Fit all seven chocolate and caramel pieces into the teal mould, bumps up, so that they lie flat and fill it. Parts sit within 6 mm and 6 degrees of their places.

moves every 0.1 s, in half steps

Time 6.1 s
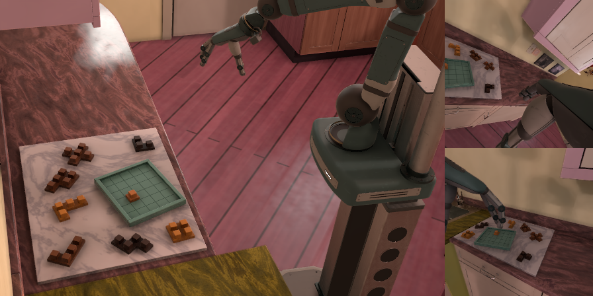C538 R518719621500600499407500537096t515488623i521606624m504606625e625640584

hold
Rm500498500
Ri498500500m500481499
Ri496500500m500456485
Ri495500500m501445462
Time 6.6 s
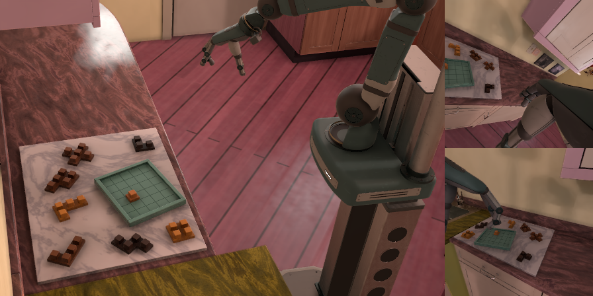C538 R518719621500600499407500537086t515488623i518605624m504572617e625640584

Rm502459456
Ri498500500m502483469
Rm501496487
Rm500499494
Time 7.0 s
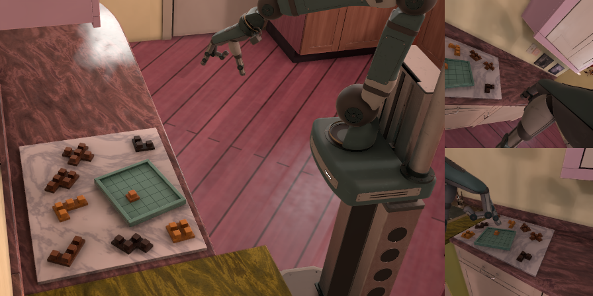C538 R518719621500600499407500537072t515488623i516605624m506544578e625640584

Rm500500495
B505500500
B518500500
B532500500
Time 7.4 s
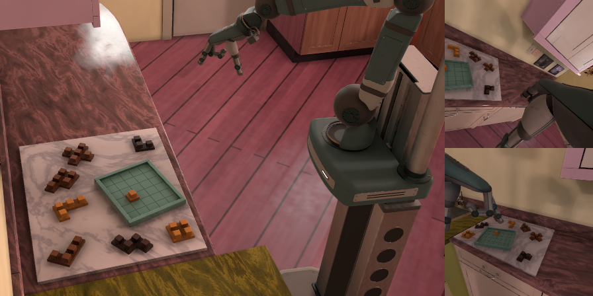C538 R514718621499600499407500537072t515488623i516605624m506544574e622640583

B537500500
B530500500
hold
hold
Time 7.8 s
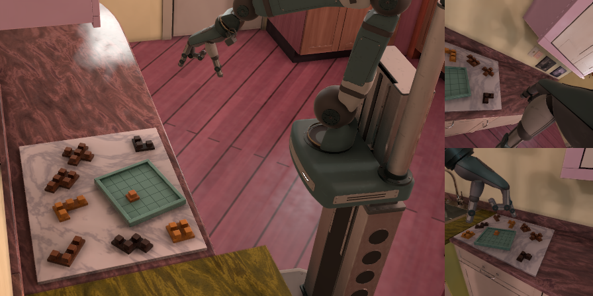C538 R502719618500600500407500537072t515488623i516605624m506544574e610640580

hold
hold
hold
hold
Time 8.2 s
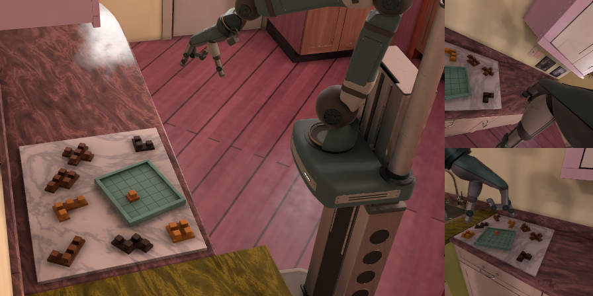C538 R503719618500600499407500537072t515488623i516605624m506544574e611640581

hold
hold
hold
R485500493500496500500t500511501i500489501
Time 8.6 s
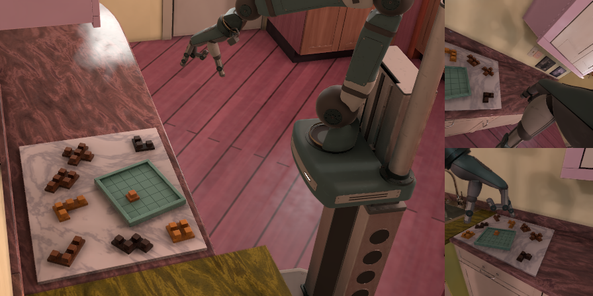C538 R503719618500600499407500537071t515488623i516605624m506544574e611640581

R472500483500490500500
R459500465502484498500t500514501i500487501
R450500445502476498500t500512500i500487500
R437500429502470498500t500513500i500487500
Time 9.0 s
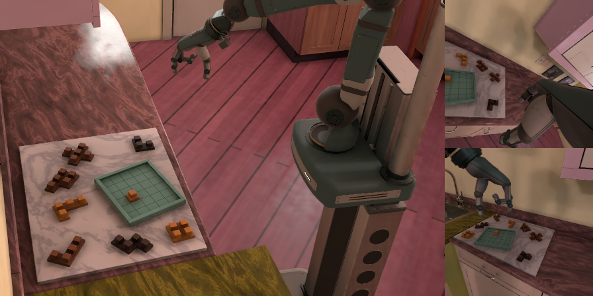C538 R494719610501600501403501523045t515505625i516586625m506544574e605639584

R424500419505468497500t500512500i500488500
R417500415505468497500t500512500i500488500
R415500413504470499500t500510500i500495500
R417500411504472501500t500508500i500495500
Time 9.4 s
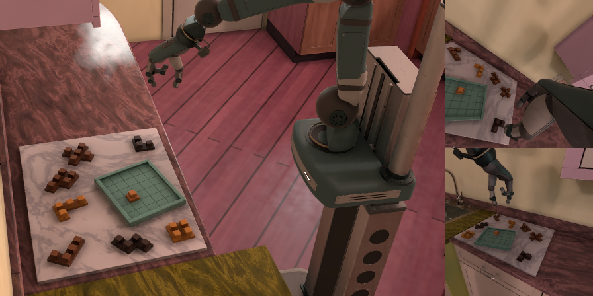C538 R477718593503600505400503500025t515519625i516575625m506544574e590638587

R417500411504472501500t500499500
R417502413504474499500t500502499i500491499m500500499
R417502413504474499500t500501500i500498500m500499500
R419502414504476501500t500507499i500495499m500500499
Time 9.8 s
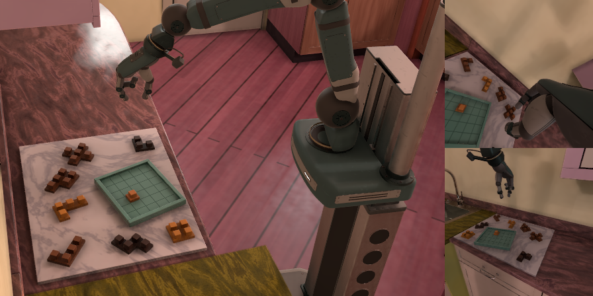C538 R459719576503599510402505481020t515521624i516569625m506543573e572641586

R419502414504478501500t500501500i499500500m500500501
R419508414504478501500i499502500
R421516416504478501500
R422528420504480503500
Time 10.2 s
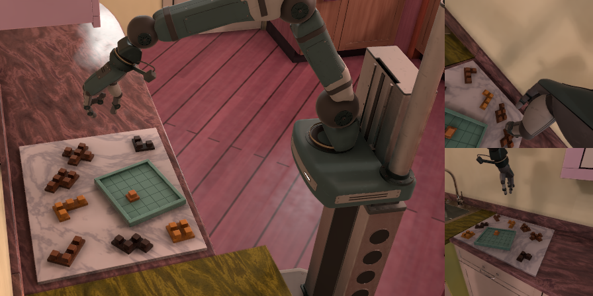C538 R442721559501599514406506466020t515522624i515571625m506544574e554649580

R425540423504482503500
R431556428504484503500
R436570435504486503500
R446582445504488503500
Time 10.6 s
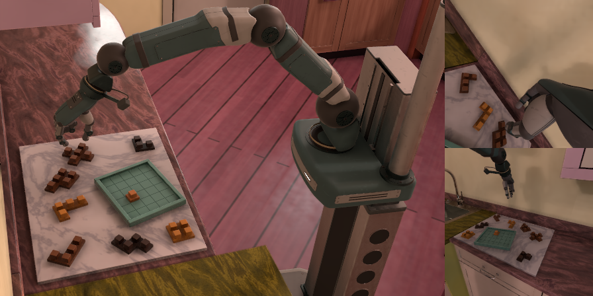C538 R427734544499599517411507455020t515522624i515571625m506544574e538661573

R455592452502490502500
R464600462502492502500
R470606471502494500500
R479610480
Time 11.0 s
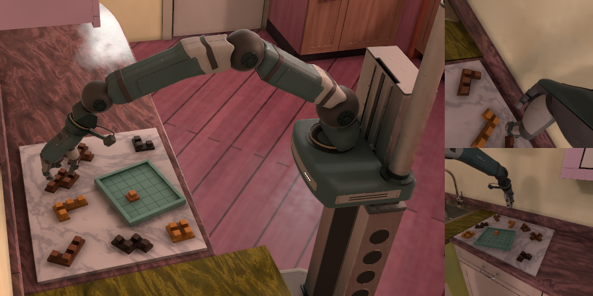C538 R419756537498598519413508451020t515522624i515571625m506544574e527676568

R486610486500498502500
R491600490500498502500
R495584493
R499558496
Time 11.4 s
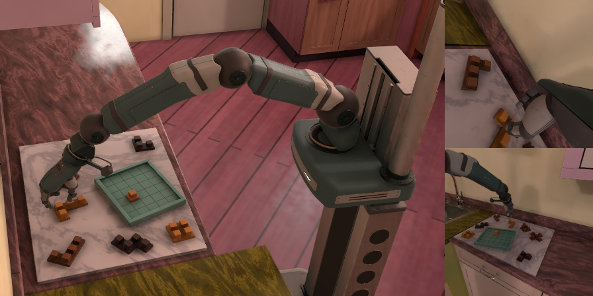C538 R418776535498598519414507450020t515522624i515571625m506544574e521687566

R500534498
R500516500
R500506500
R500502500
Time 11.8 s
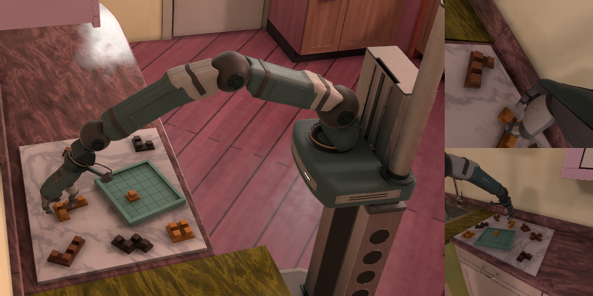C538 R418779535497598519414507450020t515522624i515571625m506544574e520689565

hold
hold
R502510500t500504500i500496500
R502518500
R502520500t500504500i500496500
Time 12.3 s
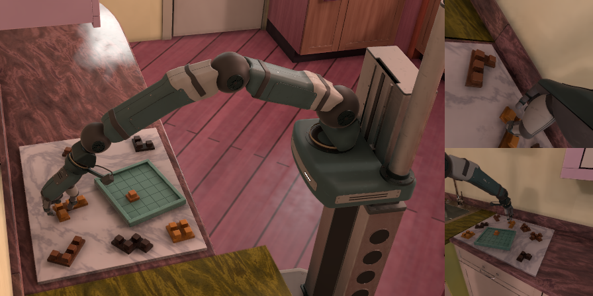C538 R418781535497598518414507450016t515525624i515569625m506544574e519690565

R500516500t500504500i500496500
Ri500496500
Rt500503500i500496500
Rt500503500i500496500
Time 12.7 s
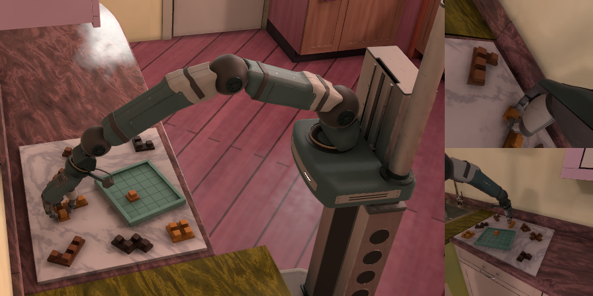C538 R418783535497598518414507450010t515528624i515564625m506544574e519691565

Rt500503500i501496500
Rt500503500i501495500
R502500500500498500500t500501500i500498500
R502500498504494503500t500503499i500497499m500500498
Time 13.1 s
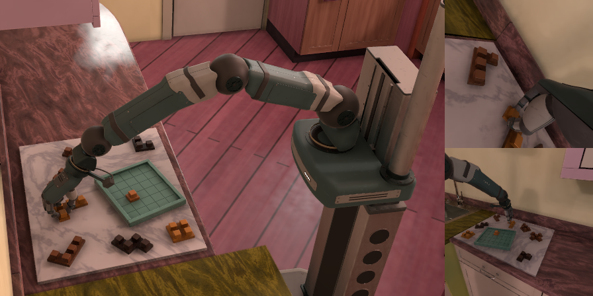C538 R418783535497598519414507449007t515530624i516561626m506544574e519691565

R505502497507486505500t500505499i500495499m500500497
R511502496514474510500m500500497
R515502492522462516500m500500497
R519504493527454523500m500500497
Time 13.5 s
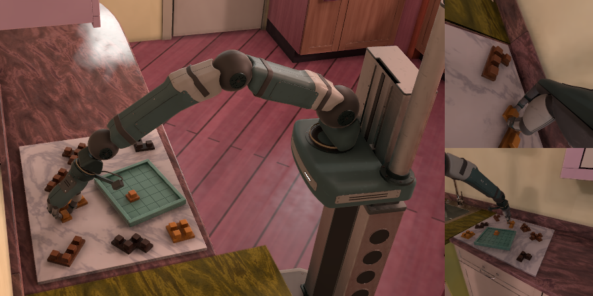C538 R420783534482594529427506432006t516531624i515560626m506544570e521688564

R521506493528452529500
R521506495525458531500
R519506497523464530500
R512506498517474523500
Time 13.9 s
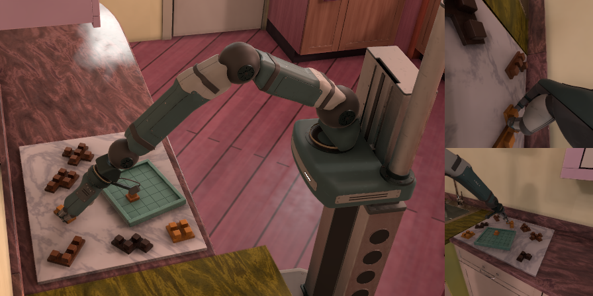C538 R423784533452580535449507414006t516531624i515560626m506544569e524682563

R506504499510486516500
R502502500505494507500
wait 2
R500504502t500503499i501497499
Rt500501500i500499500
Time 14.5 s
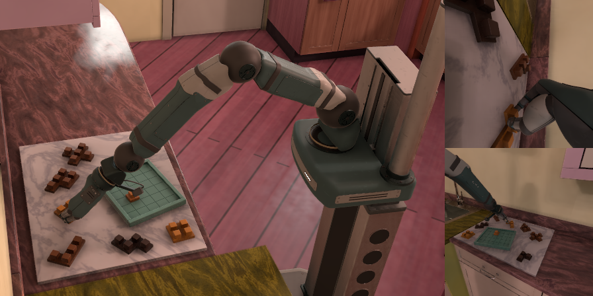C538 R423784533447577535452507412006t516530624i516560626m506544569e525681563

R500498500t500499500i500501500
R500494500t500497500i500503500
R498488500t500495500i500505500
R498484502498504498500t500490500i500512500m500500502
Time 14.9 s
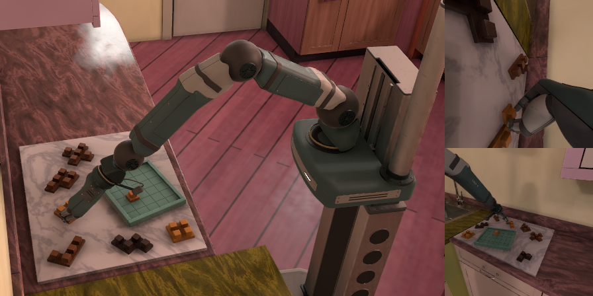C538 R423782533447577535452507413012t516526624i516564626m506544569e525680563

R495480507486518484500t500494500i500509500
R490476513477536470500m500500502
R487482516466552462500m500500502
R487490518460564461500m500500502
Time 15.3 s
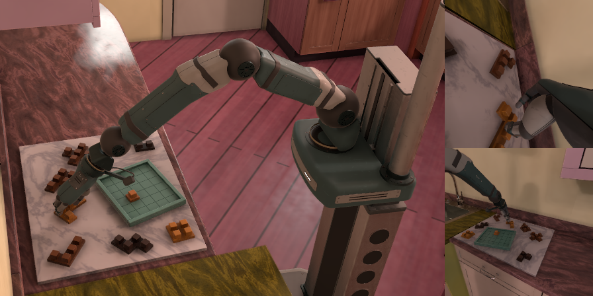C538 R422779536476593530429504430021t515522624i516572626m506544572e525680565

R489496518457570467500m500500502
R491496521456574474500m500500502
R494498523452576482500
R496500524451576488500
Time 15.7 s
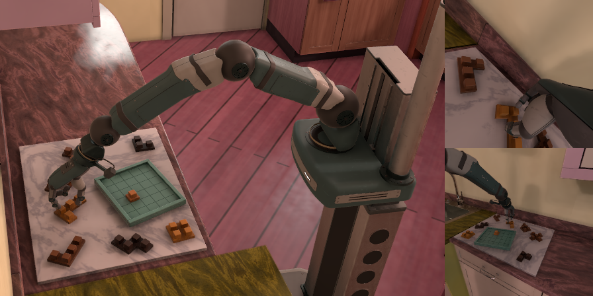C538 R422778539503600500403503476021t515521624i516572626m506544574e522683568

R498500524450574496500
R502502523447574501500
R504502525444570509500
R504504527443564517500
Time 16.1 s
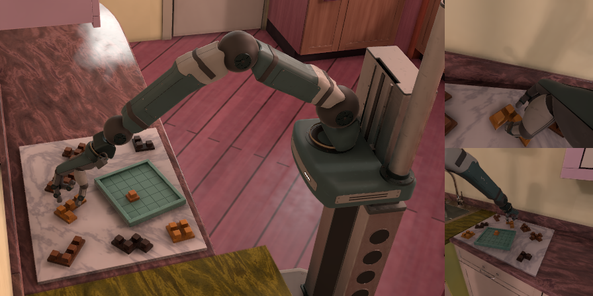C538 R421779543490592462404501528021t515521624i516572626m506544574e524679572

R506506523444554523500
R507508521449542524500
R505504517464528520500
R502500511477516515500
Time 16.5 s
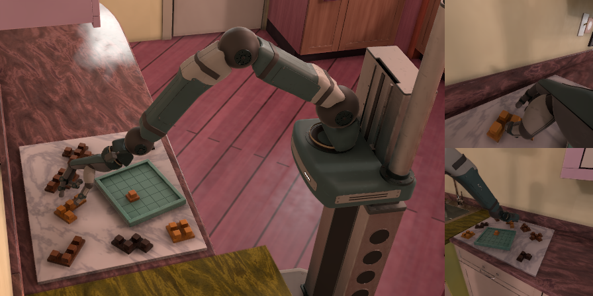C538 R422779546463572441415500553021t515521624i516572626m506544574e524677574

R499502504
R500504500498502502500
hold
R500502500
hold
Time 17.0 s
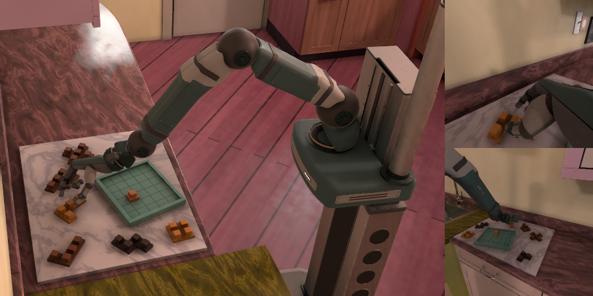C538 R422779546460570440416500555021t515521624i516572626m506544574e524678574

hold
R500512500t500505500i500494500
R502522498
R500522498t500505500i500494500
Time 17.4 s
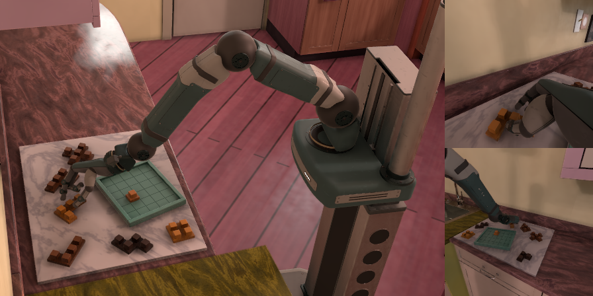C538 R422782546461570440416500555015t516526624i516567626m506544574e523680574

R500516500t500504500i500494500
Rt500504500i500494500
Rt499504500i500493500
Rt499504500i500493500
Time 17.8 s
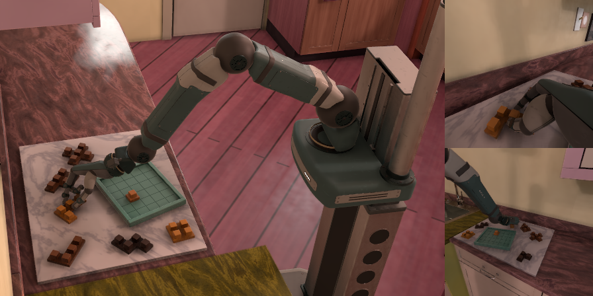C538 R422784546461570440416500555007t515529625i516560626m506544574e522681573

R500500500t499500500i500496500
Rt501504499i501495498m500500499
Rt501506498i501494497m500500497
R498500498505496497500t501509498i501493498
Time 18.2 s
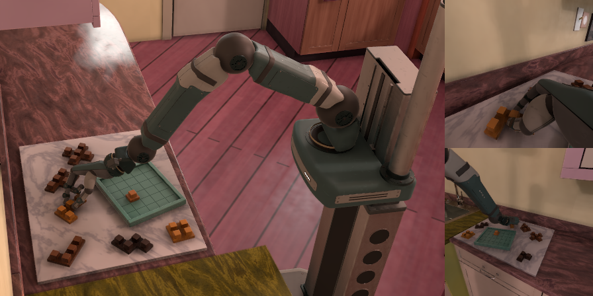C538 R422784546461570440416500555006t516530624i516558626m506544572e522681573

R498498498511492494500m500500497
R495496495522484487500t500507499m500500497
R493496493533476483500m500500497
R491496490542466480500
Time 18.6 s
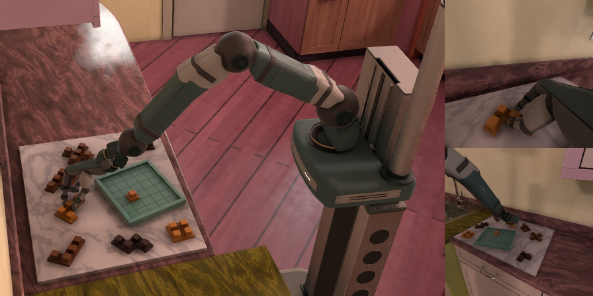C538 R421783545476584451409499542006t515530625i516558626m507544569e523680573

R492496489546458481500m500500497
R492498487545454485500
R492498487544450491500
R494500485543448495500
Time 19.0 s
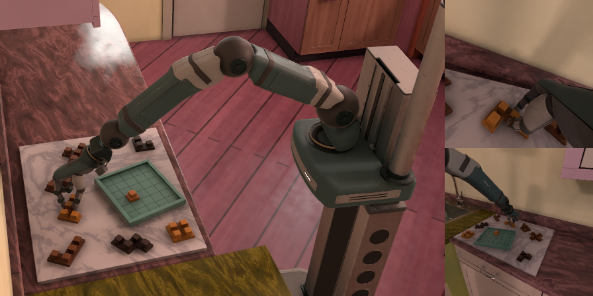C538 R420783543498597478400499508006t515530625i516558626m507544566e522682572

R499500484541448499500
R501500484538446504500
R503502484537446508500
R507502485537444512500
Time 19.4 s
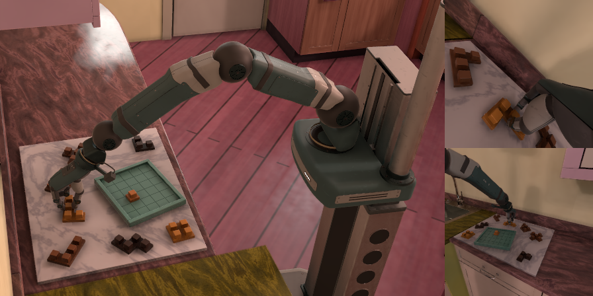C538 R420783541497600506405499468006t516530625i516558626m507544566e521685569

R507502485536444514500i501494498
R508504487535446520500
R510504489535450524500t500506498i501495498m500500501
R511504492530456525500
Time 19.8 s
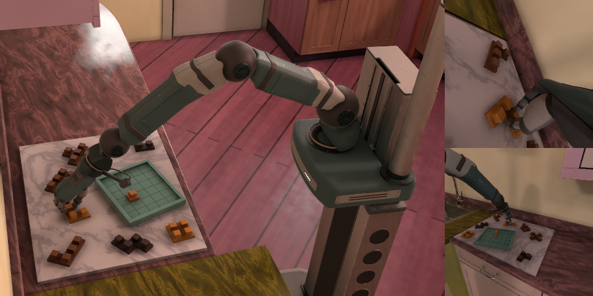C538 R422783539475593527425499434006t515530625i516558626m507544567e523683567

R511504492526462525500
R509504495519474517500m500500501
R504500499512486512500
R502490500505494507500
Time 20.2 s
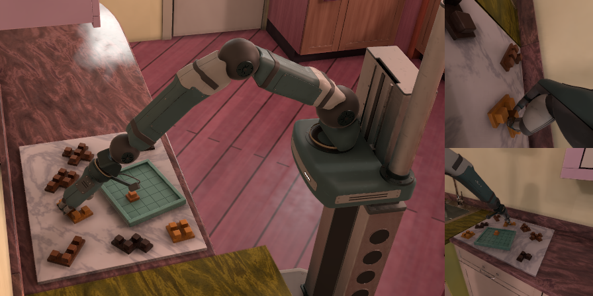C538 R422783539459585533437500422006t516530624i516558626m507544568e524680566

R502474500
R510452502498502498500
R526436504497504495500
R560446508491508490500
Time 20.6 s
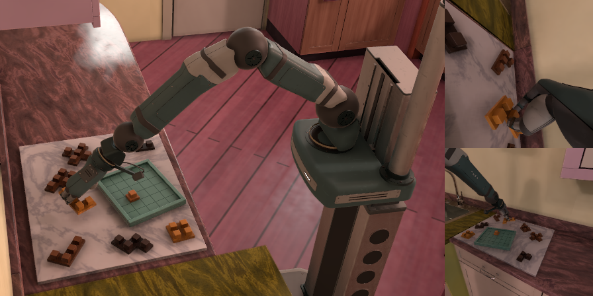C538 R427773539461586532436499423006t515530624i516558626m507544568e529673567

R589468513488514486500
R603486515484518483500
R605496515484520483500
R597500514486518484500t501507499
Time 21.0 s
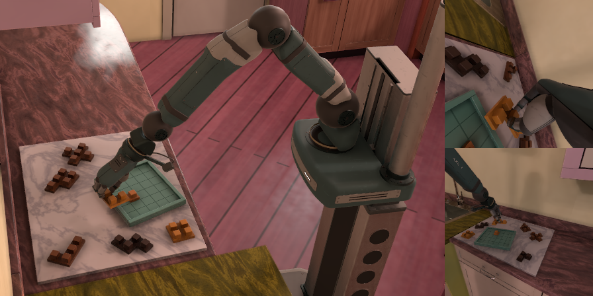C538 R449770542475593526427499432006t515530624i516558626m507544568e540660570

R583504512488516486500i501494499
R555510509491512490500m500500499
R528514505495506495500
R512512502t501506498
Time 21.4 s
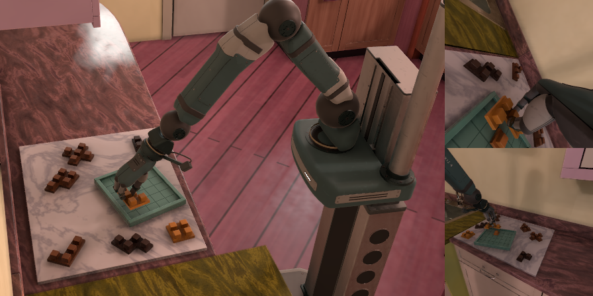C538 R459772543481596522422499437006t515530625i516559626m507544567e546656571

R504506501500502498500i500494498
R500502500m500500501
Rt501506499
R500500500500500500500
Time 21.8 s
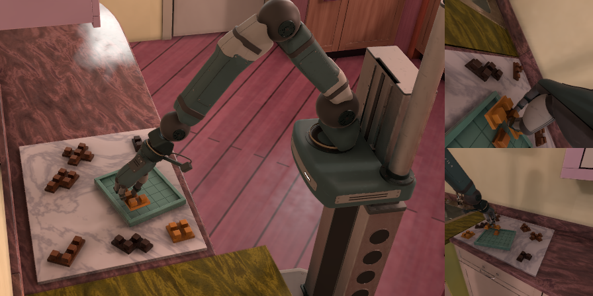C538 R460773543482596522422500438006t515530625i516558626m507544568e545656571

R500500500
R500502500502498502500
R502512498504490511500
R505522497507484519500
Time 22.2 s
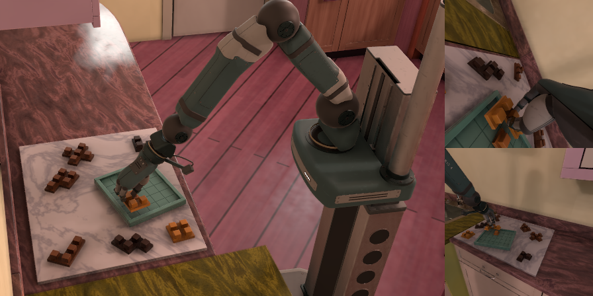C538 R460775543476594523425497434006t515530625i516558626m507544568e545656570

R504526499506490515500
R502524500501496506500
R500518498
R501514496
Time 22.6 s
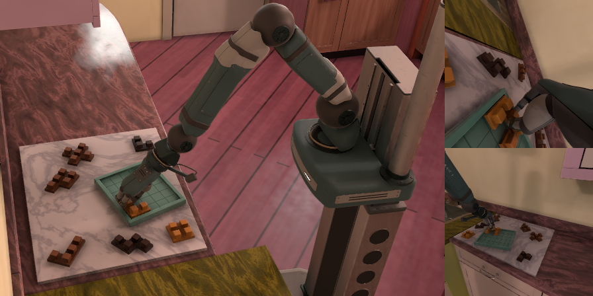C538 R460779543471593523427494431006t516530625i516558626m507544568e542659569

R501508496
R500504498
hold
hold
R500504500t500503499i500498499
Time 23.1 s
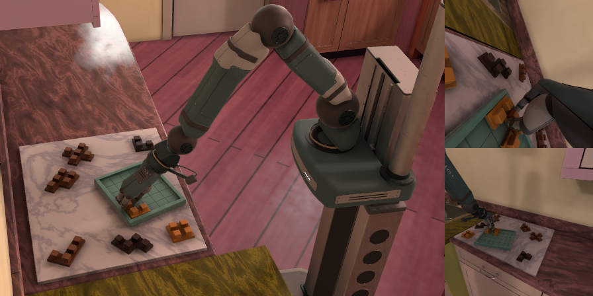C538 R460780542470593523427494431006t515530625i516558626m507544568e542659569

Rt500501500i500501500
R500500500t500498500i500502500
R500494500t500496500i499504500
R500486500t500490499i499513499m500500502
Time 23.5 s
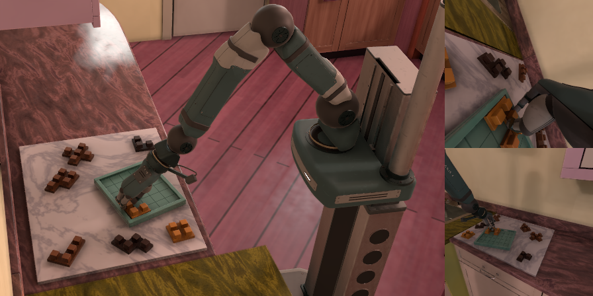C538 R460779542471593523427494431011t515527625i515561626m507544568e542659569

R497480495498502498500t500480499i499523499m500499503
R476472476488514488500t500481500i500523500m500499504
R453468454476530476500t500488500
R434478434462546470500m499500503
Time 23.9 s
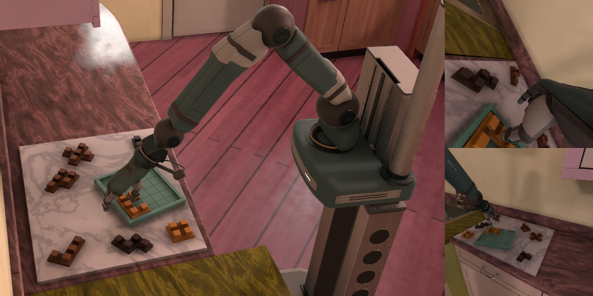C538 R454774535485598515417496444041t515508625i515586626m507543572e542659568

R425490423454558470500
R426498421447566475500
R428500421444568481500
R430502422441566488500
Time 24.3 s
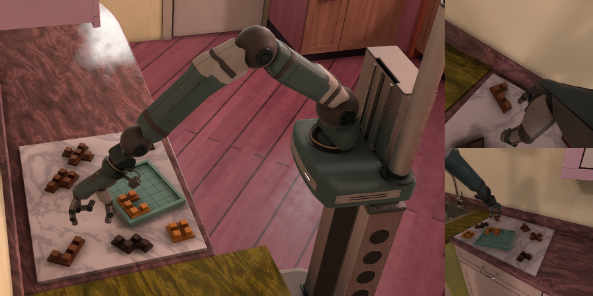C538 R438773517502597478400500491043t515507624i515586626m506543574e533670562

R434506422442560495500
R441514429445550499500
R449522439453538504500
R466526460469522505500
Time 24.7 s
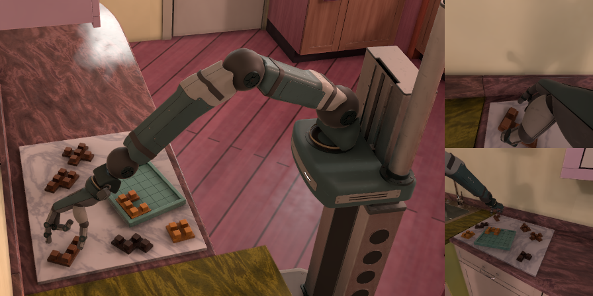C538 R426776501490583445403504523043t515507624i515586626m506543574e527682557

R483522481483510505500
R495514495
R500508500498502502500
hold
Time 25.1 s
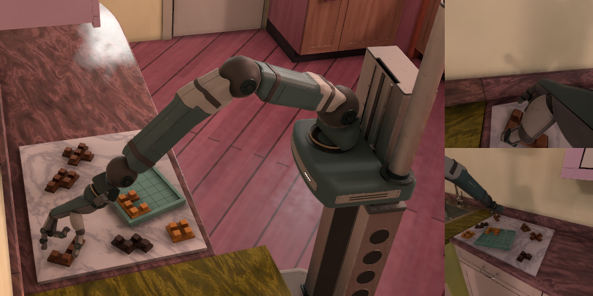C538 R424779500487580442404504526043t515507624i515586626m506543574e525686555

hold
hold
R500512502t500506500i500496500
R500524502
R500526500
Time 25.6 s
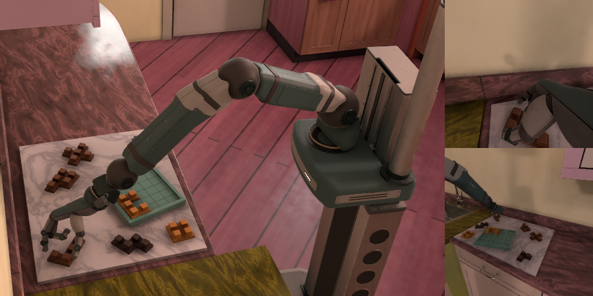C538 R424781500487580442404504526037t515511624i515583626m506543574e524688555

R500518500t500504500i500496500
R500508500i500496500
Rt500503500i500496500
Rt500503500i500495500
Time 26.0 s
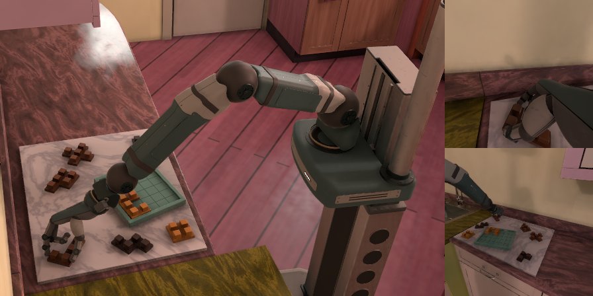C538 R424784500487580442404503526031t515515624i515579626m506543574e524689555

Rt500504500i500495500
Rt501500500i500498500
Rt500503499i500496499m500500499
R500500498506494499500m501500497
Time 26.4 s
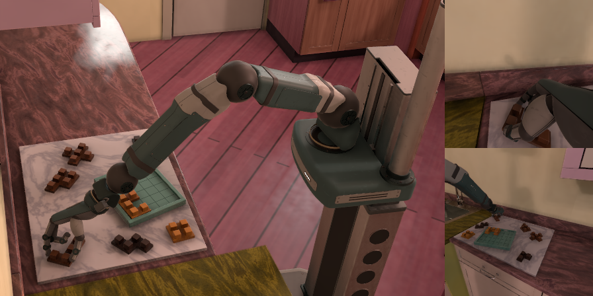C538 R424784500487580442404503526029t515515624i515577626m506543574e524689555

R501498496517486497500t500505499i500495499
R503496492531474495500m500500497
R506496491541460495500m500500497
R510498491545452497500
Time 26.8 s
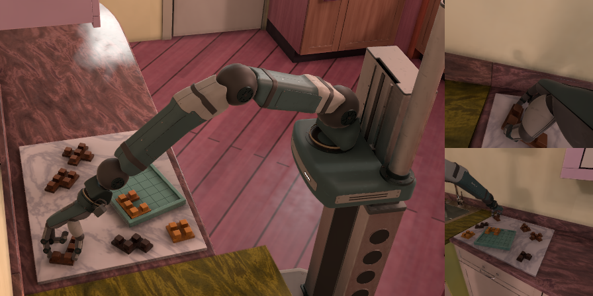C538 R426783499501593463400502504028t515516624i515576625m506543569e523691554

R511498492544448501500
R513498492542446505500
R513500494539444508500
R515500496537444512500
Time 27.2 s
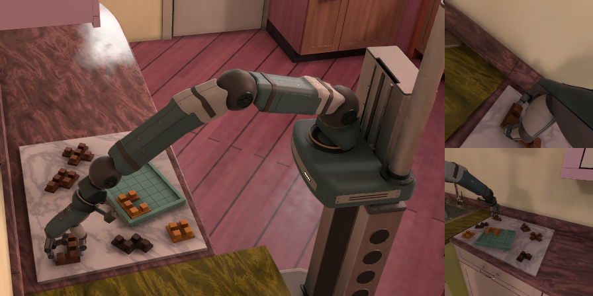C538 R428783499505600495407502464028t515516624i515576625m506543569e523693552

R516500499536442516500
R518502499533442520500
R518502501533444524500
R519502505530446527500
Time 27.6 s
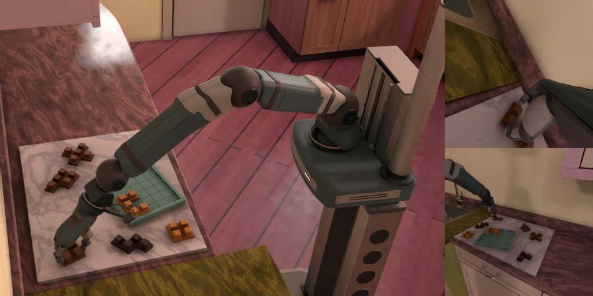C538 R431783500485597518429502429028t515516624i515576625m506543569e525690550

R517504507529446531500
R517504509528450537500
R517504509526452541500
R514506510523458544500
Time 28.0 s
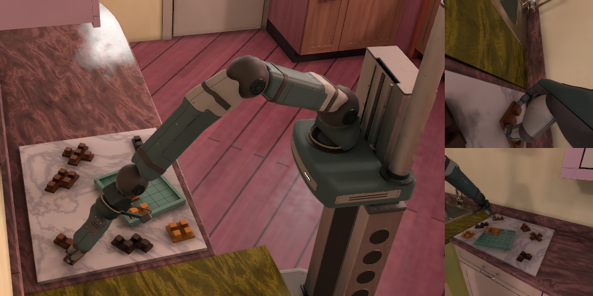C538 R434784502455586525456503410028t515516624i515576625m506543569e529683551

R513506510521464548500
R509506510516474539500
R505504507510484526500
R502502502504494513500
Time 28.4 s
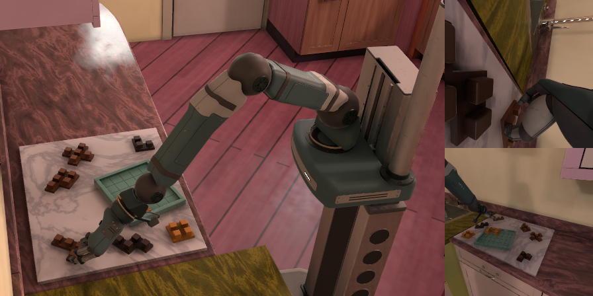C538 R435784504428566521475504403028t515516624i515576625m506543569e530681551

hold
R498500502500500500500
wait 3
R500502500t500502500i501498500
Rt500499500i500499500
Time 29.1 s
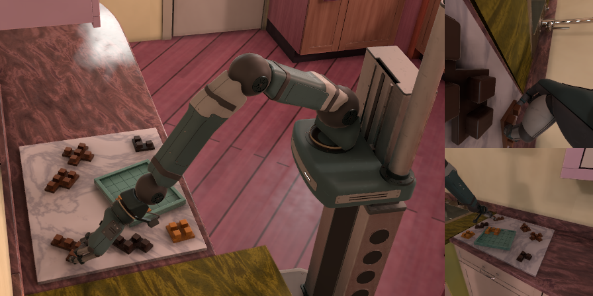C538 R435784504427565521475503403028t515516624i515576625m506543569e530681550

R500498500t500498500i500502500
R500494500t500496500i500505500
R500488502t500490500i500512500m500500502
R500482502499502496500t500479500i500522500m500500503
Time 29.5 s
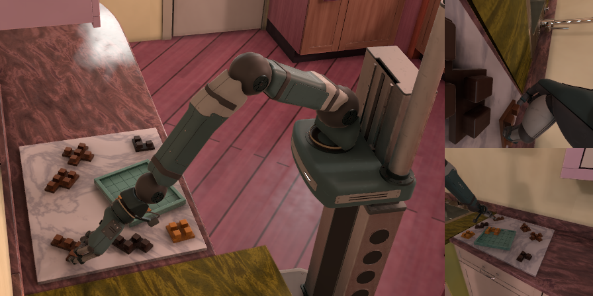C538 R435783504427565521475503403036t515511624i515581625m506543569e531681551

R493476503491514478500i500520500m500500504
R485474506485530457500t500488500m500500503
R478480509475546445500m500500503
R478488509469558444500
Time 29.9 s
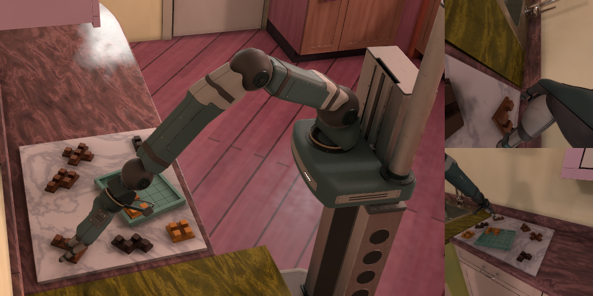C538 R433779505453584525456502410065t515492624i515602625m506543573e530680553

R480494509464566449500
R482496511460570457500
R486498514457574465500
R487498516456576471500
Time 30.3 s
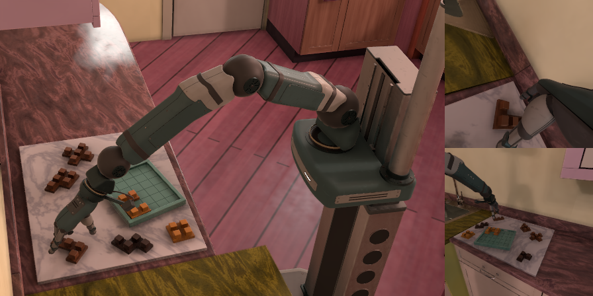C538 R431778507494599510418501443065t515493624i515601625m506543574e526685554

R489500518453574480500
R491502519449574488500
R493502519444574493500
R495502519441568499500
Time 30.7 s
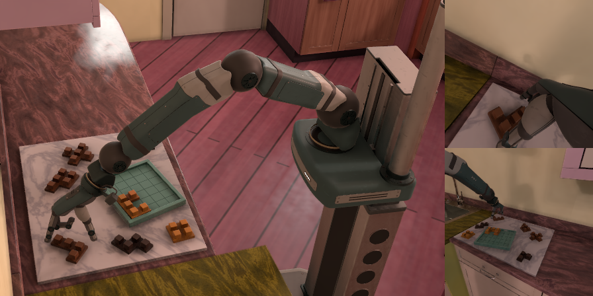C538 R429778509501596472400500495065t515493624i515601625m506543574e526683558

R497504518442558507500
R497504516448546510500
R500504512460532510500
R499502508474518508500
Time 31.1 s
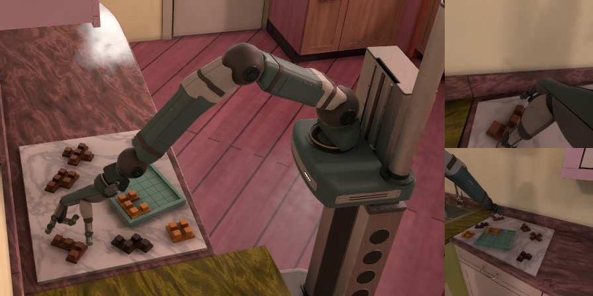C538 R428778511481579441405500530065t515493624i515601625m506543574e527680560

R499502504489508504500
R500504502
hold
hold
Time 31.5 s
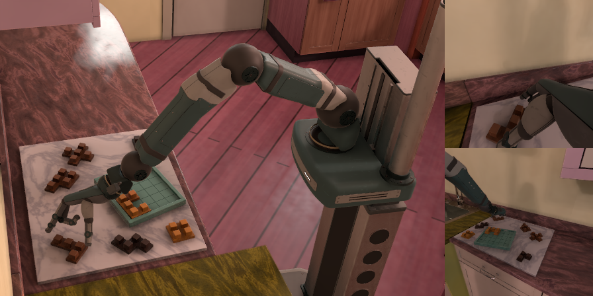C538 R427779511478575438406500533065t515493624i515601625m506543574e526681560

hold
R500512500t500505500i500496500
R500524500
R500524500i500496500
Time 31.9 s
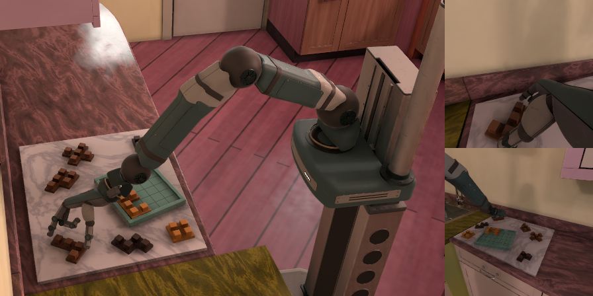C538 R427782511478576438406500533058t515497625i515597625m506543574e525682560

R500516500t500504500i500495500
Rt500504500i500495500
Rt500504500i500495500
Rt500504500i500495500
Rt500501500i501500500
Rt500503500i500497500m500500499
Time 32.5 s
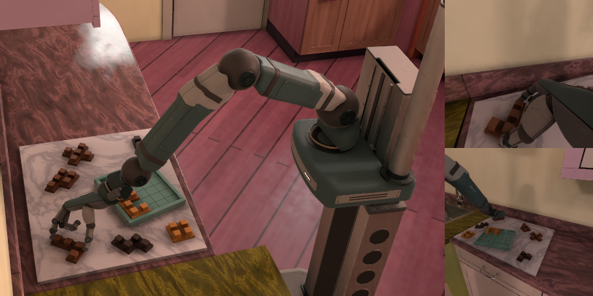C538 R427784511478576438406500533051t515501624i515592625m506543574e525684559

R500500500502500498500t500505501i500495501m500500497
R498498500507496497500t500506501i500493501
R496498497515490496500t500506500m500500497
R495498495530478493500m500500497
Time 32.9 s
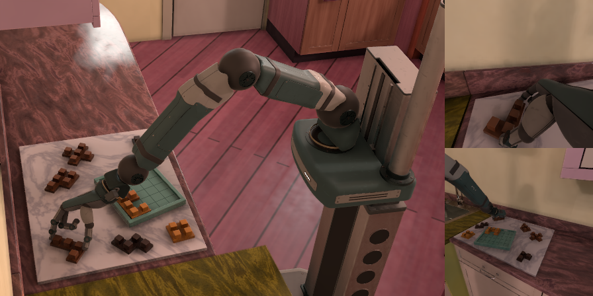C538 R427784511483581444404499528050t515502625i515590626m506543571e525683559

R493496495542468491500m500500497
R489496494548460492500m500500497
R489496492547452496500
R491498490547448500500
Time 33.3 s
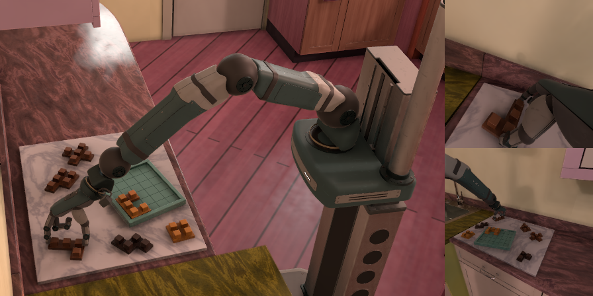C538 R426783511501596473400499496050t515502624i515590626m506543567e524686558

R493498491544446505500
R493500491541446509500
R493500491539446512500m500501499
R498500489536444516500
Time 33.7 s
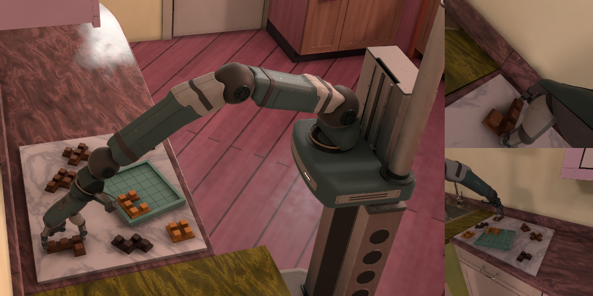C538 R424783510498600503410500456050t515502624i515590626m506544567e522691556

R500500488535444520500
R502502490534444526500
R501502492532446529500
R503504492531450533500
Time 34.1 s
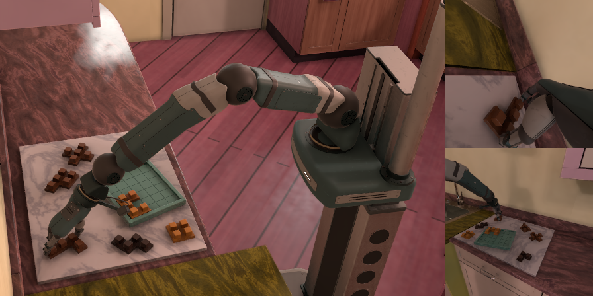C538 R423783509473594522435499424050t515502624i515590626m506544566e523690554

R505504493528452537500
R507504493526456541500
R507506495524464540500
R504504499517476533500
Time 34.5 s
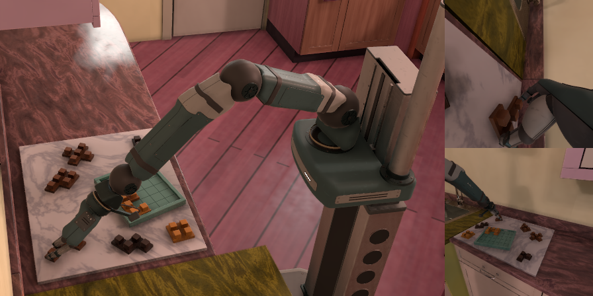C538 R423784508441576525461500408050t515502624i515590626m506544566e526687553

R502500500509486522500
R502486500504494511500
R504466503502498502500
R511444520500504498500
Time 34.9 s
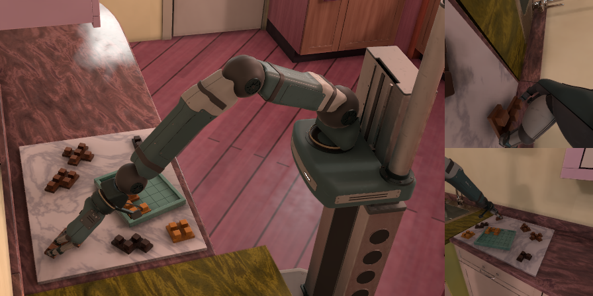C538 R424779508434571525465500406050t515502624i515590626m506544566e527684553

R521434544499508496500
R535450573497512493500
R544478592495516491500
R547496599496518489500
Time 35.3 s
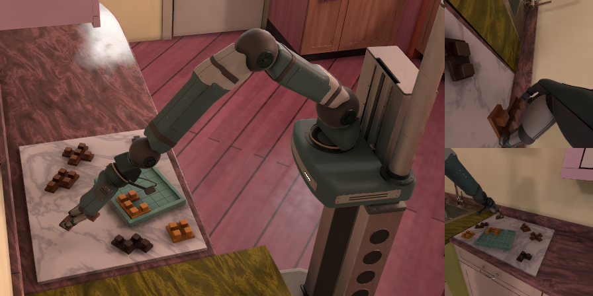C538 R432770524440575529456499410050t515502624i515590626m506544566e533671560

R548500603496520489500
R550500605495520491500
R548500605495522491500
R546500605495522491500
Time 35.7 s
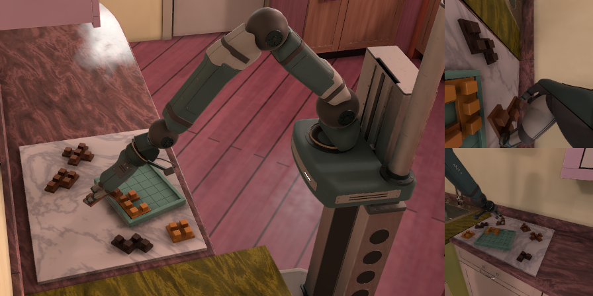C538 R443770546450580534443499418050t515502624i515590626m506544566e539662569

R548500605495524491500
R548498605493524491500
R548498605493526491500
R546500603493526491500
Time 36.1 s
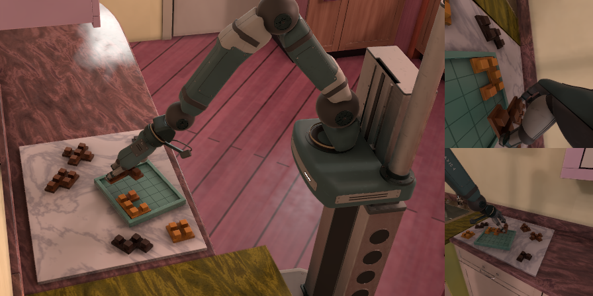C538 R454770567462584538429499430050t515502624i515590626m506544566e545655578

R543504596495524493500
R530510574497518495500
R517514545497512495500
R507512521498506498500
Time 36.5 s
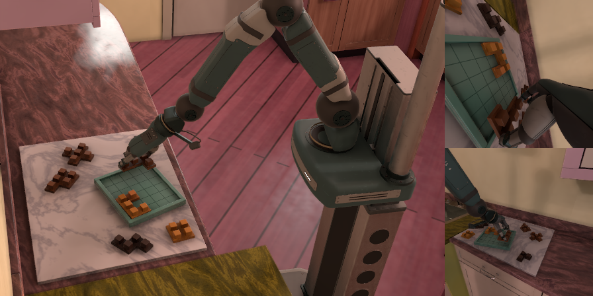C538 R461773580469587539421500438050t515502624i515590626m506544566e548653583

R501506508
R499502504
hold
hold
hold
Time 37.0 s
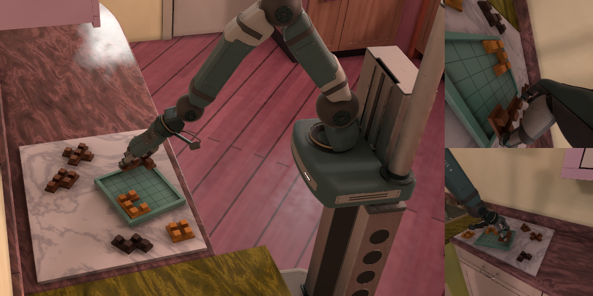C538 R461773580469586540421500439050t515502624i515590626m506544566e547653583

R500512500
R500524498498502500500
R500528498
R500522498
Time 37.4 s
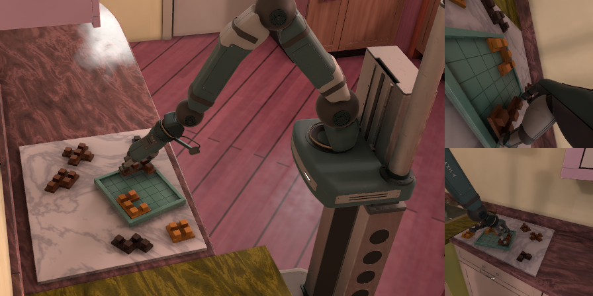C538 R461778580470587539420499439050t515502624i515590626m506544566e544655583

R502518502
R501512504500502500500
R501508504
R502506502
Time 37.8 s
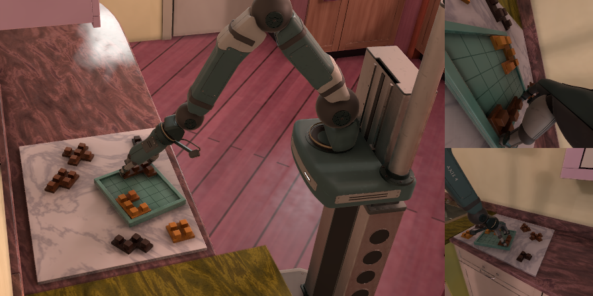C538 R461780581470587539420499440050t515502624i515590626m506544566e542657583

hold
Rt502506501i500495500
hold
hold
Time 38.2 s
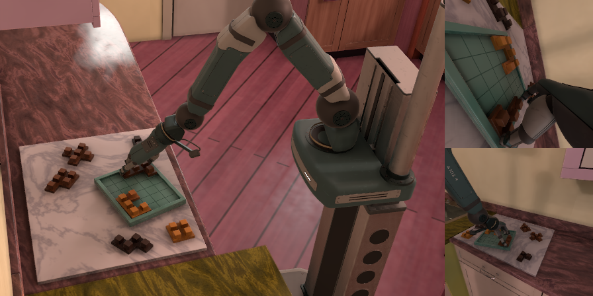C538 R461780581470587539420500440050t514502624i515591625m506544566e542657583

hold
hold
hold
hold
R500504498t502503500i500497500
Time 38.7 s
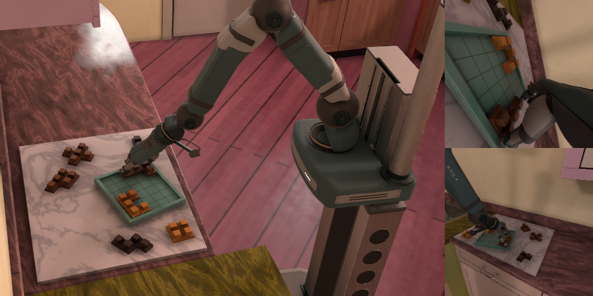C538 R461780581470587539420500440050t514502624i515591625m506544566e542657583

R501504496t500501500i500499500
R501500496t500498500i500502500
R501492496t500496500i500504500
R500480498t501494500i500506500m500500501
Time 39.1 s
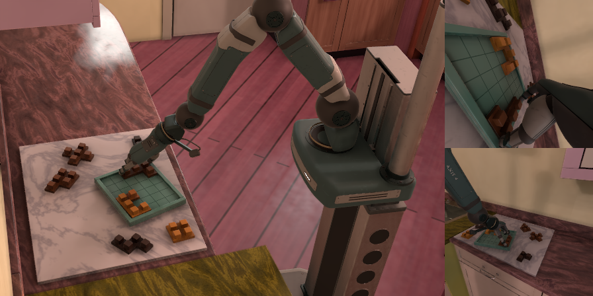C538 R461779581470587539420500440055t514499624i515594625m506544566e542656583

R500472498t501496500m500499504
R500480500m500500505
R500492500m500500505
Rm500500504
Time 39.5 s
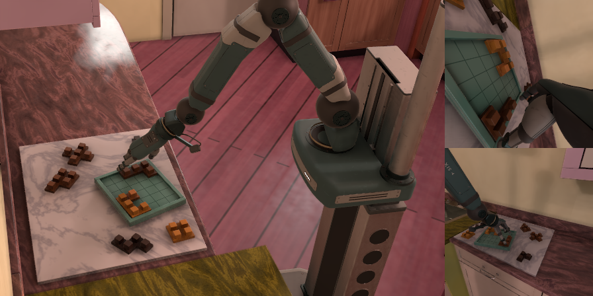C538 R461776581470587539420499440060t515496624i515598625m506544572e545654583

hold
R498498500t500506500i500494500
R488492498496504497500t500502500i500498500
R471486493489512492500t500506501i500494501m500500499
R439486488476526486500t500505500i500495500m500500501
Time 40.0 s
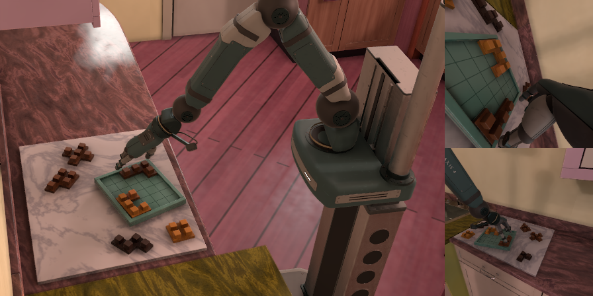C538 R458774580474589537418499443054t515499625i515594626m506544574e545654583

R410488481465540480500t500504500i500496500
R390494478457552481500t500502499i500498499
R386496477452560484500t500503500i500497500
R388498480451564490500t500501500i500498500
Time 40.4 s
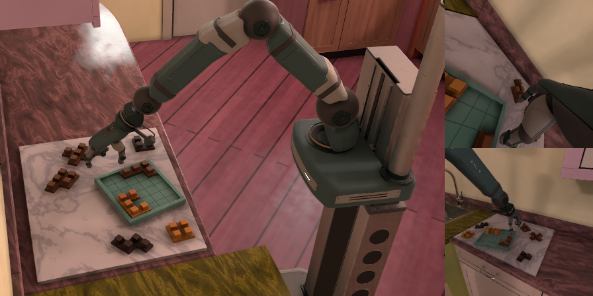C538 R440773576494598517404499471047t515504624i515589625m506544575e534664583

R392500480450566496500t500508500i500493500m500500498
R398510481451564502500t500502500i500498500m500500499
R410518481456556507500t500507500i500493500m500500498
R439524488470536509500t500499500i500502500m500500501
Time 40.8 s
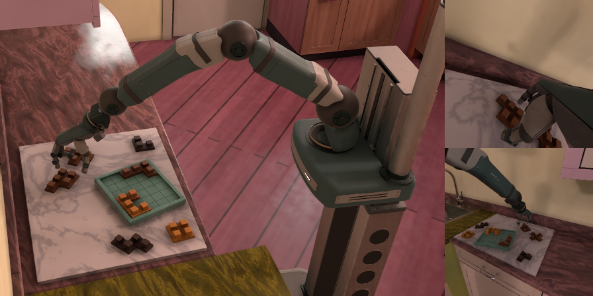C538 R416775569496598478403501522039t515509624i515583625m506544573e522679582

R469524493485518508500t500498500
R490516498493508503500
R498508500498502502500
hold
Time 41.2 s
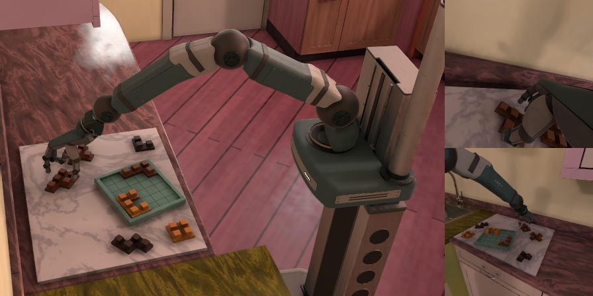C538 R411778568491596472405501531042t515508624i515586625m506544574e520683582

hold
hold
R500512500t500505500i500495500
R500524500
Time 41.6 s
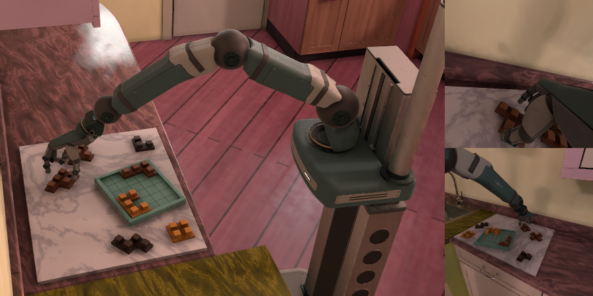C538 R411779568491596472405500531041t515508624i515585625m506544574e519684582

R500524500i500495500
R500516500t500504500i500495500
Ri500495500
R500502502t500503500i500495500
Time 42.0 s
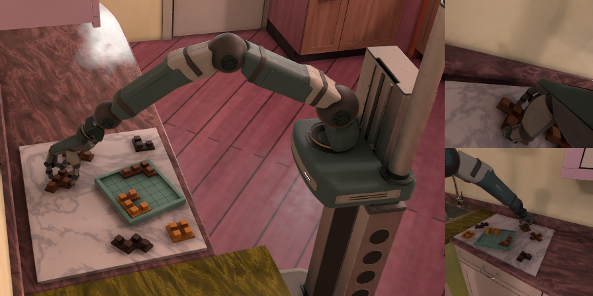C538 R411783568491596472405500531032t515514624i515578625m506544574e518686582

Rt500504500i500495500
R500500500t500504500i500495500
Rt500502500i500498500
Rt501505499i501495499m500500497
R500500500504494499500
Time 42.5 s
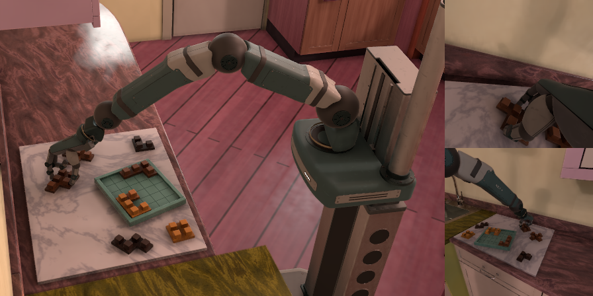C538 R411783568491596472405500531029t515515625i515575626m506544574e518686582

R498500498511486498500t501506499i501493499m500500497
R497498495521472497500m500500497
R499498494531460495500t500506500m500500497
R499498494537452496500m500500497
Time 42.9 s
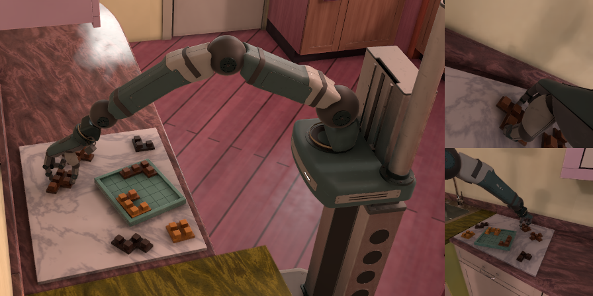C538 R411783568498599486401499512028t515516624i515574625m506544569e518688581

R499500492538446500500
R501500492540444504500
R503500492539444508500m500500498
R505502493540446513500
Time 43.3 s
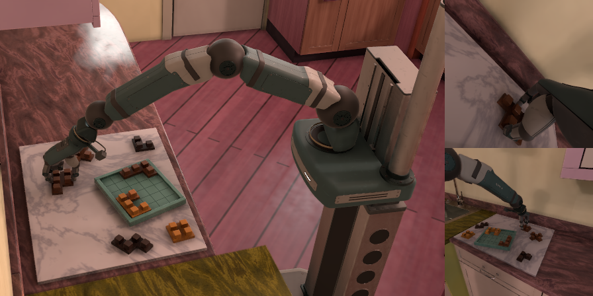C538 R411783568495599515404499471028t515516625i515574625m506544567e517688579

R505502493540448517500
R507504495537452520500
R507504495533460522500
R505502497523472518500
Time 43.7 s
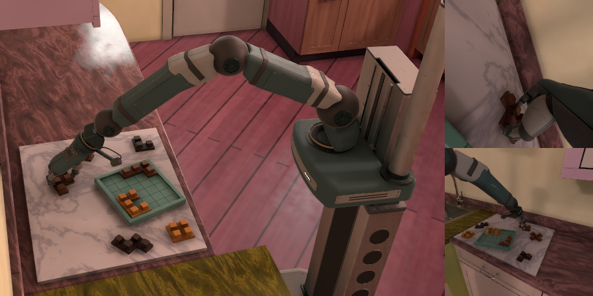C538 R412783567475591534419499442028t515516625i515574625m506544566e519685578

R502500498514482510500
R502490498507492505500
R504474499
R512450500
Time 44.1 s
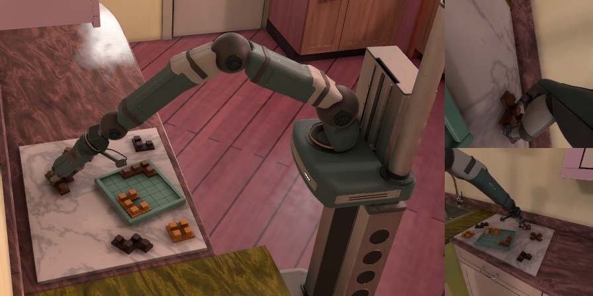C538 R412781567464585539426500433028t515515625i515574625m507544566e521682577

R527436498498502498500
R559446496495504495500
R592470495493506493500
R608488495491506492500
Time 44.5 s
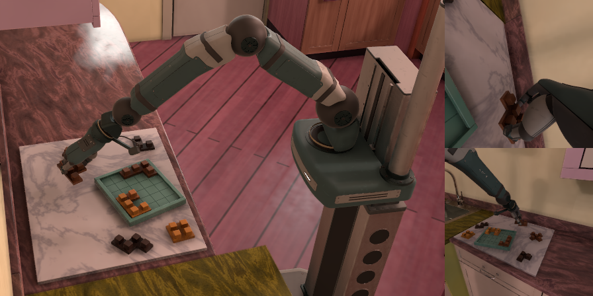C538 R424771566468587537424499435028t515515625i515574625m507544566e530669578

R610496494491506490500
R600502494491506490500
R584506495493506493500
R557510497495504495500
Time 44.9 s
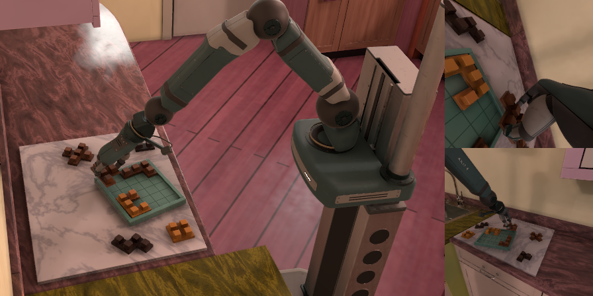C538 R444770565473590533422499438028t515515625i515574625m507544566e541658578

R531512499
R512512500
R502508500
hold
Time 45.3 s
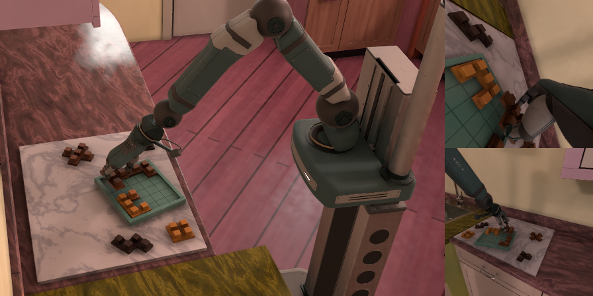C538 R450773564475591532421500439028t515515625i515574625m507544566e542658578

R500500500
hold
hold
R498512500496504499500
R498524500494506499500
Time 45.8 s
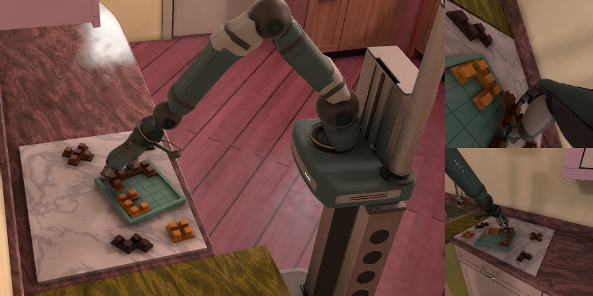C538 R450775564476592531420499440028t515515625i515574625m507544566e541658578

R498526500
R500522500
R500518500
R498512500
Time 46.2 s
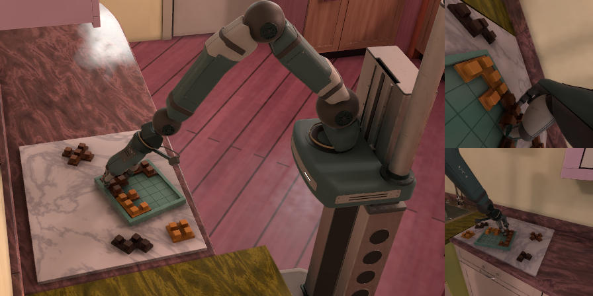C538 R449779564476592530419499441028t515515625i515574625m507544566e538661577

R500508498
hold
R502502500
R500502500
R500502500500500500500
hold
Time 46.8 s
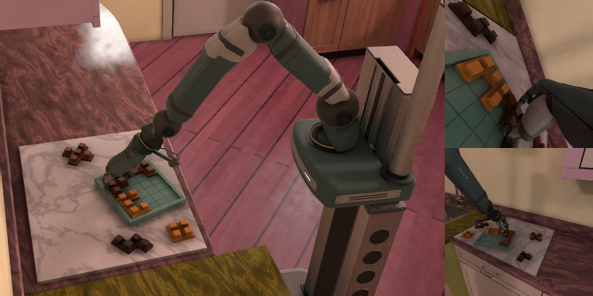C538 R450780564476592530419498441028t515515625i515574625m507544566e537661577

Rt500505500i500496500
Rt500502500i500499500
R500504502t500499500i500501500
R498500502t500497500i500503500
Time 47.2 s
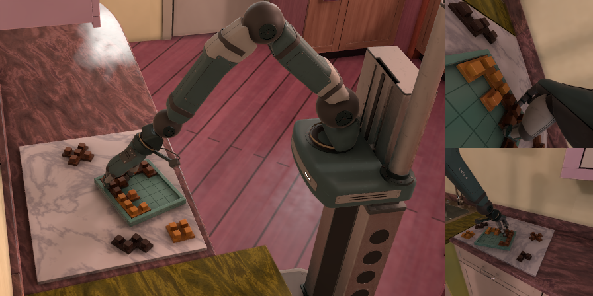C538 R450780564475592530419498441030t515514625i515575625m507544566e537661577

R498494502t500495500i500505500
R498488502t500490500i501513500m500500504
R503482496t500494500i500510500m500500506
R510474473500494500500t500498500i500506500m500500506
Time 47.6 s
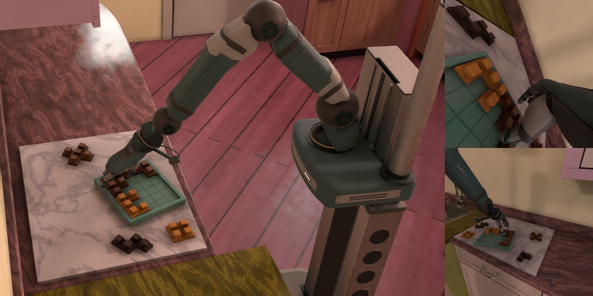C538 R450777563476592530420498440043t515506625i515586625m507543571e538660577

R517468446500490498500m500500504
R525476419501486496500
R532488402499482496500m500500502
R536496394499480496500
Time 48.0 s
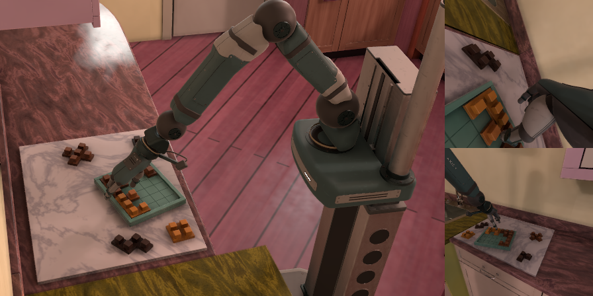C538 R456773545474593527427500431043t515507625i515587625m506543574e543657572

R536498392501480496500
R536500392501480494500
R536504392499480494500
R532512402499484496500
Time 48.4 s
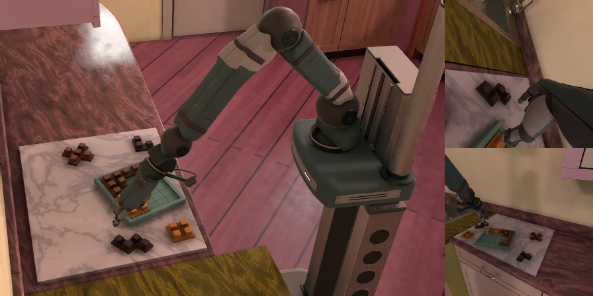C538 R463774523474594524438503421043t515507625i515587625m506543574e546658563

R527518419498486498500
R517520448500490498500
R510520473
R504514488
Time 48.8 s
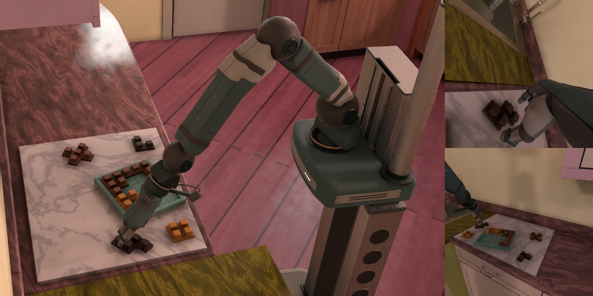C538 R466778514474594522443504418043t515507625i515587625m506543574e545661558

hold
R502502498
hold
R500500500
hold
R500502500t500502500i500496500
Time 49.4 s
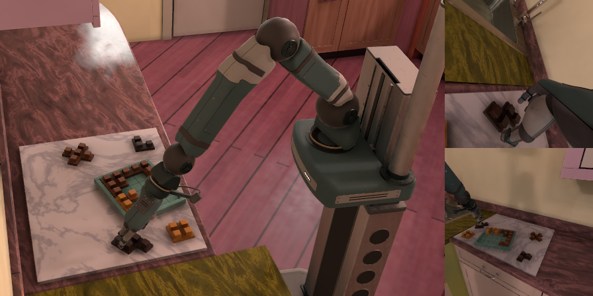C538 R466778513474594522443503418043t515507625i515587625m506543574e544661557

R500512500
R500524500i500496500
R500524500500500500500t500502500i500495500
R500516500i500495500
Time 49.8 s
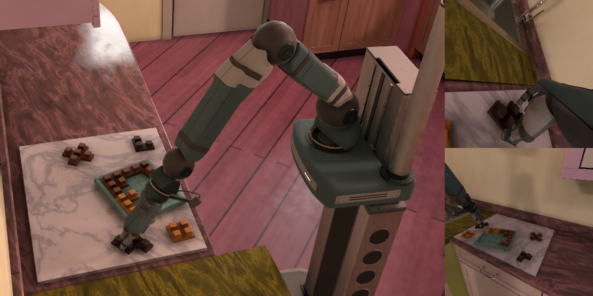C538 R466782513474594522443504418038t515509625i515581626m506543574e542663556

Rt500502500i500495500
Rt500503500i500495500
R500500500i500495500
Rt500504500i500494500
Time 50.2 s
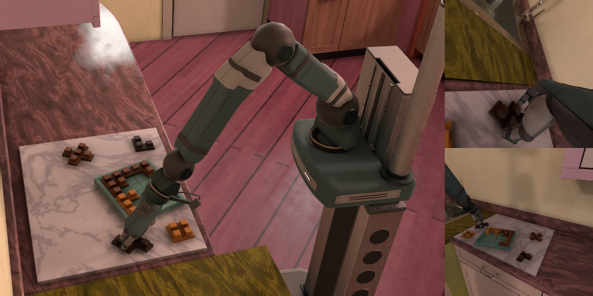C538 R466783513474594522443503418032t515512625i515575626m506543574e542664556

Rt500504500i500494500
Rt500500499i500494500
R500500500496506497500t500503499i500496499m500500499
R498500502493512493500t501505499m500500497
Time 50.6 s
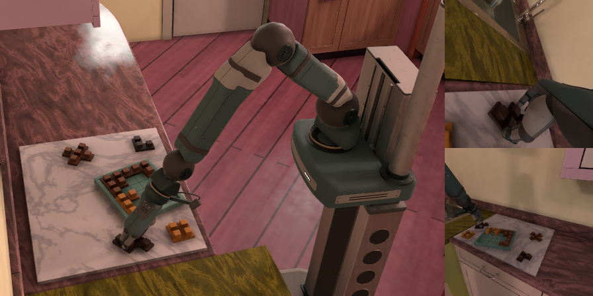C538 R466783513475594521442503419031t515512624i515572626m507543574e542664556

R495500503488524484500t501508500i501496499
R493498503481536479500m500500497
R493498503475546478500t500505500i501495499m500500497
R493500507471554477500
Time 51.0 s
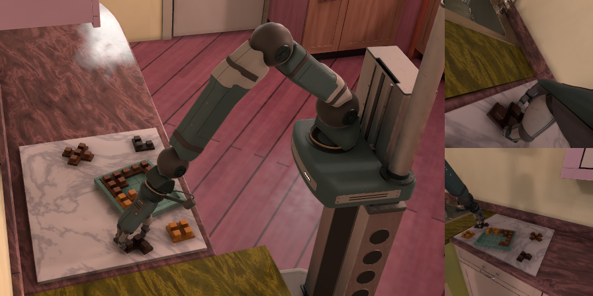C538 R466783513493599513424503435029t515514624i515572625m507544570e541665557

R495500507469556479500
R497500508466556482500
R499500508464556486500
R498502510461556490500
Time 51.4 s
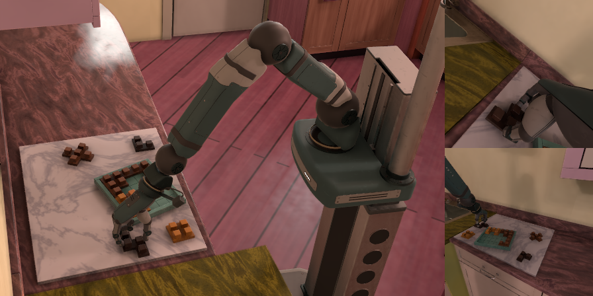C538 R465783514507599488404503472029t515513624i515572625m507544569e540664559

R500502510459556493500
R502502511456552497500
R505504509453548500500
R505506509451546504500
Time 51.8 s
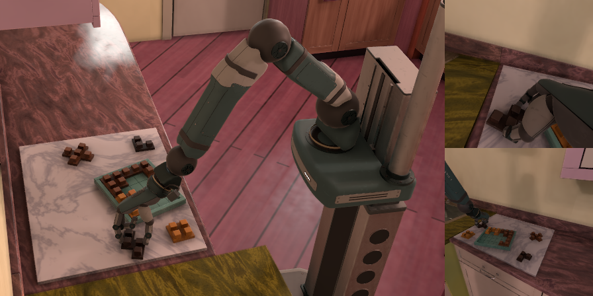C538 R465783514498589455401503510029t515513624i515572625m507544569e540664560

R505506509452538508500
R505506507458530509500
R503504505470520507500
R502502502481510505500
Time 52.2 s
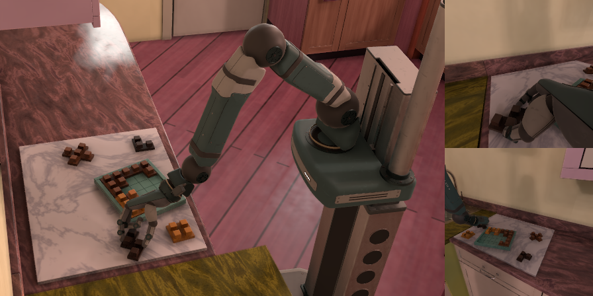C538 R466783515480571433405504532029t515513624i515572625m507544569e537667559

R502502502491504503500
hold
R500500500
R500500500500500500500
Rt501504500i500496500m500500499
R500502500t500501500i500499500
Rt500499500i500501500m500500501
R500498500t500497500i500503500m500500501
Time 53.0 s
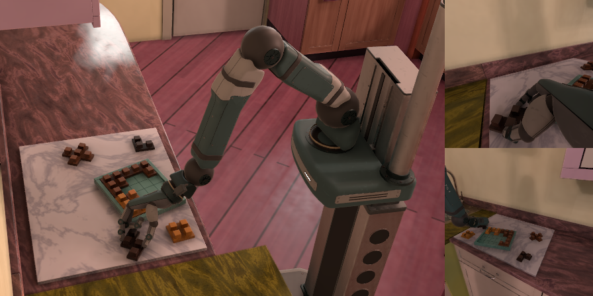C538 R466784515478568430406503533031t515512625i515573625m507543569e536668559

R500492498t500495500i500505500
R498482498502498498500t500491500i500514500m500500502
R500476498511494498500t500496500i500511500m500500503
R499476492534476493500t500499500m500500504
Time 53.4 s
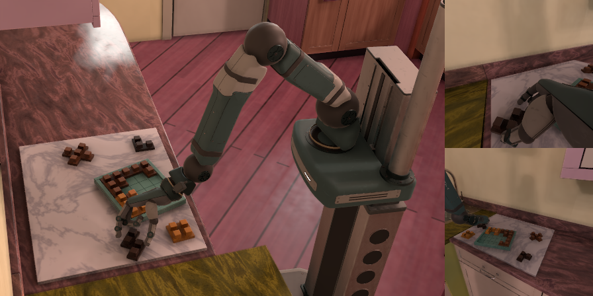C538 R466781515480571432405503532044t515505625i515584626m507543571e539665560

R497478483556458491500t500502500
R499484482566442495500
R501490482565434500500
R503496482560430508500
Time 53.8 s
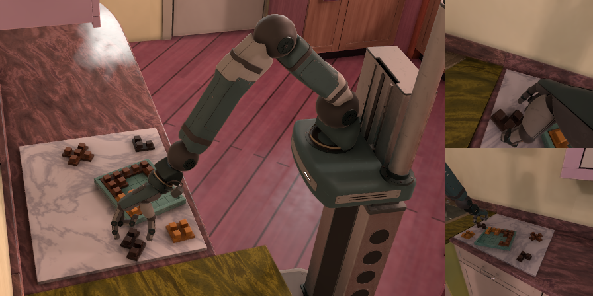C538 R466778513502595467400500494042t515507625i515586625m507543574e543661560

R505498483554426515500
R507498483551424523500
R511500484546424528500
R512502486543424535500
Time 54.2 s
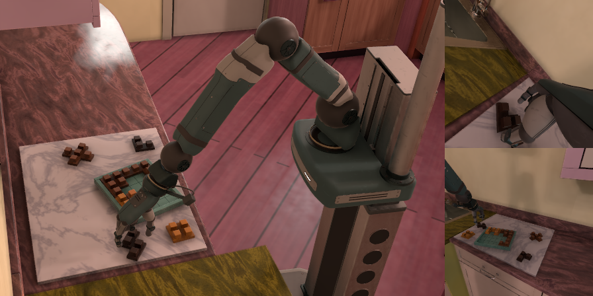C538 R467778511494600506419498441042t515507625i515586625m507543574e544661558

R514502486540428543500
R518504489534432550500
R517506493530440554500
R515504494521458546500
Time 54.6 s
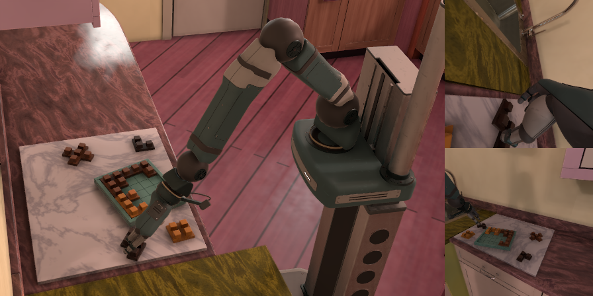C538 R469778509458589518454497411042t515507625i515586625m507543574e546661555

R509502497511474532500
R504502499505488517500
R502504498
hold
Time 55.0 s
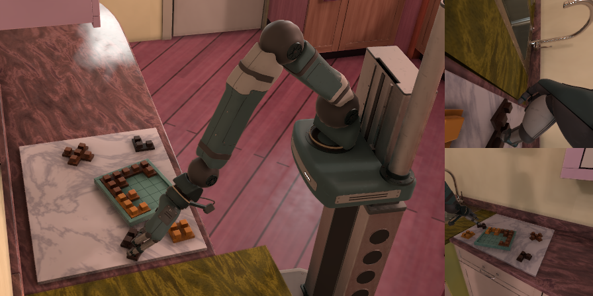C538 R470779508438577516471496404042t515507625i515586625m507543574e546662554

hold
hold
R500510500t500504500i500495500
R500520500
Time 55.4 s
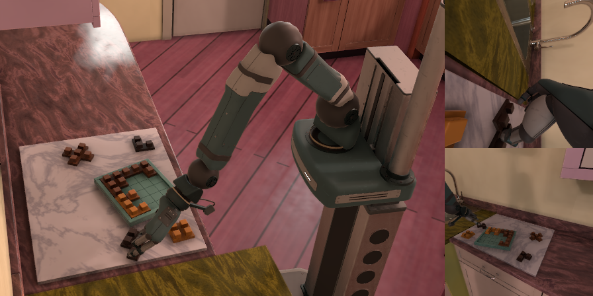C538 R470780508438577516471496404041t515508625i515585625m507543574e546662554

R500520500i500495500
R500516500t500503500i500495500
Rt500503500i500495500
Rt500503500i500495500
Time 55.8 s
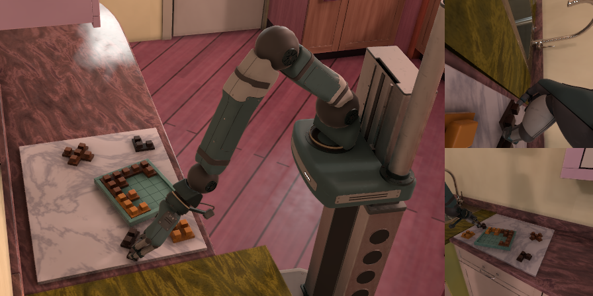C538 R470783508438577516471496404033t515513625i515577625m507543574e544664553

Rt501504500i500495500
Rt501504500i500495500
Rt500499500i500498500
R500500500500502498500t500503499i500497499
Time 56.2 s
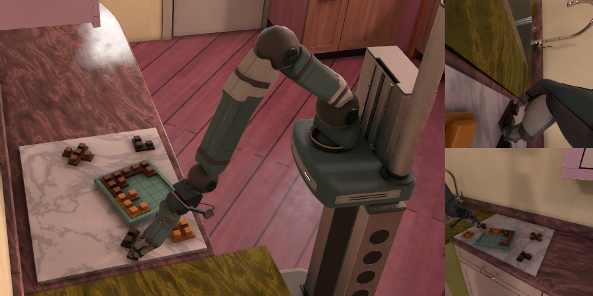C538 R470783508439577516471496404030t515513625i515574626m507543574e544664553

R498500500497506493500t500507499i501494499m500500497
R494498499494510485500
R490496498490522474500t500507499i500493499m500500497
R486496498484532463500i500493499m500500497
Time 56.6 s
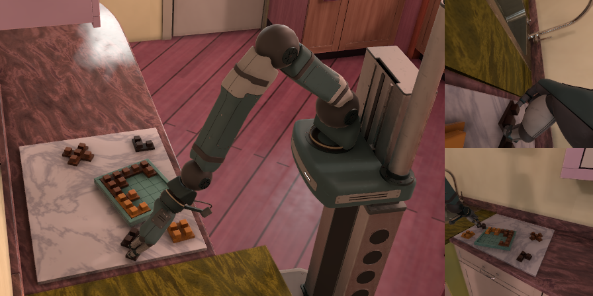C538 R469783508453586518459496409028t515515624i515574625m507544570e544664553

R484496499478542460500m500500497
R484498501476548462500m500500497
R484498501473548465500
R486498502474546471500t501507500m500500497
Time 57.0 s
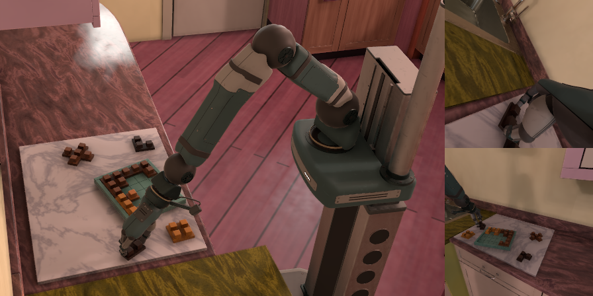C538 R467783508484598511429496429028t515515624i515573625m507544567e542665555

R489498504481534481500
R493498503487520490500
R498486502495510495500
R499470504
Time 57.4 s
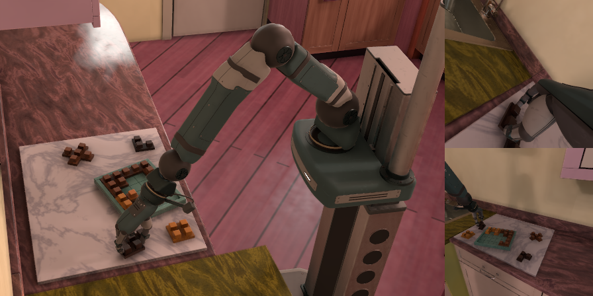C538 R466781508492600505420497440028t515515624i515573625m507544565e542665556

R497448520502500502500
R497436542505500505500
R494452572507500507500
R490478598511500508500
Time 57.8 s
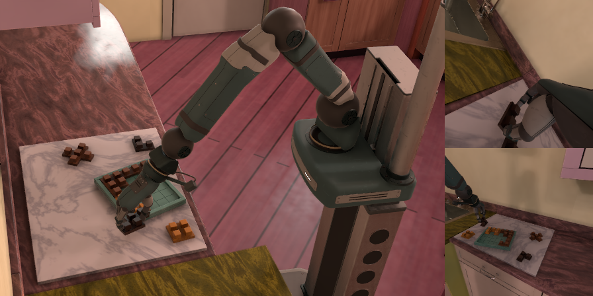C538 R465770519488599509420496440028t515515624i515573625m507544565e547657562

R488496610513502508500
R488500613513502508500
R489500616513502508500
R488502613513504508500
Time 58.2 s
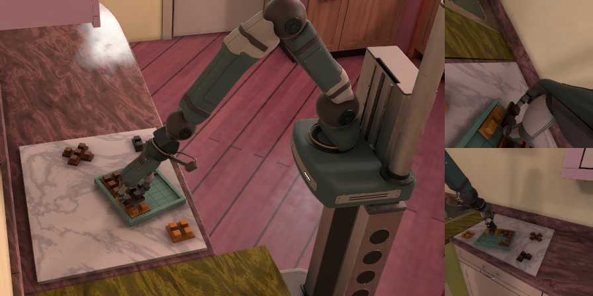C538 R463770540483597517419496441028t515515624i515573625m507544565e548654571

R486502609513504508500t499507499m500501499
R488504597511504508500
R494510572509504506500
R495514542
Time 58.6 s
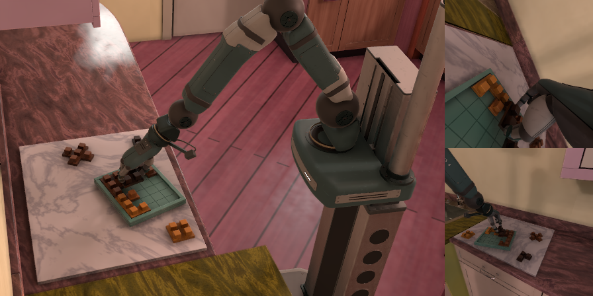C538 R460772561478594526418497443029t514515624i515573625m507545564e548653577

R497512520
R499506508
hold
R502500502500500500500
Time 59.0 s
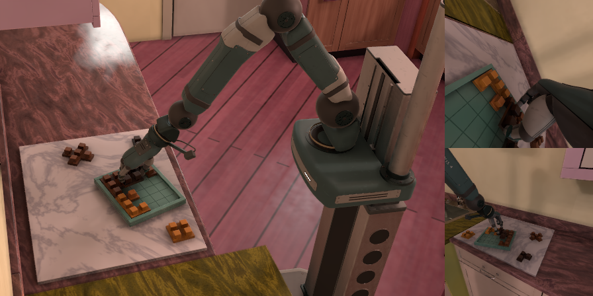C538 R460773562478594527417497444029t514515624i515573625m507545564e547654578

R500500500
hold
R500502500
R500508498500498502500
R500514498502498502500
R500518498
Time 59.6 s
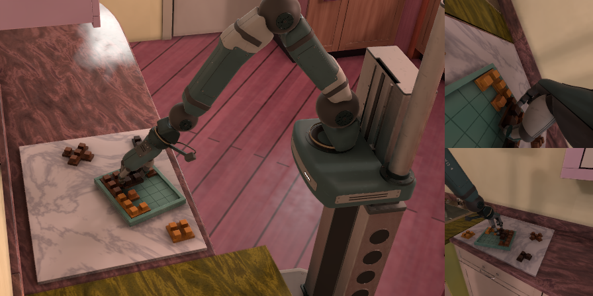C538 R460775562477594527418496443029t514515624i515573625m507545564e546655577

R500522500
R500518500
R500510500
R500506500
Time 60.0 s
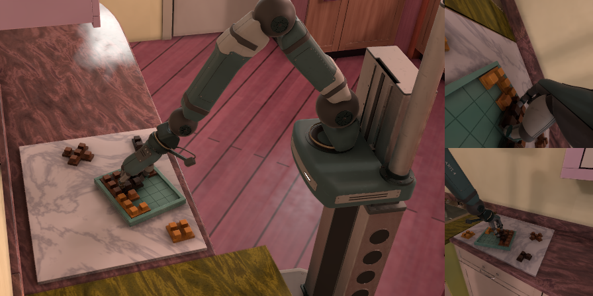C538 R460778562477594527418496443029t514515624i515573625m507545564e543656577

R500506500
hold
hold
hold
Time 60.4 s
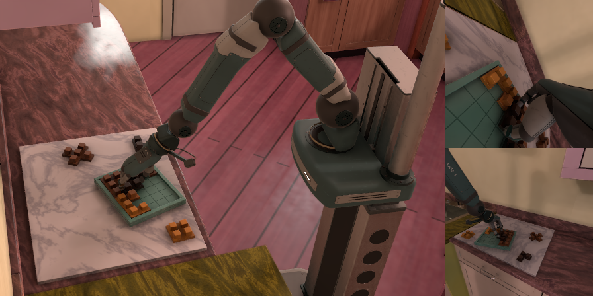C538 R460779562477594527418496443029t514515624i515573625m507545564e543657577

R500500500t500503500i500497500
Rt499500500i500499500
R502498500t500498500i500502500
R504490503t500496500i500504500
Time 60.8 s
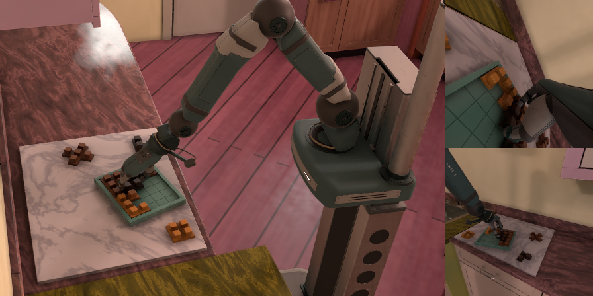C538 R460779562477594527418496443031t514513624i515575625m507545564e543657577

R502478502
R500472500t500499500i500504500m500500501
R500480500t500501500m500499505
Rt501502500m500500506
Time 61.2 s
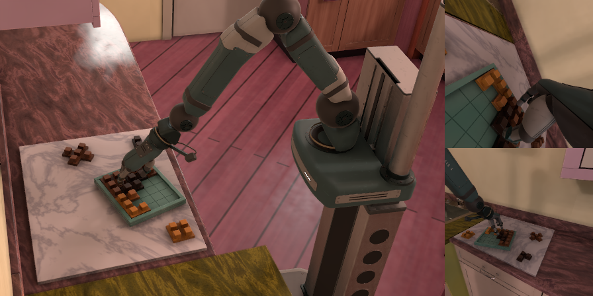C538 R460774562477594527418496443035t514512624i515579625m507544566e546654577

Rm500500506
Rm500500505
R502500498t500495500i500506500m500499504
R510496489496502497500t500494500i500507500
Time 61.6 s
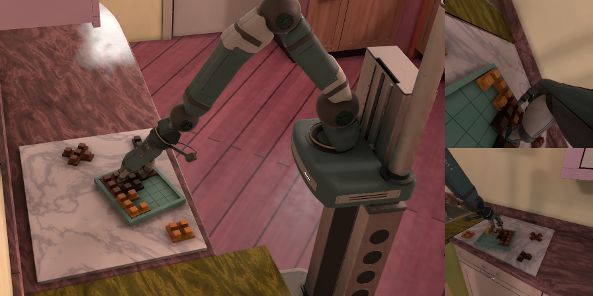C538 R461774562477594527418496443037t515511624i515583625m507543573e546654577

R522492475493502495500
R542492452487504490500
R562496433482508487500
R571498424480510485500
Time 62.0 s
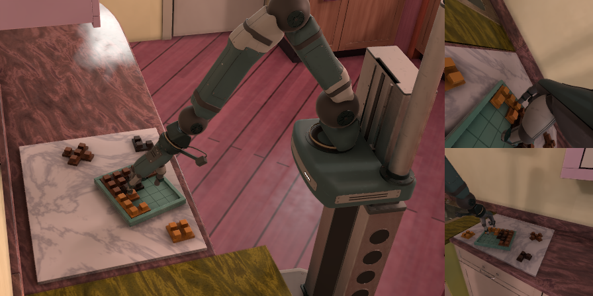C538 R471773551486597517415497447042t515507624i515586625m507543574e551651575

R574498421478510484500
R574498419476512484500
R574502417476512484500
R572508419478512484500
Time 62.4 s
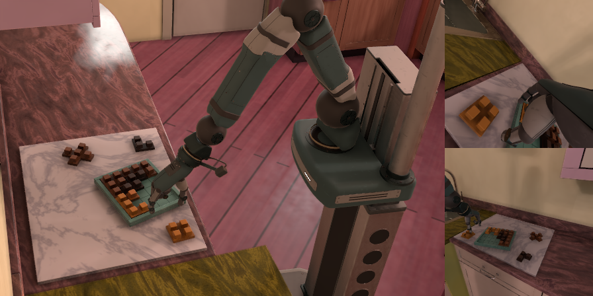C538 R487773533498600502411499455042t515507624i515586625m507543574e557649570

R567516426480510487500
R547520447485508491500
R525522470490504496500
R512518486
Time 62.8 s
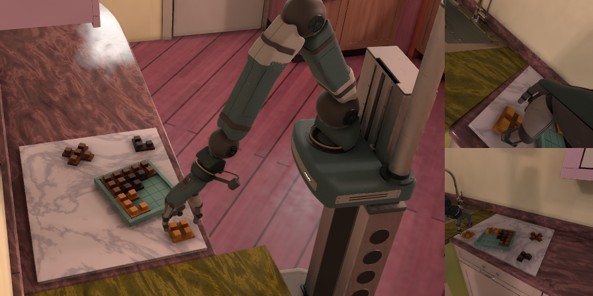C538 R496777524503600492409499460042t515507624i515586625m507543574e558649566

R505510495
hold
hold
hold
R500512498500500498500t500506500i500495500
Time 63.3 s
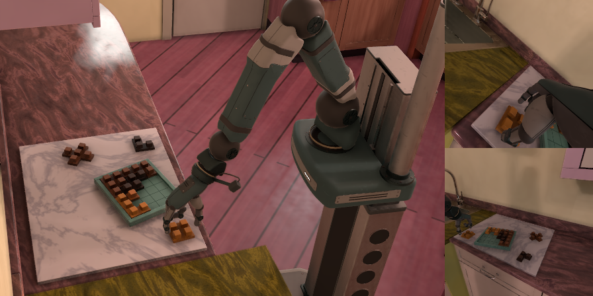C538 R496778523503600492409499459042t515507624i515586625m507543574e557650565

R500524498
R498524498i500495500
R500516500t500504500i500495500
R500508500i500495500
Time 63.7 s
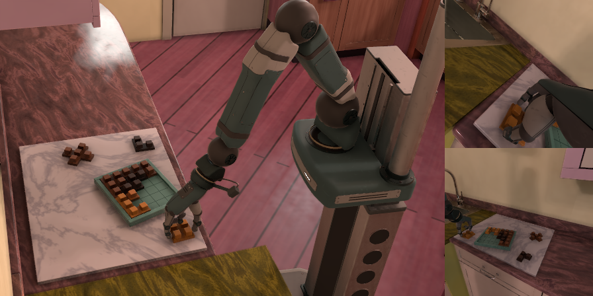C538 R496783523504600492409500459034t515513624i515581625m507543574e554652563

R500502500t500503500i500495500
Rt500503500i500495500
Rt500504500i500495500
Rt501501500i501498500
R500500500502498500500t501505499i501495499m500500499
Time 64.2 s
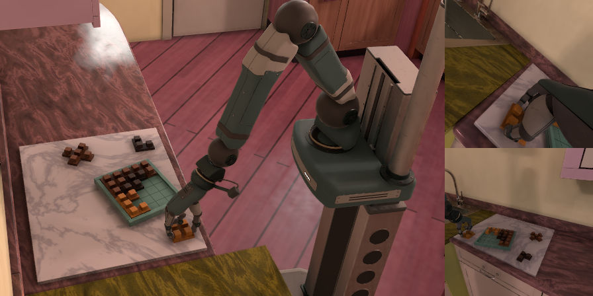C538 R496783523504600492409500459029t515515624i515575626m507543574e554653563

R502500500506490503500t501506499i501494499m500500497
R504500499511480506500t500508499i500493499
R506500499520466513500m500500497
R508500499527452519500m500500497
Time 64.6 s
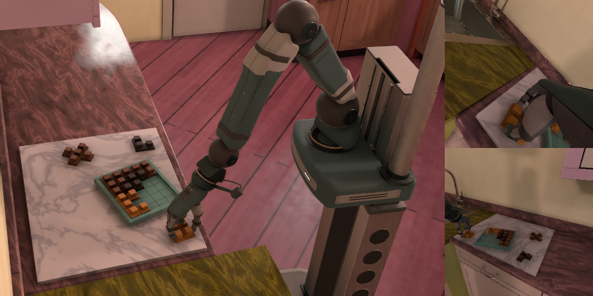C538 R497783523499600501416500446027t515517624i515574625m507543571e555653562

R510500500530446525500m500500497
R512502500530444529500
R514502502527446533500i501493499m500500497
R514502502523452534500
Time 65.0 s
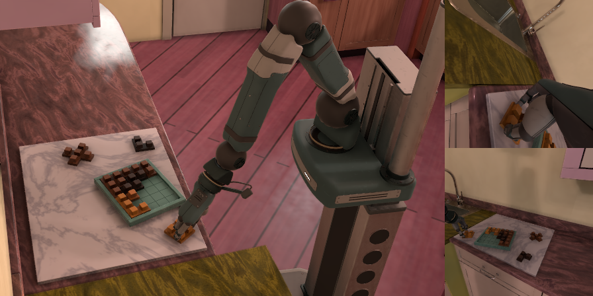C538 R498783524474595517444500417027t515517624i515574625m507543567e556652561

R510502502518464529500
R506500503511476520500m500501498
R502486502504488511500
R499466504501498504500
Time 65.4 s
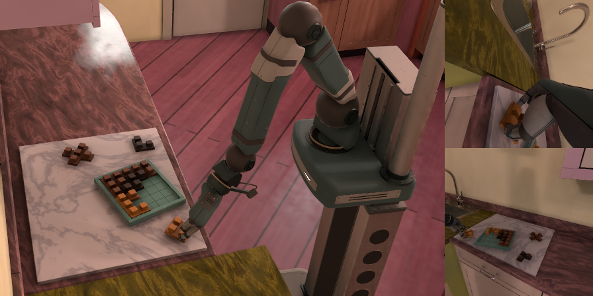C538 R499782524455587519462500408027t515517624i515574625m507544565e557652561

R488444522500508498500
R474434544499518496500
R458452570497528493500
R447480591495534493500
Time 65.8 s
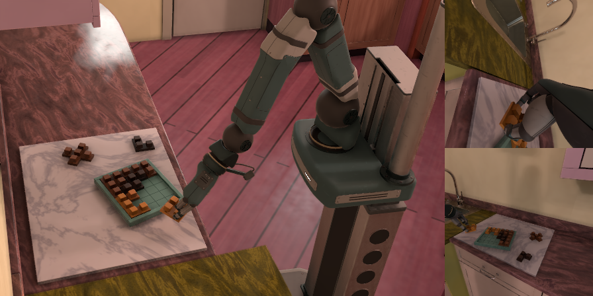C538 R494771533460589522451500413027t515517624i515574625m507544564e564646570

R439496599495538493500
R438500603495538493500
R440500604495538493500
R446502596495534493500
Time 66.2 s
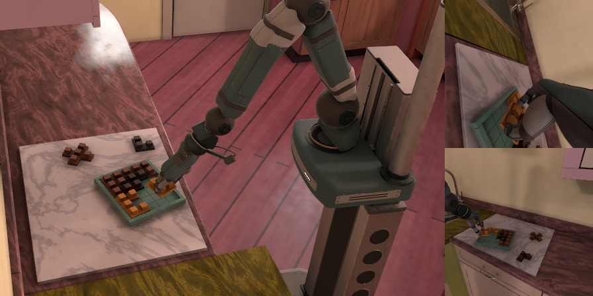C538 R482770554472592528429500430027t515517624i515574625m507544564e560646576

R459510574497526495500
R474514548498516498500
R488512524
R496508510
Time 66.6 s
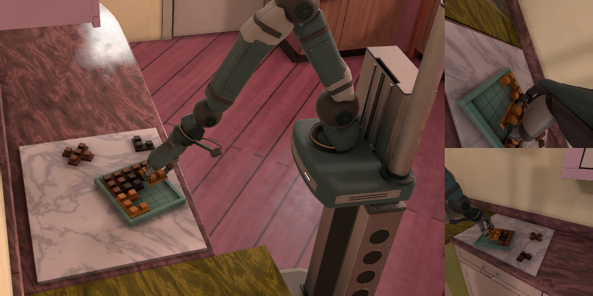C538 R477772564478593529421500439027t515517624i515574625m507544564e556648579

hold
hold
hold
R504514499500500502500
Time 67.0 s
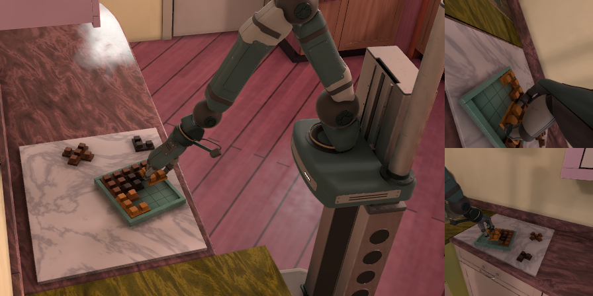C538 R477773565478593529421501439027t515517624i515574625m507544564e555648579

R507526495
R505528495500500502500
R500524498
R500518502
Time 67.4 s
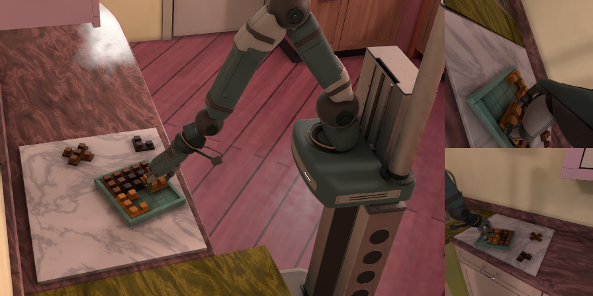C538 R478779564477593529421499439027t515517624i515574625m507544564e551651578

R497512504500502500500
R498508502
R500506502
hold
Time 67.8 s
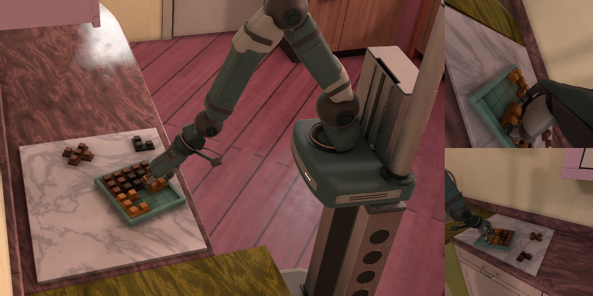C538 R477780565477593529420499440027t514517624i515574625m507544564e550652578

hold
hold
R500504500t501503500i501497500
R498502500t501500500i500500501
R498500500t500498500i500502500
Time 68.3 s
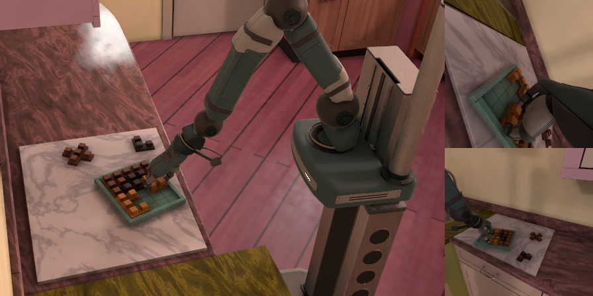C538 R477780565477593529420500440028t514517624i515575626m507544564e550652578

R500496500t500496500i500504500
R502486498t500489500i500511499m500500502
R496478501498502500500t500478500i500523499m500499506
R469472517494512497500t501481500i500519500m500500506
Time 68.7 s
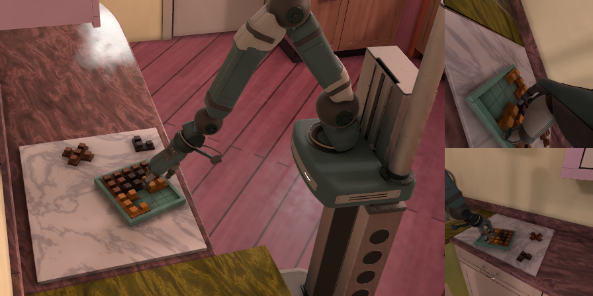C538 R477778565478593529420499440045t514505625i515588626m507544567e552651578

R438470534489524494500t500487500i500512500m500500506
R415480547483534491500t500495500i500504500m500500504
R404492555481540491500
R397498560479540492500t501500500m500500502
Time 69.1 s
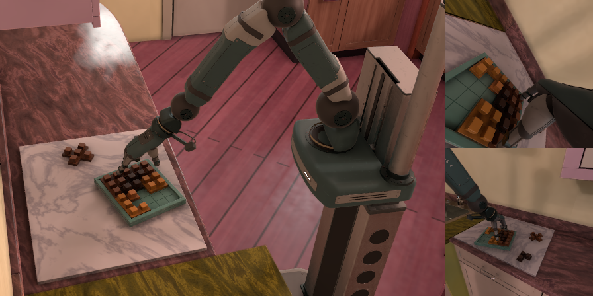C538 R461773574489597522408499461065t514492624i515601625m507543573e547653582

R397498562479542494500
R399498562478540496500
R399500560480540499500
R401502561478540500500
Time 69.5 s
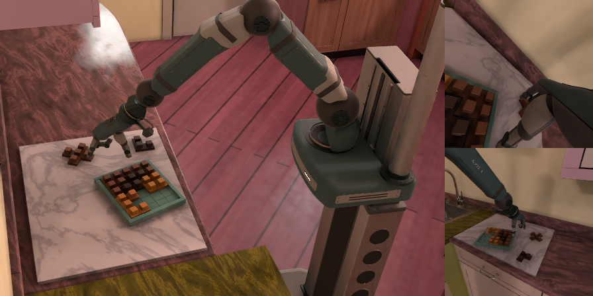C538 R439773586498600508400499490065t515492624i515601625m507544574e535663587

R403502561479538503500
R410510556481534503500
R423518548483530503500
R450522532489520504500
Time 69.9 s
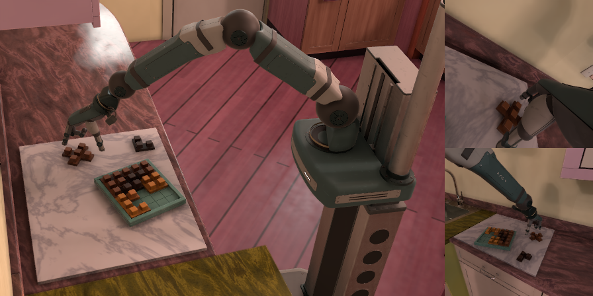C538 R420775597498600494401499517065t515492624i515601625m507544574e524676593

R475520516495510503500
R493514507
R498508502
R500504500
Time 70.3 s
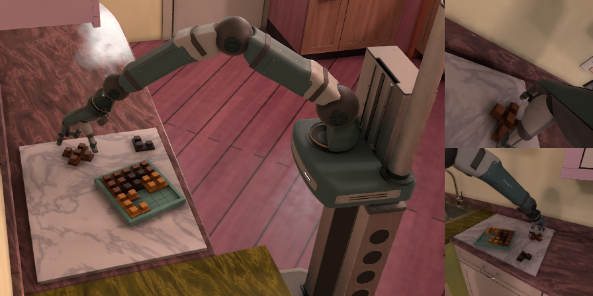C538 R416779599497600491402499521065t515492624i515601625m507544574e522680594

hold
hold
R500510500t500505500i500496500
R500518502
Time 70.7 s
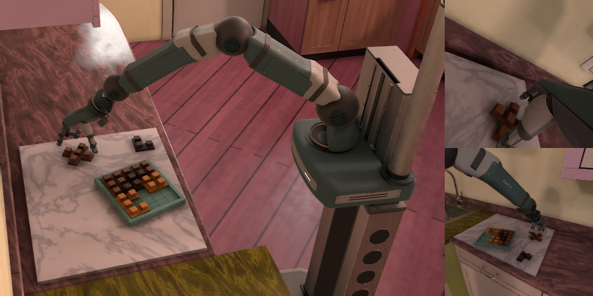C538 R416779599496600492402498521063t515494624i515599626m507544574e521681594

R500520502500500502500t500505500i500496500
R500514500t500504500i500496500
Rt500505500i500495500
Rt500505500i500496500
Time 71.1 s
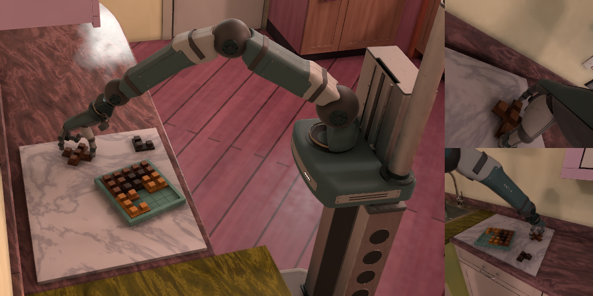C538 R416782599496600492402497521054t515499625i515594626m507544574e521682594

R500502500t500504500i500496500
Rt500501500i500499500
Rt500504501i501495501m500500498
R500500500500498498500m500500497
R500500500506492499500t500506500i500494500m500500497
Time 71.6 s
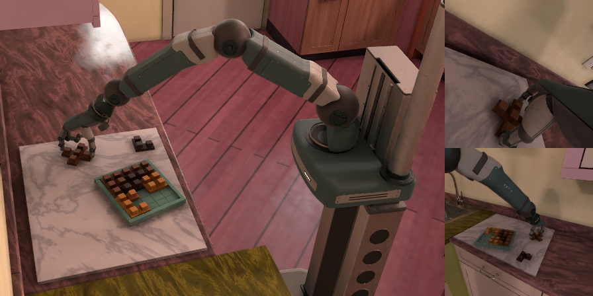C538 R416783599496600492402497521051t515502625i515591626m507544573e521682594

R500502498512484498500m500500497
R501502494523470498500m500500497
R499500492533456499500m500500497
R501500492540448503500
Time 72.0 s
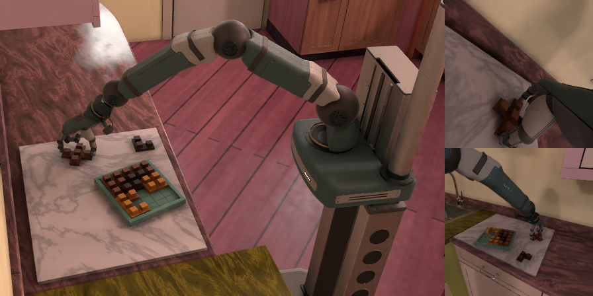C538 R416783599497600507400497499050t516502624i515591625m507544569e520682593

R501502492542448505500m500500498
R503502492541450509500
R505502493539454512500
R505502495530468513500
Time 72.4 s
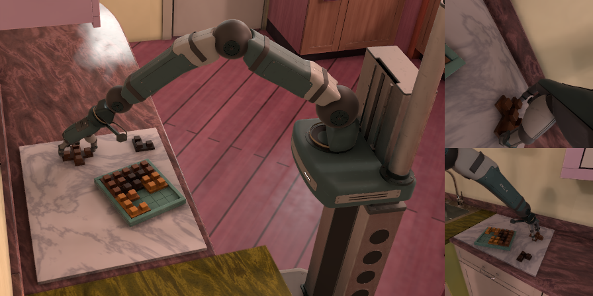C538 R417783598483593534408498461050t516502624i515591625m507544567e521681591

R502498498519480509500
R502484500510490504500
R505464497
R521444481498500500500
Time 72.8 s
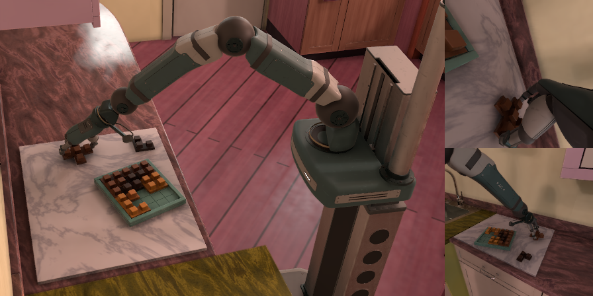C538 R417779598476588540412498452050t516502624i515591625m507544567e523677590

R544438465496498497500
R566456446494496497500
R580482434493496495500
R586496431493496495500
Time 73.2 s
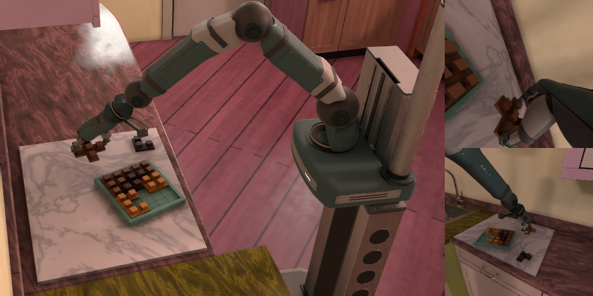C538 R430770587477590536413497450050t516502624i515591625m507544567e533665586

R589500429493494495500
R589500427493494495500
R587500427493494495500
R587500425493492495500
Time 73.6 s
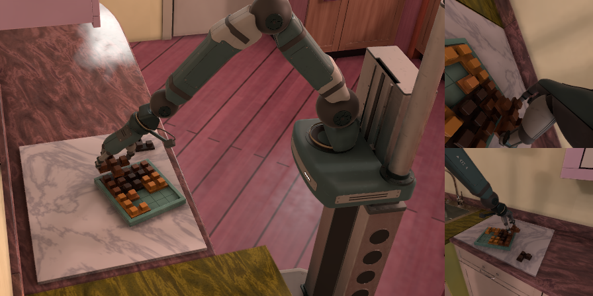C538 R449770572478592531416497446050t516502624i515591625m507544567e543656581

R587500425493492495500
R585502427493492493500
R580504432493492493500
R559508449495492495500
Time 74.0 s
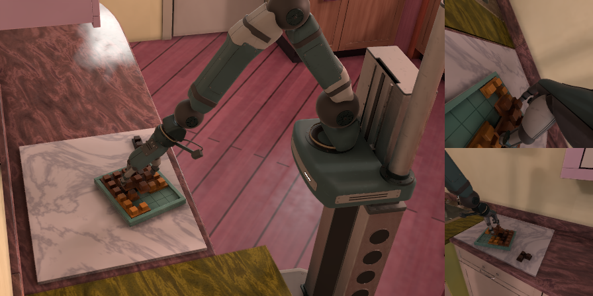C538 R467771557479595525419498441050t516502624i515591625m507544567e552651576

R536514467
R517514483
R503508492
R501502496
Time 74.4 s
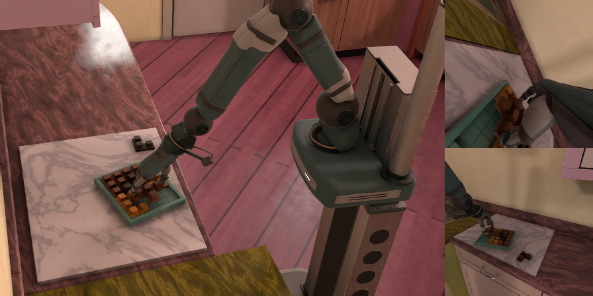C538 R472773553480595523420498440050t516502624i515591625m507544567e552651575

R500500498500500500500
hold
hold
R502506500498502500500
R502514502
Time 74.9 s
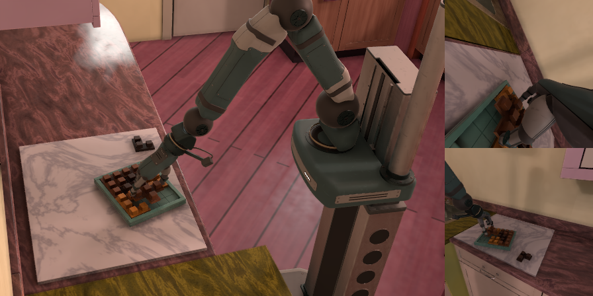C538 R472774552480595522420497440050t516502624i515591625m507544567e552651575

R502520502
R500522500
R500518500
R500510500
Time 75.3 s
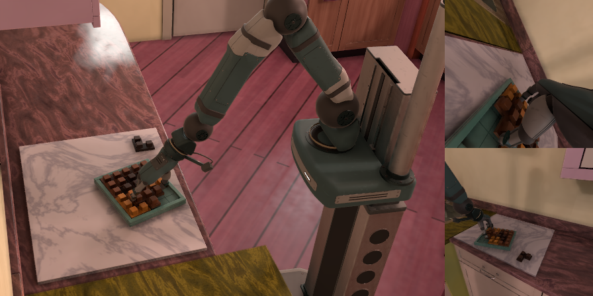C538 R472778552480595522420497440050t516502624i515591625m507544567e549653574

R500506500
R500504500
R500502500
hold
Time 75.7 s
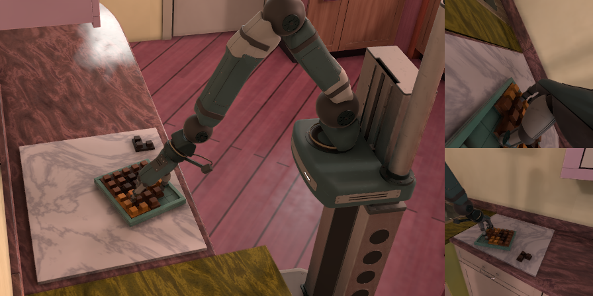C538 R472779552480595522420497440050t516502624i515591625m507544567e548653574

hold
R500502500t499503500i500498500
Rt500499500i500499500
R502498502t500498500i500502500
R502490502t500496500i500504500
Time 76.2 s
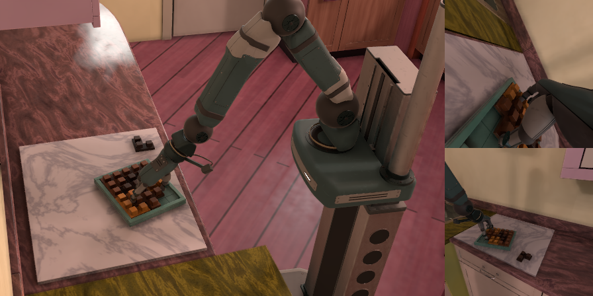C538 R472779553480595522420497440053t515500624i515593625m507544567e548653574

R502478500i500504500
R500472500m500500502
R500480500m500500504
Rm500500505
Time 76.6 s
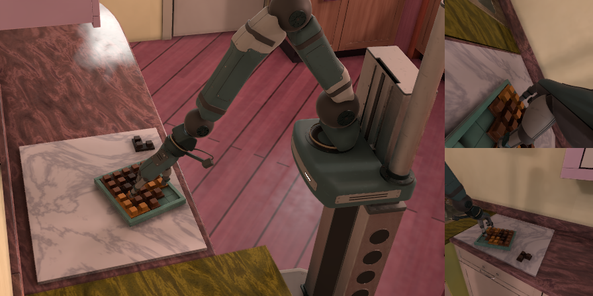C538 R472774553480595522420497440057t515498624i515596625m507544570e551651575

Rm500500505
hold
R500500502t500506500i500494500
R498496512500502500500
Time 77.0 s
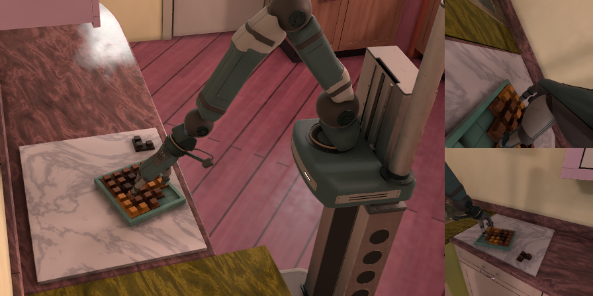C538 R472774553480595522420497440052t515501624i515592625m507544574e551651575

R495494528502504500500t500506500i500494500
R491494553502508500500t500502500i500498500
R487496577504514499500t500506501i501494501
R486498597504516499500t500501500i500498500
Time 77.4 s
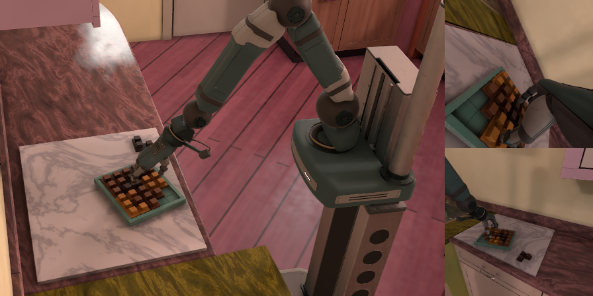C538 R471773563482595525416498445046t515505624i515588625m507544574e552650578

R484500609506518501500t500506500i500494500
R483500615506518501500t500510500i500491500m500500497
R481500616508518499500t500501500i500501500m500500501
R481500616508516499500t500497500
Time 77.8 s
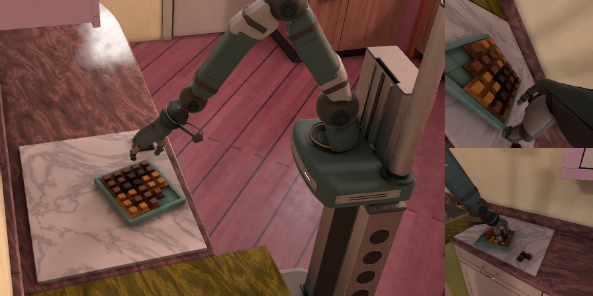C538 R467773589486594532409501458037t515511625i515583626m507543573e550651586

R483502615506516499500
R485510607506516499500
R487518591506512499500
R492522562504508501500
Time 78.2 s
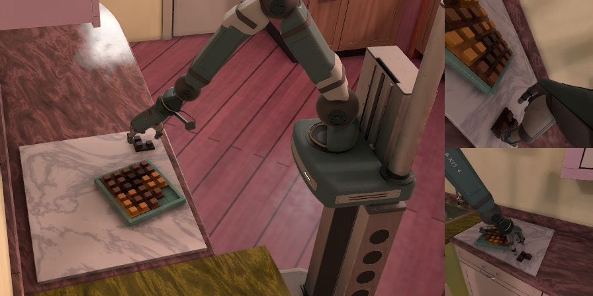C538 R464776609491592537405503468042t515508624i515586625m507544575e547653594

R497520532502504500500
R500514512
hold
R500502502
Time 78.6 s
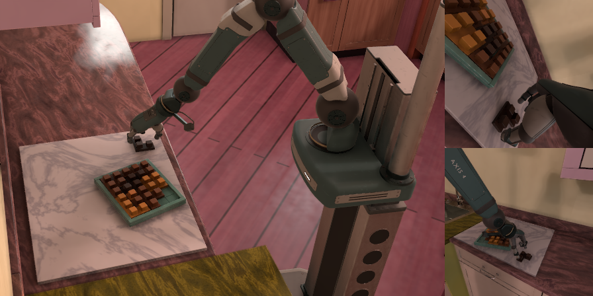C538 R464779612491592538405503469042t515508624i515586625m507544575e544655596

hold
hold
hold
R500512500t500505500i500495500
R500522502
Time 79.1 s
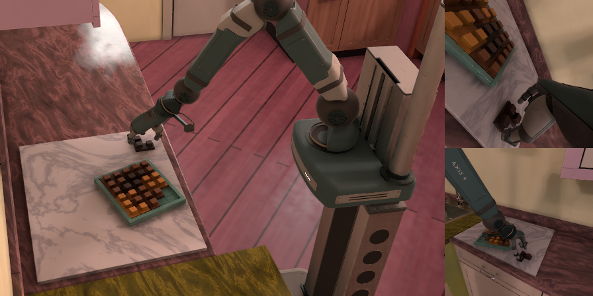C538 R464780612491592538405503469039t515510625i515584625m507544575e544656596

R498522502i500495500
R500516500t500504500i500495500
R500508500i500495500
Rt500503500i500495500
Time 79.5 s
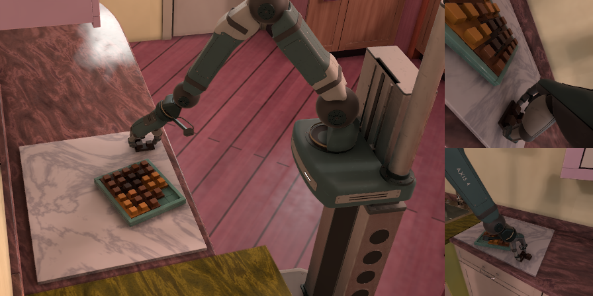C538 R463783612491592538405503469031t515514624i515577625m507544575e541658596

R500500500t500503500i500495500
Rt500504500i500495500
Rt500501500i500499500
Rt500504499i500496499m500500498
R500500500504496501500m500500497
R502502498510490504500t501505500i501495500m500500497
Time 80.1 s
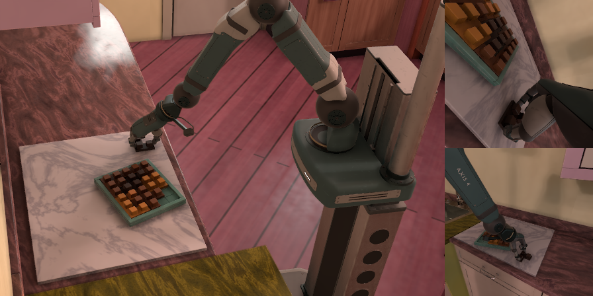C538 R463783612490592539405503468029t515515624i515575625m507544573e541658596

R507502497519480507500i501496500m500500497
R509504497526472512500t500504500m500500497
R509504497530472515500
R509506497530474517500
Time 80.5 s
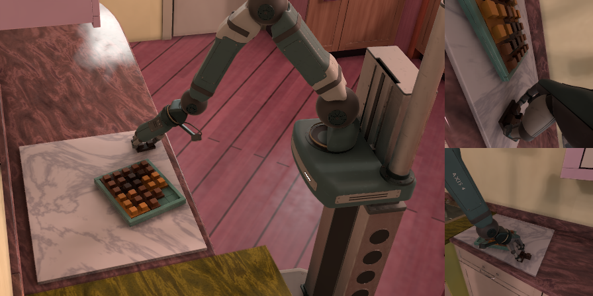C538 R464783612475582551412503452029t515516625i515575626m507544569e540658596

R506504499524480514500
R504502501517488509500
R502502500
hold
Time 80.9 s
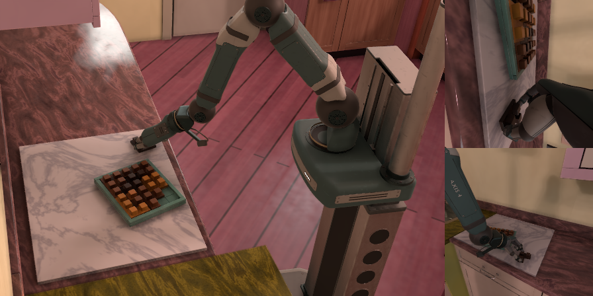C538 R465784612464573558417503444029t515516625i515575626m507544569e539660595

R502500500500500500500
hold
Rt500503500i500497500m500500499
R500502502t500501500i500499500m500500499
Rt500499500i500501500m500500501
R498498500t500497500i500503500m500500501
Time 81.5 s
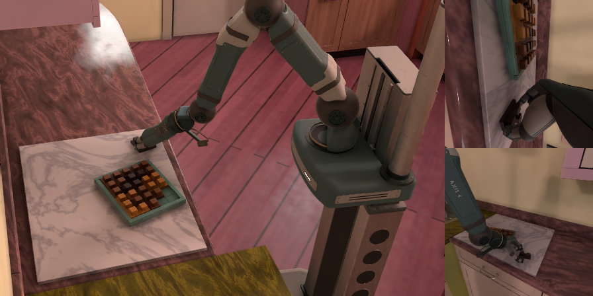C538 R465784612464573558417503444029t515515625i515576626m507544568e539660595

R498492500t500495500i500505500
R500482500498502498500t500490500i500512500m500500502
R500476502491506494500t500494500i500509500m500500504
R491476507470526487500
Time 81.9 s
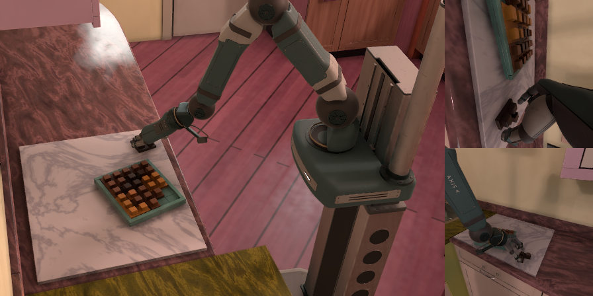C538 R465780612466575556416503445043t515507625i515586626m507544571e542657595

R484482510451546478500m500500503
R482486509440560480500
R484492510439568486500
R488494512442572495500t500501500i500499500
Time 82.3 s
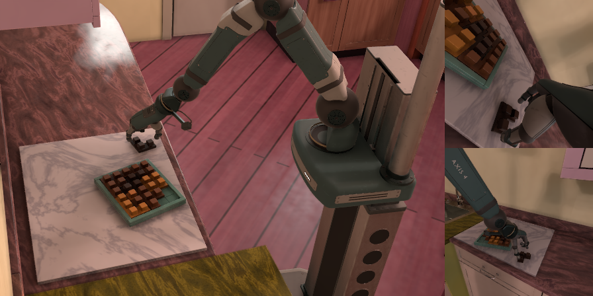C538 R463778613495596528401500483043t515507625i515587626m507543574e544656597

R492498513445574501500
R496500512446576509500
R498500512448576518500
R500502510449574526500
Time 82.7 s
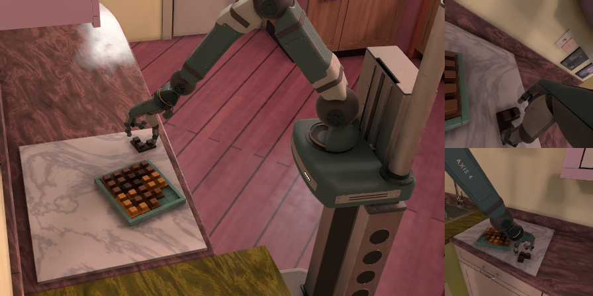C538 R461778614494599489408499539042t515507625i515586626m507543574e544656599

R502504511450570534500
R503504509452562543500
R503506507456554547500
R503504505467538541500
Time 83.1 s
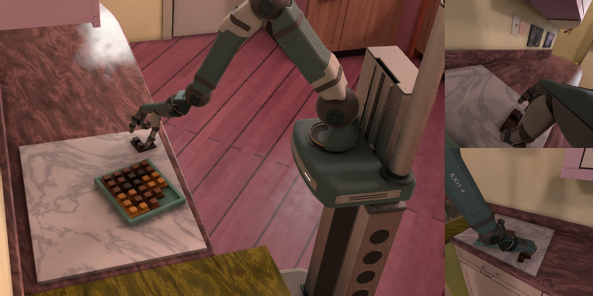C538 R460778615456583467437497577042t515507625i515586626m507543574e542658601

R503502505479522529500
R502502502490510514500
R500504502497504506500
R500504500
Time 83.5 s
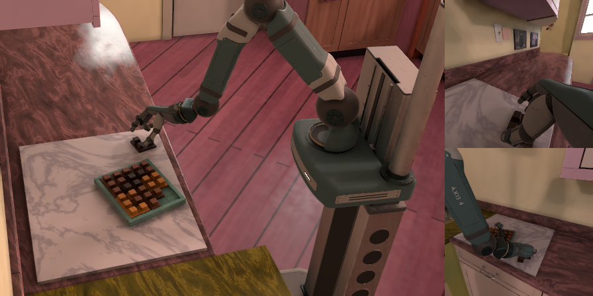C538 R460779615441573465446497584042t515507625i515586626m507543574e539661603

R500502500
hold
hold
R500510500t500504500i500497500
R500520498500498498500
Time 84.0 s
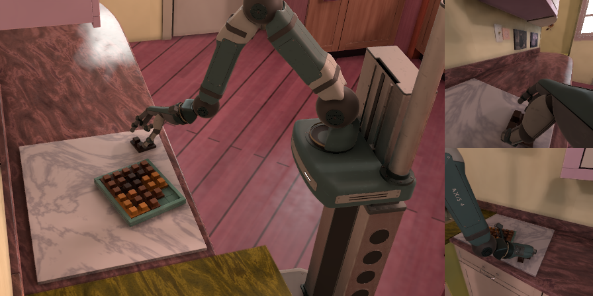C538 R460780615441573465446496584041t515508625i515585626m507543574e538662603

R498520498i500497500
R498514500500500500500t500503500i500496500
R500508500t500503500i500496500
Rt500503500i500496500
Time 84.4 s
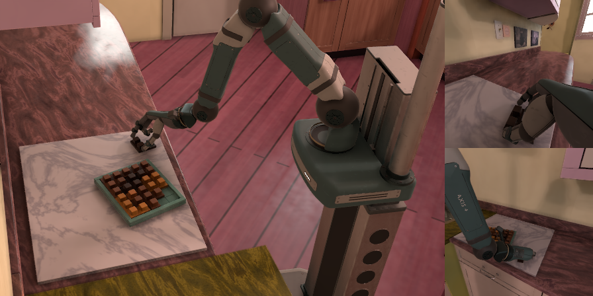C538 R460783615442573465445497584035t515512625i515581626m507543574e536664603

Rt500503500i500495500
Rt500504500i500495500
Rt500504500i500494500
Rt500499500i500497500
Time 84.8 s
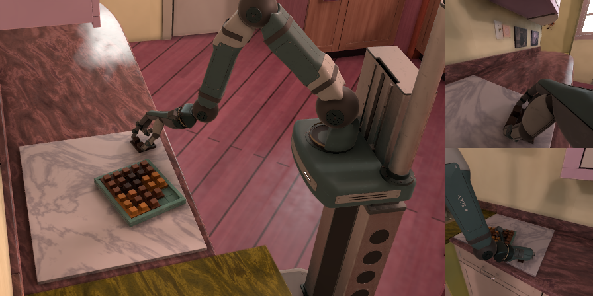C538 R460783615442573465445497584029t515515625i515576626m507543574e536664603

R500500500505496495500t501503499i501495499m500500499
R498498500508492487500t501505499i501494499m500500497
R496496497516484478500t500507499
R497496495523474471500m500500497
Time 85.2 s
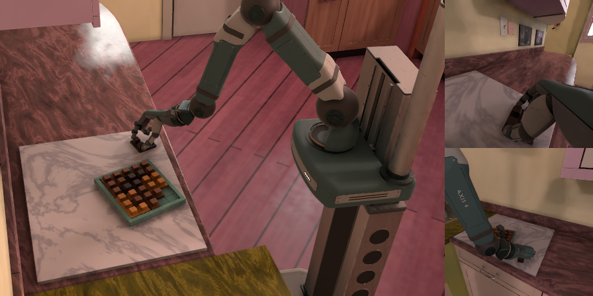C538 R460783615451580466440496580028t515515624i515574625m507544572e538662603

R497496493532464467500m500500497
R495496491536456467500m500500497
R497496491537452470500
R500496490539448474500m500500498
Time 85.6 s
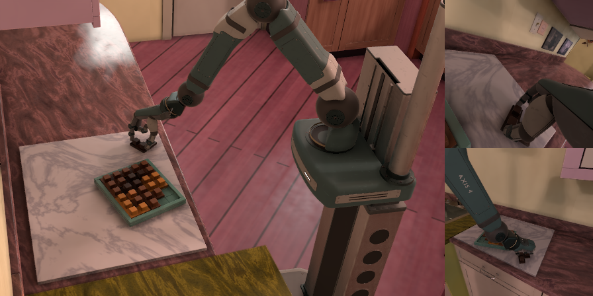C538 R460783614480596478417496556028t515515624i515574626m507544568e540659601

R502498490538446480500
R502500490539446484500
R504500490540446488500
R506500489540446492500
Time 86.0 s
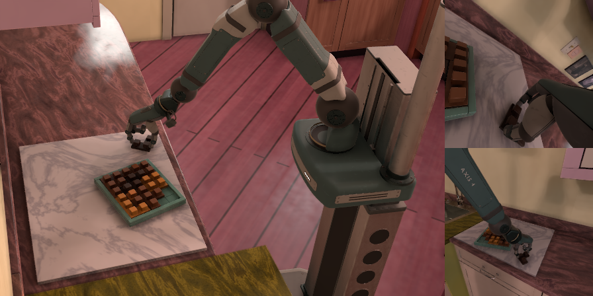C538 R461783613497600504402496518028t515515624i515574626m507544567e541659599

R508500489541446499500
R510502491542448503500
R509504493540454504500
R509504495536460506500
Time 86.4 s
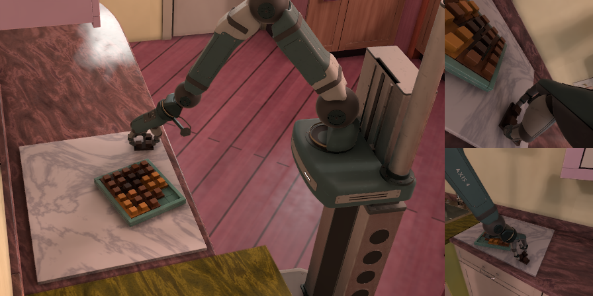C538 R463783612489594532402496479028t515515624i515574626m507544567e541658597

R507502497525472506500
R504500499515484505500
R502490498508494503500
R500474498502498502500
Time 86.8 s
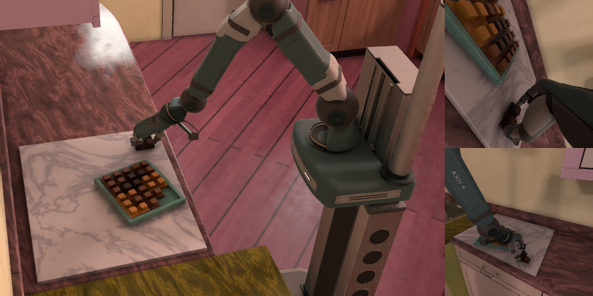C538 R464782612481589542407496465028t515515624i515574626m507544567e542657596

R506452489500498500500
R513438472498496498500
R522450441494492497500
R533472412492488497500
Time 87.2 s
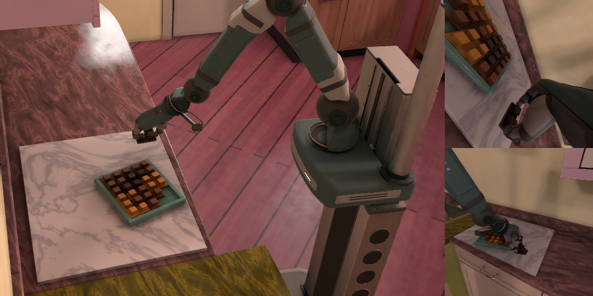C538 R466771605480589540408497461028t515515624i515574626m507544567e551651592

R537490399492486497500
R538498395490486496500
R538500393491484494500
R540500391491482494500
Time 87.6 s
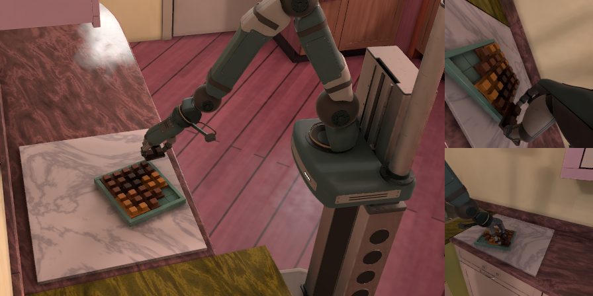C538 R474770584478592533412497452028t515515624i515574626m507544567e557647585

R540500389491482494500
R538500391491482494500
R535502400493484495500
R530506414493486495500
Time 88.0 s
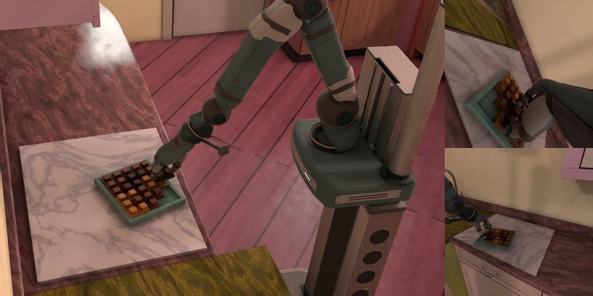C538 R482770562478594525419497441028t515515624i515574626m507544567e561646579

R522510439494490497500
R512512463
R505510483498498500500
R501508494
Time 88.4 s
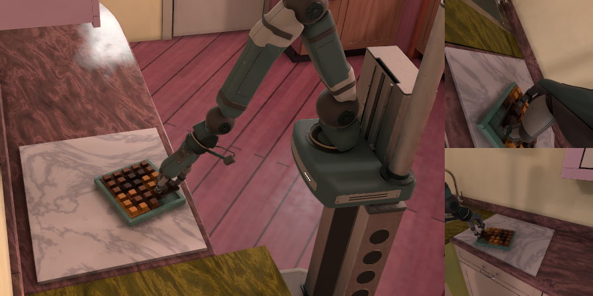C538 R485772553478595522422496438028t515515624i515574626m507544567e560646576

hold
R500500498
hold
hold
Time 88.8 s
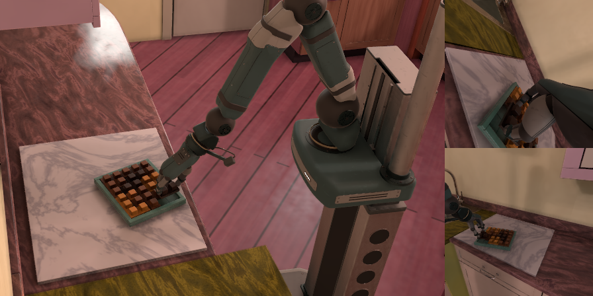C538 R485773553478595522422496438028t515515624i515574626m507544567e560647576

R500508498496504497500t501506500m500501499
R500516498495508495500
R500520498494506497500
R500520500
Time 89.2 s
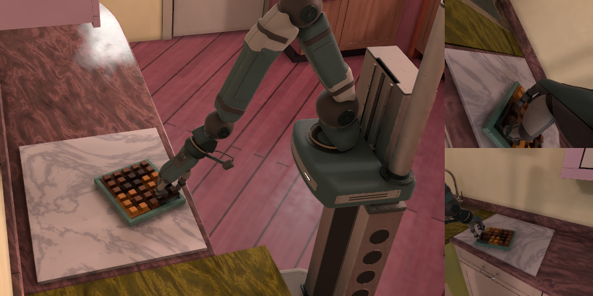C538 R486776552481596520420496441029t515516624i515574626m507545566e557648575

R502518500500500500500
R500512500
R500508500
hold
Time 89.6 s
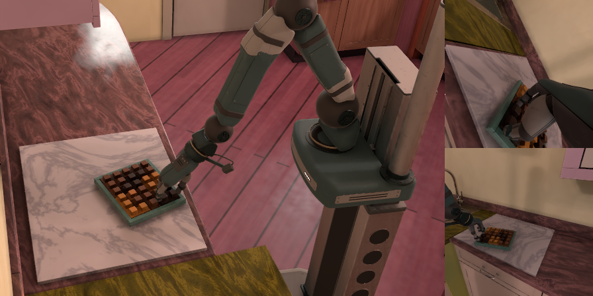C538 R486779552481596520420496441029t515516624i515574626m507545566e554649574

hold
hold
R500502500t500503500i500497500
Rt499500500i500499500
R502498502t500498500i500502500
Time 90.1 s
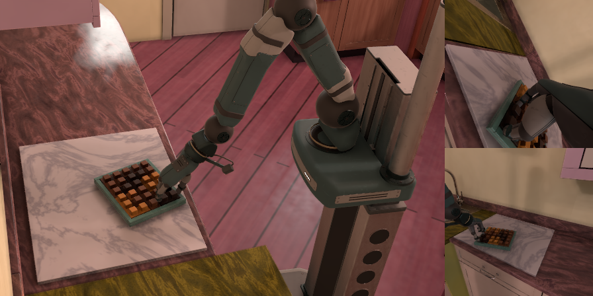C538 R486779552481596520420496441030t515515625i515575626m507545566e554650574

R504490503t500496500i500504500
R502476502
R500460502498502502500t500499500i500504500m500500501
R500432502493506505500t500501500m500499504
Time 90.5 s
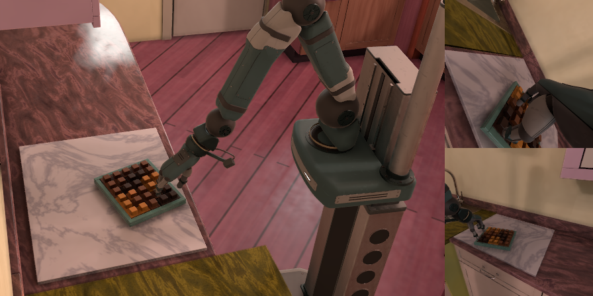C538 R486773553480596519419495442035t515512625i515579626m507545567e559647576

R498406502486512510500m500499505
R498394502481516517500m500500505
R498398502476516522500m500500504
R496424501479514519500
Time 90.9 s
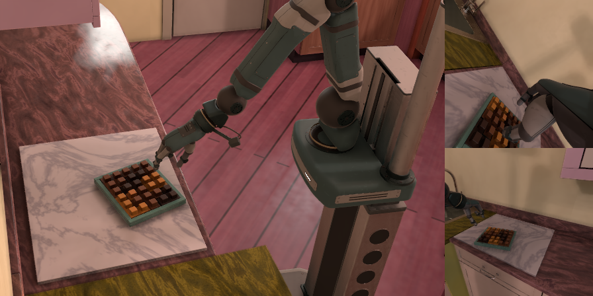C538 R485751552469595507415475453034t515513625i515580626m507544573e577640581

R496452501486510514500
R498478502492504509500m499500501
R498490502
Rm500500501
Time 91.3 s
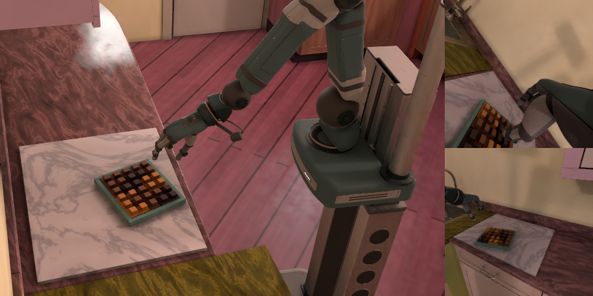C538 R484746552464593503415469457034t515513625i515580626m506544574e582639583

hold
R500500500
hold
hold
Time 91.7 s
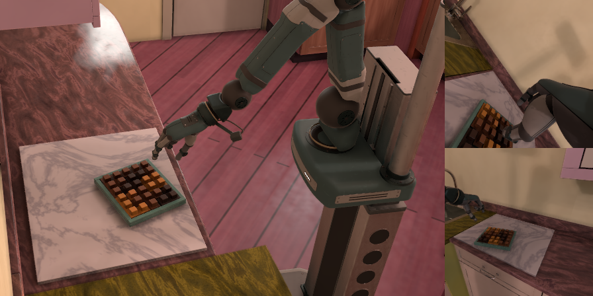C538 R484746552464593503415469457034t515513625i515580626m506544574e582639583

hold
hold
hold
hold
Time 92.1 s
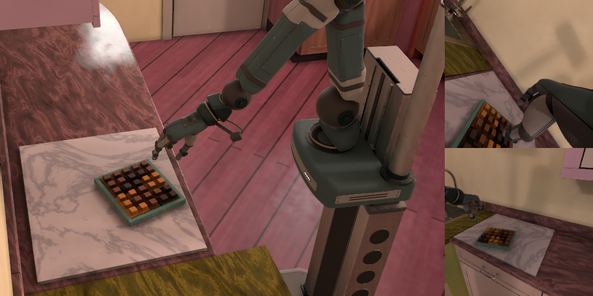C538 R484746552464593503415469457034t515513625i515580626m506544574e582639583

done
